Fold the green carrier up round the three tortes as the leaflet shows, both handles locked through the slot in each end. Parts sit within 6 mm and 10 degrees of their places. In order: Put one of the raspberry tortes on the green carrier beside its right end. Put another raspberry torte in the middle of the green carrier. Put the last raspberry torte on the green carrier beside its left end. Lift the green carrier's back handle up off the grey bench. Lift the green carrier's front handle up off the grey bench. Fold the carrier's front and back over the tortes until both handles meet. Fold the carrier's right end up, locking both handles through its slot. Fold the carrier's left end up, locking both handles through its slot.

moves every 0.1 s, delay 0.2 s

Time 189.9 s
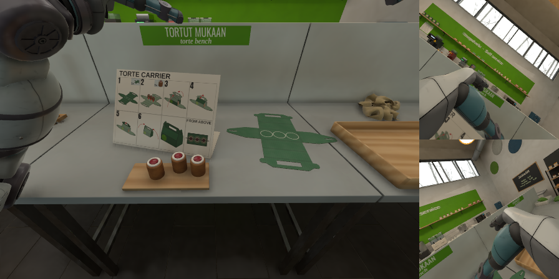C535 R585483334471536588586469541119t521486652i530630654m506630655e653547230 L474489364582516555548535419119t521513652i530370654m506370654e367576316

hold
R500498500 L500499500
R500494499e500495499 L500495499e509503504
R499489499e499490498 L500489499e516503507
R500484499e499484497 L500483499e517499507
R500480499e499481497 L500480499e516493506
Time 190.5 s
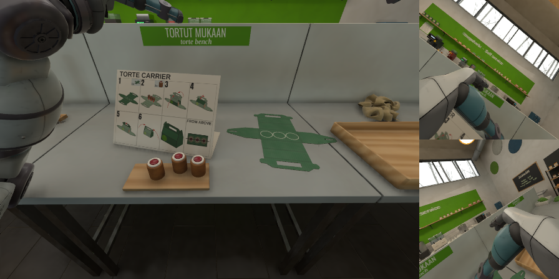C535 R585482334471536588586469541119t521486652i530630654m506630655e653547230 L474488364582516555548535419119t521513652i530370654m506370654e368578317

R500475499e498477498 L500476499e516489506
R499472499e498474499 L500472500e516484507
R500472500e498474499 L500472500e515483507
R500474500501500500500e498475498 L500474500e513483505
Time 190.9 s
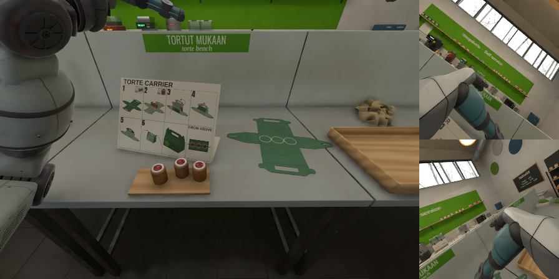C535 R586482336471536588586469541119t521486652i530630654m506630655e653548231 L475487366582516555548535419119t521513652i530370654m506370654e377584322

R500476500e499477497 L500476500e510484502
R500476499e499476497 L500475500501500500500e510483502
R500477499e499477497 L500477499e509484501
R500477500e499477498 L500478499e509483501
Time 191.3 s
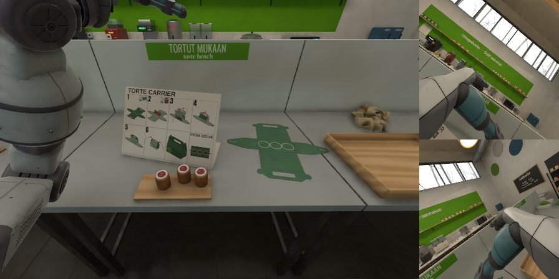C535 R587480338470535589586469541119t521486652i530630654m506630655e653547233 L476486368582516555548535419119t521513652i530370654m506370654e383586326

R500478500e499477497 L500478500e508483501
R500477500e499477497 L500477500e509482502
R500480500e499479496 L500480500e507484500
R500479499e498479497 L500479499e508484500
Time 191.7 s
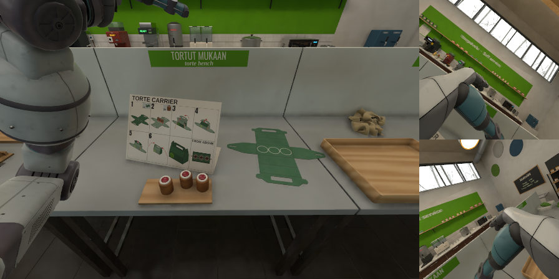C535 R588480340470535589586469541119t521486652i530630654m506630655e654546234 L477486370582516555548535419119t521513652i530370654m506370654e388588329

R500479499e498479496 L500479499e508484499
R499477499e498476495 L499477499e508482498
R499476499500500499500e498474494 L499476500e508481498
R500476499e498474494 L500476500e509482498
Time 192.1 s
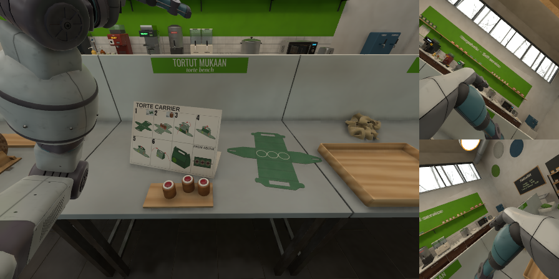C535 R589480342470535589586469541119t521486652i530630654m506630655e654547235 L478486372582516555548535419119t521513652i530370654m506370654e392590332

R500478499e498476493 L500478499e509483496
R500478500e497476492 L500477499e509483495
R500476500e497474491 L500476500e511483494
R500477500e497473490 L500477500e512483493
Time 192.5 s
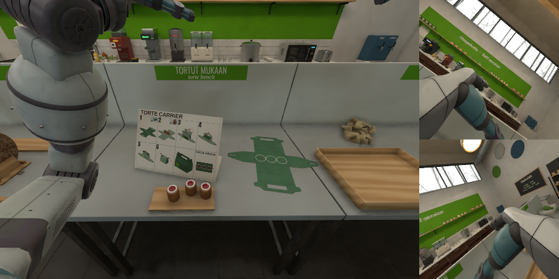C535 R590482346471535589585468541119t521486652i530630654m506630655e655548236 L479488376582516555548536420119t521513652i530370654m506370654e397594334

R501480500e496475489 L500480501e513486491
R501484501e496478488 L501484501e512489488
R501491503e496483488 L502490502e512494487
R501498504499500501500e497490492 L502496503499500500500e514500491
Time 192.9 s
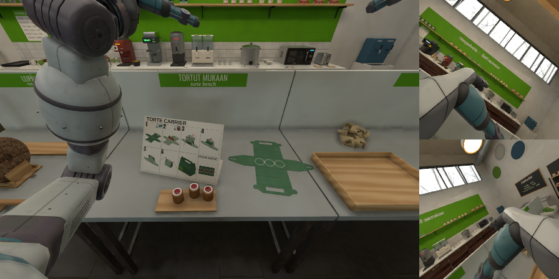C535 R593485352471535589585468541119t521486652i530630654m506630655e656549239 L482491382582516555548536420119t521513652i530370654m506370654e405599338

R501503504e498498498 L502503504e513504497
R501504503 Le508503501
L500500501500499500500
hold
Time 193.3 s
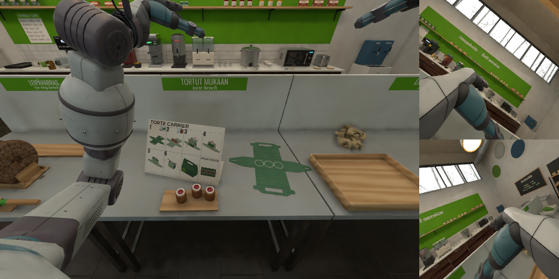C535 R595491358470536588586469541119t521486652i530630654m506630655e657550239 L484496387582517555547535419119t521513652i530370654m506370654e412605337

hold
hold
B501498501
B503495502
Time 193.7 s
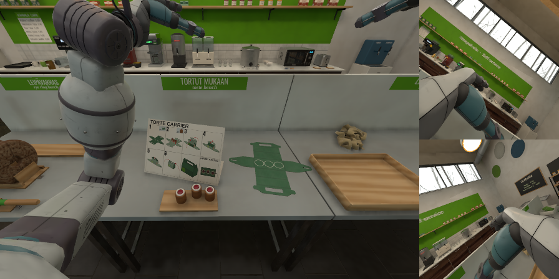C535 R595490357470536588586469541119t521486652i530630654m506630655e657550239 L484496387582516556548535419119t521513652i530370654m506370654e412605338

B506491503
B508487505
B510483507
B513479508
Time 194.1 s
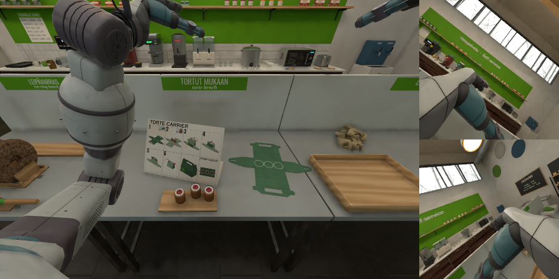C535 R595490357470536588586469541119t521486652i530630654m506630655e657550239 L484496387582516556548535419119t521513652i530370654m506370654e412605338

B515476509
B517473510
B518471511
B520468512
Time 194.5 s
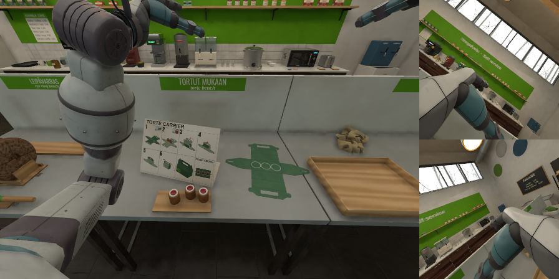C535 R595490357470536588586469541119t521486652i530630654m506630655e655550238 L484495387582516556548535419119t521513652i530370654m506370654e412605338

L501499500 B521466513
B522464514
B523462515
B524461515
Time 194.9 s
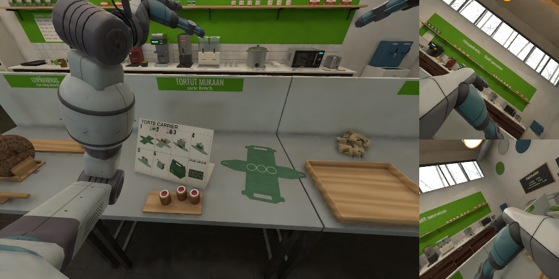C535 R595490357470536588586469541119t521486652i530630654m506630655e655550238 L484495387582516556548535419119t521513652i530370654m506370654e411605338

B525460515
B525460515
B525460516
B525460515
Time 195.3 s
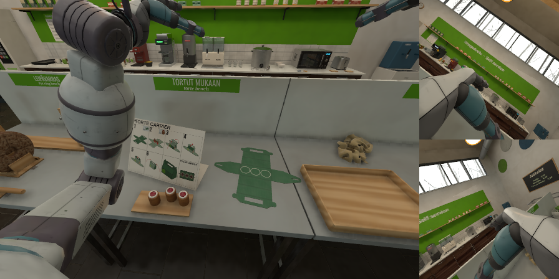C535 R595490357470536588586469541119t521486652i530630654m506630655e654550238 L484495387582516556548535419119t521513652i530370654m506370654e411605338

B525461515
B524462515
B523463514
B521465513
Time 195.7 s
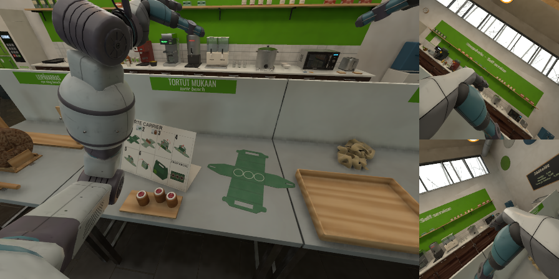C535 R595490357470536588586469541119t521486652i530630654m506630655e654550238 L484495387582516556548535419119t521513652i530370654m506370654e411605338

B520467512
B519470512
B517473511
B515476510
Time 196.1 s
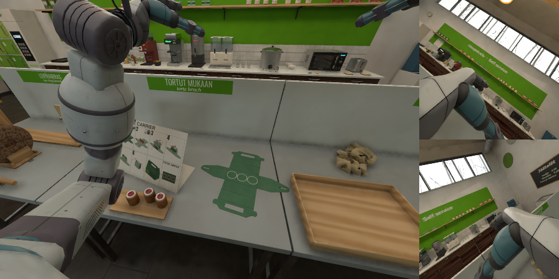C535 R595490357470536588586469541119t521486652i530630654m506630655e655550238 L484495387582516556548535419119t521513652i530370654m506370654e411605338

B513479508
B511482507
B509485505
B506489504
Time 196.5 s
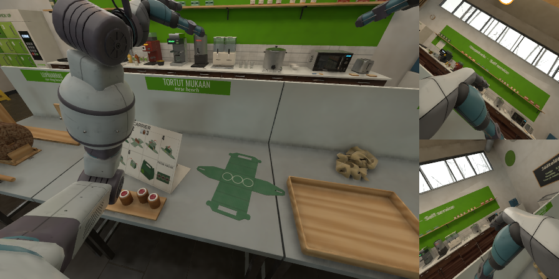C535 R595490357470536588586469541119t521486652i530630654m506630655e655550238 L484495387582516556548535419119t521513652i530370654m506370654e411605338

B504494502
hold
hold
hold
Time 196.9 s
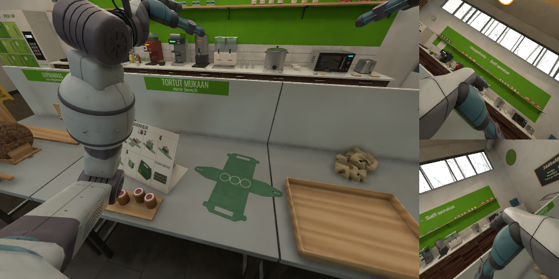C535 R595490357470536588586469541119t521486652i530630654m506630655e656550239 L484495387581516556548535419119t521513652i530370654m506370654e412605338

hold
hold
R502500500
hold
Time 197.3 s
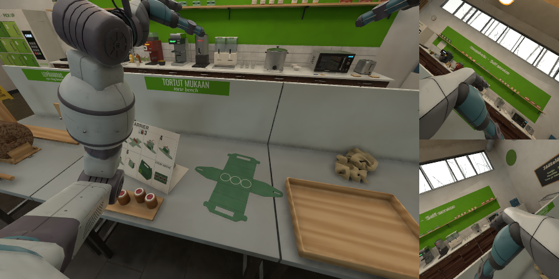C535 R595490357470536588586469541119t521486652i530630654m506630655e657550239 L484495387582516556548535419119t521513652i530370654m506370654e413605338

hold
hold
hold
L502500500
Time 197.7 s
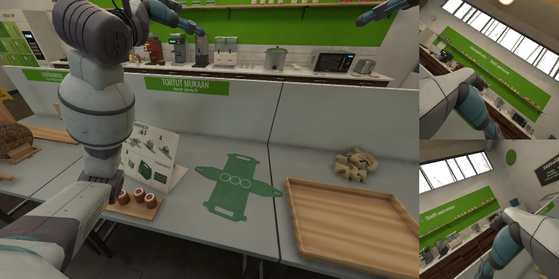C535 R595490357470536588586469541119t521486652i530630654m506630655e657550239 L484495387582516556548535419119t521513652i530370654m506370654e412605338

L504500499501501502500
L507500498501502503500e493495501
L509500498502502504500e490492501
L511500497502502505500e489491501
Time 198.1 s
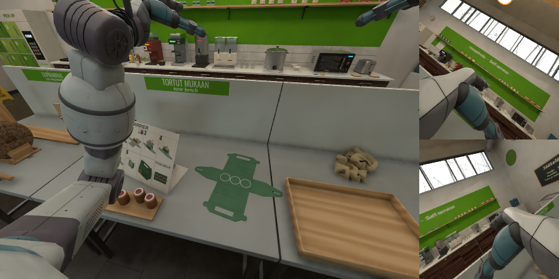C535 R595490357470536588586469541119t521486652i530630654m506630655e657550239 L485495387582517555547536419119t521513652i530370654m506370654e412604338

L514501497503503507500e488489501
L517502496503504508500e486487501
L519505496503504509500e483487501
L519505496503505510500e481484500
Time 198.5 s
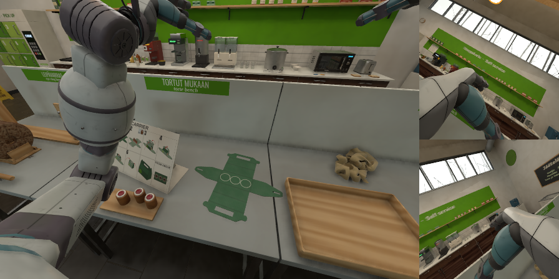C535 R595489357470536588586469541119t521486652i530630654m506630655e657550239 L490496385582522553541543419119t521513652i530370654m506370654e408601338

L520509496503506511500e479483499
L520511496503506511500e477481498
L520515497502505512500e475480498
L519517497502506513500e473477496
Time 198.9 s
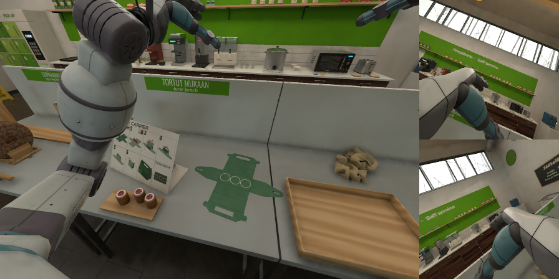C535 R595489357470536588586469541119t521486652i530630654m506630655e657550239 L499499384581532548528551419119t521514652i530370654m506370654e400594339

L517521498502506513500e471476494
L515526499501506514500e470476492
L512529501500506514500e469474491
L508531502500506514500e468472488
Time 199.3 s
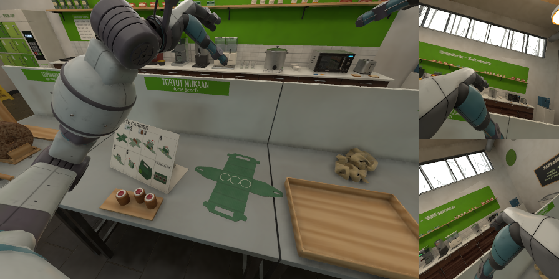C535 R595490357470536588586469541119t521486652i530630654m506630655e657550239 L506508383578546544512557419119t521514652i530370654m506370654e390585337

L504537503499506514500e467473486
L499538503498505514500e467472484
L494541505497505513500e467471481
L488542506496504512500e466471477
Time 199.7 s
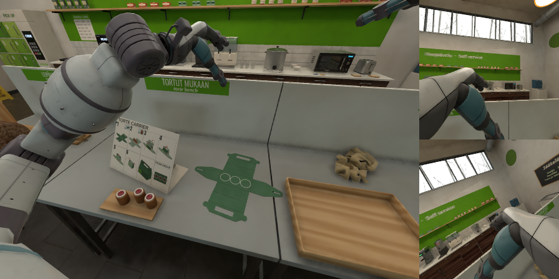C535 R595489357470536588586469541119t521486652i530630654m506630655e657550239 L508523383570561538494557418119t521514652i530370654m506370654e377574333

L482546507494503512500e467472475
L477545507494503511500e468471473
L472546507493502510500e468473471
L467546506493501509500e470474469
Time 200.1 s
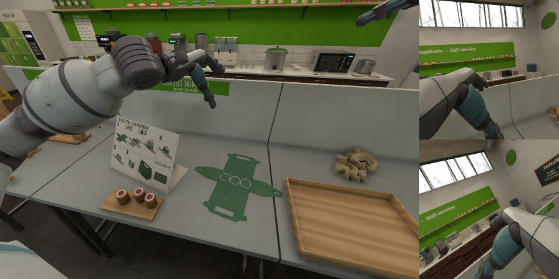C535 R595489357470536589586469541119t521486652i530630654m506630655e657550239 L503542386560574530481550415119t521514652i530370654m506370654e364563325

L462544505492500508500e470475466
L457544504492499507500e472477464
L453542503491498505500e473479462
L451541501491497504500e476481462
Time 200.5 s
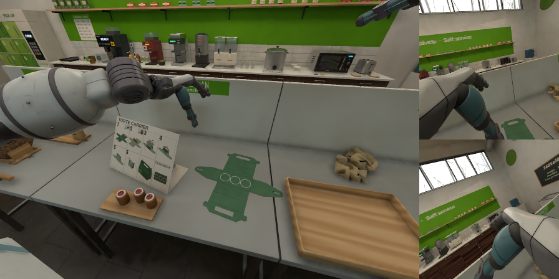C535 R595490357470536588586469541119t521486652i530630654m506630655e657550239 L488561387551584522475538411119t521514652i530370654m506370654e351552312

L450538499491496503500
L449537496492495501500
L448536494492495500500e481487459
L447532493492494499500e483490458
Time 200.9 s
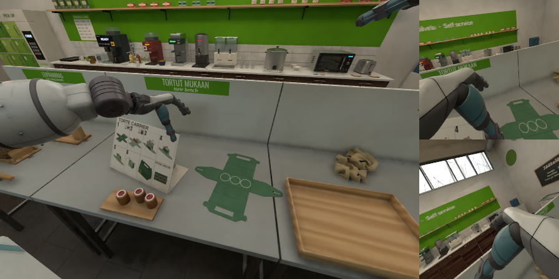C535 R595490357470536588586469541119t521486652i530630654m506630655e657550239 L467577387546588514478526406119t521514652i530370654m506370654e341544296

L447530491492494499500e484492457
L448530489493493498500e487492458
L451529487494493497500e489495459
L454525486494493496500e491495461
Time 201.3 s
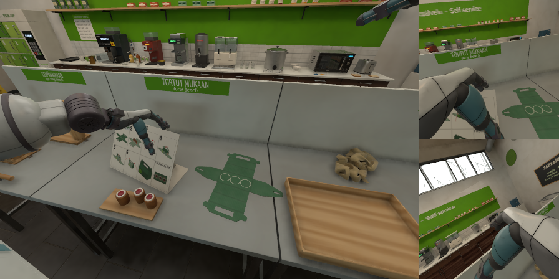C535 R595489357470536588586469541119t521486652i530630654m506630655e657550239 L445591383547588508486516402119t521514652i530370654m506370654e333539278

L456524485494493496500e492496462
L458523484495492496500e494497463
L461522484496492496500e496499466
L465519484497493496500e497500467
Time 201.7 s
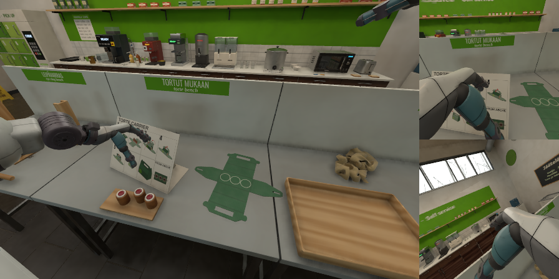C535 R595489357470536588586469541119t521486652i530630654m506630655e657550239 L426601377551586507498509400119t521514652i530370654m506370654e329537262

L468517484497493496500e498500470
L471517484497493496500e499501473
L474514486498494497500e499501475
L477514487498495497500e500501478
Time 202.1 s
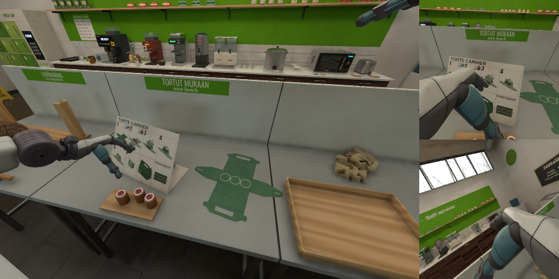C535 R595489357470536588586469541119t521486652i530630654m506630655e657550239 L411609370556582509509504401119t521514652i530370654m506370654e327536247

L481512488498495497500e500501481
L485510490498496497500e500502484
L488506492499497498500e500501487
L490507493499497499500e501501491
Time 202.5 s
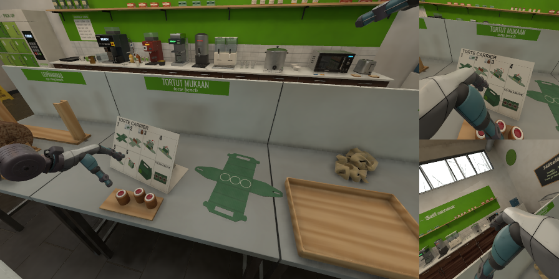C535 R595490357470536588586469541119t521486652i530630654m506630655e657550239 L402614365559580511517501401119t521514652i530370654m506370654e327537238

L493503496e501501493
L497503498
L499501500500500500500
hold
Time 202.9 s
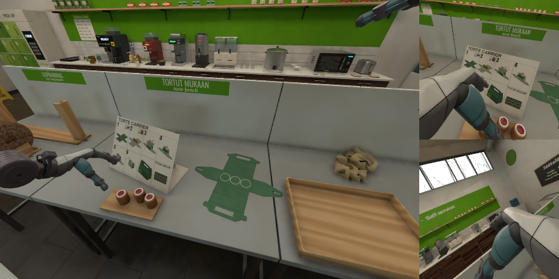C535 R595490357470536588586469541119t521486652i530630654m506630655e657550239 L399616363560579513520500402119t521514652i530370654m506370654e327537233

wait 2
R500509501499499500500t500502501i500498501m500498500 L500501500t500498501i500502501m500502500
R499520504497497499500t500505501i500494501m500494500 L500503500t500495501i500506501m500506500
R499536507495495499500t500509501i500491501m500491500 L501506500t500491501i500509501m500509500
R499548509494493499500t500510501i500490500m500489500 L501508500t500490501i500510500m500511500
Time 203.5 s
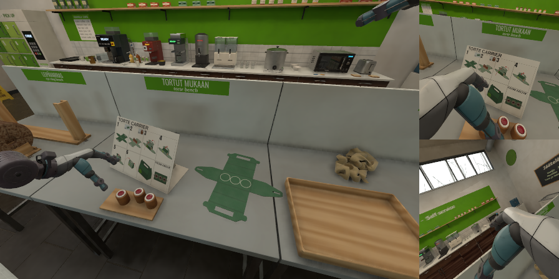C535 R595490357470536588585469542119t521487652i530629654m506630654e657551239 L398617363560579513520500402119t521513652i530371654m506370654e327537233

R499558510493492498500t500511500i500490500m500489500 L500509500t500489500i500510500m500511500
R499560511492491498500t500511500i500490500m500489500 L500509500t500489500i500510500m500511500
R498561511492490498500t500511500i500490500m500489500 L500510500t500489500i500510500m500511500
R498562511492490498500t500511500i500489500m500489500 L500510500t500489500i500511500m500511500
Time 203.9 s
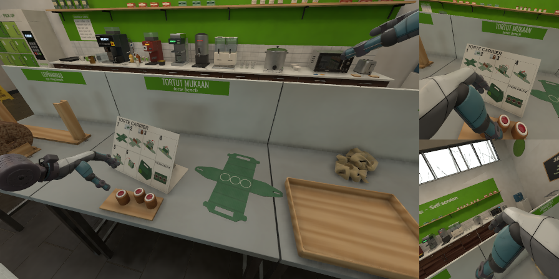C535 R594509360463544582581471552099t522498653i530617655m506618654e658558233 L398620363560579513520500402099t522502653i530383655m506382654e327538234

R497562511492491498500t500511500i500489500m500489500 L500510500t500497500i500501500m500501500
R498562511492491498500t500510500i500489500m500489500e500513489 L500510500t500489500i500506500m500503500
R498562512491491498500t500510500i500489500m500489500e500512491 L500510500t499500500i500502500m500502500
R498562512491491498500t500509500i500489500m500488500e499512494 L501510500t500497500i500504500m500505500
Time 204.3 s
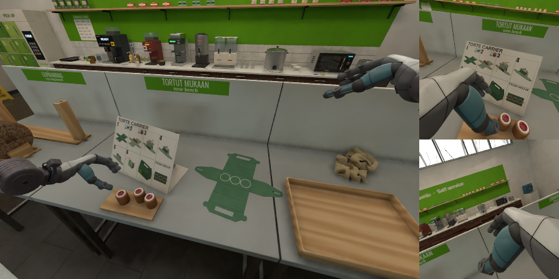C535 R593536365454555570572476565072t522512653i530603655m506604654e658567226 L398624363560579513520500402075t522490653i530395655m506394654e327538236

R497561511492491498500t500509500i500489500m500488500 L501510500t500494500i500505500m500504500
R497563511492491498500t500509500i500494500m500489500 L500511500t500500499i500501500m500501500
R497562512492491498500t500510500i500494500m500495500 L499510500t500497500i500503500m500502500
R497562512492491498500t500500499i500497500m500499500 L500510500t500503500i500498500m500501500e500508502
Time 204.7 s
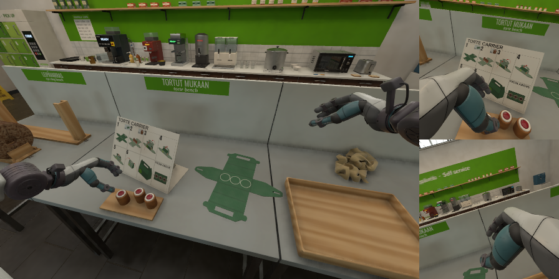C535 R591562369448564557562483577047t522523653i530590655m506590655e658572224 L399628363560579513520500402068t521486653i530398655m506397654e327540237

R497562512492491498500t500508498i500490498m500496499 L500509500e500508501
R497561512492492498500t500501500i500498500m500499500 L500510500
R497559511492492498500t500503501m500499500 L500510500m500499500
R498555510493492498500t500501500i500500501m500499500 L500509500
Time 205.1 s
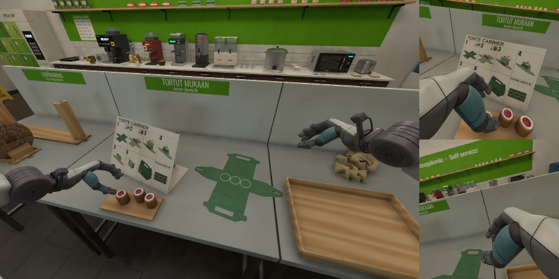C535 R590588373443571541550491586034t522529653i530583655m506584654e656578226 L399632363560579513520500402066t521485653i530399655m506398655e327543238

R498542508494494499500t501510498i500494498m500496499 L500506500
R499528505496497499500t500501500i500501500m500501500 L500504500
R499512502m500502500
Rt499495501
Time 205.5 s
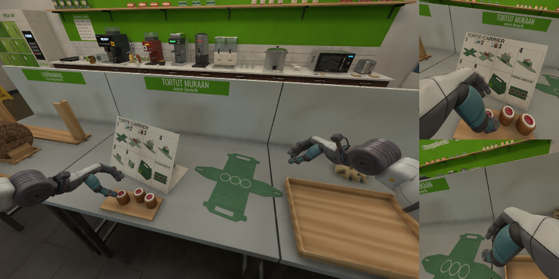C535 R589611377441576527541499591026t522534653i530580654m506582654e653583231 L399636362560579512520500402068t521486653i530398655m506398655e327544239

R500499500500500500500
hold
L500501500
hold
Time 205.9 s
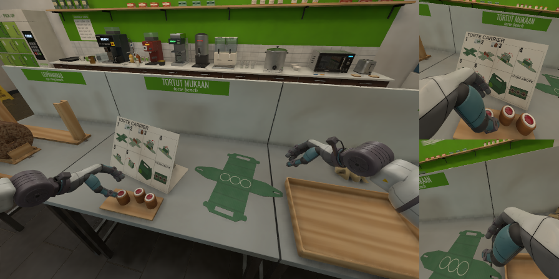C535 R589614378441576526540500592030t521533653i530583655m506584654e652584232 L399636363560579513520500402068t521486653i530398655m506397655e327545239

R500500500 L500501500
L499505499
L499511499
L499519498
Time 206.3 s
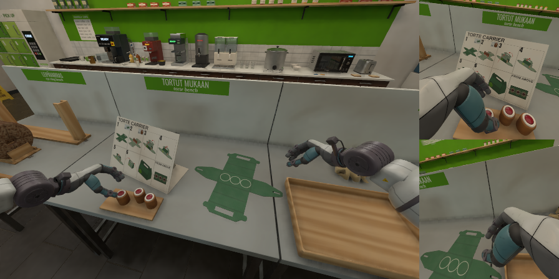C535 R589614378441576525540500592030t521533653i530583655m506584654e652584232 L399637362560579512520500402068t521486653i530398655m506397655e327545239

L499524498500499500500
L499524498
L499520499
L500518500
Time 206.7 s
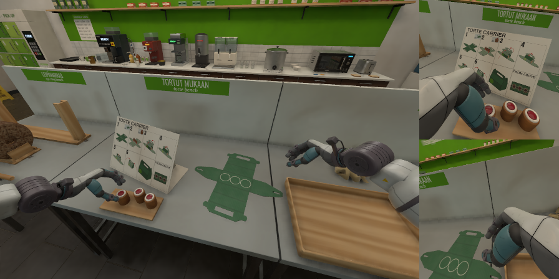C535 R589614378441576525540500592030t521533653i530583655m506584654e652584232 L399644362560579513521500402068t521486653i530398655m506397655e327549240

L501517500
L500513500e501513499
L500509500
hold
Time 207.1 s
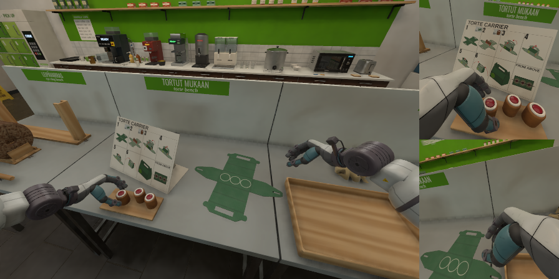C535 R589614378441576525540500592030t521533653i530583655m506584654e652584232 L399652361560579513521500402068t521486653i530398655m506397655e327555241

hold
hold
L500500500
Lt500498500i500501500m500502500
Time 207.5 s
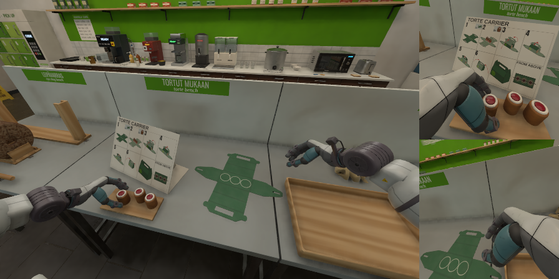C535 R589615378441576525540500592030t521533653i530583655m506584654e652584233 L399655362560579513521500402068t521486653i530398655m506397655e327558241

Lt500495500i500505500m500505500
hold
Lt500496500i500505500m500505500
Lt500496500i500505500m500505500
Li500505500m500505500
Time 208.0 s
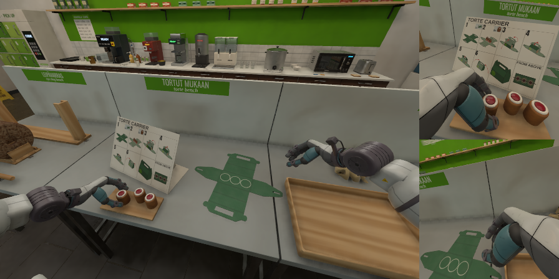C535 R589615378441576525540500592030t521533653i530583655m506584654e652584232 L399655362560579513521500402060t522482653i530402655m506402655e327558241

Lt500496500i500506500m500505500
Lt500496500i500506500m500505500
Lt500496500i500506500m500505500
Lt500496500i500506500m500505500
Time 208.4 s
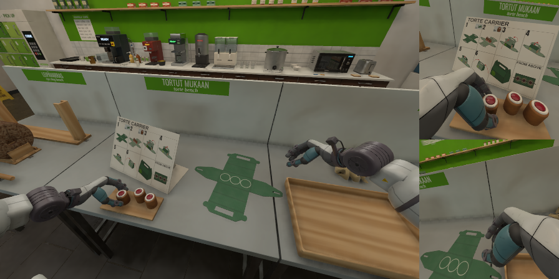C535 R589615378441576525540500592030t521533653i530583655m506584654e652584232 L399655362560579513521500402050t522478653i530408655m506408655e327558241

Lt500501500i500501500m500505500
Lt500501500m500505500
Lt500499500i500503500m499500500
Lt500493499i500505499m500500499
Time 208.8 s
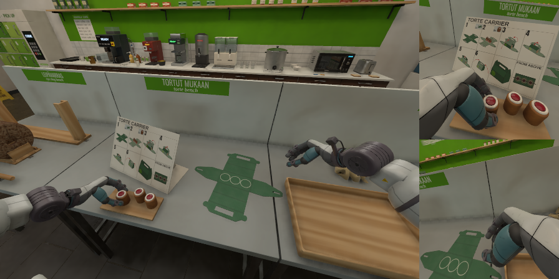C535 R589615378441576525540500592030t521533653i530583655m506584654e652584232 L399655362560579513521500402044t522477654i530412655m506413655e327558241

Lt500492499i500505499
Li500505499m500502500
Lm500502500
hold
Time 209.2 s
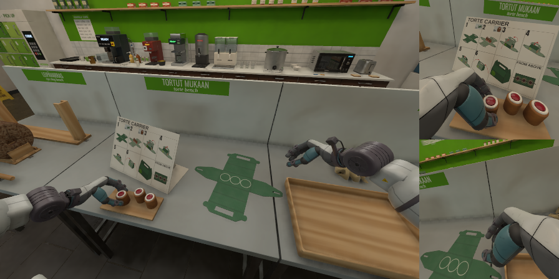C535 R589615378441576525540500592030t521533653i530583655m506584654e652584232 L399655362560579513521500402042t521475653i530413655m506413654e327558241

L500499500
L500496500
L500491500
L500482500
L502473500
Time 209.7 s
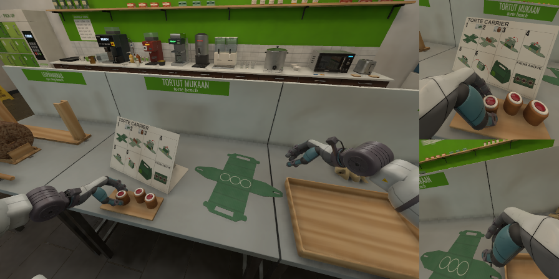C535 R589615378441576525540500592030t521533653i530583655m506584654e652584232 L399654362560579513521500402040t521475653i530414655m506414654e327557241

L505464499
L511460499500501500500
L524464500500503500500
L538473501500505500500
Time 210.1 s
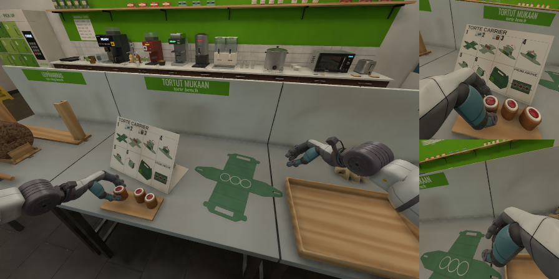C535 R589615378441576525540500592030t521533653i530583655m506584654e652584232 L400644362560579513521500402039t521474653i530415655m506415654e327551239

L551483502500507500500e501515518
L558488503500507500500
L561491503500507499500
L562491502501507499500e504511541
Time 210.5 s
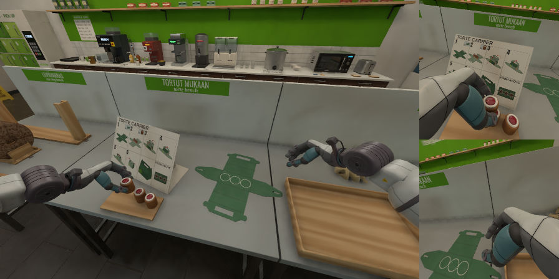C535 R589614378441576525540500592030t521533653i530583655m506584654e652584233 L414632362561579509515500401039t521474653i530415655m506415654e327551242

L562492501501508500500t502495499i500504499m500502499e507508548
L562492501500508500500e509494557
L562492502500507500500e513483565
L562495503500507500500e517481569
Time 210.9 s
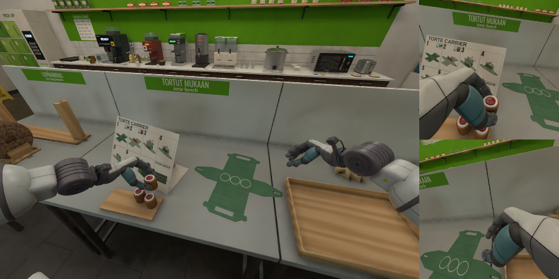C535 R589614377441577525540500592030t521533653i530583655m506584654e652584232 L440628362562579503505500400039t521474653i530415655m506415654e329556258

L563497505500507500500
L563499507500508499500
L561501511500508499500
L559505514500507500500
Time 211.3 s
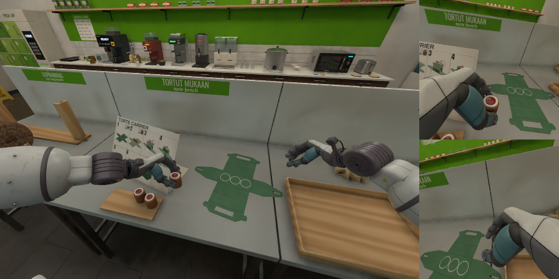C535 R589615378441576525540500592030t521533653i530583655m506584654e652584232 L466626363561579496494500400038t522474653i530415655m506416654e336549286

L558509519500507500500
L558513521501507500500
L557515523501507500500e551499556
L556515524500507499500e553500551
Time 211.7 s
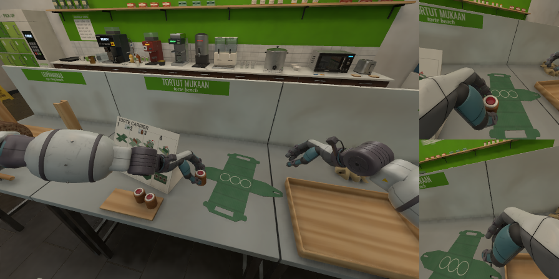C535 R589614378441577525540500592030t521533653i530583655m506584654e652584232 L491628369561579489483499401038t522473653i530415654m506416654e353546315

Re501496500 L555515525500507499500e554501545
L555516525500506500500t500495500m500501500e555504541
L555515525501506500500e557504537
L553518524501506500500e557505532
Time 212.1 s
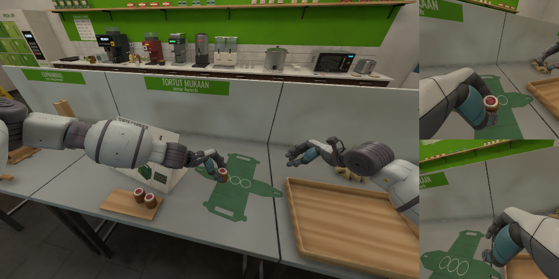C535 R589615377441577525540500592030t521533653i530583655m506584654e652583232 L514635378559578482472499404038t522473653i530415654m506416654e375545336

L548518521501506500500e552507525
L540520517501504500500e544511519
L526525509500502500500e529520511
L515524503e515524505
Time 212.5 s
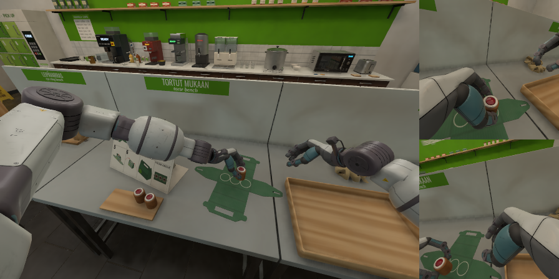C535 R589614378441576526540500592030t521533653i530583655m506584654e652583232 L537642388558578477463500407038t522473653i530415654m506416654e399547350

L506517501e507520501
L502514499
hold
L500502500
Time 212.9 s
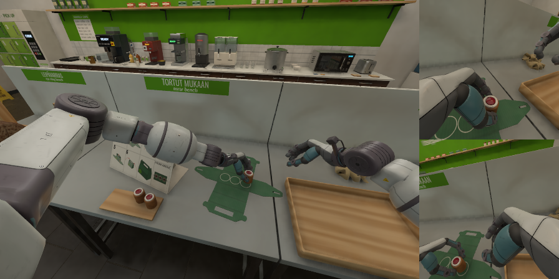C535 R589614377441576525540500592030t521533653i530583655m506584654e652583232 L545651390557579475461499408038t522473653i530415654m506416654e409553353

hold
hold
hold
hold
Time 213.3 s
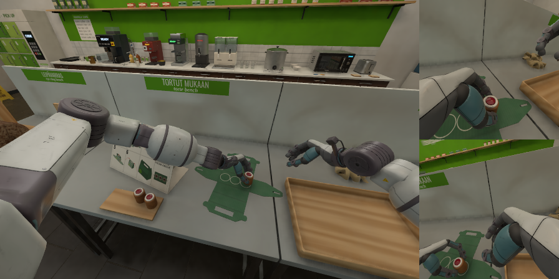C535 R589614378441576525540500592030t521533653i530583655m506584654e652583232 L545653390557579476462500408038t522473653i530415654m506416654e409556353

L499502501
L498505503
L496509504
L496510504
L497509503
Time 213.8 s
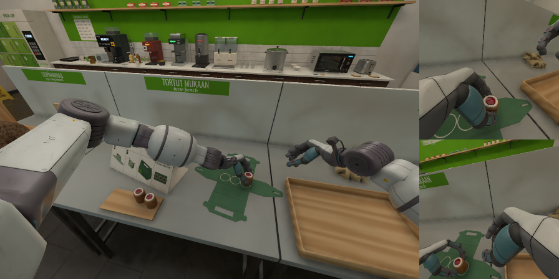C535 R589614378441576525540500592030t521533653i530583655m506584654e652583232 L545654391557579476462500408038t522473653i530415654m506416654e409556353

L499505501
L500502499
hold
hold
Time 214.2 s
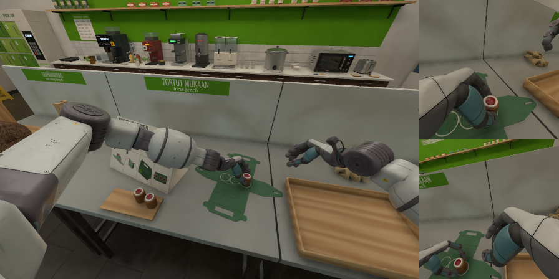C535 R589614378441576525540500592030t521533653i530583655m506584654e652583232 L544657392557579476462499408038t522473653i530415654m506416654e409559353

hold
Lt500498500i500502500
Lt500501500i500501500m500501500
Li500499500m500499500
Lt500501500
Lt500501500i500499500m500498500
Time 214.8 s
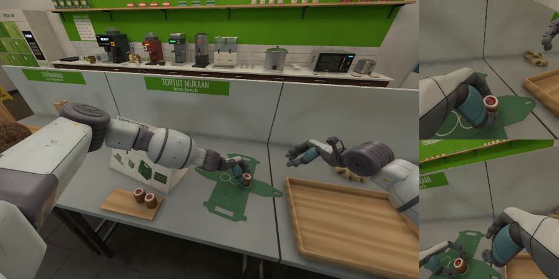C535 R589614378441576525540500592030t521533653i530583655m506584654e652583232 L544657392557579476462500408039t522474654i530415655m506416654e409559353

Lt500501500i500499500m500498500
Lt500505500i500494500m500494500
Lt500507499i500489499m500490500
Lt500509500i500487500m500488501
Lt500509500i500489500m500489500
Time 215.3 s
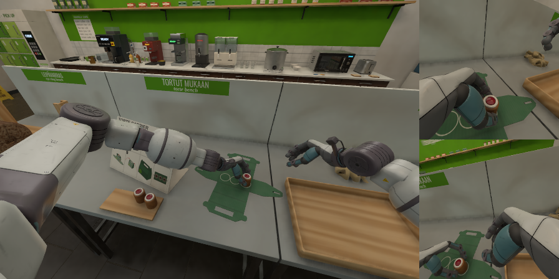C535 R589614378441576525540500592030t521533653i530583655m506584654e652583232 L544657391557579476462500408044t522476654i530412655m506412654e409559353

Lt500505500m500493500
hold
hold
hold
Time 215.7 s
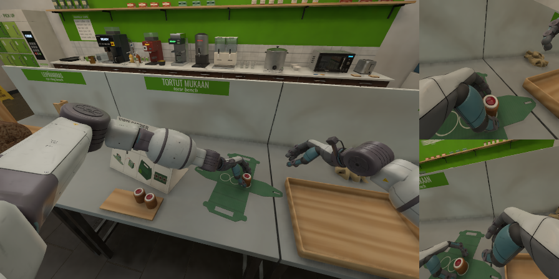C535 R589614378441576525540500592030t521533653i530583655m506584654e652583232 L544657391557579476462500408067t522486653i530398655m506399654e409559353

L500498501
L499495501
L497487502
L494477502
L489468501
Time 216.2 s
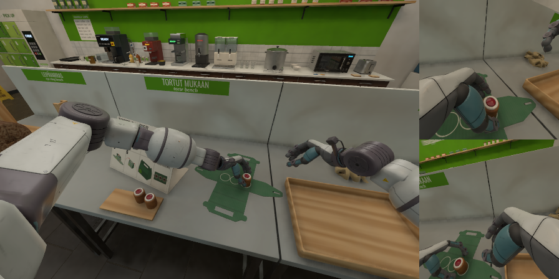C535 R589614378441576525540500592030t521533653i530583655m506584654e652583232 L543656392557579476462500408068t522486653i530398655m506398654e409558353

L482462499e484463496
L472465493500499501500e474465490
L461473487500497501500e462475483
L451482482500496501500
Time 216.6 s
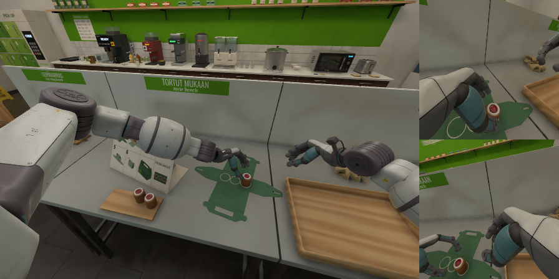C535 R589614377441576525540500592030t521533653i530583655m506584654e652583232 L538642392557578477462500407068t522486653i530398655m506398654e403548352

L444489478500496501500
L443489477500496501500
L443490476500496501500
L443491476500496501500e446503455
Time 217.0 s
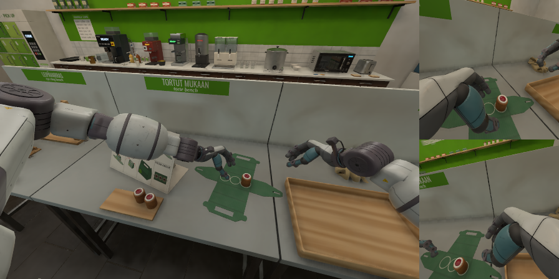C535 R589614378441576525540500592030t521533653i530583655m506584654e652583232 L518635384558579481468500405068t522486653i530398655m506398654e384542342

L443491476499496501500e445509448
L442491477499496501500e447510443
L442491477500496501500e451510439
L442492477500496501500e455510435
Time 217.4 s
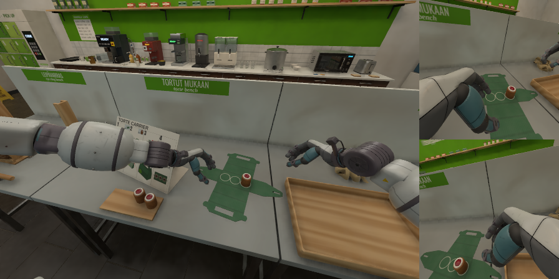C535 R589615378441576525540500592030t521533653i530583655m506584654e652583232 L494631374558580485474500403068t522486653i530398655m506398654e360544324

L442492478500495501500e459509431
L442494480499495502500e464509430
L441499482499496502500
L441503488500496501500
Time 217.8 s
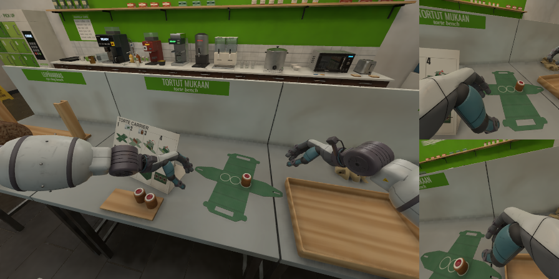C535 R589614378441576526540500592030t521533653i530583655m506584654e652583232 L470627365558581489482500402068t522486653i530398655m506398654e341548297

L441507494500496500500
L442514499499496501500
L443519504499496501500e493493467
L445521508500496501500e495494474
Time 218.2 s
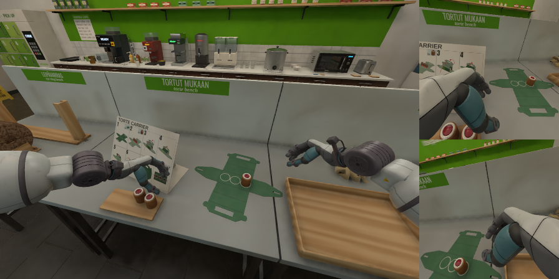C535 R589614377441576526540500592030t521533653i530583655m506584654e652583232 L445628360557582493488500401068t522486653i530398655m506398654e331549270

L447521509500496501500
L455519507499497501500
L468512505500498501500
L482507503
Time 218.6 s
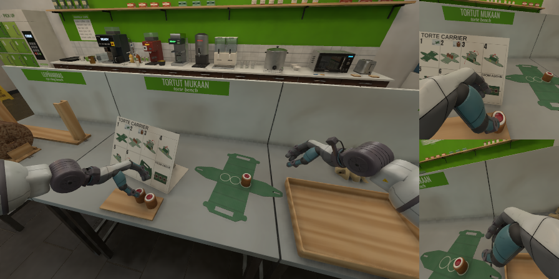C535 R589615377441576525540500592030t521533653i530583655m506584654e652583232 L422637363556582496494500400068t522486653i530398655m506398654e328546258

L493503501500499500500
hold
hold
hold
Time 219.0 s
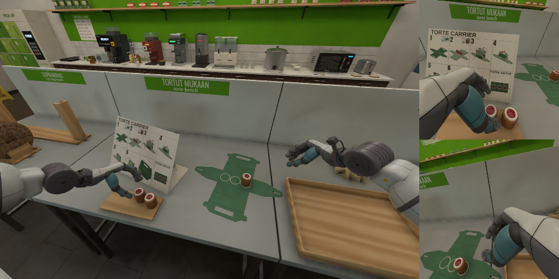C535 R589614378441576525540500592030t521533653i530583655m506584654e652583232 L416639364556582497495500400068t522486653i530398655m506398654e328543257

L501506500
L502514501
L503521501e502507512
L503523501
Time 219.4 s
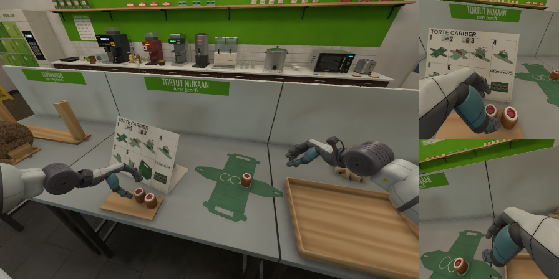C535 R589614378441576525540500592030t521533653i530583655m506584654e652583233 L416641364556583497495500400068t522486653i530398655m506398654e328544257

L501522501
L501520500
L501516500
L500511500
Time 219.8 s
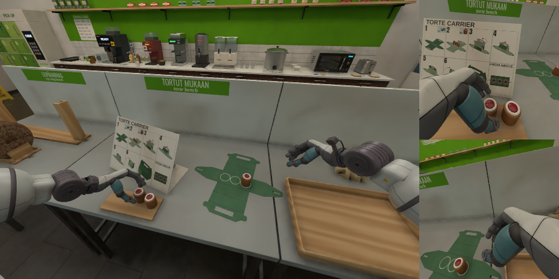C535 R589614378441576525540500592030t521533653i530583655m506584654e652583232 L417650365556582497495500400068t522486653i530398655m506398654e329546263

L500505500
hold
hold
hold
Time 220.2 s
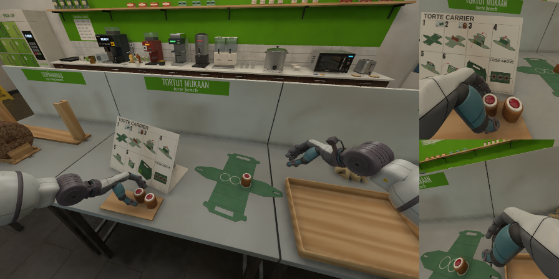C535 R589614378441576525540500592030t521533653i530583655m506584654e652583232 L417654365556582497495500400068t522486653i530398655m506398654e329547265

Lt500496500i500502500m500502500
Lt500493500i500505500m500505500
hold
Lt500495500i500505500m500505500
Lt500496500i500505500m500505500
Li500505500m500505500
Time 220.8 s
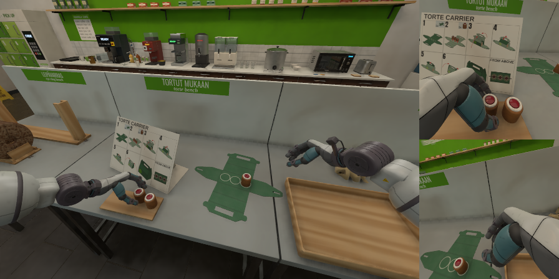C535 R589614378441576525540500592030t521533653i530583655m506584654e652583232 L417654365556583497495500400059t522481653i530401655m506402654e329548265

Lt500497500i500505500m500505500
Lt500497500i500505500m500505500
Lt500496500i500505500m500505500
Li500505500m500505500
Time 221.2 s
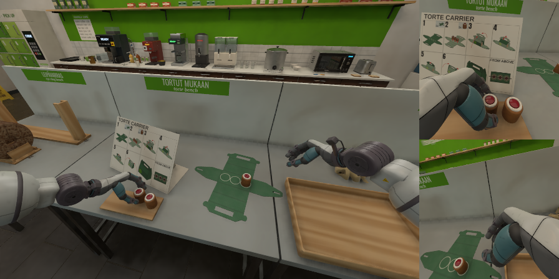C535 R589614378441576525540500592030t521533653i530583655m506584654e652583232 L417654365556583497495500400050t522477653i530407655m506408654e329548265

Lt500501500i500501500m500505500
Lt500499500i500501500m500500499
Lt500495499i500503499m500500499
Lt500494499m500499500
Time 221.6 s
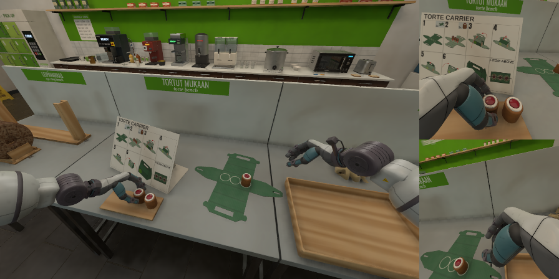C535 R589614378441576525540500592030t521533653i530583655m506584654e652583232 L417654365556583497495500400044t522476653i530411655m506413655e329548265

Lm500501500
Lm500502500
Li500503500
hold
L500499500
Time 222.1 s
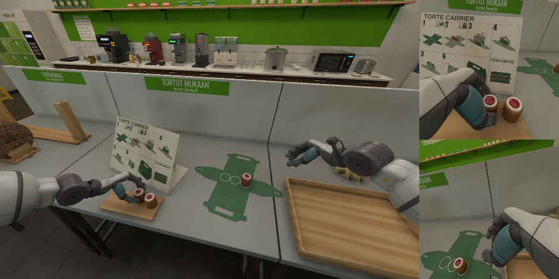C535 R589614378441576525540500592030t521533653i530583655m506584654e652583232 L417654365556583497495500400041t522474653i530412654m506413654e329548265

L500496500
L500491500
L500481500
L501471500e497493485
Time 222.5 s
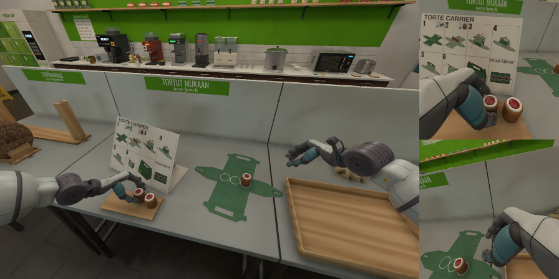C535 R589614378441576525540500592030t521533653i530583655m506584654e652583232 L417653365556583497495500400041t522474653i530413655m506413654e329547265

L505461500e497495482
L512457500500501500500e498497485
L526462502500503500500e500500499
L541472503500504500500e502505514
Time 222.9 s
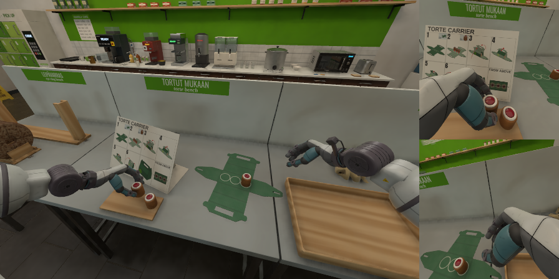C535 R589614378441576525540500592030t521533653i530583655m506584654e652583232 L418640365556583497495500400040t521474653i530413655m506413654e328545259

L555479505500505500500t501496500i500503500m500502500e505507530
L561485505500505500500e508508540
L563488504500505500500e512506548
L562488504501505500500t500495499i500504499m500502499e515504550
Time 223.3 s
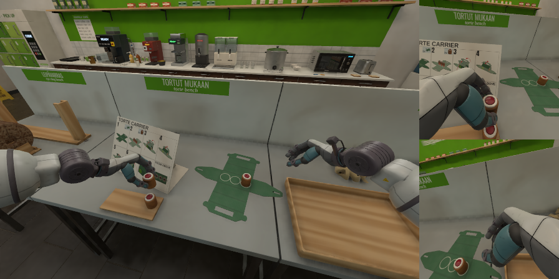C535 R589614378441576526540500592030t521533653i530583655m506584654e652583233 L437629366556583494489500401040t522473653i530413655m506414654e329546264

L563487504501505500500
L563491505500505500500m500502499
L563492511500506499500
L561498515500506500500
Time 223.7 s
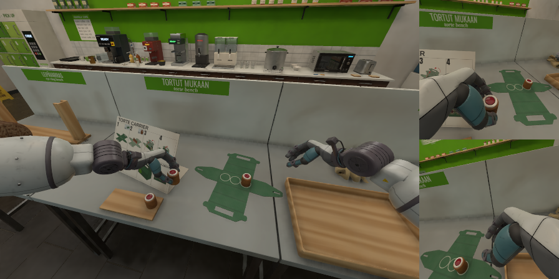C535 R589615377441577525540500592030t521533653i530583655m506584654e652583232 L463624367555583490482500402039t521473653i530414655m506415654e335548285

L559505520500505500500e540496563
L557509525501505500500e545495561
L555513529501505500500
L553517531500505500500
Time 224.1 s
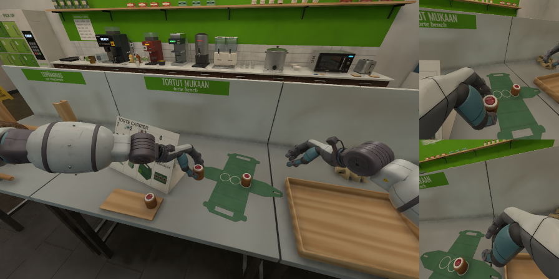C535 R589614377441577525540500592030t521533653i530583655m506584654e652583232 L488624374554583485474499403038t521473653i530414655m506415654e350547310

L552519532500505499500
L551519533501505499500e553505543
L549520531501504500500e553504538
L544520528501503500500e550506532
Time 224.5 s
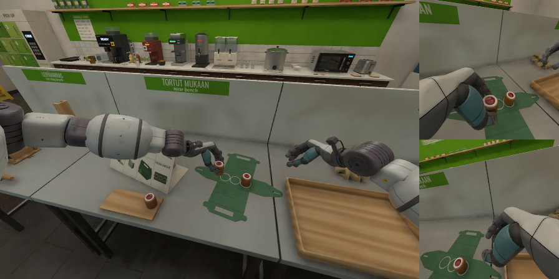C535 R589614378441577525540500592030t521533653i530583655m506584654e652583232 L511632387553583480466499406038t521473653i530414655m506415654e371547333

L534523519501502500500
L522528510501502500500t502495500m500502500
L511529504
L505527500
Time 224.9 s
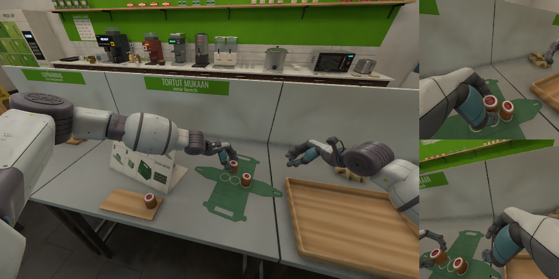C535 R589615377441576525540500592030t521533653i530583655m506584654e652583232 L527641396551583478461499408038t521473653i530414655m506415654e391549346

L503522498500499499500
L502515499
L501507500
hold
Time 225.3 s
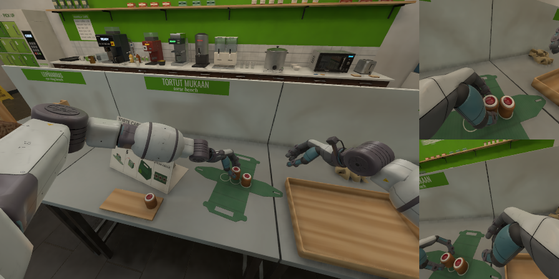C535 R589614377441576525540500592030t521533653i530583655m506584654e653583232 L530651397552583478461500408038t523472653i530414655m506415654e397557348

hold
L499500500
Lt499496499
hold
hold
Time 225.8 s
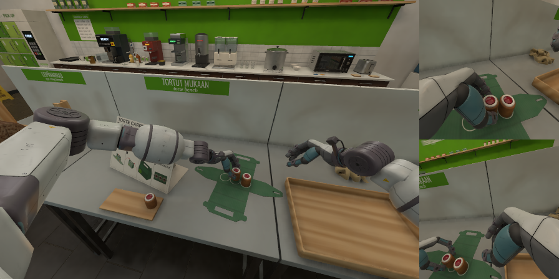C535 R589614377441576525540500592030t521533653i530583655m506584654e652583232 L530652397552583478461500408037t523472653i530414655m506415654e397559348

L500502500
L500506500
L501509500
L501510500
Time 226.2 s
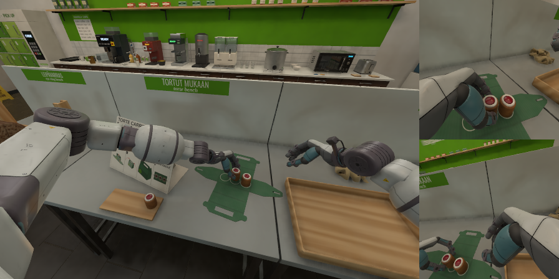C535 R589614377441576525540500592030t521533653i530583655m506584654e652583232 L530653397552583478461500408037t522472653i530414654m506415654e397559348

L500508500
L500506500
hold
hold
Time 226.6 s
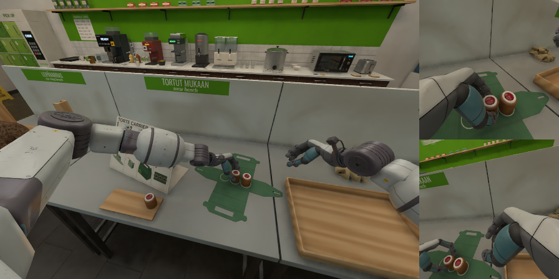C535 R589614377441576525540500592030t521533653i530583655m506584654e652583232 L530657397552583478461500408038t521472653i530414654m506415654e397562348

hold
Lt501498500i500501500m500501500
Lt500499500i500501500m500501500
Lt500501500i500499500m500499500
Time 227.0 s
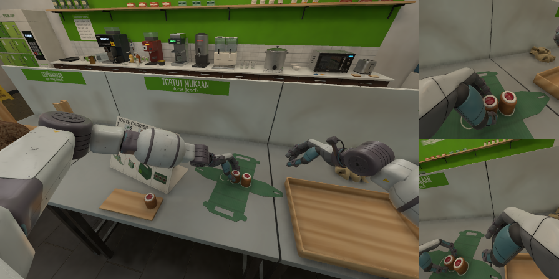C535 R589614377441576525540500592030t521533653i530583655m506584654e652583232 L531657397552583478461500408038t521472653i530414655m506415654e398563348

hold
Lt500501500i500499500m500498500
Lt500501500i500498500m500498500
Lt500505500i500494500m500495500
Lt500509500i500490500m500490500
Lt500511500i500489500m500488500
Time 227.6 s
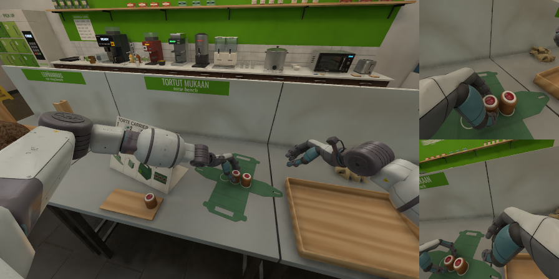C535 R589614377441576525540500592030t521533653i530583655m506584654e652583232 L531657397552583478461500408042t522474653i530412655m506413654e398563348

Lt500509500i500491500m500489500
Lt500505500
hold
Li500499500
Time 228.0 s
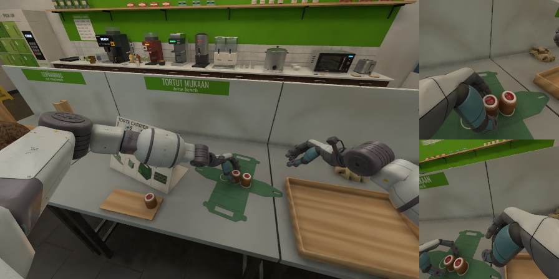C535 R589614377441576525540500592030t521533653i530583655m506584654e652583232 L531657397552583478461500408066t521485653i530400655m506400654e397563348

hold
L499498500
L498495500e499492500
L496486501
L494475503
L489468500
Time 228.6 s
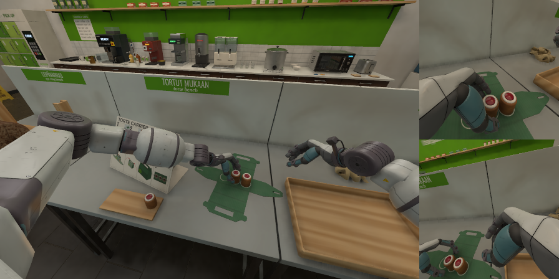C535 R589614377441576525540500592030t521533653i530583655m506584654e652583232 L530656397552583478461500408068t521487653i530398655m506398654e397562348

L484461496500499501500
L475462487500498502500e470475486
L465469476500496502500e460483478
L456477468500495502500e453490470
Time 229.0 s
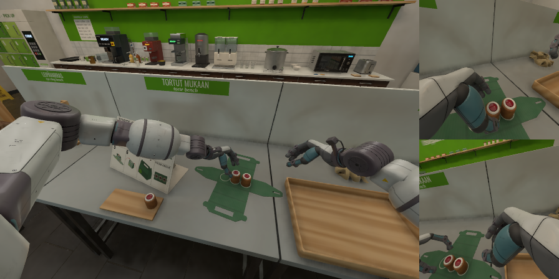C535 R589615378441576525540500592030t521533653i530583655m506584654e652583232 L526644397552583479462500408068t521487653i530398655m506398654e392553346

L452482464501495502500
L451483463501495503500
L451486461500495503500
L450486463500495503500
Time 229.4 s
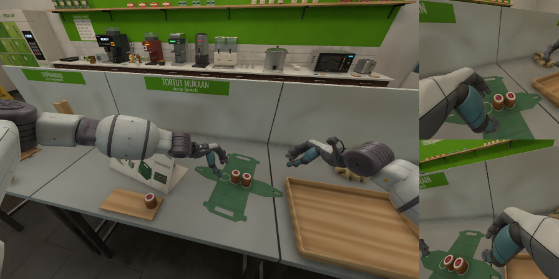C535 R589614378441576526540500592030t521533653i530583655m506584654e652583232 L510632385551585483468500405068t521487653i530398655m506398654e373548334

L448489466500495503500
L446494470500495503500
L443500475499495503500
L441507481499494503500
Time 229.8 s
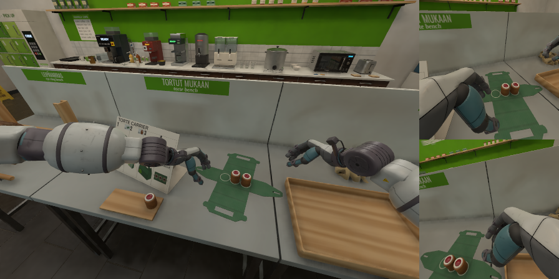C535 R589614378441576525540500592030t521533653i530583655m506584654e652583232 L489627370548587489476500403068t521487653i530398655m506398654e353548315

L440513487500494503500
L440517490500495504500e475500445
L440518493500495503500e478502445
L441518494500495503500
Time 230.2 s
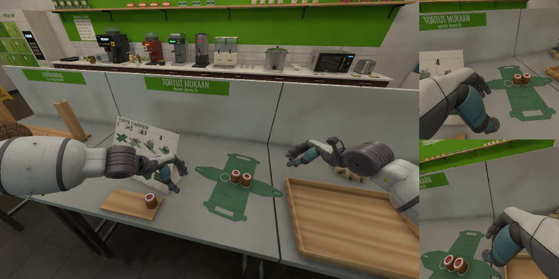C535 R589614378441576525540500592030t521533653i530583655m506584654e652583232 L465629362546589493485500401068t521487653i530398655m506398654e338548291

L444514495501495502500
L452517493499496503500
L466511496500497502500
L481505499500498501500
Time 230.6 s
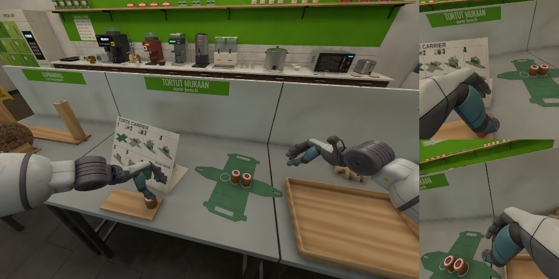C535 R589614378441576526540500592030t521533653i530583655m506584654e652583233 L440636359543590497492500400068t521487653i530398655m506398654e330547269

L492503500
hold
hold
hold
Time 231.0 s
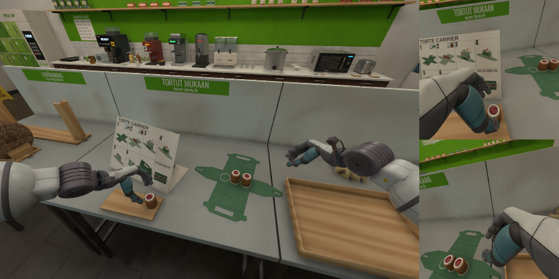C535 R589614378441576525540500592030t521533653i530583655m506584654e652583232 L430639357541591498495500400068t521487653i530398655m506398654e329546261

L503507500
L505515500
L506522501
L504526501e504511514
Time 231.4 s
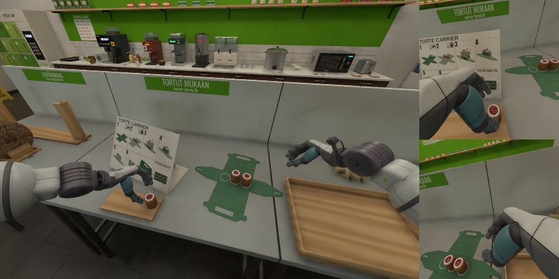C535 R589614378441576525540500592030t521533653i530583655m506584654e652583233 L430640358541591498495500400068t521487653i530398655m506398654e329546262

L503526501e502509512
L502522500e503504513
L501517499e504499514
L501513499e502498510
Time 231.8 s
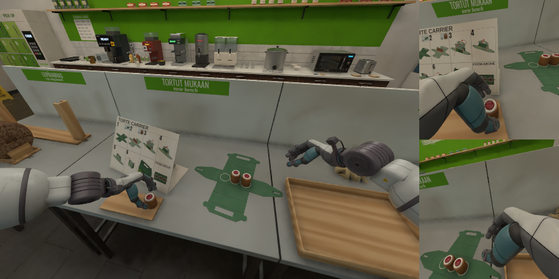C535 R589615378441576525540500592030t521533653i530583655m506584654e652583232 L432650358541591498495500400068t521487653i530398655m506398654e330550268

hold
L500502500
hold
hold
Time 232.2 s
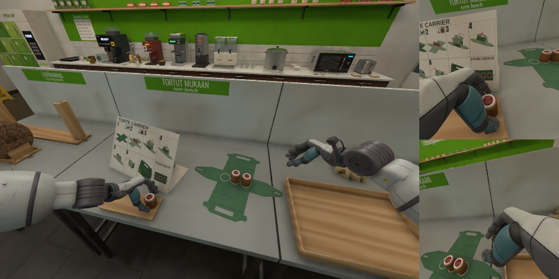C535 R589614378441576526540500592030t521533653i530583655m506584654e652583232 L433655358541591498495500400068t521487653i530398655m506398654e331549272

Lt500498500i500502500m500502500
Lt500494500i500505500m500505500
hold
Lt500495500i500505500m500505500
Lt500496500i500505500m500505500
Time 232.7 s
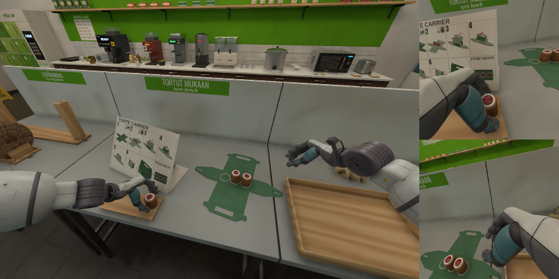C535 R589614378441576525540500592030t521533653i530583655m506584654e652583232 L433656358541591498495500400065t521485653i530400655m506400654e331549272

Lt500496500i500505500m500505500
Li500505500m500505500
Lt500496500i500506500m500505500
Lt500496500i500506500m500505500
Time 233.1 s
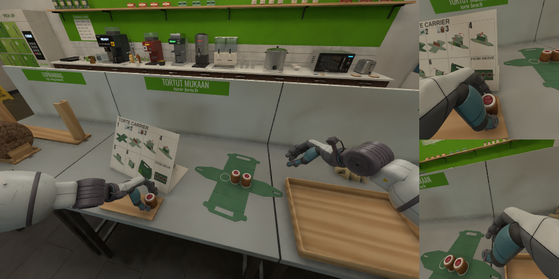C535 R589614378441576525540500592030t521533653i530583655m506584654e652583232 L433655358541591498495500400053t522479653i530406655m506406654e331549272

Lt500496500i500506500m500505500
Lt500501500i500501500m500505500
Lt500499500i500502500m500501500
Lt500495499i500503499
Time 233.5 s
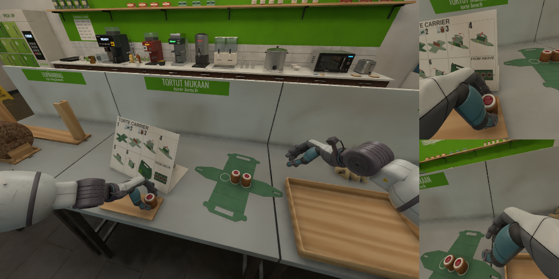C535 R589614378441576525540500592030t521533653i530583655m506584654e652583232 L433655358541591498495500400044t522476653i530412655m506412654e331549272

Lt500493499i500504499
Lt500493499i500504499m500501499
hold
hold
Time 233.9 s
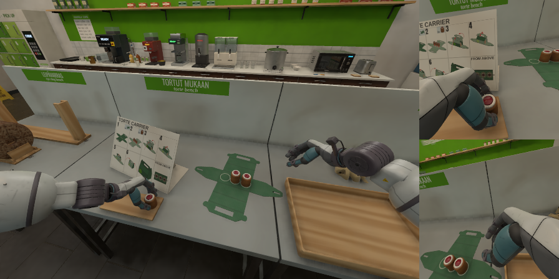C535 R589614378441576525540500592030t521533653i530583655m506584654e652583232 L433656358541591498495500400042t521475653i530414655m506413655e331549272

Lm500502500
L500499500t501496500
L500496500
L500491500
L501483500t501495499i500505499
L505477500
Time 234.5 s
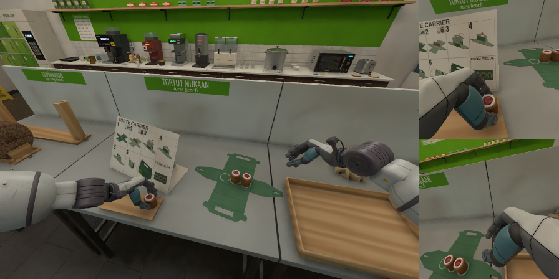C535 R589614378441576525540500592030t521533653i530583655m506584654e652583232 L433655358541591498495500400040t521474653i530414655m506414654e331549272

L515475500500501500500
L528477502500503500500
L543485504500505500500
L554492506500505500500
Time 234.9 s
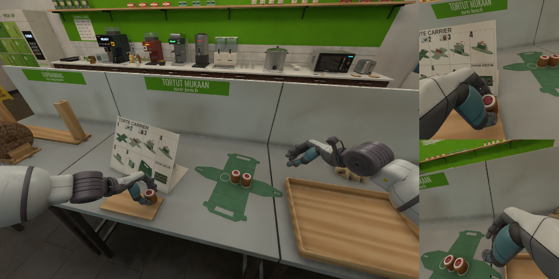C535 R589614378441576526540500592030t521533653i530583655m506584654e652583233 L435647358541591498495500400039t522474653i530415654m506414654e331548270

L560496509500506500500
L560496513500506500500
L558497520500506500500
L555497527501507500500
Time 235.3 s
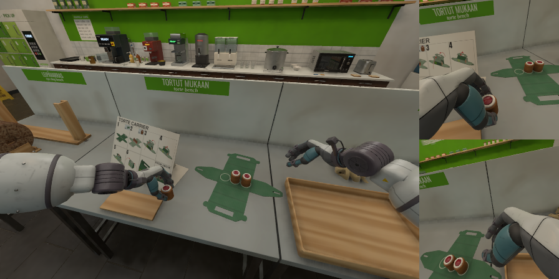C535 R589615378441576525540500592030t521533653i530583655m506584654e652583232 L456642360541591495487500401038t522473653i530415654m506414654e337548288

L551497534501507500500e540496558
L548497538500506500500e542494554
L547496541500506500500e543494549
L546497541500506500500e544495545
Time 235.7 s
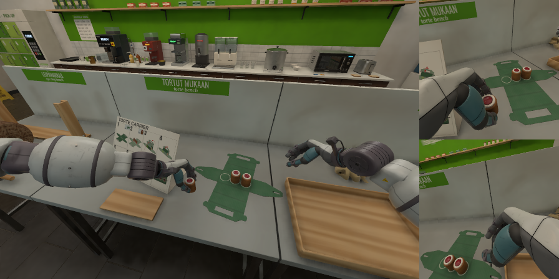C535 R589614378441577525540500592030t521533653i530583655m506584654e652583232 L479641371540591491478500403038t522473653i530415654m506414654e352549314

L546496542501506500500e546493542
L545498541501506500500e548492539
L543499539501506500500
L537504533501505500500
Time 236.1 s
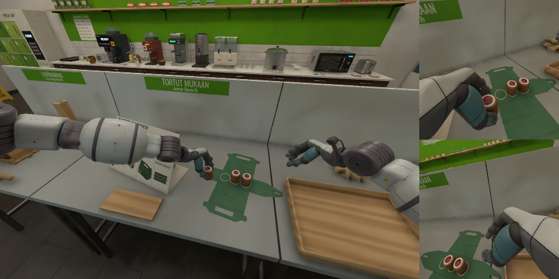C535 R589614377441577525540500592030t521533653i530583655m506584654e652583232 L498640387539591486469499405038t522473653i530415654m506414654e371546333

L527513522501503500500
L518520511500502500500
L510526503
L505526499501500499500e509518504
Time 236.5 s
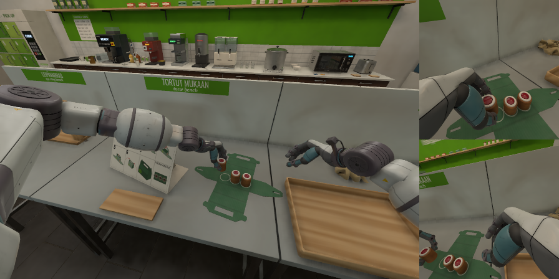C535 R589615378441576525540500592030t521533653i530583655m506584654e652583232 L514642401538591484462500408038t522473653i530415654m506414654e389544345

L503521498
L502513499
L501507499
hold
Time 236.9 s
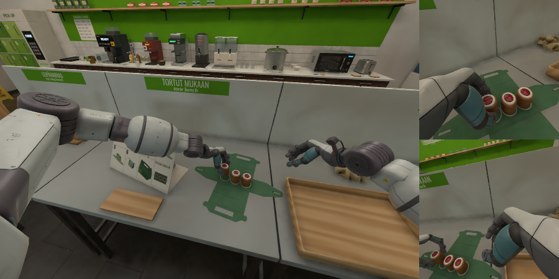C535 R589614378441576525540500592030t521533653i530583655m506584654e652583232 L517652402538591484461500408038t522473653i530415654m506414654e394550347

hold
hold
L501503500
L503506500
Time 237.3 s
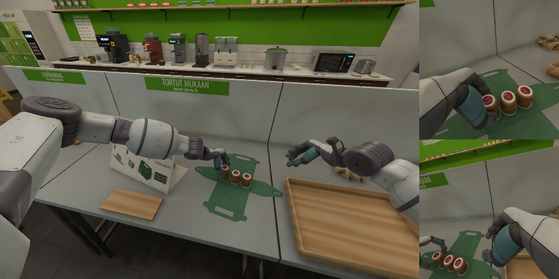C535 R589614378441576525540500592030t521533653i530583655m506584654e652583232 L518654402538591484461500408038t522473653i530415654m506414654e394552347

L504510499
L505510499
L503509499
L501505499
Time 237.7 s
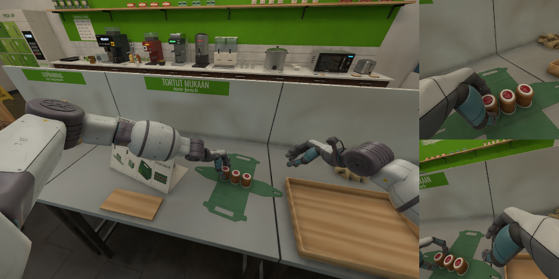C535 R589614378441576525540500592030t521533653i530583655m506584654e652583232 L519657402538591484461500408038t522473653i530415654m506414654e395554348

L499502500
hold
hold
hold
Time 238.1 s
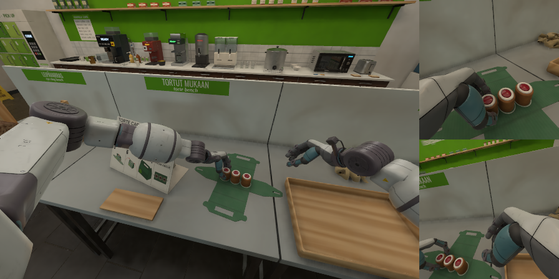C535 R589614378441576525540500592030t521533653i530583655m506584654e652583233 L519658401538591484461500408038t522473653i530415654m506415654e396556348

Lt500498500i500502500
Lt499500500i500499500
Lt500501500m500499500
Lt500501500i500499500
L500501500t500501500i500499500m500498500
Lt500502500i500499500m500498500
Lt500506500i500495500m500494500
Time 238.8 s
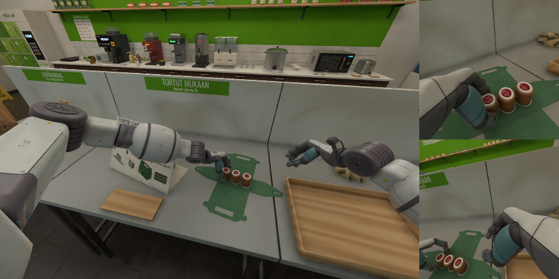C535 R589614378441576525540500592030t521533653i530583655m506584654e652583232 L519659401538591484461500408041t522474653i530413654m506413654e396556348

Lt500509500i500489500m500490500
Lt500511500i500487500m500488500
Li499489500m500490500
hold
Lt500501500
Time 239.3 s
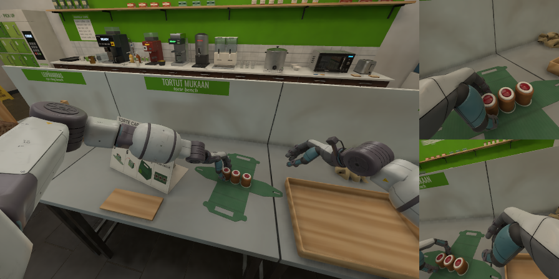C535 R589614378441576525540500592030t521533653i530583655m506584654e652583232 L519659401538591484461500408059t522482653i530404655m506404654e396556348

hold
hold
R500502503499500500500 L500498501
R499505508497499500500 L499495501
R498510517494499500500 L496487502
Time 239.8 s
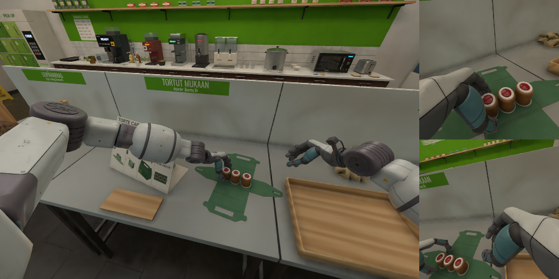C535 R589614378441576525540500592030t521533653i530583655m506584654e652583232 L519659401538591484461500408068t522486653i530398655m506398654e396556348

R498515527491499500500 L494477502e493481498
R497520535488499501500 L496468506500500501500e496473500
R497524541486500501500 L501462510501500503500e502470502
R497527542485500501500 L511464518503500506500e515472508
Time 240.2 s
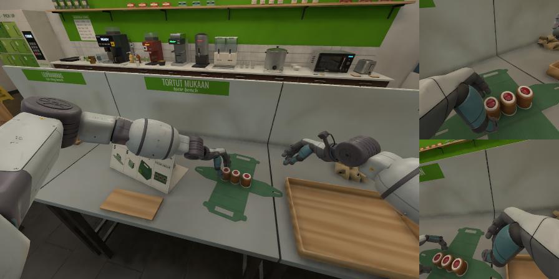C535 R588619386440578517538510592030t521533653i530583655m506584654e649583241 L518652402538591485461501408068t522486653i530398655m506398654e394552348

R498523540486499501500 L525469527505500509500e534474515
R499520531489499500500 L534479533506500512500e550478520
R499513522493500499500 L540483536507499513500e558481520
R500507512496501499500 L536488531507499512500e554486516
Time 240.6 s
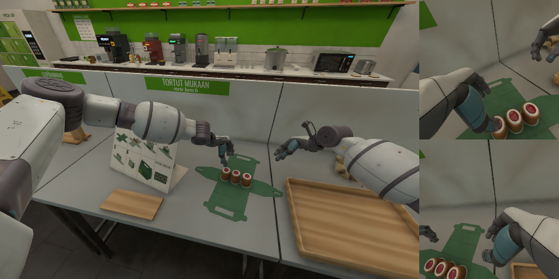C535 R587629401437578499536530588030t521533653i530583655m506584654e638583263 L524638411529595489461501408068t522486653i530398655m506398654e400541350

L526492522506500509500e541492510
L514494513504500505500e524495505
L505497505
hold
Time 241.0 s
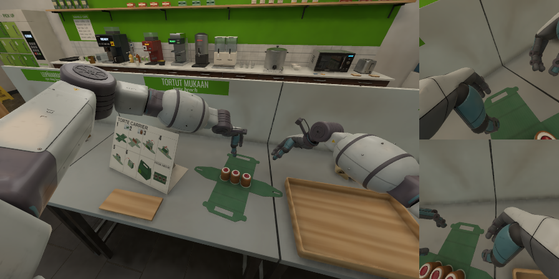C535 R587632405437578495536535586030t521533653i530583655m506584654e631582271 L535634423515599497461503408068t522486653i529398655m506398654e420535356

hold
hold
hold
hold
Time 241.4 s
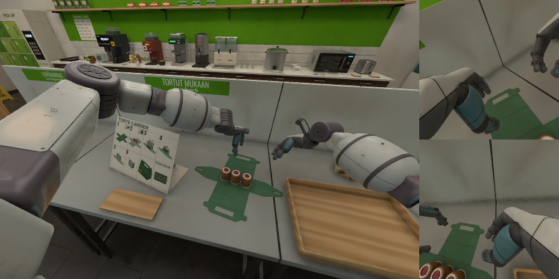C535 R587632405438578496537534586030t521533653i530583655m506584654e632582271 L536634424514599498461503408068t522486653i529398655m506398654e424534357

hold
hold
Lt499503501i499496501m500505498
Lt500511501i497488501m500522487
Lt500519501i494479500m501539467
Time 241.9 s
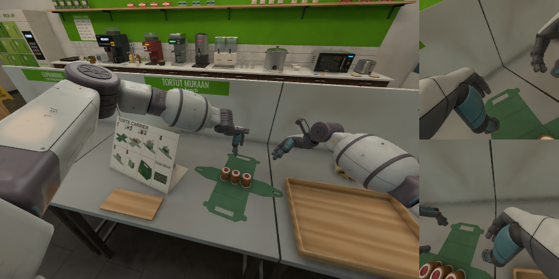C535 R587632405438578496537534586030t521533653i530583655m506584654e632582271 L536634424514599498461503408068t522486653i529398655m506398654e424534357

Lt500521499i493479498m503540452
Lt500517498m504525454
Li498494498
hold
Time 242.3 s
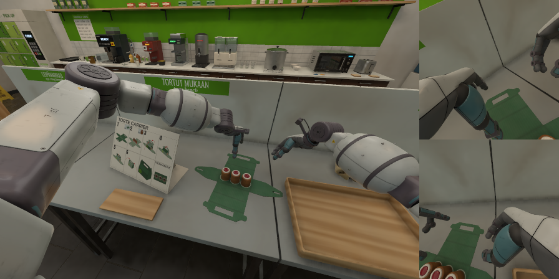C535 R587632405438578496537534586030t521533653i530583655m506584654e631582271 L536634424514599498461503408080t521507654i523374654m508441614e423534357

Lm500500496
Lm500500498
hold
R500501501 L501501501t500492501i500503501
R500503503499500500500 L502503503t500489502i499506502
R500506505498499500500 L504507506501500501500t500487501i499509502
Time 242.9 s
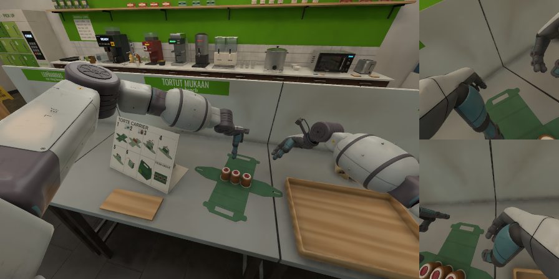C535 R587632405438578496537534586030t521533653i530583655m506584654e632582271 L536634424514599498461503408085t521513652i522371653m509446593e423534357

R501509508497499500500 L507511509501500503500t500488500i500511501
R500512510496499500500 L510515512501500503500t500490500i500510500
R501513512496500500500 L512516514502500503500t500490500i500506499
R501514512495500500500 L511517515502499503500t500491499i500506499
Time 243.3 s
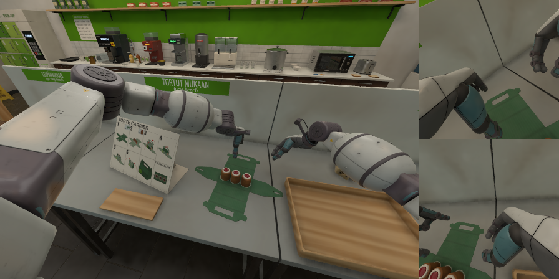C535 R587634407437578493536536586030t521533653i530583655m506584654e629582274 L538636426513599498461503408066t522499653i521381656m509446593e427536358

R501514512495500500500 L511516514502499504500t500490493i500507500e526508503
R500514512496499500500 L511516514502500504500t502489485i500510496e526507502
R501515511496499500500 L512517514503500503500t502490482i501511490e526510502
R501515511495499499500 L511517514502500503500i502510486
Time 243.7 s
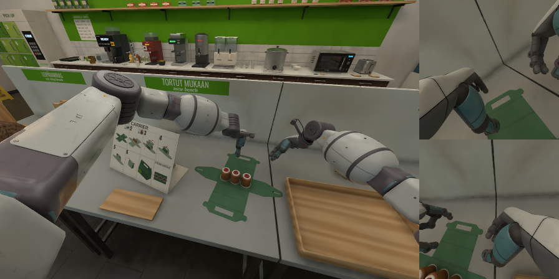C535 R587640412437576487535543583030t521533653i530583655m506584654e622582282 L542643432508600500461503408049t522487652i521391655m509446593e437540359

R501513512496500499500 L510516513502500503500t501494493i503508484
R500510510497500499500 L507515511t500492497i502508489
R500508506497500500500 L505516508501500501500t500490499i502509495
R500504503 L504513507t500492500i501510499
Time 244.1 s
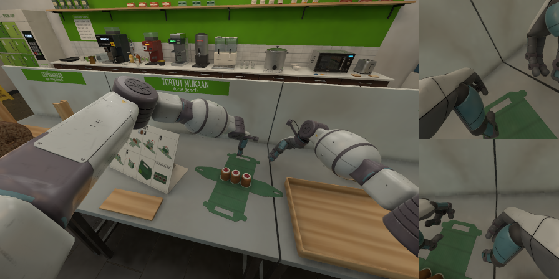C535 R588645416437575482534548581030t521533653i530583655m506584654e612581290 L546650438503600503461504408031t524476634i524405641m509446593e447544360

R500501502 L504512505i500505500
L502514504t500499500i500505500
L502514504t500501500i500503500e509508499
L502514505t500500499
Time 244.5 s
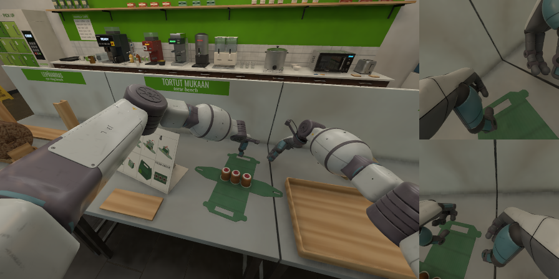C535 R588648418437575480534550580030t521533653i530583655m506584654e607580294 L548656441502600503461504408015t524467634i525416635m509446593e452549359

L503512505t500498500
L502511504t500499499i500503499m500500499
L501508503t501500500i500501500
L501504502t500501500
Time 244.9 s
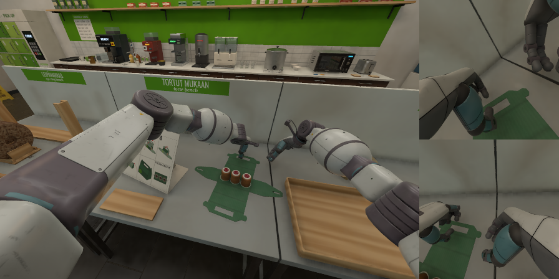C535 R588648418437575480534550580030t521533653i530583655m506584654e606580294 L549662443502600503461504408014t524466633i526419635m509446593e456553359

Lt500499500i500499500
Lm500500501
hold
hold
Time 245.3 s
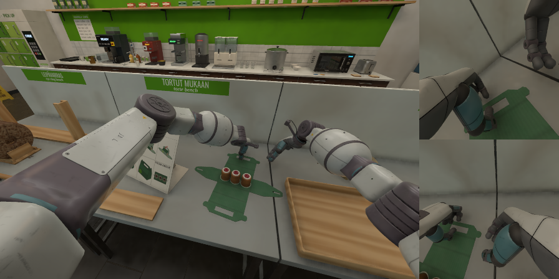C535 R588648418437575480534550580030t521533653i530583655m506584654e606580294 L550664444502600503461504408013t524466633i526420635m509446592e457556359

hold
L499501501
L498502503
L498503504
L498503504
L498503504
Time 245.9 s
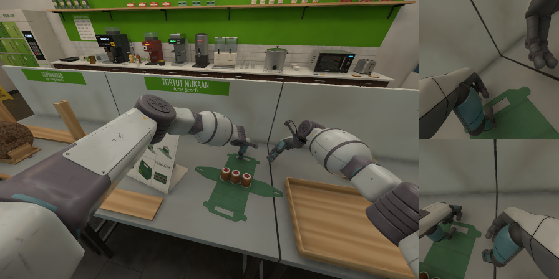C535 R588648418437575480534550580030t521533653i530583655m506584654e606580294 L549665445502600504461504408012t524465633i526419635m509446593e457556359

L498503504
L498504504
L498504504
L499504503
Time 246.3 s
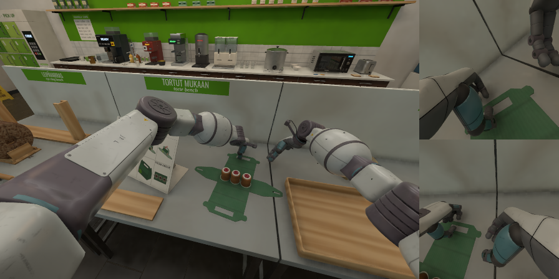C535 R588648418437575480534550580030t521533653i530583655m506584654e606580294 L548666446502600504461504408012t524465633i526419635m509446593e458557359

L500503502
L499502502
L499502502
L499502502
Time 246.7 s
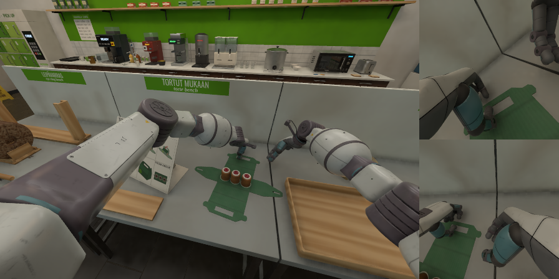C535 R588648418437575480534550580030t521533653i530583655m506584654e606580294 L548668447502600504461504408012t524465633i526419635m509446593e458559358

L500502501
L500502501
L499502501
L500500500
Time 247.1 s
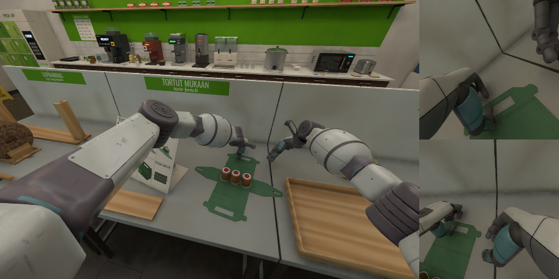C535 R588648418437575480534550580030t521533653i530583655m506584654e606580294 L547668448502600504461504408012t524465633i526419635m509446593e459560358

Lt500500501
Lt500500501
hold
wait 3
L500501500t500497500i500503500
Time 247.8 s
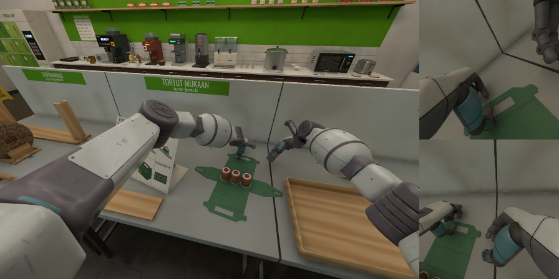C535 R588648418437575480534550580030t521533653i530583655m506584654e606580294 L547668448502600504461504408012t524464633i526419635m509446593e459560358

Lt500496500i501505500
Lt500501500
Lt500502500i501505500
Li500505500
hold
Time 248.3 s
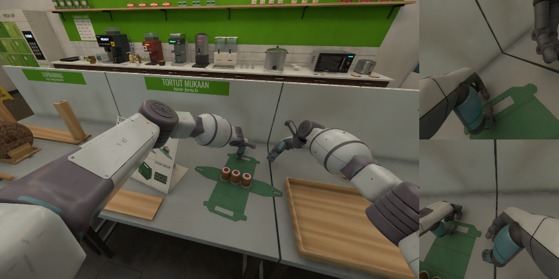C535 R588648418437575480534550580030t521533653i530583655m506584654e606580294 L547668448502600504461504408008t524463633i527424635m509446593e459560358

Li500505500
L500501500i501505500
L500502500
Li501504500
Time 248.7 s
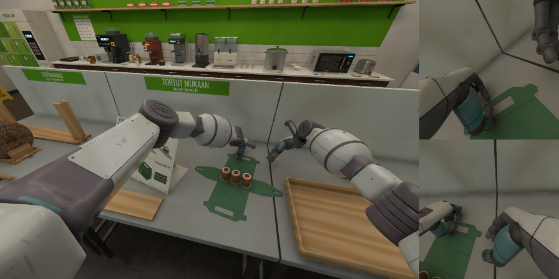C535 R588648418437575480534550580030t521533653i530583655m506584654e606580294 L547668448502600504461504408006t524464633i527429635m509446593e459560358

Lt500498500i500501500m500500499
Lt500495499i500503498m500500497
Lt501493498i501504497m500501496
Li501505497m500501496
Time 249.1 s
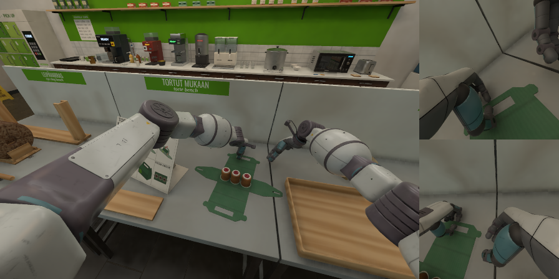C535 R588648418437575480534550580030t521533653i530583655m506584654e606580294 L548668448502600504461504408004t524464633i528433635m509446593e459560358

Lt501492498i502508497m500500496
Li501508497m500500496
L500503501m500500496
hold
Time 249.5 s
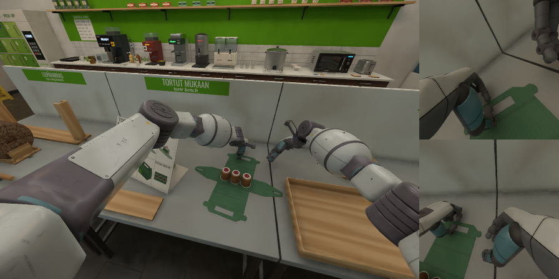C535 R588648418437575480534550580030t521533653i530583655m506584654e606580294 L547668448502600504461504408003t525463633i528432635m509446588e459560358

L500503500m500500496
hold
Lt501492497m500500496
hold
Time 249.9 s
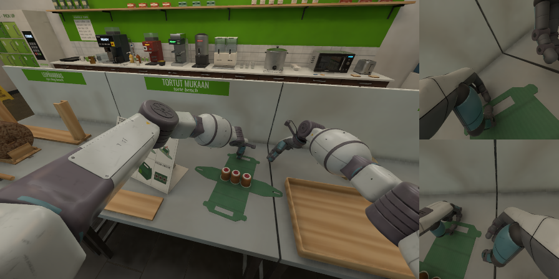C535 R588648418437575480534550580030t521533653i530583655m506584654e606580294 L548668448502600504461504408003t524463634i528433636m509446583e459560358

Lm500499498
R500501501 L500502500
R499502501 L500501500m500498498
R498505501 L500498500502500499500
R497507501 L499493500505500498500
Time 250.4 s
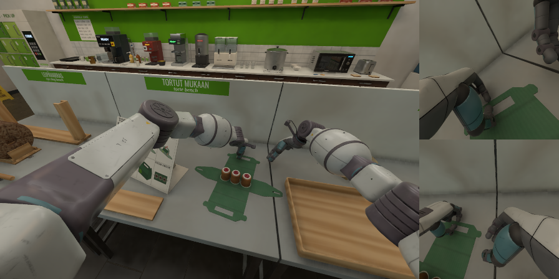C535 R588648418437575480534550580030t521533653i530583655m506584654e606580295 L548668448502600504461504408004t524463634i528432636m509445580e459560358

R497508501 L499488499508500497500
R497507501 L499485498510500496500
R496508500 L499486497510500495500
R496509500 L498487496509500495500e479501500
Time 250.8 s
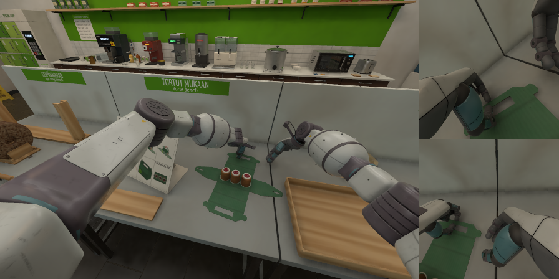C535 R587651418437575480534550580030t521533653i530583655m506584654e605581295 L547665448504599510461511408004t524463634i528433636m509444578e455558359

R497508501 L499486496509500496500e480502500
R498505501 L499485496509500496500e480504499
R499505500 L498488495509500496500e480508498
L498487495509500496500e481508498
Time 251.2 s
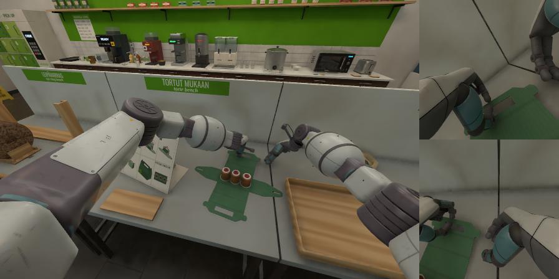C535 R586654419437575480534550580030t521533653i530583655m506584654e603582295 L547659447510597523463526411004t524463634i528433636m509444578e446558359

L498489495508500496500
L499493496506501497500
R498500500 L499496498
R495500502 L500498499501500499500
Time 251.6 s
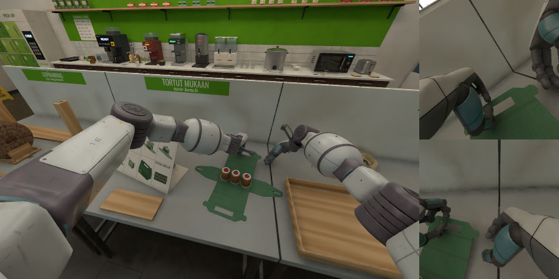C535 R585655419437575480534550580030t521533653i530583655m506584654e602583296 L547654446515592535465538415004t524463634i528433636m509444578e438561358

R490501504
R484501506
R481500508
R480499508
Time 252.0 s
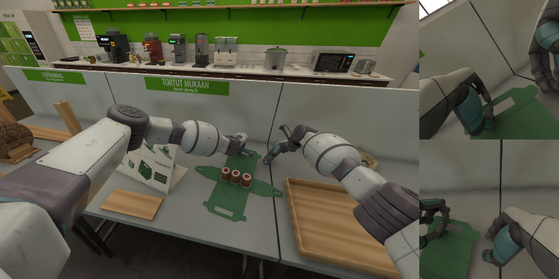C535 R583655420437575480534550580030t521533653i530583655m506584654e601583297 L546652445517591538465541416004t524463634i528433636m509444578e436563358

R484500507
R487500505
R493500503
hold
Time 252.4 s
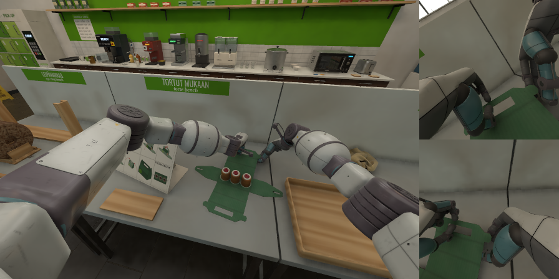C535 R576655423437575480534550580030t521533653i530583655m506584654e596582300 L546652445517591538465541416004t524463634i528433636m509444578e436563358

hold
hold
R500499500 Lt500496498i500503498
R500498500 Lt500501500i500499500
R500498500
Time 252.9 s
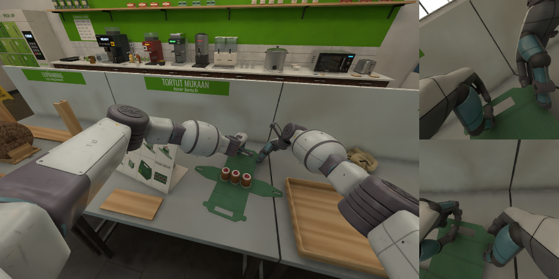C535 R574655424437575480534550580030t521533653i530583655m506584654e595582300 L546652445517591538465541416004t524463634i528433636m509444578e436563358

R500498500 L500498499i500499500
L499494498t500502500i499495500m500501504
L498490496t500504500i499490500m500502508
L496486492500500501500t500505499i498488499m500501510
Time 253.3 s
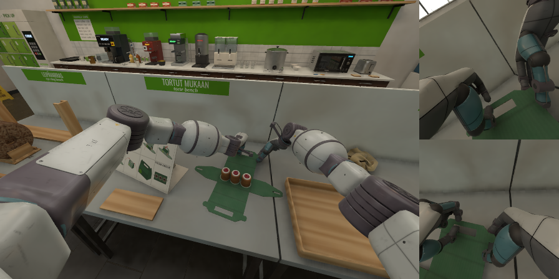C535 R574654424437575480534550580031t521533653i530583655m506584654e595582300 L546652445517591538465541416005t524464634i528432636m509444578e436562358

L494483487499500501500t500503499m500501509e489483501
L490483477497500502500t500500499m500500507e483478500
L485487466494500503500t500498500i500499500e478477499
L481492455491500504500t500497500e475477497
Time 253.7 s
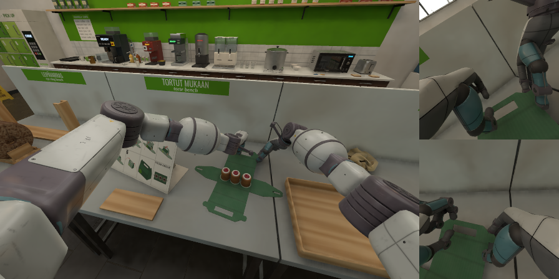C535 R574654424437575480534550580031t521533653i530583655m506584654e595582300 L545647442516591538465541416015t524468633i526420635m509446588e433558358

L478494451489500505500t500497500e474477496
L478494449489501505500t500498500e475478495
Ri500499499 L478497448489501505500e477481495
L479499448491500505500e478486495
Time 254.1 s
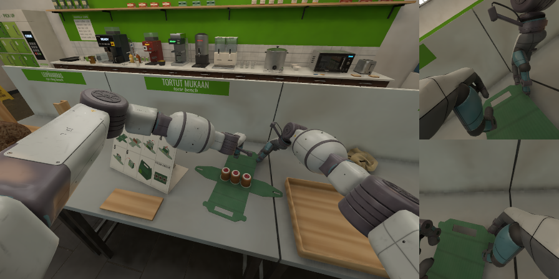C535 R574654424437575480534550580031t521533653i530583655m506584654e595582300 L538642425512595528463531412013t524466633i526419635m509446592e422549357

L479500448492500504500e479490494
L479502447493500503500e479493493
L479501448493500503500e480494493
L479503447493500503500e481496493
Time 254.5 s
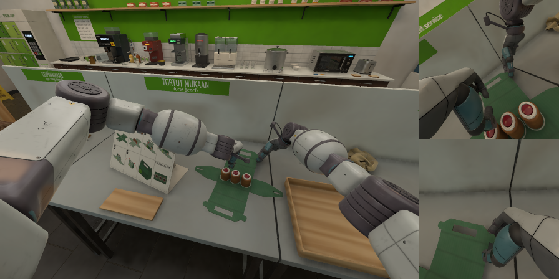C535 R574654424437575479534550580030t521533653i530583654m506584654e595582300 L529642402507598516461518410012t524465633i526419635m509446592e412544355

L479505447493500503500e482498494
Ri501500500 L479508449495500503500e484502494
Ri501500501 L480515450496500502500e486509494
L481520452e487514494
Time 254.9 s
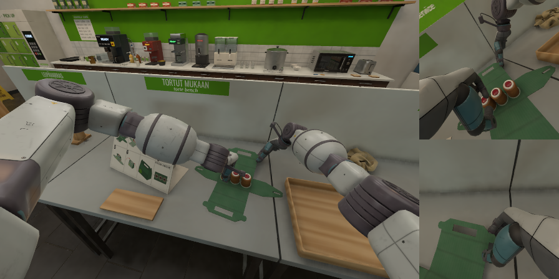C535 R574654424437575480534550580030t521533653i530583654m506584654e595582300 L520642380504600508461509408012t524465633i526419635m509446592e404542352

L480524453e489518495
L481527454e491521496
R500500500i499499500 L484526459e494521496
L489525471e498519497
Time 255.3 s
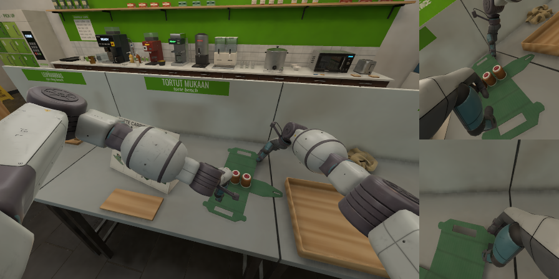C535 R574654424437575480534550580031t521533653i531584655m506584654e595582300 L512650360502600505461506408012t524465633i526419635m509446592e398548350

L493526482e501518499
L496523490e503515500
L498516495e502509500
Ri500499499 L500508498
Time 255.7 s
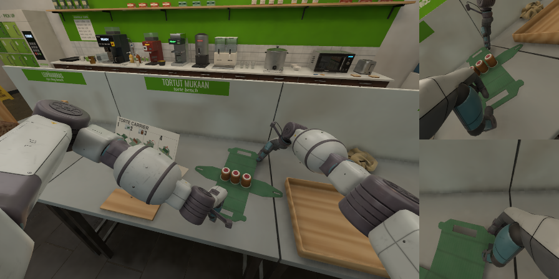C535 R574654424437575480534550580031t521533653i530583655m506584654e595582301 L507661347502600505461505408012t524465633i526419635m509446592e397556349

hold
hold
hold
hold
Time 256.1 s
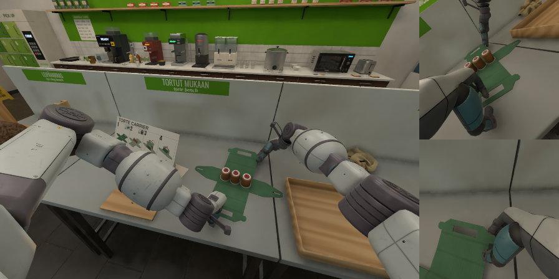C535 R574654424437575480534550580030t521533653i530583654m506584654e595582300 L506665346501600505461505408012t524465633i526419635m509446592e398559348

hold
L500501501
L499502502
L499504504
L499504504
Ri500500501 L500504504
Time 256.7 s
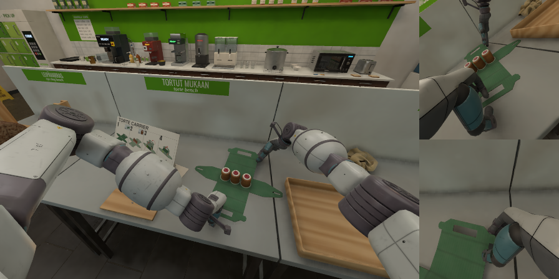C535 R574654424437575480534550580030t521533653i530583654m506584654e595582300 L506666346501600505461505408012t524465633i526419635m509446592e398559348

L500504504
L500505505
L500505504
L500504504
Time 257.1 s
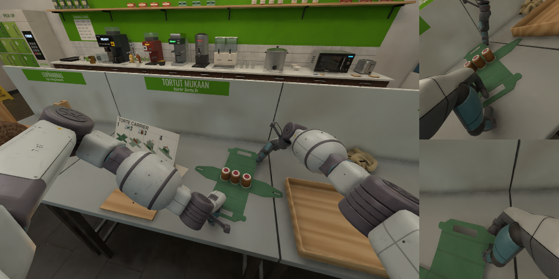C535 R574654424437575480534550580031t521533653i530583655m506584654e595582300 L506667348501600505461505408012t524465633i526419635m509446592e397560348

Ri500500499 L499504504
L500500499
L500499498t500500501
Lt500500501
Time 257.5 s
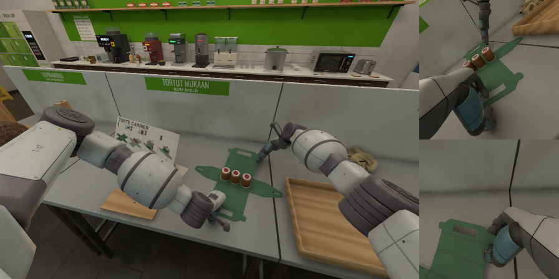C535 R574654424437575480534550580031t521533653i530583655m506584654e595582301 L506669350501600505461505408012t524465632i526419635m509446592e397560348

Ri500499500
hold
hold
Lt500497500i500503500
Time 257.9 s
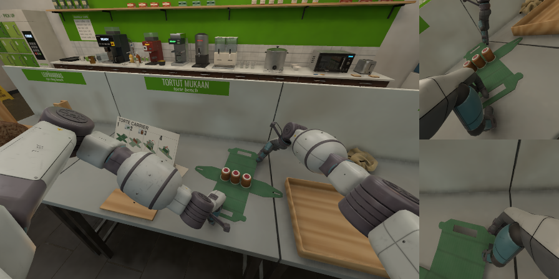C535 R574654424437575480534550580031t521533653i530584654m506584654e595582300 L506668349501600505461505408012t524464633i526419635m509446592e397560348

Ri501499500 Lt500496500i500505500
Lt500496500
Li501505500
Ri500499500 Lt500498500i501505500
Lt500498500i500499500
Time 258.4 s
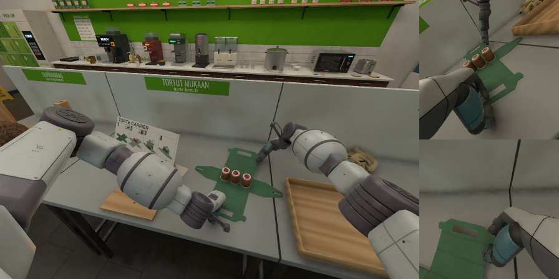C535 R574654424437575480534550580030t521533653i530583655m506584654e595582300 L506668349501600505461505408006t524461633i526424635m509446592e397560348

Lt500497500i500498500
Ri499500500 Lt500496500
Lt500496500
Lt500496500
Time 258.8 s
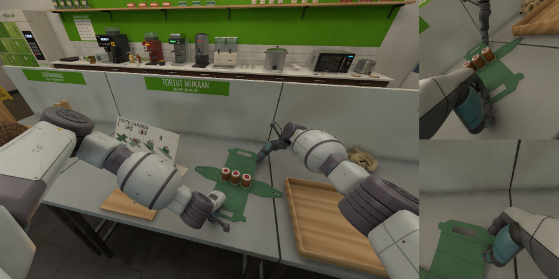C535 R574654424437575480534550580030t521533653i530583655m506584654e595582300 L506668349501600505461505408003t524458633i527424635m509446592e397560348

Lt500500499i500501500
Lt500499499i500503499m500500499
Lt501497498i501505498m500500496
Lt501494497i501507497
Lm500500496
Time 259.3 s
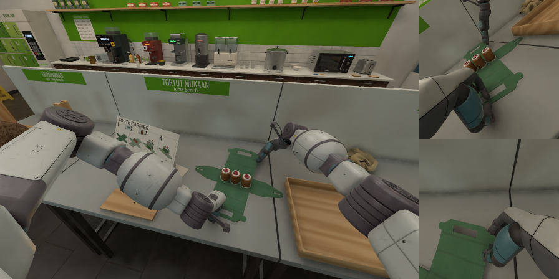C535 R574654424437575480534550580030t521533653i529583655m506584654e595582300 L506668349501600505461505408000t524456633i527425635m509446592e397560348

L500501500m500500496
L500502500t501493497m500500496
L500503500m500500496
Lm500500496
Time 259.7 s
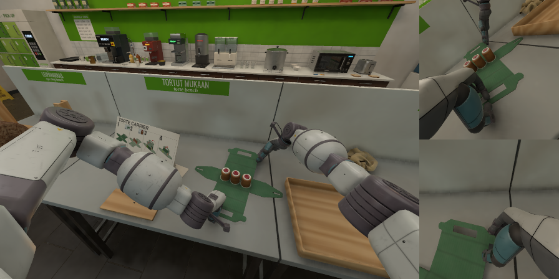C535 R574654424437575480534550580030t521533653i529583655m506584654e595582300 L506668349501600505461505408000t524456633i527426635m509446587e397561348

Ri501500499 L500502500
Lm500500496
hold
hold
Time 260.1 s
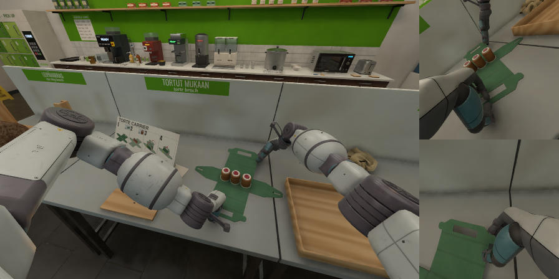C535 R574654424437575480534550580031t521533653i530583655m506584654e595582301 L506668349502600505461505408000t524456633i527426635m509446582e397561348

L500501500m500498498
Ri500499500
Ri500499501
Ri499499501
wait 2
L500500500499500500500
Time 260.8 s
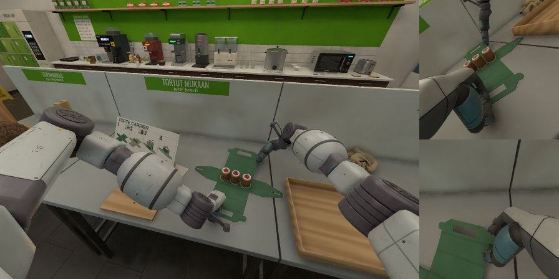C535 R574654424437575480534550580031t521533653i530583655m506584654e595582300 L506668349502600505461505408001t524456633i527426635m509444578e397561348

L500497500498500501500
R500500499 L500493501496500502500
R500500499 L501488503493500504500t500496498i500503499
R500501499 L501484504489500505500i500502500
R500502499 L501482505487500506500t500497499e505472505
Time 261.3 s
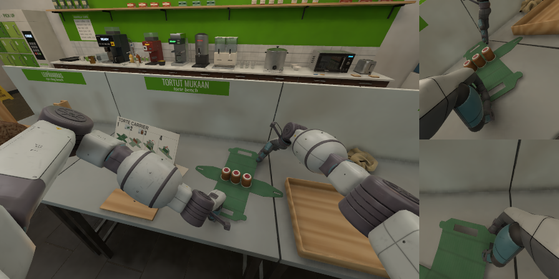C535 R574654424437575480534550580031t521533653i529583655m506584654e595582300 L506667349500600502461502408000t525451631i528431632m509444578e397559348

L501481505486500507500t500497500i500502500e508469506
R499501499i501500499 L502481506486501507500t499503503i499498503m500502515
L502487505t500500503i500501503
L501495501496500502500t500499502i500502502
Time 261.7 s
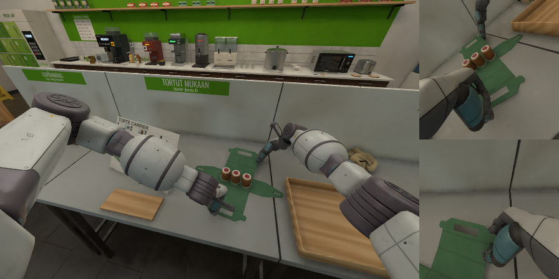C535 R574654423437575480534550580030t521533653i529583655m506584654e596582300 L506660350493599485462483409000t525449631i528432633m509444578e399549350

Lt500501500i500501500
R500499500 Lt500496498i500503498m500500499
Lt500497498m500501496
R500500500 L500500500t501494498i501505498m500500497
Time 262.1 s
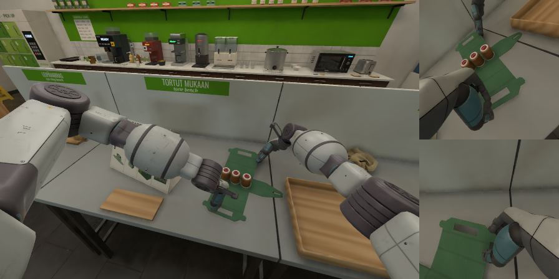C535 R573654423437575480534550580031t521533653i530584654m506584654e596582300 L507657350489597477462474411000t524450634i527432636m509446593e401545351

Ri499499500 L500501499502500499500t500498499i500502499m500500498
Ri499499501 L501503497504500498500t500506501i499494500m500500501
L501506493507500497500t500514502i499488500m500500503
L502508491511501495500t500515502i498487500
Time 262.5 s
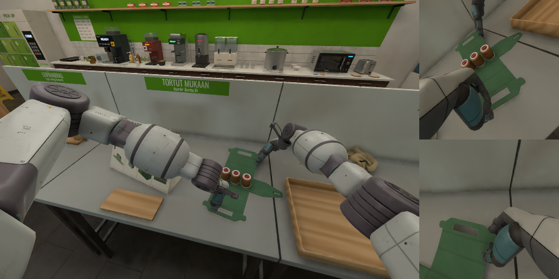C535 R573654423437575480534550580031t521533653i530584654m506584654e596582300 L507657350490597478462476411000t524449633i528433635m509446590e400545351

L502510489513501493500t500511500m500499502
L502511488513501493500t500505499e496522497
L501509490511501494500t500501499i500499500e499519498
Ri500498499 L502506493508501495500e500514498
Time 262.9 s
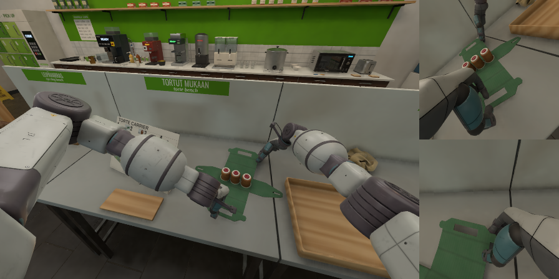C535 R573654423437575480534550580031t521533653i529583655m506584654e596582300 L507660348495600491460490409010t524463635i526420635m509446592e399552350

L501504497505500497500
Ri501499499
hold
L500501499
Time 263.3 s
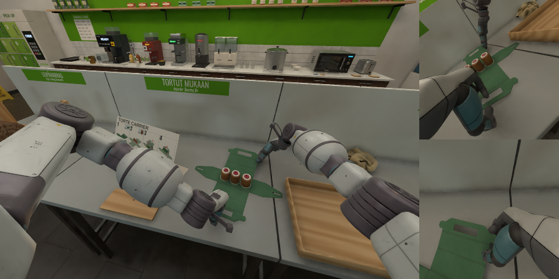C535 R573654423437575480534550580030t521533653i529582654m506584654e596582300 L508663345502600504459504409012t524464634i526419635m509445593e398557349

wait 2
Ri500500501
L499501500
L499503501
Ri499500500 L499504502
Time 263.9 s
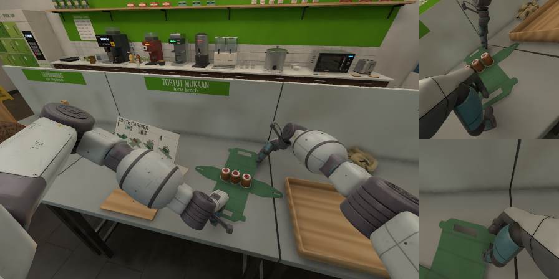C535 R573654423437575480534550580030t521533653i530583655m506584654e596582300 L508663345502600504459505409012t524464634i526419635m509445593e398558349

L499504502
L498504502
L498504502
L498504502
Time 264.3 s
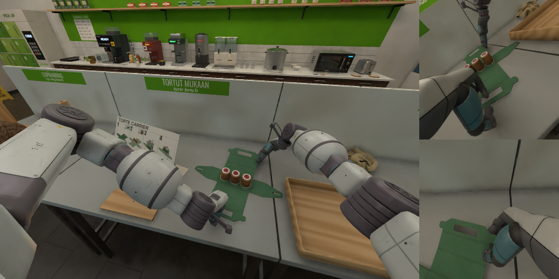C535 R573654423437575480534550580031t521533653i529583655m506584654e596582300 L508665346502600504459505409012t524464634i526419635m509445593e398559349

Ri500500499 L499504502
L499505502
L499505503
L499504502
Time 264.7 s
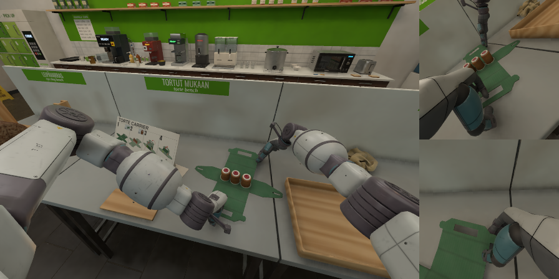C535 R573654423437575480534550580031t521533653i529583655m506584654e596582300 L507666347502600504459505409012t524464634i526419635m509445593e398559348

Ri501499500 L500503502
L500502502
L500502502
L499502501
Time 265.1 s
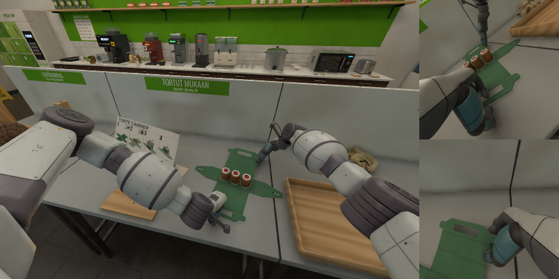C535 R573654423437575480534550580031t521533653i530584654m506584654e596582300 L507668348502600504459505409012t524464634i526419635m509445593e397560348

L499502501
L499502502
L500500500
hold
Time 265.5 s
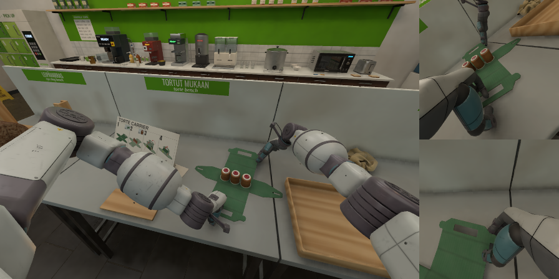C535 R573654423437575480534550580031t521533653i530583654m506584654e596582300 L507668348502600504459505409012t524464633i526419635m509445593e397560348

Ri499499500
hold
hold
hold
Lt500501500
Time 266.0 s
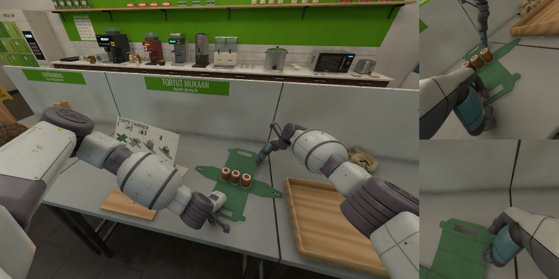C535 R573654423437575480534550580030t521533653i529583654m506584654e596582300 L507668348502600504459505409012t524464633i526419635m509445593e397560348

L500501500499500501500
Ri500500501 L500502500498500501500
L500502500
L500502500
Ri501499500
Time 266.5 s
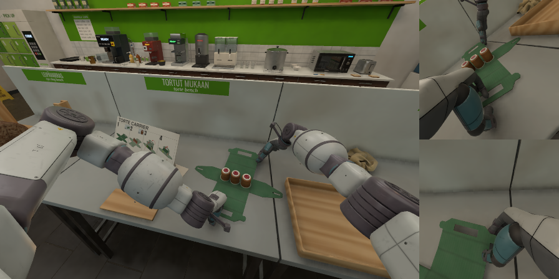C535 R573654423437575480534550580031t521533653i529583655m506584654e596582300 L507669348501600503459503409012t524464633i526419635m509445593e398560348

hold
Ri501499499
Ri500499499
Li500500501
hold
Lt500500501
Lt500496500i500504500
Li500505500
Lt500496500
Li500504500
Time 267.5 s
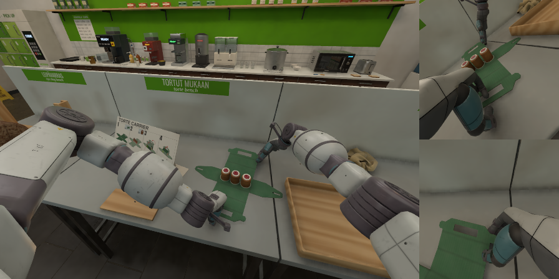C535 R573654423437575480534550580030t521533653i530583655m506584654e596582300 L507669348501600502459503409011t524464633i526420635m509445593e398560348

Li500499500
Lt500498500
Lt500497500
Lt500497501
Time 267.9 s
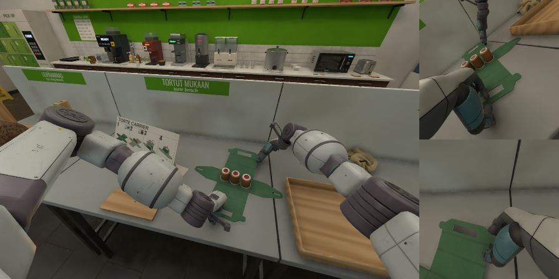C535 R573654423437575480534550580030t521533653i530583655m506584654e596582300 L507669348501600502459503409005t524460633i527424635m509445593e398560348

Ri499500500 Lt500497501
Lt500497501
Lt500497501
Lt500497500
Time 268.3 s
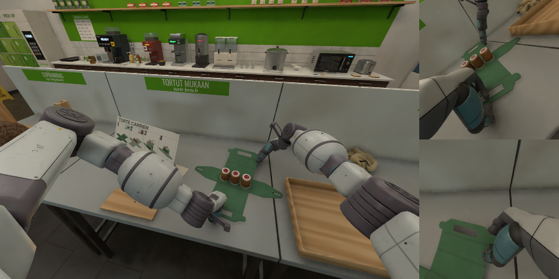C535 R573654423437575480534550580030t521533653i530583655m506584654e596582300 L507669348501600502459503409003t524457633i526423635m509445593e398560348

Lt500497500
hold
Ri501500500 L500502500t500501500
Lt500500499i500502500m500500499
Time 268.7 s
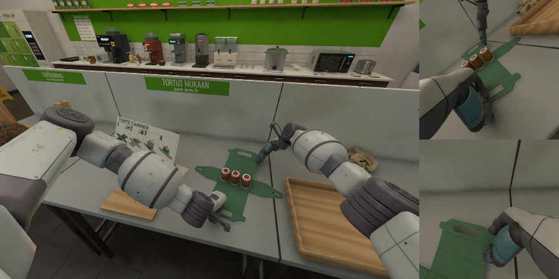C535 R573654423437575480534550580031t521533653i529583655m506584654e596582300 L507669348501600502459503409000t524454633i526423635m509445593e398560348

Lt500499499i500503499m500500497
Lm500501496
L500502500m500500496
Lm500500496
hold
Lm500500498
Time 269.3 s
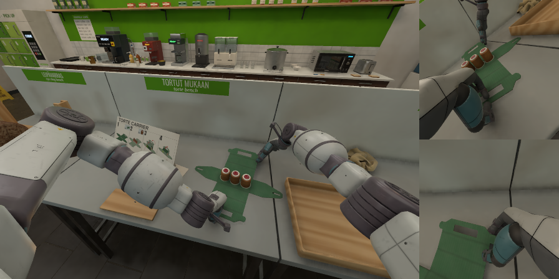C535 R573654423437575480534550580031t521533653i530583655m506584654e596582300 L507669348501600503459503409000t524454632i527424634m509446589e398560348

hold
hold
L500500500499500501500
L500498500498500501500
R500500500i500499499 L500493501496500502500
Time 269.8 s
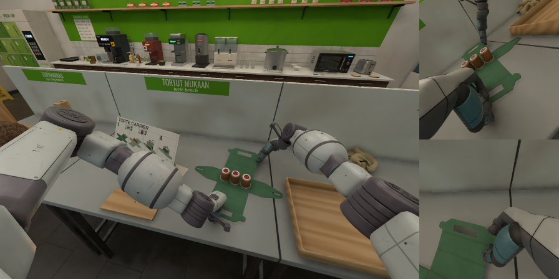C535 R573654423437575480534550580031t521533653i530584655m506584654e596582300 L507669348501600502459503409000t524454632i527424634m509446586e398560348

R500500499 L500488502493500504500t501497499m500500499
L501484503489500505500i501503499m500500498
R500501498i500499500 L501483504487500506500e506473505
L501481505486500507500e509471506
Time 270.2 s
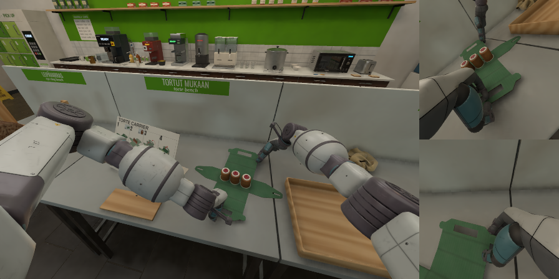C535 R573654423437575480534550580030t521533653i530583654m506584654e596582300 L507665348497600495459494409000t524454633i526424635m509446585e398557349

R500502499 L502480506486500507500i500503499e510472505
L503480507486500507500
Ri499499500 L503479509487500507500
R499501499 L503481509486500507500
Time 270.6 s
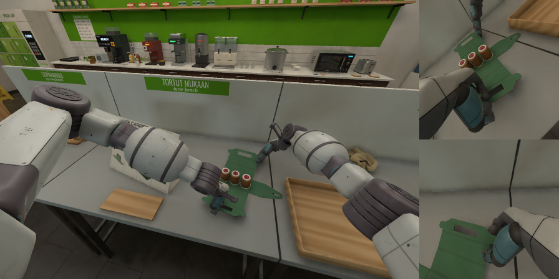C535 R573655423437575480534550580030t521533653i530583654m506584654e597583299 L507658349489596475461473412000t524454633i527424635m509446584e400546351

Ri499500501 L504481510486500507500m500500499
Ri500500501 L505481511486500507500
L506482511486500507500e519487506
L506484512486500507500
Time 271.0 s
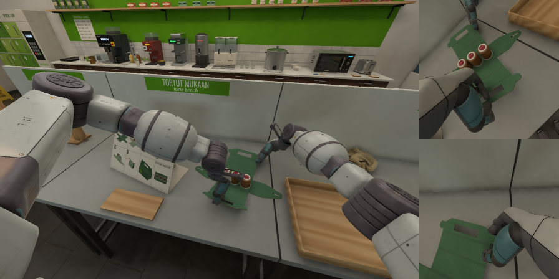C535 R573655423437575480534550580031t521533653i529583655m506584654e597583299 L508649352480588457464453419000t524454633i526424635m509446584e405539352

L506484514487500507500
Ri501499499 L506485514487500507500
L507486514487500506500
Ri501499499 L506489513488500506500
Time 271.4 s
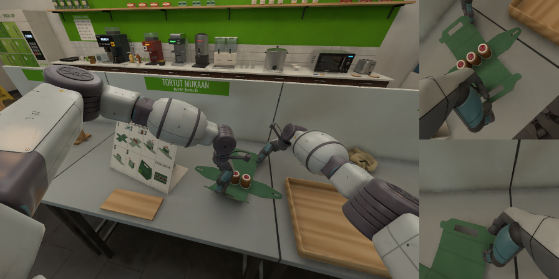C535 R573655423437575480534550580031t521533653i529584655m506584654e597583299 L510642357473576441469435430000t524454633i526424635m509446583e413535355

L505492510492500504500
Ri500499500 L500499501499500501500
L496507493507500497500e490495497
L493512487512500495500t500497499m500500501
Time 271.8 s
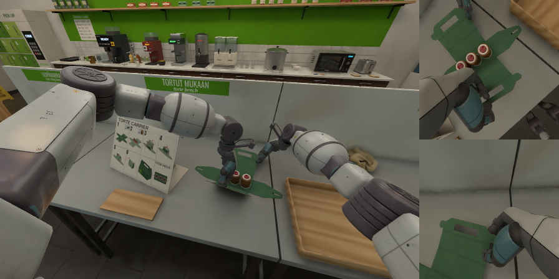C535 R573655423437575480534550580031t521533653i530583654m506584654e597583299 L512637361468565431473424440000t524454633i526424635m509446583e420536357

L493513486514500494500
L493515486514500493500
L494515487514500493500
Ri499499500 L494516488513500493500t501496498i501504499m500500499
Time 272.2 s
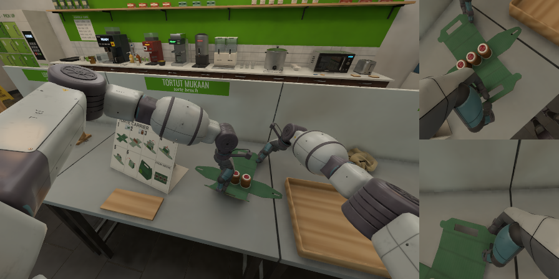C535 R573655423437575480534550580031t521533653i530583655m506584654e597583299 L510643357473578443469437429000t524454633i526424635m509446584e415535355

L495516488513500494500e486504496
L496514490511500495500t501495497i501505498m500499498e490504497
L498509493508500496500e493504498
L499505497t500493496i501506497m500499497
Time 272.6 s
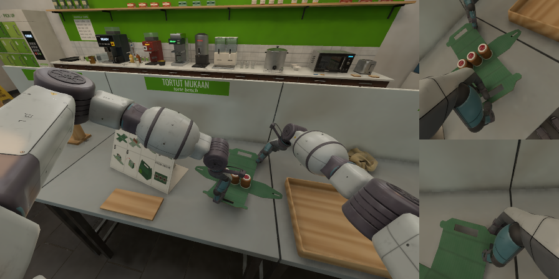C535 R573655423437575480534550580030t521533653i529583655m506584654e597583299 L508650352481589459464455419000t525454633i527424635m509446583e407536353

hold
L500500501500500500500
hold
Ri501500499
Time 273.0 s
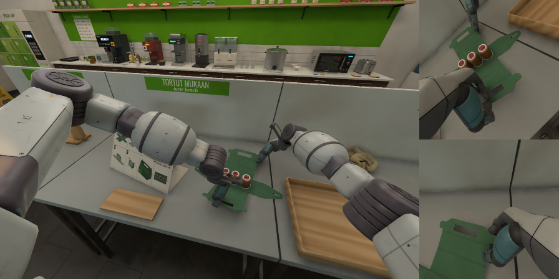C535 R573655423437575480534550580030t521533653i529583655m506584654e597583299 L508652351483592463463460416000t524454633i527424635m509444580e405537352

Lt500495498i500504498m500500499
Ri501500500 Lt500498499i500502499
Lt500501500i500499500m500500501
Lm500500501
Lt500502500
Lt500502500i500498500
Lt500504500i500496500
Lt500508500i499494500m500501503
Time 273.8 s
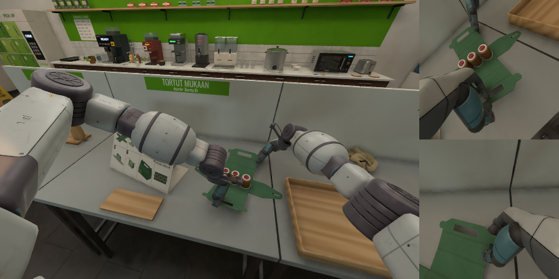C535 R573655423437575480534550580031t521533653i530583655m506584654e597583299 L508652351483592463463460416001t524455633i527424635m509444580e405537352

Ri499499500 Lt500508500i499496500m500501507
Li499499500m500501509
Lm500500507
Lm500500506
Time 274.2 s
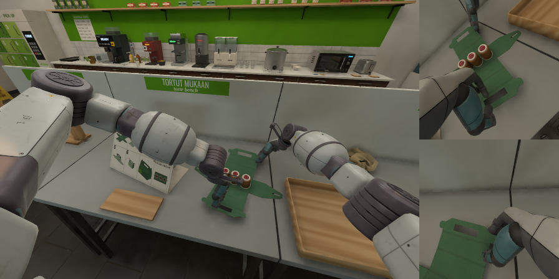C535 R573655423437575480534550580031t521533653i530583655m506584654e597583299 L508652351483592463463460416010t524462633i526418635m509446585e405537352

L500498500
L501494502
L502490503501500499500
L504486503503500496500
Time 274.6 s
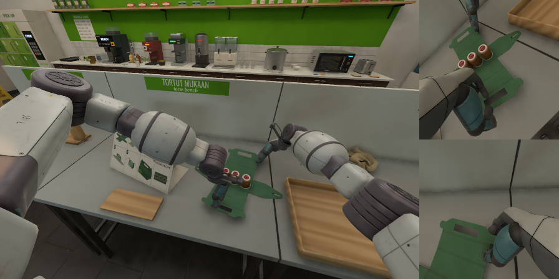C535 R573655423437575480534550580030t521533653i529583655m506584654e597583299 L508651351483592463463460416012t524464633i526419635m509446592e405537352

Ri501500500 L506483501505499492500
L507482498508499488500
L507484496510499486500e475506489
L509485495512499484500e475509489
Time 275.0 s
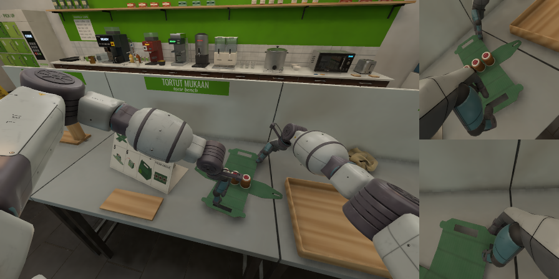C535 R573655423437575480534550580030t521533653i530583655m506584654e597583299 L510645352490594468461467414012t524464633i526419635m509446592e402536351

L510484495512499483500
L509485495511499483500
L508485496511499484500
L507488496510499487500
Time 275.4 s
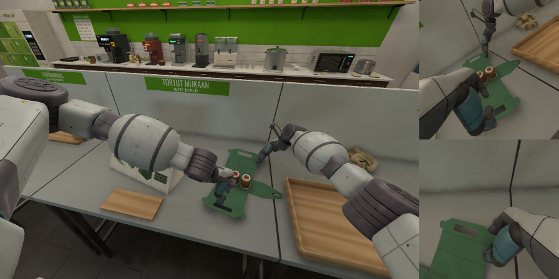C535 R573655423437575480534550580031t521533653i530583655m506584654e597583299 L515639351512598485457491410012t524464633i526419635m509446592e392540347

L506493496507499490500
Ri499499499 L504497498503499494500
L501499500
hold
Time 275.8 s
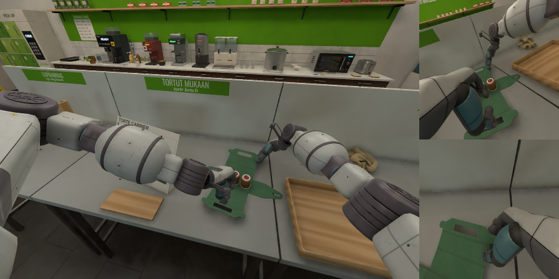C535 R573654423437575480534550580031t521533653i530583655m506584654e597583299 L518634350528596497459509409012t524464633i526419635m509446592e385547343

L500500500
Li500500501
Ri500500501 Lt500504505i499495507m499500505
Lt500517516i499480517m498497524
Lt500530520i500463518m497471550
Lt500541514i503462511m498434555
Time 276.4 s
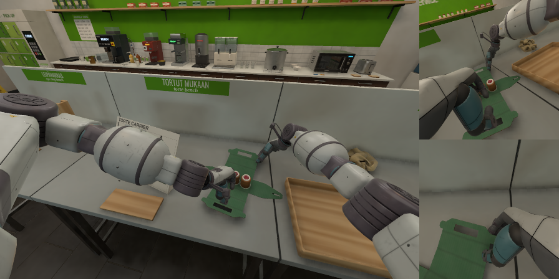C535 R573655423437575480534550580030t521533653i529583654m506584654e597583299 L518634350529596497459509409013t524465634i526418637m509446593e384548342

Ri501500500 Lt500529506i502476503m499436537
Lt498519499i504492500m500456512
Lt497509498i503495499m500479500
Lm500489500
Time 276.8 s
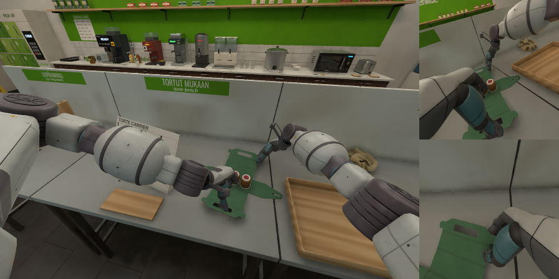C535 R573655423437575480534550580031t521533653i529583655m506584654e597583299 L518634350529596497459509409101t524505654i527375655m506392654e384548342

hold
Lm500497500
L500500500501500499500t500498501i500502501m500502500
Ri500499499 L500502497503501498500t500495501i500505500m500506499e498505498
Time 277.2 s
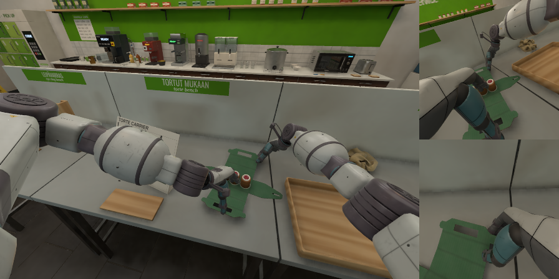C535 R573655423437575480534550580031t521533653i530584655m506584654e597583299 L518634350529596497459509409119t522514652i529372654m506371655e384548342

L501505494506501495500t500492501i500509500m500509499
L501508490509501492500t500489501i500510500m500511500e494520495
L501511487511502490500t500488501i500510500m500511501
Ri499500500 L502511486512502489500i500510500m500511500
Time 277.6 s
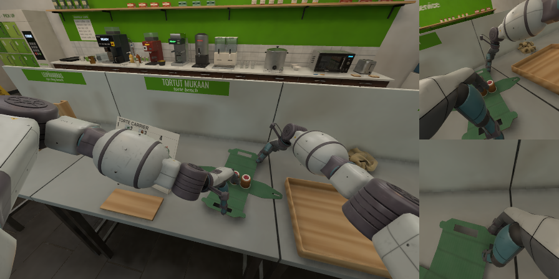C535 R573655423437575480534550580030t521533653i530583654m506584654e597583299 L519635350532595501458515410113t522510653i529378655m506376654e383550342

L503511486513502489500i500511500m500511500
L502511486513502489500t500499498i500511500m500511500
L502512486513502489500t500496499i500511500m500511500e497530491
L502512486513502488500t500492499i501511500m500512500e500529492
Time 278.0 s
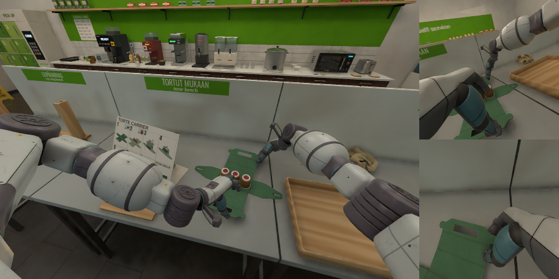C535 R573654422437575480534550580030t521533653i530583654m506584654e597583299 L520639345544588515459535416087t522497654i529391655m506389654e380562338

L502513486512502489500t500490500i501511500m500512500
L502514488510501490500t499489500i500511500m500512500
Ri501500501 L502514491509501492500t500489500i500511500m500511500
L501517494505501495500t500489500i500505500m500505500
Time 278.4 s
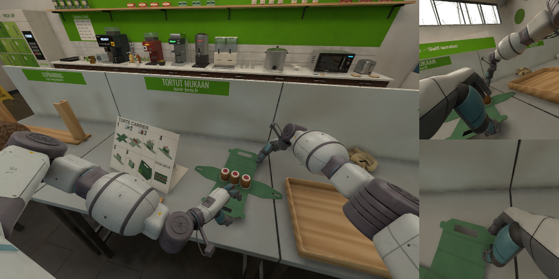C535 R573655423437575480534550580030t521533653i529583654m506584654e597583299 L521643340557577529464555425066t522490653i530405655m506404654e379574335

L500519498t500489500i500505500m500505500
L501519500t500489500m500504500e507508501
L501518500t500494500i500501500m499500500e508507502
L501517501t500498499i500504499m500502499e507507501
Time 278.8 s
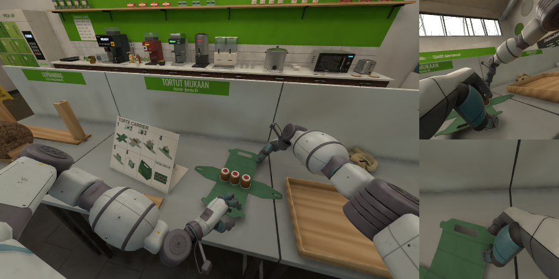C535 R573654423437575480534550580031t521533653i530584655m506584654e597583299 L521650337563570534467564430044t522478653i530414655m506413655e381582333

L501516503t500499500i500501500m500501500e505507501
Ri500499499 L504508507t500496500e505503502
L505502511t500497500i500501500m500499500e506500503
L506496512t500492499i500504499m500502499e503496504
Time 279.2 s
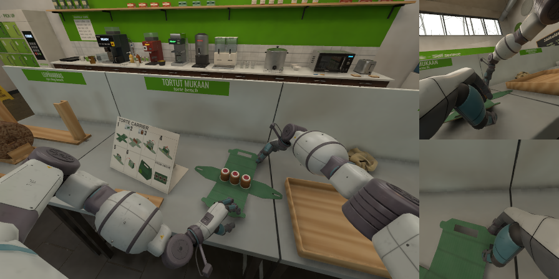C535 R573655423437575480534550580031t521533653i530584655m506584654e597583299 L522657338563570534467564430034t522472653i530418654m506416654e384585334

R500500500 L505492511t499498500i500499500m499500500e502494504
R500496499i499500500 L504485510t500498500i500501500m500501500e499490504
R500492498 L503480509499500501500t500502501i500497501m500499501
R501490494500502500500 L504478509497500502500t500501500
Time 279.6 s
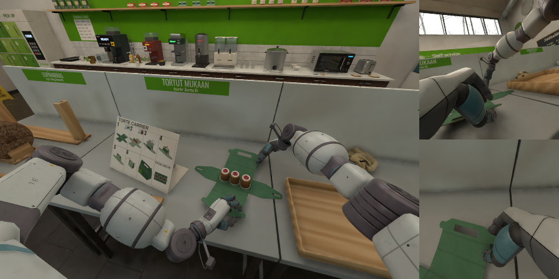C535 R573655423437575480534550580030t521533653i530583654m506584654e597583299 L524656342563570534467564430027t522466653i530420654m506417654e385584335

R501488491500503500500 L505479509496500502500
R501485489 L505479510496500502500
R499484488500501500500 L505480511497500502500e499482505
R496482489 L505480512498500501500t500499500e501482506
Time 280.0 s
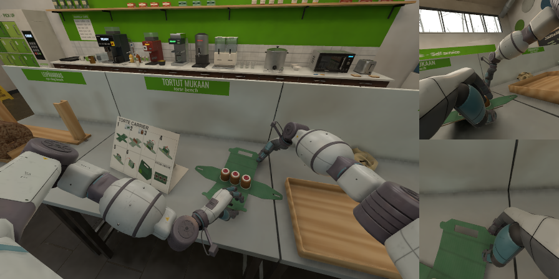C535 R573651421437575481536550579031t521533653i529583654m506584654e603582296 L526648346562572532466560428031t521468653i530417655m506416655e384578336

R495480489i501499500 L506481513498500501500
R494481488 L506483513
R495481488i501498500 L506483513499500501500
R496485490 L504487510t500498500
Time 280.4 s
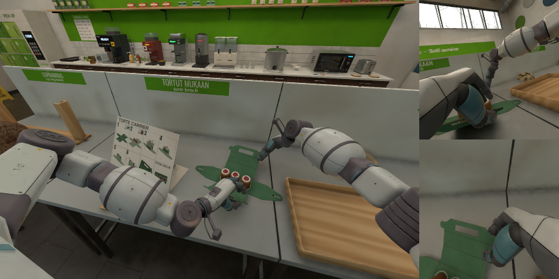C535 R572644416437575482537550578031t521533653i529584655m506584654e611581291 L528640351560575529465557426031t521468653i530417655m506416655e384571338

R497490492i500498500 L503491507
L502496504
L501498502
hold
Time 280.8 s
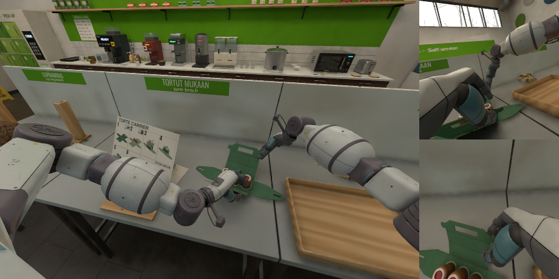C535 R570638412437575482537550579030t521533653i530583655m506584654e616579287 L530634356560575528464556425031t521468653i530417655m506416655e384568340

hold
R499499500
Ri499499499
hold
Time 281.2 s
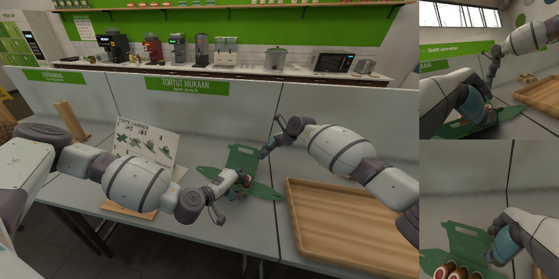C535 R570637412437575482537550578030t521533653i530583655m506584654e617579287 L530634356560575528465556425030t521467653i530417655m506416655e384568339

Ri499498499 Li500502500m500501500
Rt500503500i500501500m500497500 Li500505500m500504500
R501500499t500504500m500496500 L499500500i500506500m500506500
R502501498t500504500m500496500 Li500507500
R503501498t500504500m500496500 L499500501i500507500m500506500
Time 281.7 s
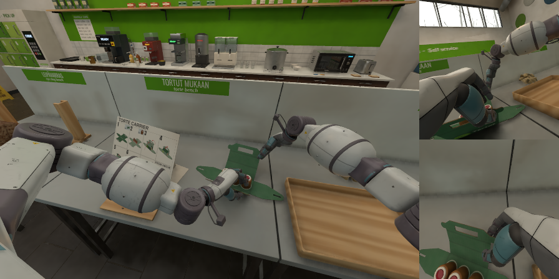C535 R570637412436575482537550578029t521534653i529583654m506582654e617579287 L530634356560575528465556425028t521467653i530420655m506418655e384568340

R502501498t500503500m500501500 Li500507500m500506500
R502500499t500503500i500501500 Li500507500m500506500
Rt500503500 Li500507500m500506500
Rt500503500 L499500500i500507500m500506500
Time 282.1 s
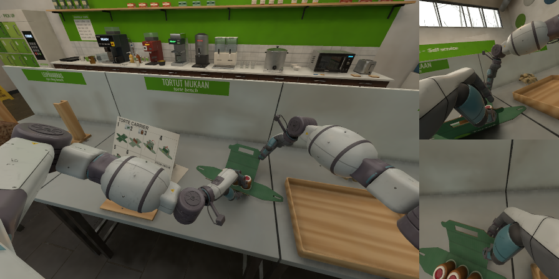C535 R571638411436575482537550579024t522538653i529584654m506581655e617580286 L530634356560575528465556425020t521467653i530428655m506426655e384568339

Rt500503500 Li500505499m500506500
Rt500503500 Lt500497500m500501500
R500500499t500503500 Lt500492499i500505498m500501499
Lt501485497i499508497m500502498
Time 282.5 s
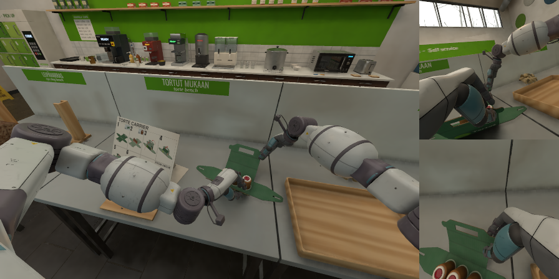C535 R571638411436575482537550578022t522542653i529585654m506582655e617580286 L530634356560575528465556425012t521467653i530436655m506433655e383567339

Rt499503500 Lt502479494i499512495m500505497
Lt502482494i499510495m500505497
Rt500503500 Lt502483495i500512495m500506498
Rt500503500
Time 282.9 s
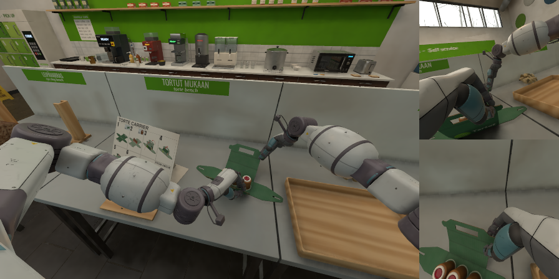C535 R571638411436575482537550579019t522545653i529585654m506582655e618580286 L530634356560575528465556425000t522458652i529440653m506436653e383567339

Li500513495
Rt500503500 Lt501483494i498514494m501503499
Lt501482494m501504499
Rt500503500
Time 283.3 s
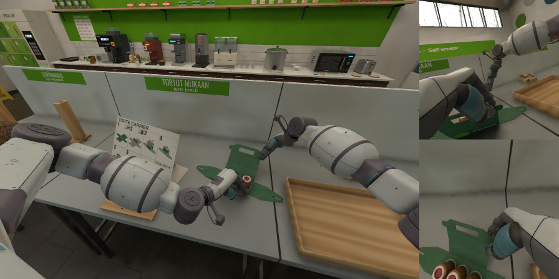C535 R571638411436575482537550578016t521548653i529585654m506582655e618580286 L530634356560575528465556425000t522457652i532441653m506439652e383568339

Rt500499500
Rt500503498i500496499m500498499
Rt501510496i500492498m500495498
Rt502517493i500488497m500493498
Rt502515494i500489497
Rt501509496m500497499
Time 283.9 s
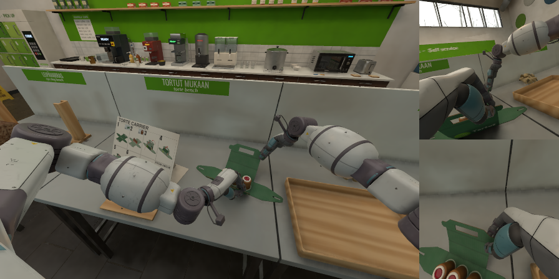C535 R571638411436575482537550578008t522553651i529582654m506580654e618580286 L530634356560575528465556425000t522458652i529441653m507440653e383568339

hold
Rm500498499
hold
R500499499502501500500m500497499 L501500501498501501500
R499498496505503499500i500492498 L501501502495501503500e502489504
R497497492509504497500 L502501504491502505500
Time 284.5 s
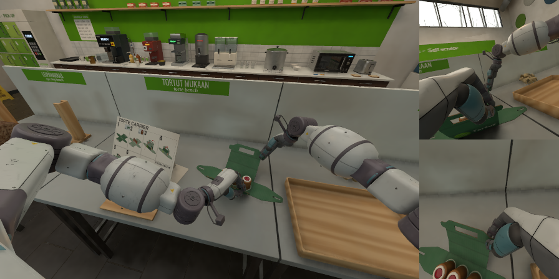C535 R571638411436575482537550579000t523560649i530578653m506577653e618580286 L530634356560575528465556425000t522458652i529441653m507440653e383568339

R495496488513506496500 L503501506487504508500
R494497486514506496500 L504502508484504509500
R493498485514504496500 L505502511484503509500e511468511
R491500484512500497500 L507501514487500507500e516471513
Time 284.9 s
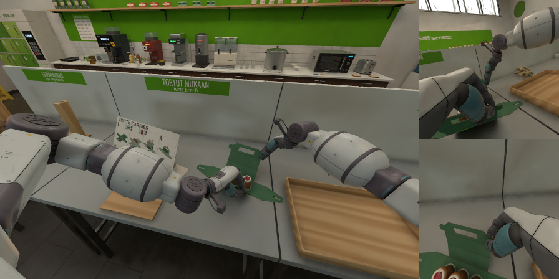C535 R570636408440580498545536582000t523560649i530578653m506576653e625581279 L530634358555583514458541419000t522458652i529441653m507440652e384561341

R490501483510495497500 L509500519490497506500
R490504482504493499500 L510501519495495504500
R490504483497492502500 L510500519502495500500
R491504485490493504500 L509501516509495496500
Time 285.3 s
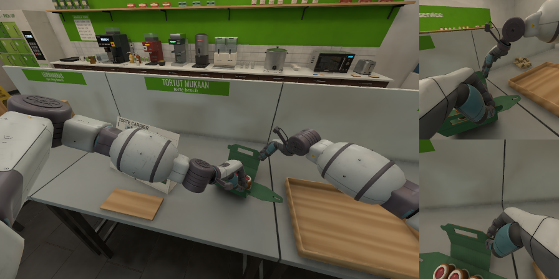C535 R567634402444582511544519588000t523560649i530578653m506577653e633583269 L533634362548588500456523413000t522458652i529441653m507440652e390550346

R492503488485493505500 L508502513514495494500e506526501
R493503491483493506500 L506503510516495493500e506529499
R495503493482493507500t501511496i500495499 L506503508518495492500e505532498
R495503494484494506500 L505504506518495492500e507534498
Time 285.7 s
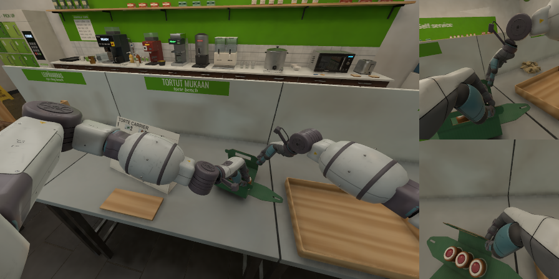C535 R563635396440579494535533588001t522557650i530576653m506579653e633582269 L536634369551585514464536414000t522457652i529440654m507440653e394555347

R495504494486496505500 L504505504518495492500t502483495i499517493m500505497e509534498
R496503495489498503500 L504505504517496493500e510530498
R498502496492499502500t501513495m501494498 L503504503514496494500e509523498
R498502497494499501500 L502504502510497496500
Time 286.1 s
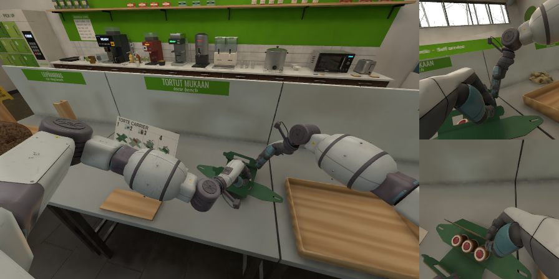C535 R561636392434571474525553581001t522556651i530577653m506579654e629581275 L538635371557574536473558423000t522457652i530437655m506438654e396567346

R499503498
hold
Lt502483495m501507496
hold
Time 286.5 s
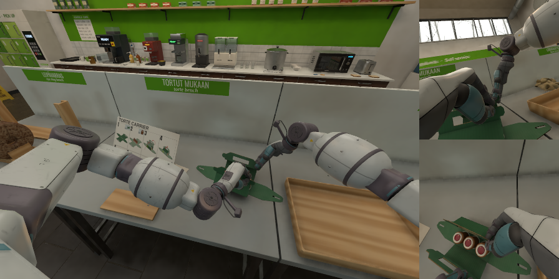C535 R560636391434568469524559577001t522557651i530577653m506579653e626581278 L539636373559567546478567429000t522457652i530438655m506438654e398573346

L500502500t503479493i499520491m501508494
L499502499t503478492m500509494
L498502497502500499500i499521490
L497503495503500499500
L496503493504499498500t503479493
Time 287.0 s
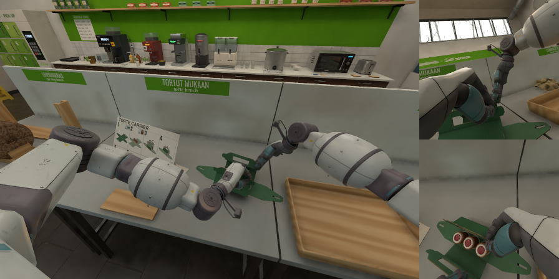C535 R560636391434568469524559577001t522557651i530577653m506579653e626581278 L539636372559567546478568430000t522457652i529439655m506438653e398574346

L495503493504499498500
L496503494504500498500
L496503494503500499500
L496503494503499499500
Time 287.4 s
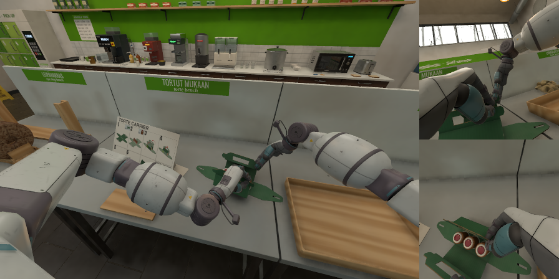C535 R560636391434568469524559577001t522557651i530577653m506579653e626581278 L537636369560563548480571433000t522457652i529439654m506438653e397576345

Rt502513494m500493498 L497503496e501503500
L498503498502500499500
hold
hold
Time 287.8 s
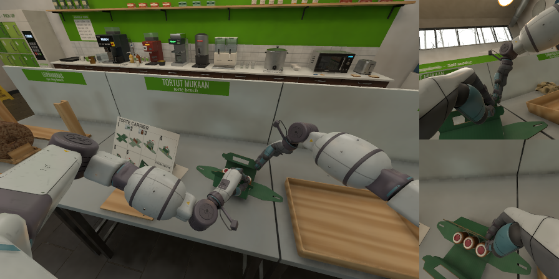C535 R560636391434568469524559577000t522557650i530577653m506579654e626581278 L536637367561561550480573435000t521457652i529439654m506438653e396578344

hold
R502501503500501500500 L498501499499500501500
R504501506500503500500 L496501496498501501500
R506500510500504500500 L494502492496503502500
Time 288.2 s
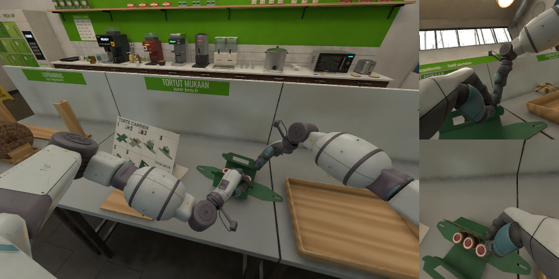C535 R560636391434568469524559577000t522557650i530577653m506578654e626581278 L536637367562561550480574435000t522457652i529439654m506438653e396578344

R507500512501505500500 L493502490495505503500
R507500514501506500500 L492501489494505503500
R507500514501506499500 L492502488494505504500e487487497
R508500514501506499500 L492502487494505504500e488486497
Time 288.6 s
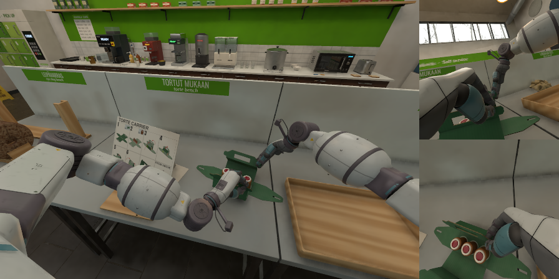C535 R563636395432568474529558577000t523558650i530577653m506577653e626581279 L533637363562566543475568432000t521457652i529440654m506439653e392575342

R507499514501506499500 L493502489494505503500e488487496
R506499512501505500500 L494501490494504502500
R504499508501504500500 L495501493496504502500t502485496i499514494m501505497
R502500504 L498501496t502486496i500512495
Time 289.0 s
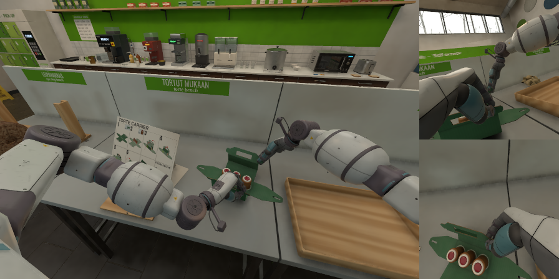C535 R566636401431569480535557574000t523559649i530577653m506577653e624580280 L530638357561572533467561428000t521457652i529441654m506440652e387571341

Rt502510496i499493498
R500500501 Lt503484495i502513494
Li499512495
hold
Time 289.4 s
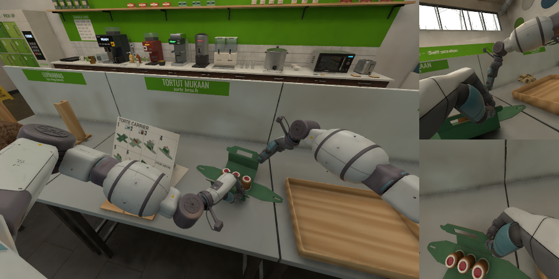C535 R567636403430569483537556574000t523559649i530577653m506577653e624580281 L530638356561573529465559427000t521458653i531442653m507441652e385569340

hold
hold
Lt501492498i499505498m500502499
Lt499500500i499500500m500500501
Li500499500m500499500
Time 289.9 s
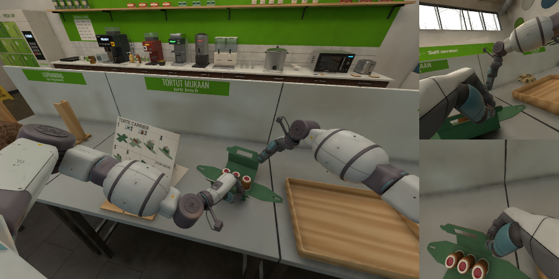C535 R567636403430569483537556574000t523560649i529577653m506577653e624580281 L530638356561573529465559427000t521459653i531442653m507441652e385569340

L500501500t500501500i500499501
Li500499500m500499499
Lt500500499i500497501m500498500
Lt500504500i500493501m500494501
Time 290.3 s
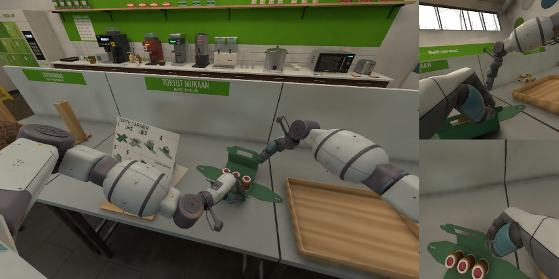C535 R567636403430569483537556574000t523560649i529577653m506577653e624580281 L530638356561573529465559427000t521461653i530441654m507440652e385569340

L500500500t500507500i500487501m500487502
Lt501505500i499486500m499488502
Li500489500m499491501
Li500494500m499496501
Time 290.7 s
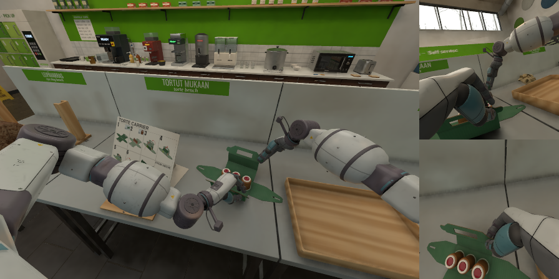C535 R567636403430569483537556574000t523560649i529577653m506577653e624580281 L530639356561573529465559427014t521465653i530432655m507431653e385569340

hold
Lm500499500
Lm500499500
L499502500
L499503500
L498505500
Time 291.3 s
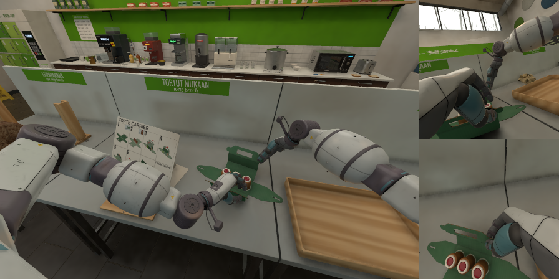C535 R567636403430569483537556574000t523560649i529577653m506577653e624580281 L530638356561573529465559427022t522467653i530424655m506424654e385569340

L498505500
Rt501509497 L497505500
L498504500t500499500
Lt500498500
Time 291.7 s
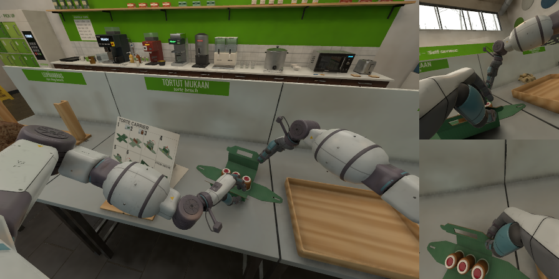C535 R567636403430569483537556574000t523560649i529577653m506577653e624580281 L529640356561573529465559427023t522467653i530424655m506424654e385570339

Lt500497500
Rt501510496i500492498m500494498
hold
hold
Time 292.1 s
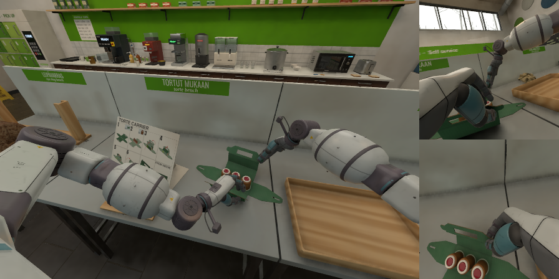C535 R567636403430569483537556574000t523560650i529578653m506577653e624580281 L528641356561573529465559427021t522465653i530424655m506424654e384570339

L500501501t499498500i500503500m500503500
Lt499497500i500505500m500504500
L500502501t500496500m500504500
Li500505500m500504500
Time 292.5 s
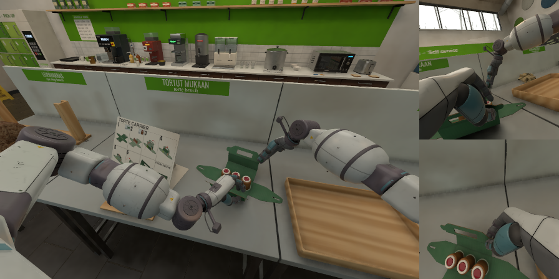C535 R567636403430569483537556574000t523560650i529577654m506576653e624580281 L528641356561573529465559427018t522463653i530425655m506425654e384570339

Lt500497500i500505500m500504500
Lt500497500i500505500m500504500
Lt500497501i500505500m500504501
Lt500496501i500504500m500504501
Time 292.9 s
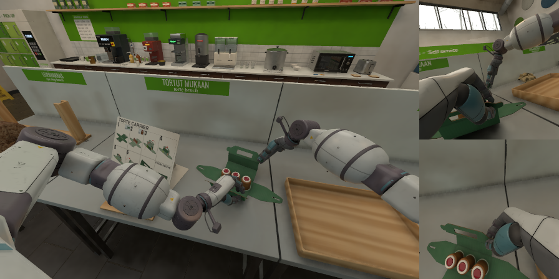C535 R567636403430569483537556574000t523560650i529577654m506576653e624580281 L528642356561573529465559427008t522459653i530431655m506430654e384571339

Lt500496500m500504500
Lt500494500
Lt500497499i500502499
Lt501490497i499507497m500504498
Lt502482494i499513495m501507497
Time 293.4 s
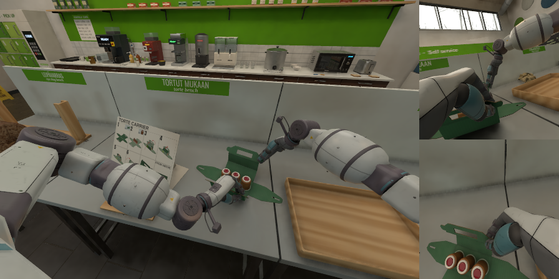C535 R567636403430569483537556574000t523560650i529577654m506576653e624580281 L528642356561573529465559427000t522456654i530435655m506435655e384571339

Lt502476491i499516494m501508496
Li499515494
Li499516493m500508496
Ri500491497
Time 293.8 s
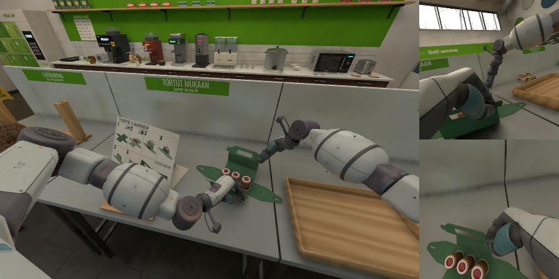C535 R567636403430569483537556574000t523560650i529577654m506576653e624580281 L528642356561573529465559427000t522454653i530437654m506436654e384571339

hold
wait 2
R499500498 L502499502500499500500
R498499496 L503497505
R496499493499499500500 L505496509501499500500e506498505
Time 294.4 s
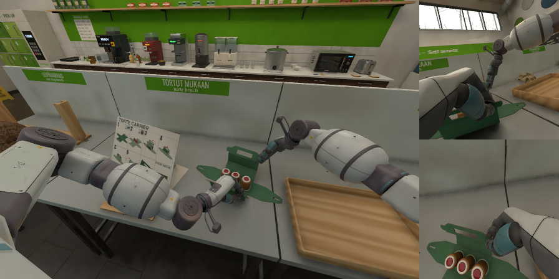C535 R567636403430569483537556574000t523559650i529577653m506576653e624580281 L528642356561573529465559427000t521454653i529438654m505437654e384571339

R495499490 L507494512502498499500e508498506
R494500489499498501500 L508495513503497499500e510501506
R494498490499497501500 L509494514503497499500e511502506
R494501489499495501500 L509497514503497499500e512504506
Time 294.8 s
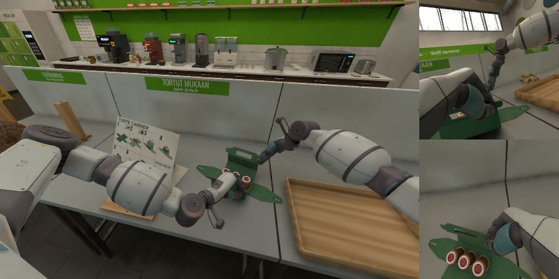C535 R565635400430569482537556574000t523559650i529577653m506577654e625580279 L530640360561572532467560427000t521454653i529437655m505437654e386570340

R494502489499494500500 L509498515503496499500e513505506
R494501490499494500500 L509499515504496499500e514505506
R494502491498494501500 L509501514504496499500e515506506
R494504490498493501500 L509503514503496499500
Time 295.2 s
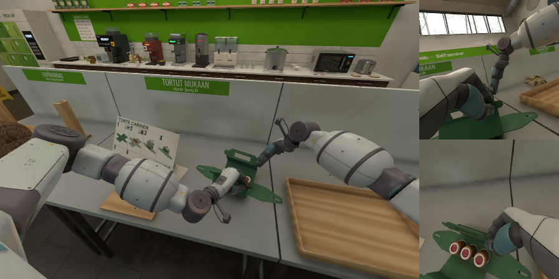C535 R563635395432569476531557576000t522558651i530577653m506577654e627580278 L534638366561570537471563428000t521453653i529437655m505437655e391571343

R494504491499494501500t501513495i500492498 L509503514503496499500
R495504493499495500500 L507503512503496499500
R496504494499496500500 L505503508502497499500
L503502504
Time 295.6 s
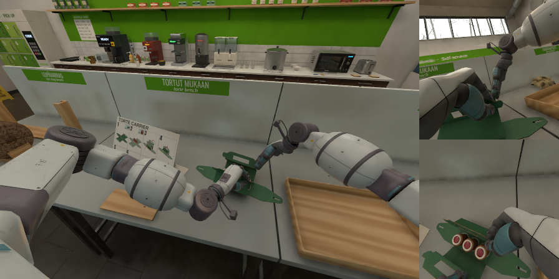C535 R560636391433568470524558578000t522557651i530576653m506577654e627581277 L537638372560568543475566429000t521453653i529437655m505436655e396573345

Rt502515494m500493498 L501502502501499500500
hold
hold
hold
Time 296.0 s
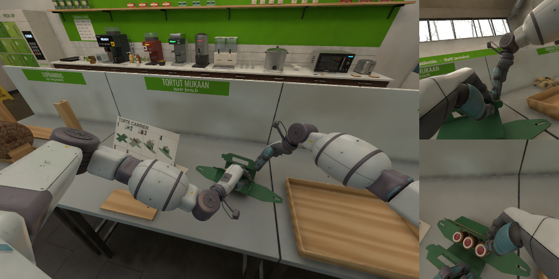C535 R560636390434568468522558578000t522557651i530577653m506577654e626581277 L538639373559567545477567430000t521453653i529437655m505436655e398575345

R501501501501500500500t501511495i500494498m500495497 L500495502t501483494i500512495m501507496
R502501503504500499500t500504498i500498499m500498499 L500490503t500494499i500504499m500502499e500492502
R503501504505500499500t500499500i500501500m500501500 L500487504500500501500t500501500i500499500m500499500
R503501503506500498500 L500487505499500501500
R501501499507502498500i500501500m500501500 L502487508499501501500t500500499i500500499
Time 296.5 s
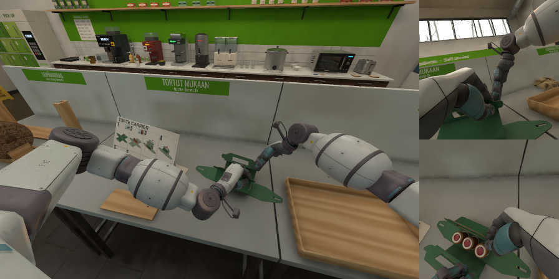C535 R560637391435569470523556580000t522557651i530577653m506577654e627581277 L538637373559567545477567430000t522454653i530436655m505436655e398574345

R498499495509503497500t500501499i500501500m500501500 L505486511499502500500t500500499i500500499m500499499
R497497492509504497500t500499499i500503500m500502500 L506487511499503500500t500501499i499498499m500497500
R496497491509504498500i500503500m500502500 L505489509499503500500t500504500i499491500m500491500
R495498491510504498500t500499500m500502500 L505492508500504500500t500508499i500488499m500488500e500490502
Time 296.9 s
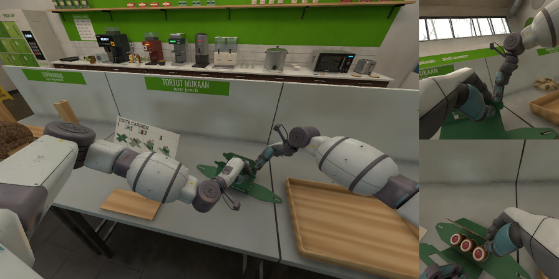C535 R561637391437574478526547584004t523554652i530578653m506579654e630582272 L539632376559568543476566429003t521458654i530434655m505435655e397570346

R494500491509504497500t500499500 L505494508500504500500t501511499i500484499m501487500
R495500492508504497500i500499500 L505495509498503501500t500515499i501487500m501488500
R496500493507504498500i500498500 L504498508496503502500t501516499i501489501m501489500
R497501494506504498500i500497500 L504499508494504503500t500517499i501491501m500489500
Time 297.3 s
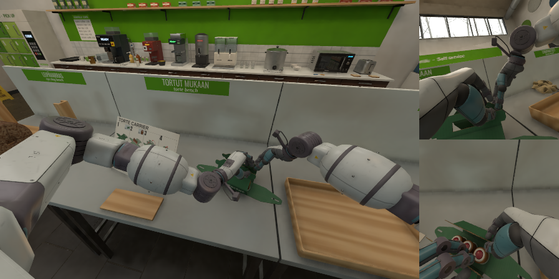C535 R559636388439579493533533588008t522553651i530581653m506582654e635583266 L541628380561569539472565430023t521466653i529423654m505423655e396566347

R496501495505504498500t500501500i500497500m500499500 L504500508492504504500t501517499i500490501m500489500
R497501496504504499500i500497500 L504502508489503506500t500514499i500492500m500491500
R497501496503504499500i500497500m500498500 L504504508486503507500e509471508
R499501498501504499500i500498500 L503505507484503508500t500503500
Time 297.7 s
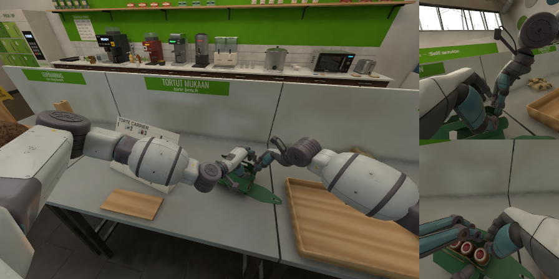C535 R557636386442582504539524589008t522553651i530579653m506582654e638585261 L543628383560574530466558426056t522486652i530409655m506409655e396561348

R499501499500503500500 L503505506483502509500t500498501i500499500
Rm501498499 L502506505483502510500t500495501
R499500500500501500500i500499500 L502506505483502511500t499493501e527452510
R499500500500502500500 L502507505483502511500t499494501e532450509
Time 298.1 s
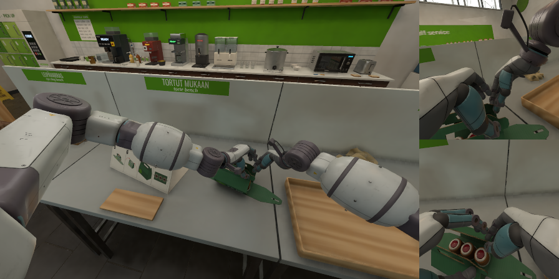C535 R557636385443582509544521587006t522553652i530577654m506582655e638586260 L544630385553584511458537417069t522493652i530404654m506404655e401549351

R499500500500502500500i500499500 L501506505484501510500t499494501e530457506
L501504503490500506500t499495501
Rm499498500 L500502501496500503500t499495501
Ri500498499
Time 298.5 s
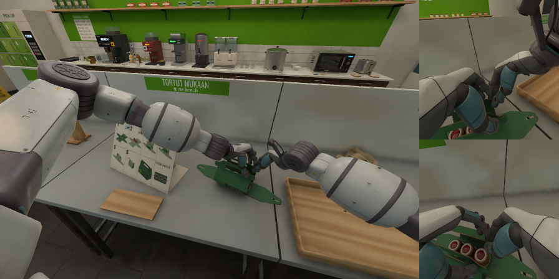C535 R556636385444582510546521586006t522553652i530576654m507581654e638586260 L545633386542590488453510413063t522487653i530404655m506404655e412531354

hold
hold
Rt500502499 Lt500498499i499499500
R501499500t500501499m500500499 Lt500499499i499501500m500502500
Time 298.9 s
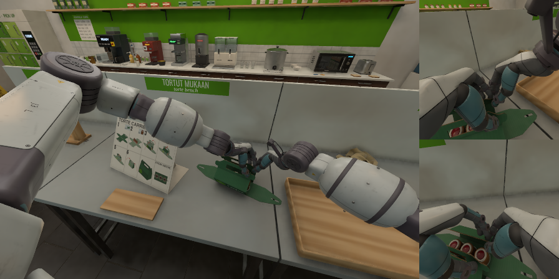C535 R556637385444582510546521586006t522553652i530577654m506581654e638586260 L545633386540590485452506412059t521483654i530404654m506404655e414529354

R502499499t500491500i500504500m500504500 Lt500500499i500505500m500505500
R504499498t499480501i500510500m500509500 Lm500505500e497507500
R507500497t499475501i499516500m500513500 Li500505500m500505500
R509501496t499479501i500516500m500513500 Lt500498500i500499500m500501500e495509500
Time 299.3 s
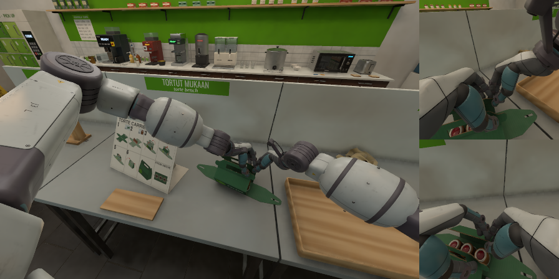C535 R557637385444582510546521586007t522552651i530577653m506582654e638586260 L545633386540590485452507412057t521483653i530406654m506406655e414529354

R513500495t500485501i500513501m500511500 Lt501489499i500504499m500502499
R516501493t500488501i500510501m500510501 L500502499t501480498i500509498m500504498
R519499492i500506501 L500501500t502476496i500514497m500507498
R520500491499500500500i500502500m500503500 L499503500t501484497m500507498
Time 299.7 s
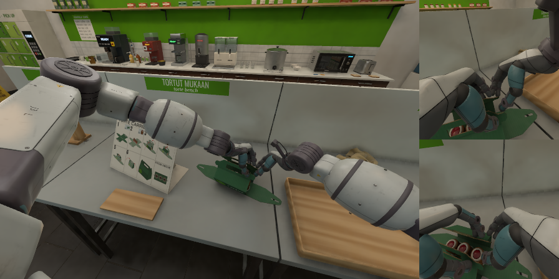C535 R560637383444582510546521586050t521526653i530595654m505597654e640586257 L545633386540590485452506412052t521481653i530409654m506409655e413531354

R521501492497500498500i500499500m500499500 L499504500501501499500t500489498i500511498m500509499
R518501493494500497500i500498500m500498500 L498505500t499498501i500506500m500506500
R516501495491500495500i500498500m500497500 L497506500t498506502i500499502m500503501
R515501497490500494500m500497500 L498505500t498508502i500496502
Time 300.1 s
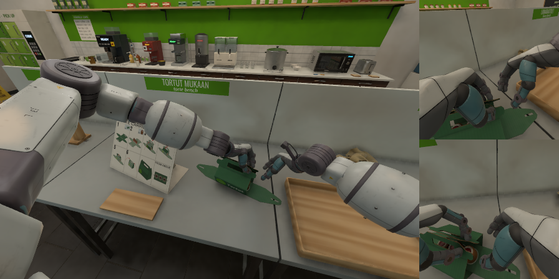C535 R568636380444583509547522586063t521518653i530600654m505602655e644584252 L545634386540590485452507413020t523460650i530423652m506417652e412533354

R513501497490499494500 L499504500501501500500t498506502i500497502m500502501
R512502497490499495500 L499503500t499503501i500499501m500502501
R509500498492500496500e498488510
R506500499495500497500 L500501500t500499500i500501500m500502500
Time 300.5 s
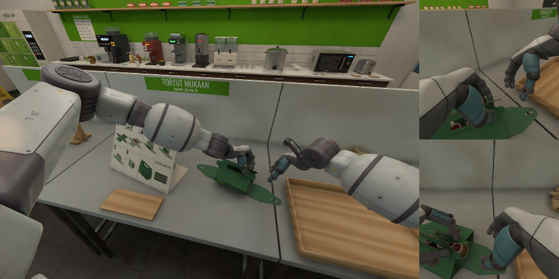C535 R575637377450587498548530582060t521518653i529598655m506599655e644579255 L544636385540590486451508413025t521466652i530422654m506419654e411535354

R503500500
Lt500500501
Li500499500
hold
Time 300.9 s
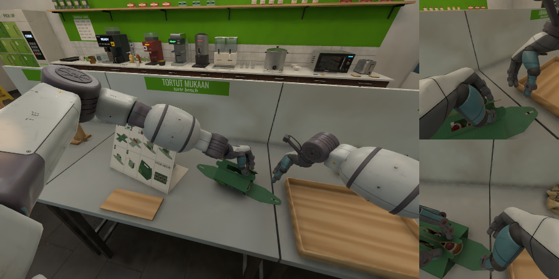C535 R578638376454588491549534580060t521518653i529598654m506599655e644576257 L544636386540590486451508413025t521467653i530422654m506420654e411535354

Lt500498499i500501500
R500501500499500500500 Lt501494498i500503499m500502499
R500502501498499500500 Lt501493498i500504499m500503499
R500505502496499499500 Lt500494499
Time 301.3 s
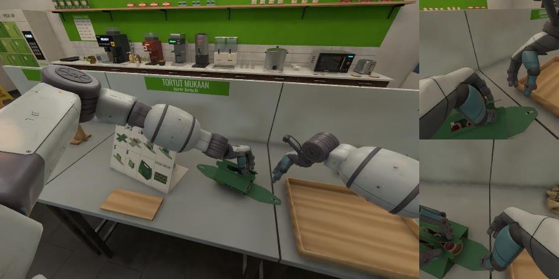C535 R578637376454588491549534580060t521518653i529598654m506599655e643576257 L544636386540590486451508413025t521467653i530422654m506421654e411535354

R500506503494498499500 L500500500i500501500
R499507503493498499500 Lt500497500
R500507504493498499500 Lm500503499
R500508503493498499500 L500500500i500501500m500504499
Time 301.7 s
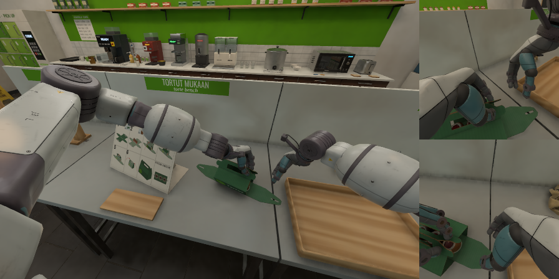C535 R578639377455588484548539578060t521518653i529598654m506599655e642576260 L544636386540590486451508413020t522463652i530425653m506421654e411535354

R500508503492498498500
R499508503492498498500 Lt500497499
R499508503493497499500 Li500501500m500504499
R500507503493498499500
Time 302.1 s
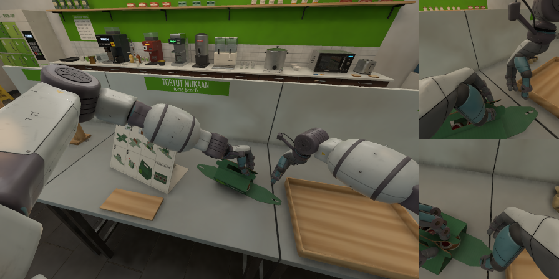C535 R578643378457586473547547575060t521518653i529598654m506599655e638575266 L544636386540591486451508413020t522464653i530426653m506422654e411535354

R500506503494498499500
R500504502496498499500
R500504501497499499500
hold
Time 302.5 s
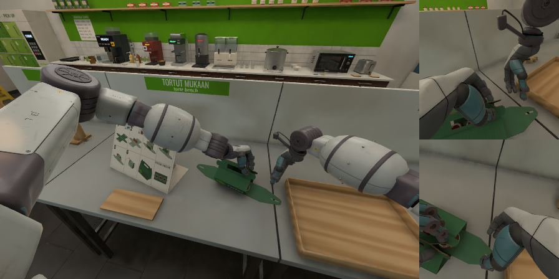C535 R578645378459583464545553572060t521518653i529598654m506599655e633575272 L544636385540590486451508413019t522464652i530426654m506422654e411535354

hold
hold
hold
hold
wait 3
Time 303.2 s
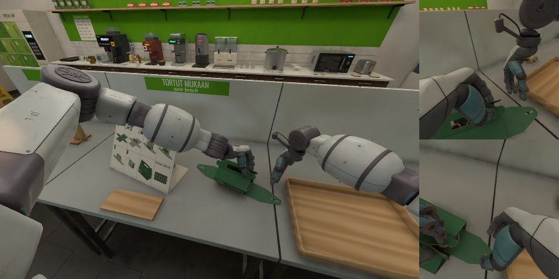C535 R578646378459583462545554571060t521518653i529598654m506599655e632575274 L544636386540590486451508413019t522463652i530426654m506423654e411535354

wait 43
L500500500
L500499500
L500498500
L500497500t499497499
L500496500t499497500m500503499
L500496501
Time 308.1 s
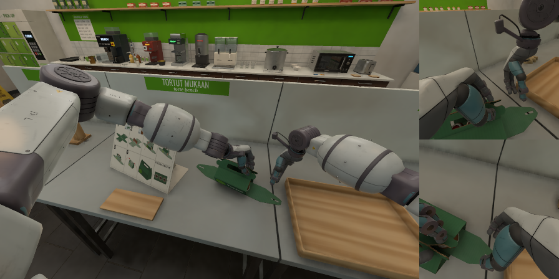C535 R578646378459583462545554571060t521518653i529598654m506599655e632575274 L544635385540590486451508413018t522463652i530426654m506423654e411535354

L500497501t500497500i500501500
L500498500t500496499m500503499
Li500502500
Lm500503499
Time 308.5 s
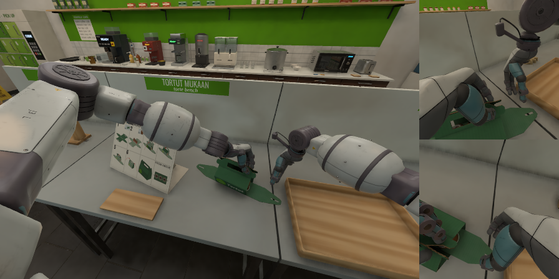C535 R578646378459583462545554571060t521518653i529598654m506599655e632575274 L544634386540590486451508413017t521462653i530427654m506424654e410534354

Lt500496499
Lt500495499i500502500m500504499
Lt500494499
Lt500493499i500503499m501505499
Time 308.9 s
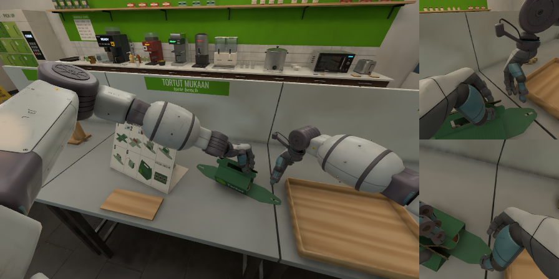C535 R578646378459583462545554571060t521518653i529598654m506599655e632575274 L544634385540590486451508413016t521462652i530427654m506424654e410533354

Lt500492499i500504499
Lt500491498i500505499m501506499
Lt500490497i500505498m500506498
Lt500489497i499506498m500506498
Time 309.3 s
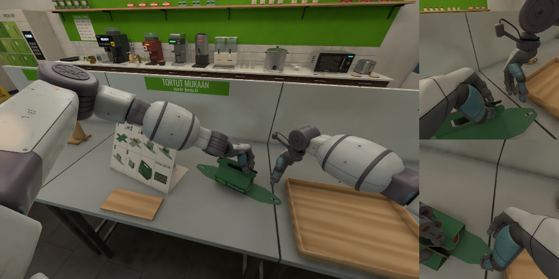C535 R578646378459583462545554571060t521518653i529598654m506599655e632575274 L544634386540590486451508413012t521460653i530429654m506426654e410533354

Lt501488497i499506498m500506498
Li500506498m500505498
Lt501488497i500507498m500505498
Lt501488496i500508498m500505498
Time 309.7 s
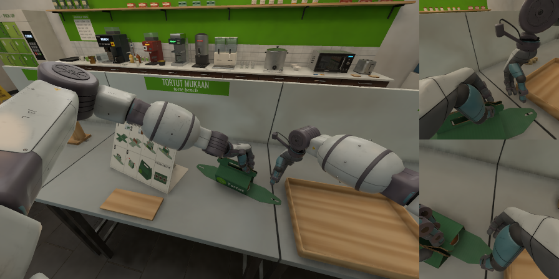C535 R578646378459583462545554571060t521518653i529598654m506599655e632575274 L544634386540590486451508413006t521457652i529431653m506430653e410533354

Lt501487496m500506498
Lt501486496i500508497
Li500508497m500505498
L500500500t501486495i499509497m500505498
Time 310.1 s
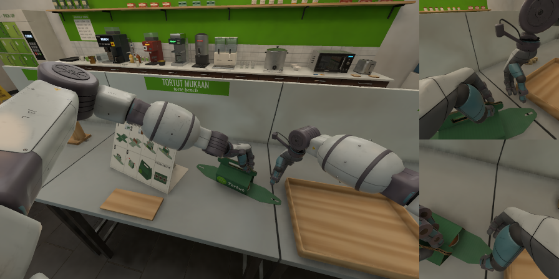C535 R578646378459583462545554571060t521518653i529598654m506599655e632575274 L544634386540590486451508413001t521455652i530434653m506433652e410533354

L500499500t501487496
L500498501
Lm501505498
L500499500t501486495
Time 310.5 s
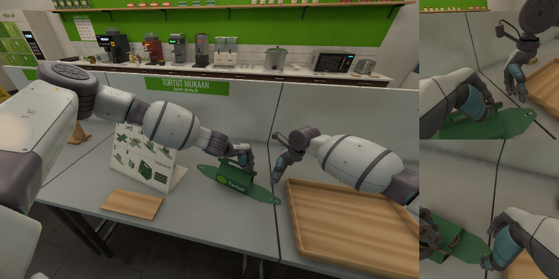C535 R578646378459583462545554571060t521518653i529598654m506599655e632575274 L544633385540590486451508413000t521454652i529434653m505434652e410533354

Li500509497m501506498
hold
hold
L500500500
hold
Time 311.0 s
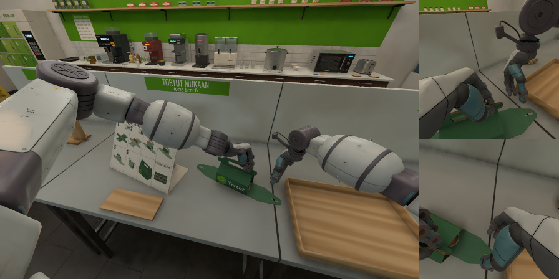C535 R578646378459583462545554571060t521518653i529598654m506599655e632575274 L544633386540590486451508413000t521454652i529435653m506434653e410533354

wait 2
R500502499 L498499501499500499500
R499504499 L497496502498500498500
R499506498 L494493504498500496500
R498507498 L493491505497500495500
R498508497 L491491505496500495500
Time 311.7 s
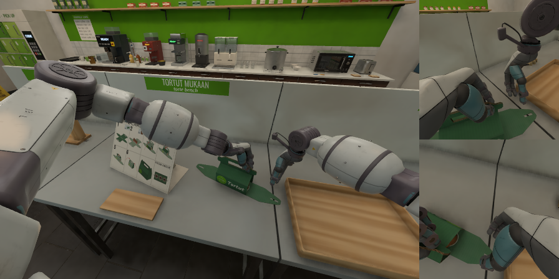C535 R578647378459583462545554571060t521518653i529598654m506599655e632575274 L543632386542590485451508413000t521454652i529435653m506435653e409533353

R498508497 L492489506496500494500t502486496i500508497
R499508498 L492489505497500494500t502484494i500509496m500506496
R499508498 L492490505497500495500t503481493i500511495m500507496
R499507498 L493492504497500496500t503479492i500512495m500508496
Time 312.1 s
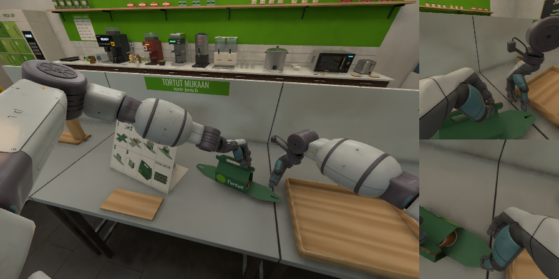C535 R577650377459583462545554571060t521518653i529598654m506599655e632577273 L541628388548585481452507413000t521454652i529435653m506435653e404532351

R499505498 L495495503498500497500
L498498501t503478492i499512495m501508496
hold
hold
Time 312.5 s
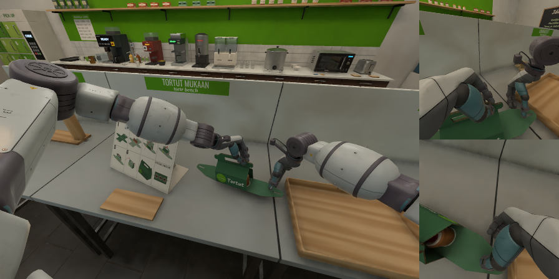C535 R577653376459583462545554571060t521518653i529598654m506599655e632578273 L538625389554581478452507412000t521454652i531435653m506435653e400532350

hold
hold
hold
R498500497
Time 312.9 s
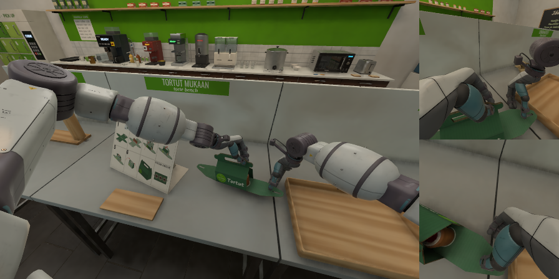C535 R576653376459583462545554571060t521518653i529598654m506599655e632578272 L538624389554581477452507412000t521454652i530435653m506435653e400532350

R496500494
R494500489
R491500485
R490500483
R490500483 L500500500
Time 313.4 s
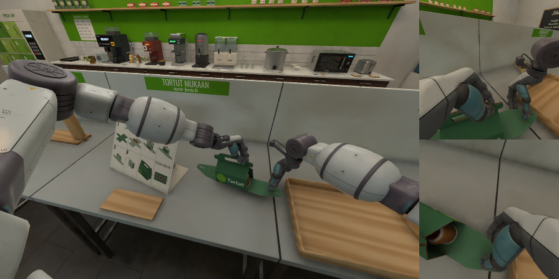C535 R575653374459583462545554571060t521518653i529598654m506599655e633578271 L538624389554581477452507412000t521454652i530435653m506435653e400532349

R493500487 L501502499501500502500e503497501
R495500490500501500500 L503504498501500503500e508497503
R499500494 L506505496502500504500e510499504
R502501496500501501500 L508507495503500505500t503479493m500509495e510502504
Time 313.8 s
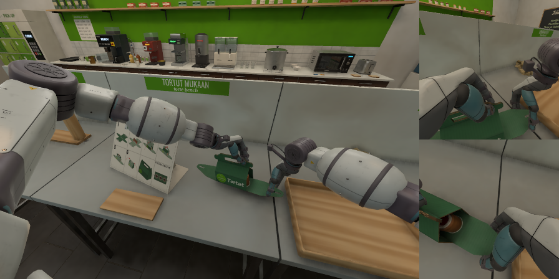C535 R571653368459583462545554571060t521518653i529598654m506599655e636579268 L538625389553582478452507413000t521454652i530435653m506435653e400531350

R504500497501500501500 L509507495504500505500e512502505
R504499497501500501500 L508508495504499505500e512502505
R503501497501501501500 L507510494504499505500
R502498499502501501500i501499500 L507507495504500505500
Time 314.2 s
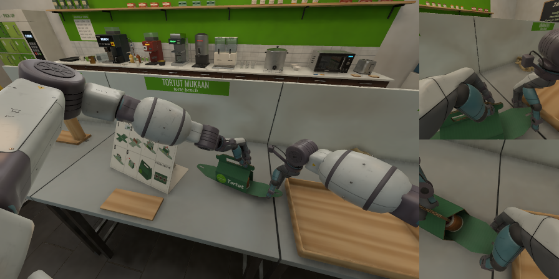C535 R572653366458583464545554571060t521518653i529599654m506599655e637579266 L541628388548586481451508413000t521454653i530435653m506435653e404531351

R501498498504502501500 L506505496503500504500
R500498496507503501500 L505504497502500503500
R499496496511504502500 L503503498
R496494496513504503500 L501501499500500501500
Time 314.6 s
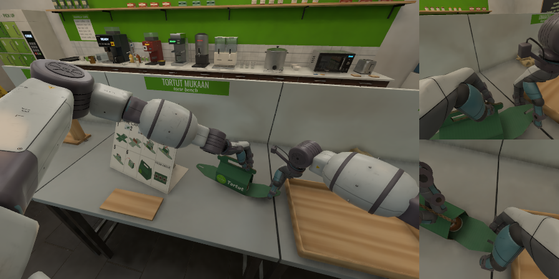C535 R572652365457584467546552572060t521518653i530599655m506599655e639579263 L543631386542590485451509413000t521454653i530435653m505435653e409532353

R496494496514505503500 L500501500
R495494497515505503500i499499500
R494494498516504503500
R493495499515503503500
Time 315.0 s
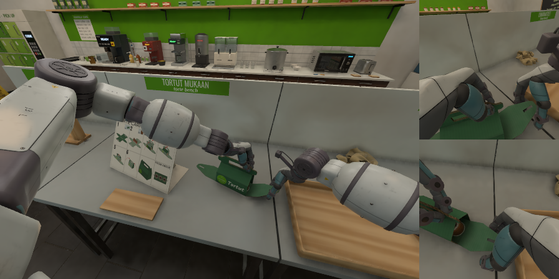C535 R571651364453587484549541577060t521518653i530598655m506599655e644581254 L544632385540590486451508413000t521454653i530435653m505435653e410532354

R493496499515503503500
R493497499514503503500
R494498499511502503500
R496498499508501502500
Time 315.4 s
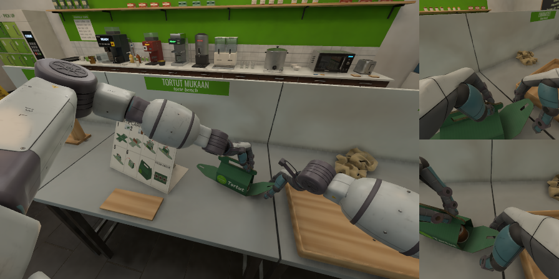C535 R568648365450586506552525582060t521518653i529598655m506599655e647585244 L544632385540590486451508413000t521454653i530435653m505435653e410532354

hold
Ri501499500
hold
hold
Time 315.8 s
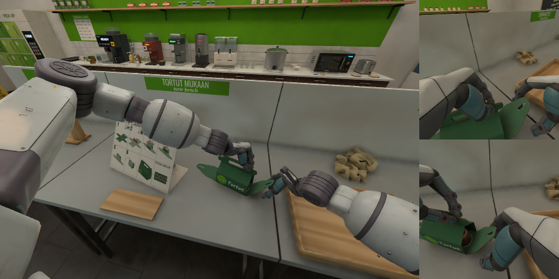C535 R567647365448584517553516583060t521518653i529598655m506599655e647589239 L544632386540590486451508413000t521454653i530435653m505435653e410532354

R496500500502500500500
R493499501505501499500 L499500499
R488499501508501498500
R485498502510501498500 L499500498
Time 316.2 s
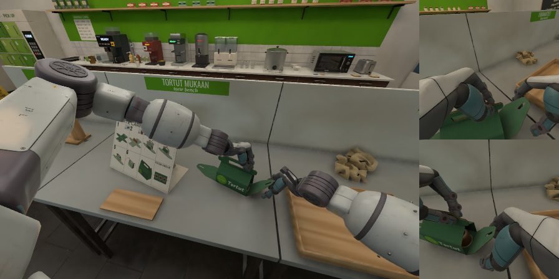C535 R566647365448584518553515583060t521518653i530598655m506599655e647589239 L544632385540590486451508413000t521454653i530435653m505435653e410532354

R482497503510501498500i500500501e493514500 L499500498t503479492m501510494
R483498503509501497500e492513503
R486498504506501497500
R490500503504500498500i499500500 L500501500
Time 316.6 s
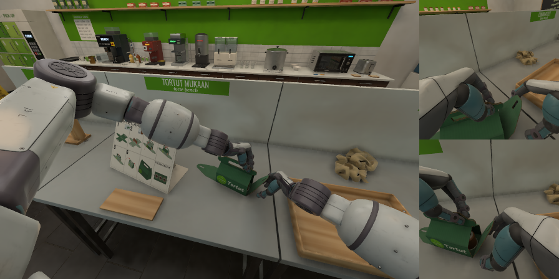C535 R561647366451582529555503584060t521518653i530598655m506599655e645595239 L544632385540590486451508413000t521454653i530435653m505435653e409532353

Ri499500499
R499500501501500499500
Ri500500499
hold
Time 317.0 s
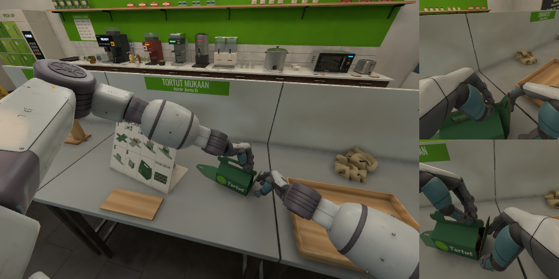C535 R556646368454582534555496583060t521518653i529598655m506599655e643598240 L544632385540590486451508413000t521454653i530435653m505435652e409532353

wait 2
Ri501500500
R500499500 L499500499
R500498500
R499498500 L499501498
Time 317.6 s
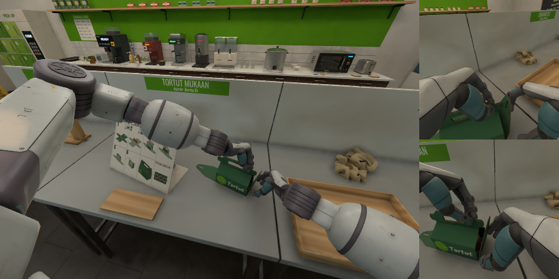C535 R556646368454582535555495583060t521518653i530598654m506599655e643598240 L543632385540590486451508413000t521454653i530435653m505435652e409532353

R499498500501499500500
hold
R500499500i500501501 L500500499
hold
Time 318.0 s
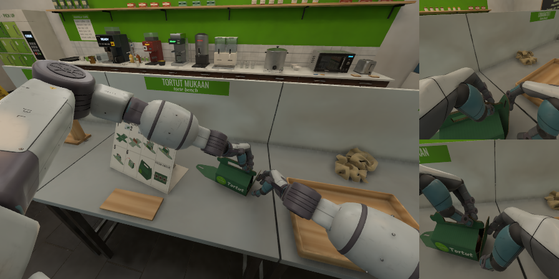C535 R556645368454582535555495584060t521518653i530598654m506599655e643598240 L543632384540590486451508413000t521454653i530435653m505435652e409532353

hold
hold
R499500500
R497500501
R496499502500499500500i500499499
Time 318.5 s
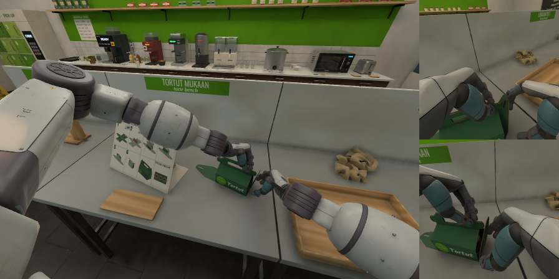C535 R556645368454582535554495584060t521518653i530599655m506599655e643598240 L543632384540590486451508413000t521454653i530435653m505435652e409532353

R496499503
R496499503
R495500503
R495500503
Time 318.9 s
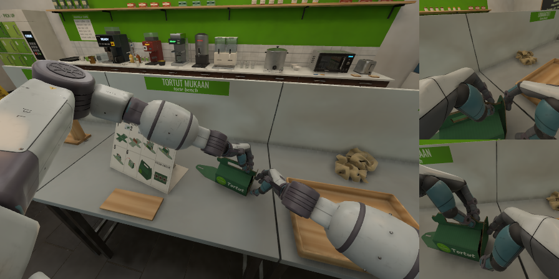C535 R555645369454582535554495584060t521518653i530598654m506599655e642598241 L543632384540590486451508413000t521454653i530435653m505435652e409532353

R495500503
R495500503
R495499502
R500500500 L500499500
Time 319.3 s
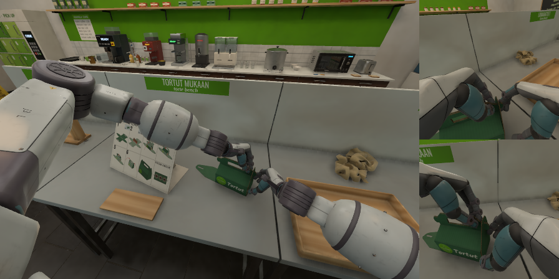C535 R553645370454582535554495584060t521518653i530598654m506599655e641599243 L543632384540590486451508413000t521454653i530435653m505435652e409532353

hold
hold
R500500499
hold
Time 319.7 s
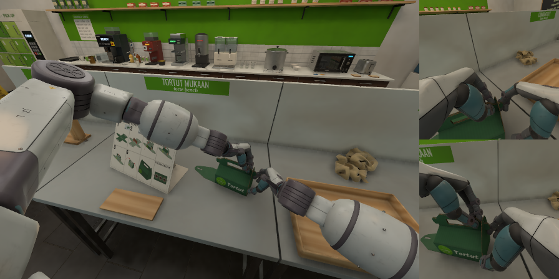C535 R553645370454582535554495584060t521518653i530598654m506599655e641599243 L543632384540590486451508413000t521454653i530435653m505436652e408532353

Ri500500501 Lt502479492m502510494
Rt500501500i500499501m500498500 L500500500t501483494i500510496m501508495
R502499499500499500500t500505500i500495500m500495500 Lt500494498i500504499m500503498
R505498498500498500500t500508500i500492500m500492500 L500499500t500501500i500499500m499500500
R510495497500497500500t500511500i500489500m500490500 L499497500m500499500
R513491497499497500500t500511500i500489500m500489500 L497495501i500499500m500499500
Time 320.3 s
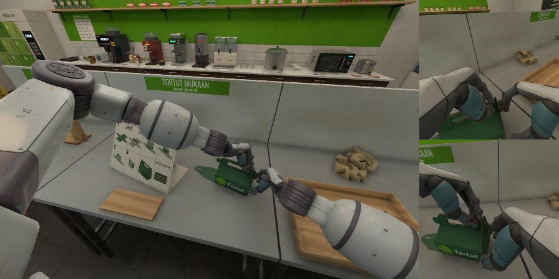C535 R553644370454582534553495585055t521520653i530595655m506595655e641598243 L543632384541590486451508413000t521455653i530435654m505435652e409532353

R514481498t500509500i500494500m500495500 L494490503499500500500t500500499i500499500m500499500
R512472501500498500500t500503500i500495500m500495500 L490484504498500501500t500502500i500497500m500497500e492485495
R507464505t500499500i500498500m500499500 L483480507t500506500i500492500m500491501e484487492
R501461509t500502499i500495499m500497499 L477478509t500510500i500488500m500487501e475493489
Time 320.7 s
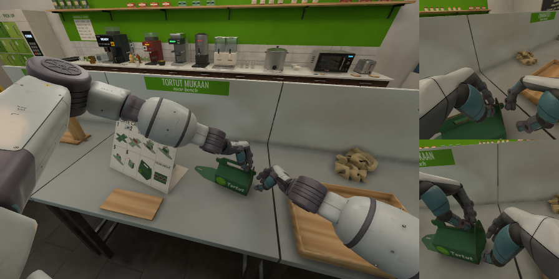C535 R558638369453582532550495586032t521532653i530584655m506585655e645594240 L541629385541590485451508413003t521457653i530433654m505434653e407530352

R488466515499500499500t500501500i500499500m500499500 L469483512504500502500t500511500i500486500m500486501e469501487
R477474520498500498500t500502500i500499500m500499500 L463488515509499502500t500511500i500486501m501487501e464506484
R467484524497500497500t501504499i500498499m500498499 L457496516513498502500t500511501i500487501m501488501e459514481
R461489527498500497500t500501500i500501500m500499500 L453499517516498502500t501512501i500488501m501488501e457520478
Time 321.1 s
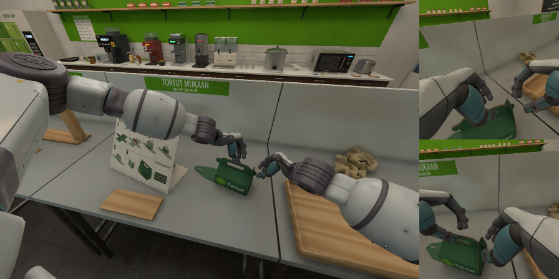C535 R556624373453582532549495587029t521533653i530581655m506583654e646586245 L531620389538592488451509413027t521467653i530420654m505419654e398527348

R458494527498500497500 L452503516518498502500t501512500i500489500m500488500e458524476
R460493526498500497500m500501501 L453502516519497502500t500508500i500492500e459525474
R464496522497500497500 L457505512518495501500t500504500e464527475
R469502518497500497500 L460512508517494501500t500501500e470529477
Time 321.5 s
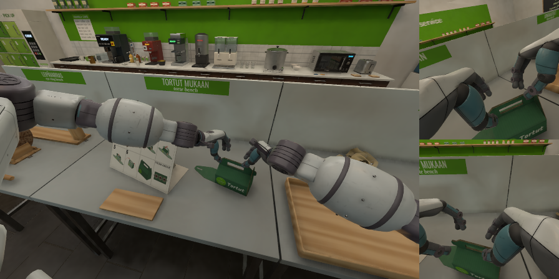C535 R541620384456585528549496587027t521534653i530582655m506582654e637585263 L512621396535593511453528416055t522480653i530405655m506405654e381534339

R475506515497500496500 L465516505516492500500e476529480
R480507513497500496500 L469517503516491498500e482527483
R483513510497500497500 L472522500515491498500
R485513509497501498500 L476524499514491498500
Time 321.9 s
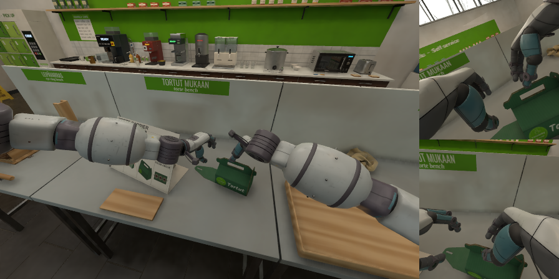C535 R529621391460588524549498587028t521534653i530582655m506582655e625584277 L495625401531588536461547421060t521482653i530402655m506402654e367545330

R486514508498500498500 L483526499511493498500
R489516507 L489529499508496498500
R491518506 L494530498505498498500e507515504
R493518505500501500500 L498528497503499498500e507512505
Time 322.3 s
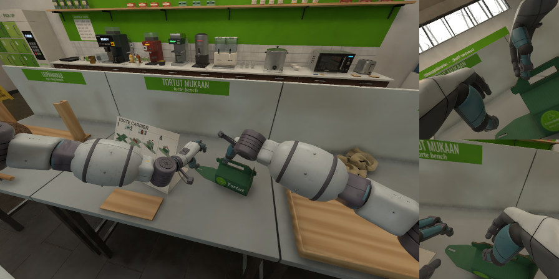C535 R523627395463591520549500587028t521534653i530582655m506582655e618584284 L485634402528579554470561427060t521482653i530402655m506402654e364555326

R494513503 L500521498502500499500e507510505
R497510501 L499516498501500500500e505508503
R498504500 L499507500501500500500
R499500500 L500502500
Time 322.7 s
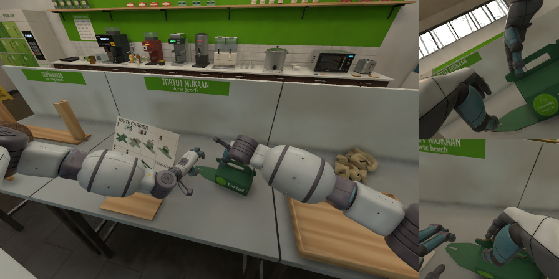C535 R520633397463591520549500587028t521534653i530582655m506582655e614587286 L483644401529576558472565429060t521482653i530402655m506402654e366561327

hold
hold
hold
Rt500501500i500498500m500498500
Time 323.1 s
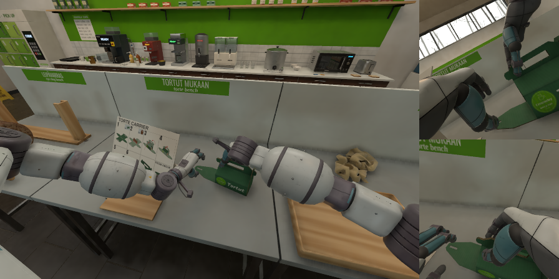C535 R520634397463591521549500587028t521534653i530582655m506582655e613588286 L483646401529576559472565430060t521482653i530402655m506402654e367562328

R500501500t500505500i500495500m500495500 L500501500
R501502500i500495500m500494500 L499502499
R501502499t500505500i500494500m500494500 L499503499
R501501499t500504500i500494500m500494500 L499503500
R500501500t500504500i500494500m500494500 L500503500
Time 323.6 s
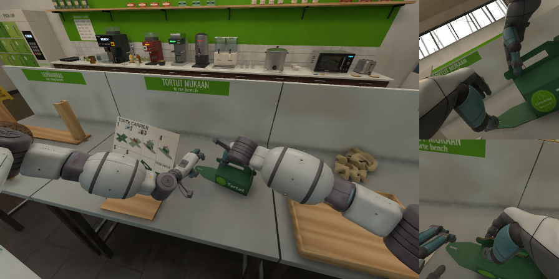C535 R520635397463591521549500587019t521538653i530578655m506577655e613588286 L483646401529576559472565430060t521482653i530402655m506402654e367562328

R500501500t500504500i500494500m500494500 L499503500
Rt500504500i500494500m500494500 L499503500
Rt500504500i500494500m500500499 L499503500
Rt500504500i500494499 L499503500
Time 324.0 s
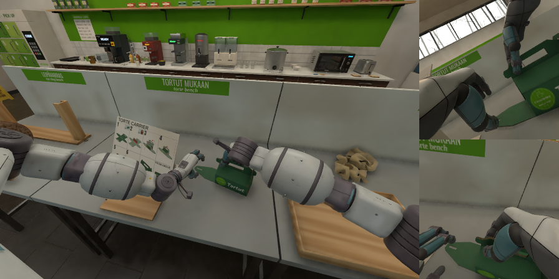C535 R520635397463591521549500587008t522543653i530571655m506571655e613589285 L483647401529576559472565430060t521482653i530402655m506402654e367563328

Rt500505500 L499503500
Rt500501499i500498499m500499500 L499503499
Rt500505498i500495498m500497500 L499503499
Rt501510496i500491497m500495499
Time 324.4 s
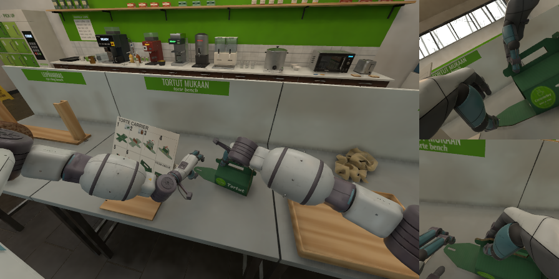C535 R520635397463591521550500587003t522546654i530567655m506571654e613589285 L483649401529576559472565430060t521482653i530402655m506402654e367563328

R502498499501500501500t501514495i499489496m500496498 L500502501
R505495498502500503500t501513496 L501503501
R508493496503500505500m501497499 L501505501
R510491495503500507500 L502505501
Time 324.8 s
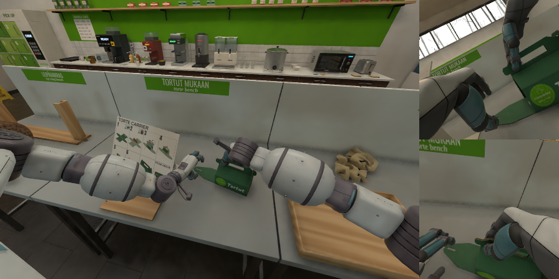C535 R520635396462590521550500587000t522547653i530566655m505568654e614589285 L482650401529576559472565430060t521482653i530402655m506402654e367563328

R510490494504500508500 L502506502
R510490494504500508500 L502506502
R508492495503500506500 L501505502
R506494497502499504500 L501503501
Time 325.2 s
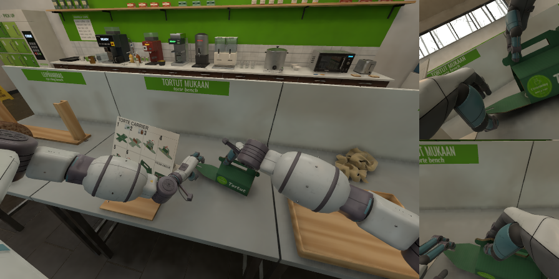C535 R524631394454585526550500587000t521547653i529566655m506568654e619591279 L483652402529576559472565430060t521482653i530402655m506402654e368565329

L500502500
R501499499501500501500
hold
R500500500
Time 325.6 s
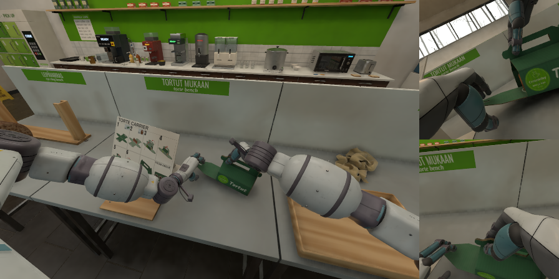C535 R526629393450582528549500587000t521547653i529566655m506568654e623592275 L483653402529576559472565430060t521482653i530402655m506402654e369566329

L500500500
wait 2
L502500503e503498503
L504500506e506498505
L508499511e508499507
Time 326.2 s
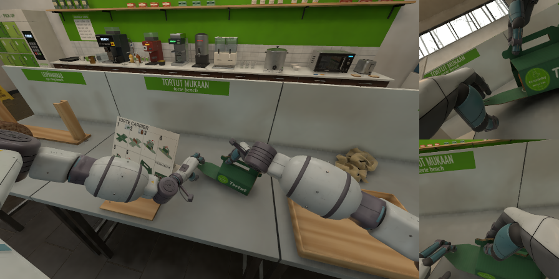C535 R526629393450581529549500587000t521547653i529566655m506568654e623592275 L483653402529576559472565430060t521482653i530402655m506402654e369566329

L509500514e510501508
R499501501499500499500 L509500514e510501508
R497502502498500498500 L507499511
R494505503498500496500 L504499507
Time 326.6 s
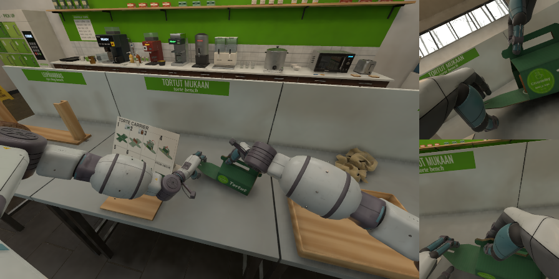C535 R526629394450581529549500587000t521547653i529566655m506568654e623592275 L486654406529576559472565430060t521482653i530402655m506402654e373566332

R492507503497500494500t503513496m500497498 L502500503499500500500
R492508504496500493500 L500500501
R491508504496500494500 L499500501
R492508504497500494500 L499499501499500501500
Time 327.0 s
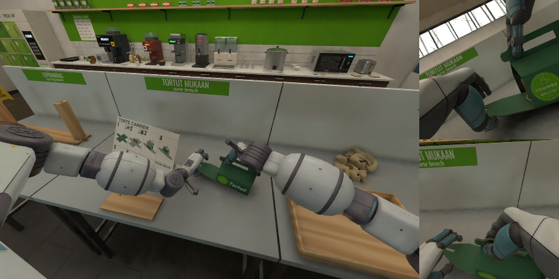C535 R524631395454585526550500587000t521547653i529566655m506568654e620591278 L488654409529576558472565429060t521482653i530402655m506402654e375566334

R492507504497500494500 L501497501
R495505503498500496500 L504491500498500500500
R497503502499500498500 L506487499497501500500
L509482498497502499500
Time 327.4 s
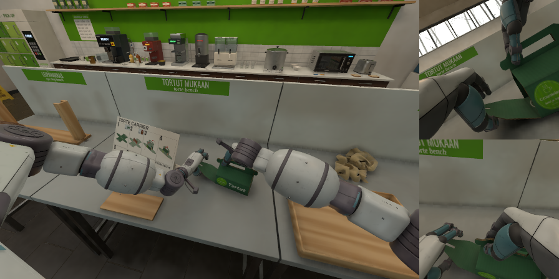C535 R521635396461590522549500587000t522547653i529566655m506568654e615589284 L488653410528577557471564429061t521483653i530402655m506402654e375565334

L511481497497503498500
L513483496496504496500t500499500e497490500
L515485497494506495500e498490501
L516487497492506494500e499491501
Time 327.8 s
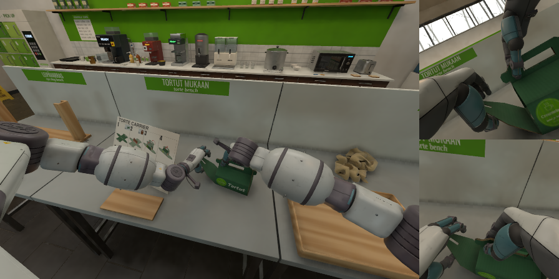C535 R520635397463591521549500587000t522547653i529566655m506568653e614589285 L491647409531579553471561427061t521483653i530402655m506402654e373562333

L517490498491506494500
L514493498492505496500
L510498499493504497500
L505498499
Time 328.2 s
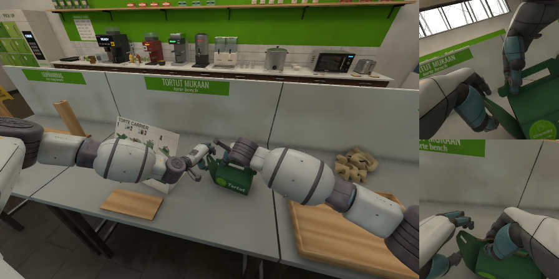C535 R520635397463591521549500587000t522547653i529566655m506568653e614589285 L499641407541581542469556423060t521482653i530402655m506402654e373559334

hold
hold
hold
hold
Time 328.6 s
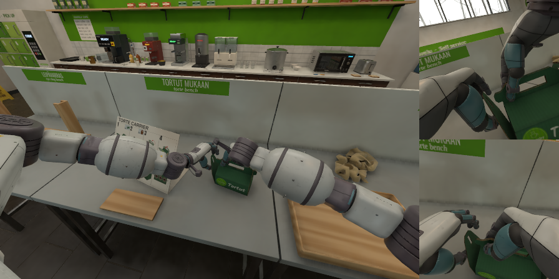C535 R520635397463591521549500587000t522547653i529566655m506568653e614589285 L501640406545582536468552421060t521482653i530402655m506402654e374558334

L502500500499501499500
L504499500498501499500
L505499500497501498500
L506498500497502498500
L505499500497502498500
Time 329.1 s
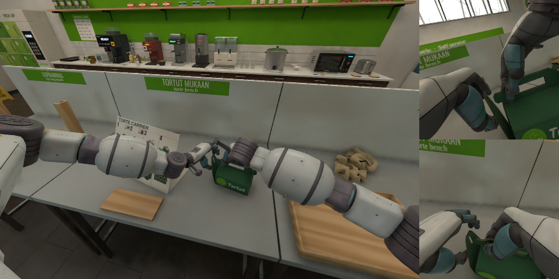C535 R520635397463591521549500587000t522547653i529566655m506568653e614589285 L503640406546582534468551420060t521482653i530402655m506402654e374558334

L505498500498502498500
L505498500498501498500t501500499
L505499499498501498500
L505499499498502498500
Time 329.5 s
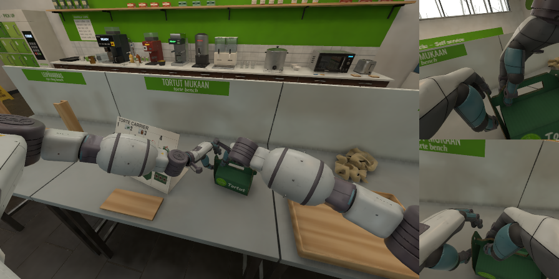C535 R520635397463591521549500587000t522547653i529566655m506568653e614589285 L505640406550582530467549419060t521482653i530402655m506402654e374558335

L505500498498502497500
L505500498499502497500
L505500497499502497500t500500501
L505500497499501497500
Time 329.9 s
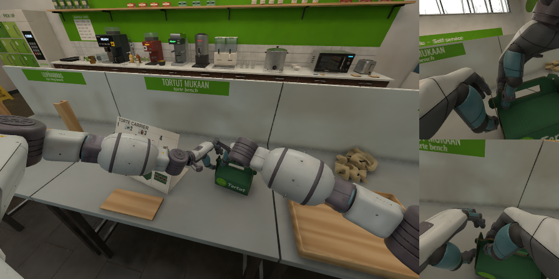C535 R520635397463591521549500587000t522547653i529566655m506568653e614589285 L507639405553581526467548419060t521482652i530402655m506402654e375559335

L505500498499501497500e502501502
R500500500 L500500500500500500500t503501501e500500500
hold
Lt504501500
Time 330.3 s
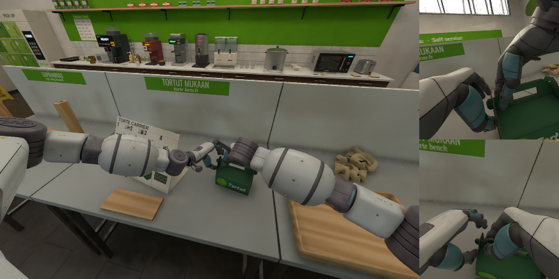C535 R521635397463591521550500587000t521547653i529566655m506568653e614589285 L508639404556579524467548419060t518482653i530402655m506402654e375560335

Lt503501500
hold
Lt503501500
Rt503511496i500492497
Rt501505499i500496499m500499500 Lt503501500
Rt500499500i500501500m500501500 L500500500
hold
R500500500 Lt504501500
Rt500499500i500501500m500501500 Lt503501501
Rt500498500i500502500m500502500
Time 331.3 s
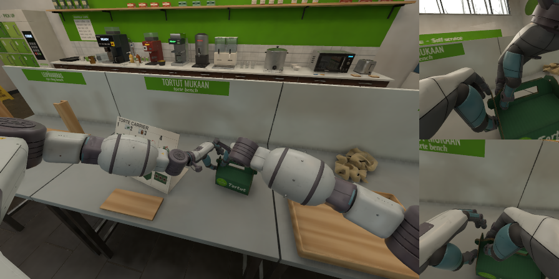C535 R520635397463591521549500587003t521545653i529567655m506569654e614589285 L508639405555580525467548419060t521482653i530402655m506402654e374560334

Rt501494500i500507500m500506500
Rt501491500i500512500m500510500 Lt501500500
Rt500489500i500514500m500512501
Rt500488500i500513500m500513501
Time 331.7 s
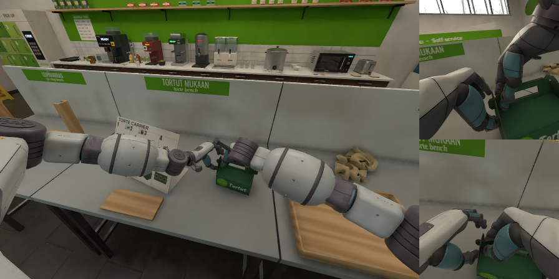C535 R520635397463591521549500587007t521543653i529569655m506572654e614589285 L508639405555580525467548419061t523483654i530402655m506402654e374560334

Rt500488500i501512500m500512501 Lt500499499
Rt500489500i501511500m500511500
Rt500493500 Lt499499499
Rt500497500i500504500m500503500
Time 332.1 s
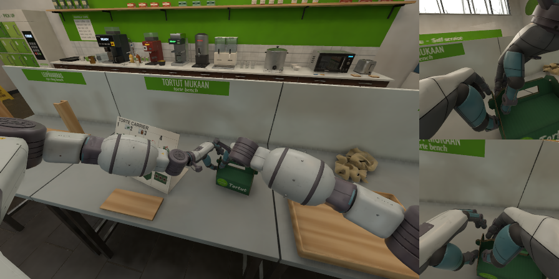C535 R520635397463591521549500587036t521529653i529585655m506587655e614589285 L508639405555580525467548419061t523483654i530402655m506402654e375560334

Lt499500500
hold
R500499500 L499500501
L498500501
R501498500 L497500501
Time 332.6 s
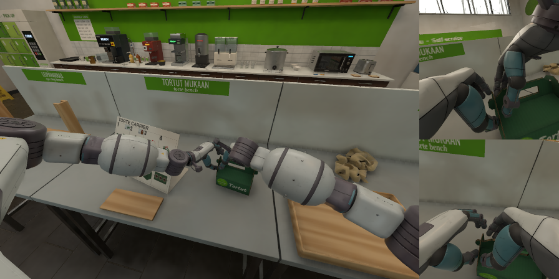C535 R520635397463591521549500587050t521523653i530593655m506593655e614589285 L508639405555580525467548419060t522482653i530402655m506402654e374560334

R501498499 L497500500
R503494498 L497500501499500501500
R505491497500499501500 L498500501
R510485495501498501500 L498499502496500503500
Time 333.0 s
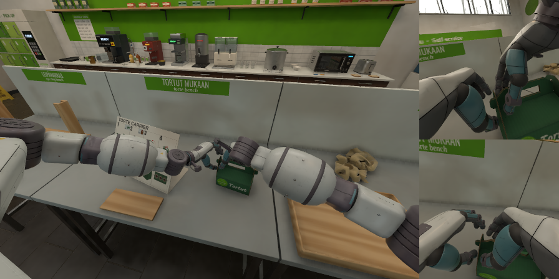C535 R521634396463591521549500587050t521523653i530593655m506593655e614588285 L507639405555580525467548419060t522482653i530402655m506402654e374560334

R513481493501497502500 L498500502492500506500
R516477490501497503500 L499497503488501509500
R519477488501497503500 L499497502486501510500e516461514
R523479485502498504500 L499497503485501511500e519460514
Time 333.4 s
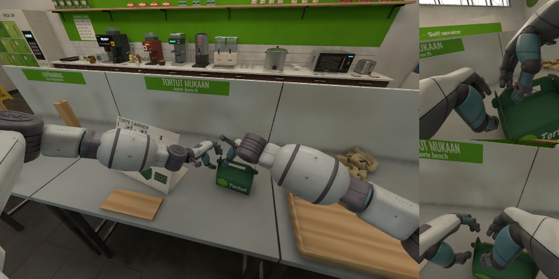C535 R525627394461590521547500588050t521523653i530593655m506593655e619586282 L506639405551584518465540415060t522482653i530402655m506402654e375555335

R526482481502499504500 L498498502485501511500e524457515
R529486477502499505500 L499497503485502511500e530451516
R532488475502499505500 L499498503486501511500e536448516
R533488474502499505500 L500498502486501510500e546442516
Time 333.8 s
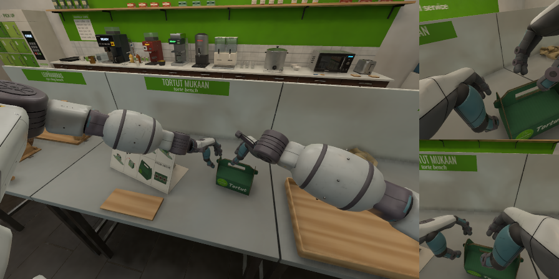C535 R534619387456587523545500589050t521523653i530593655m506593655e629583274 L505638406539592499459516410060t522482653i530402655m506402654e382540341

R531491475501500504500 L499498502487501510500e546447513
R527492477501500504500 L498497504489500509500e537464509
R523493480501500504500 L499498503490500508500e523484506
R524493478501500504500 L500499502489501508500e511502505
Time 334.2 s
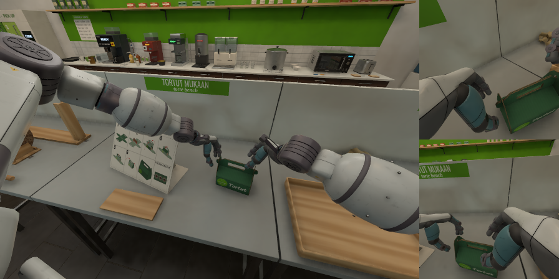C535 R547614376450583525545500590050t521523653i530593655m506593655e641581258 L505637406528594481457494410060t522482653i530402655m506402654e397519347

R529494470501500504500 L501500501486501509500e505520507
R534494464502500504500 L501499502484501510500e503529508
R534495463502500504500 L502498502483502511500e508531509
R530496467501499504500 L502496502484502511500e514528510
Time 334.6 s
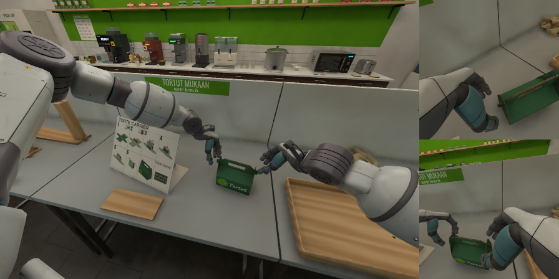C535 R558611365446580527545500589050t521523653i530593655m506593655e650579243 L505637407517592465458474413060t522482653i530402655m506402654e404519349

R521497477 L500493502485501510500e518519509
R512500486500500501500 L496490500487501509500
R504499495 L492476497491502507500
L488465491495501505500
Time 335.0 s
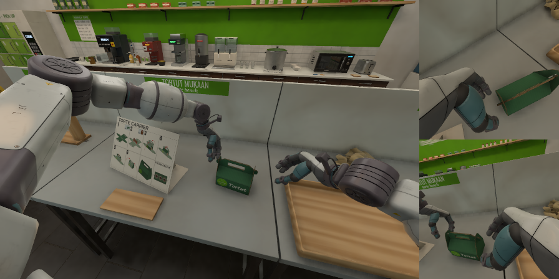C535 R568610353443577528544500590050t521523653i530593655m506593655e657575224 L503635407503583444462449423060t522482653i530402655m506402654e408530353

L483459482e477477488
L479459472499499499500e462482482
L476463465499498497500e450495477
L473471461499497496500
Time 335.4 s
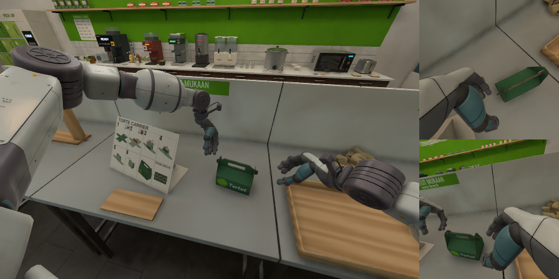C535 R569610352442577528544500590050t521523653i530593655m506593655e658574221 L498620401498579439464442427060t522482653i530402655m506402654e406524351

L472477461499497496500
L475482464499498497500
R501500500 L482487473
L489493483e482499487
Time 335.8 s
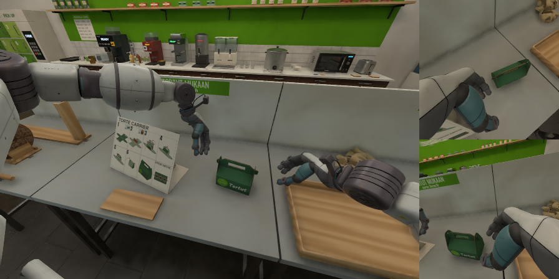C535 R569609352443577529544500590050t521523653i530593655m506593655e658575221 L488609385504579439464444426060t522482653i530402655m506402654e385523341

L495498493e492498494
L499500498499500500500e498497498
hold
hold
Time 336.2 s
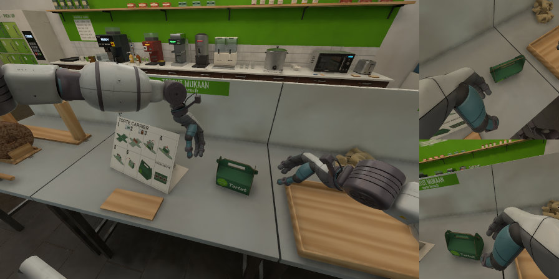C535 R569609352443577529544500590050t521523653i530593655m506593655e658574221 L484606379505578438464444426060t522482653i530402655m506402654e376523335

L500501500500500500500
hold
hold
hold
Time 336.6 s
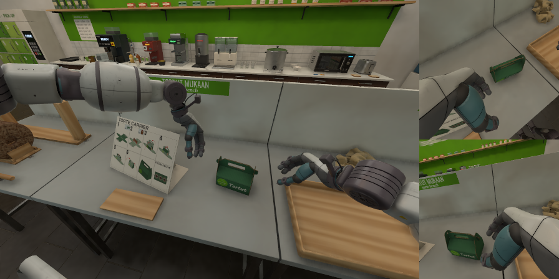C535 R569609352443577528544500590050t521523653i530593655m506593655e658575221 L484606379506578438464444426060t522482653i530402655m506402654e376523335

hold
hold
hold
hold
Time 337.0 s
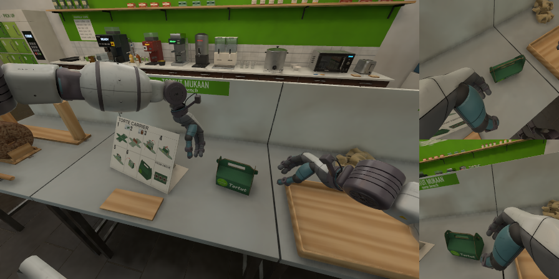C535 R569609352443577529544500590050t521523653i530593655m506593655e658575221 L484606379506578438464444426060t522482653i530402655m506402654e376523335

hold
hold
hold
hold
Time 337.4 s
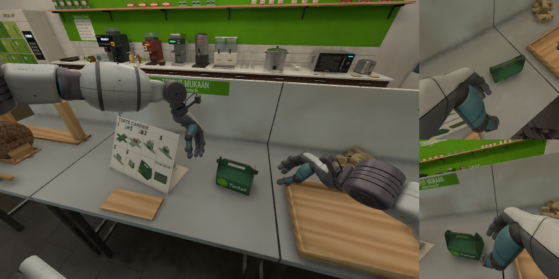C535 R569609352443577529544500590050t521523653i530593655m506593655e658575221 L484606379506578438464444426060t522482653i530402655m506402654e376523335

done
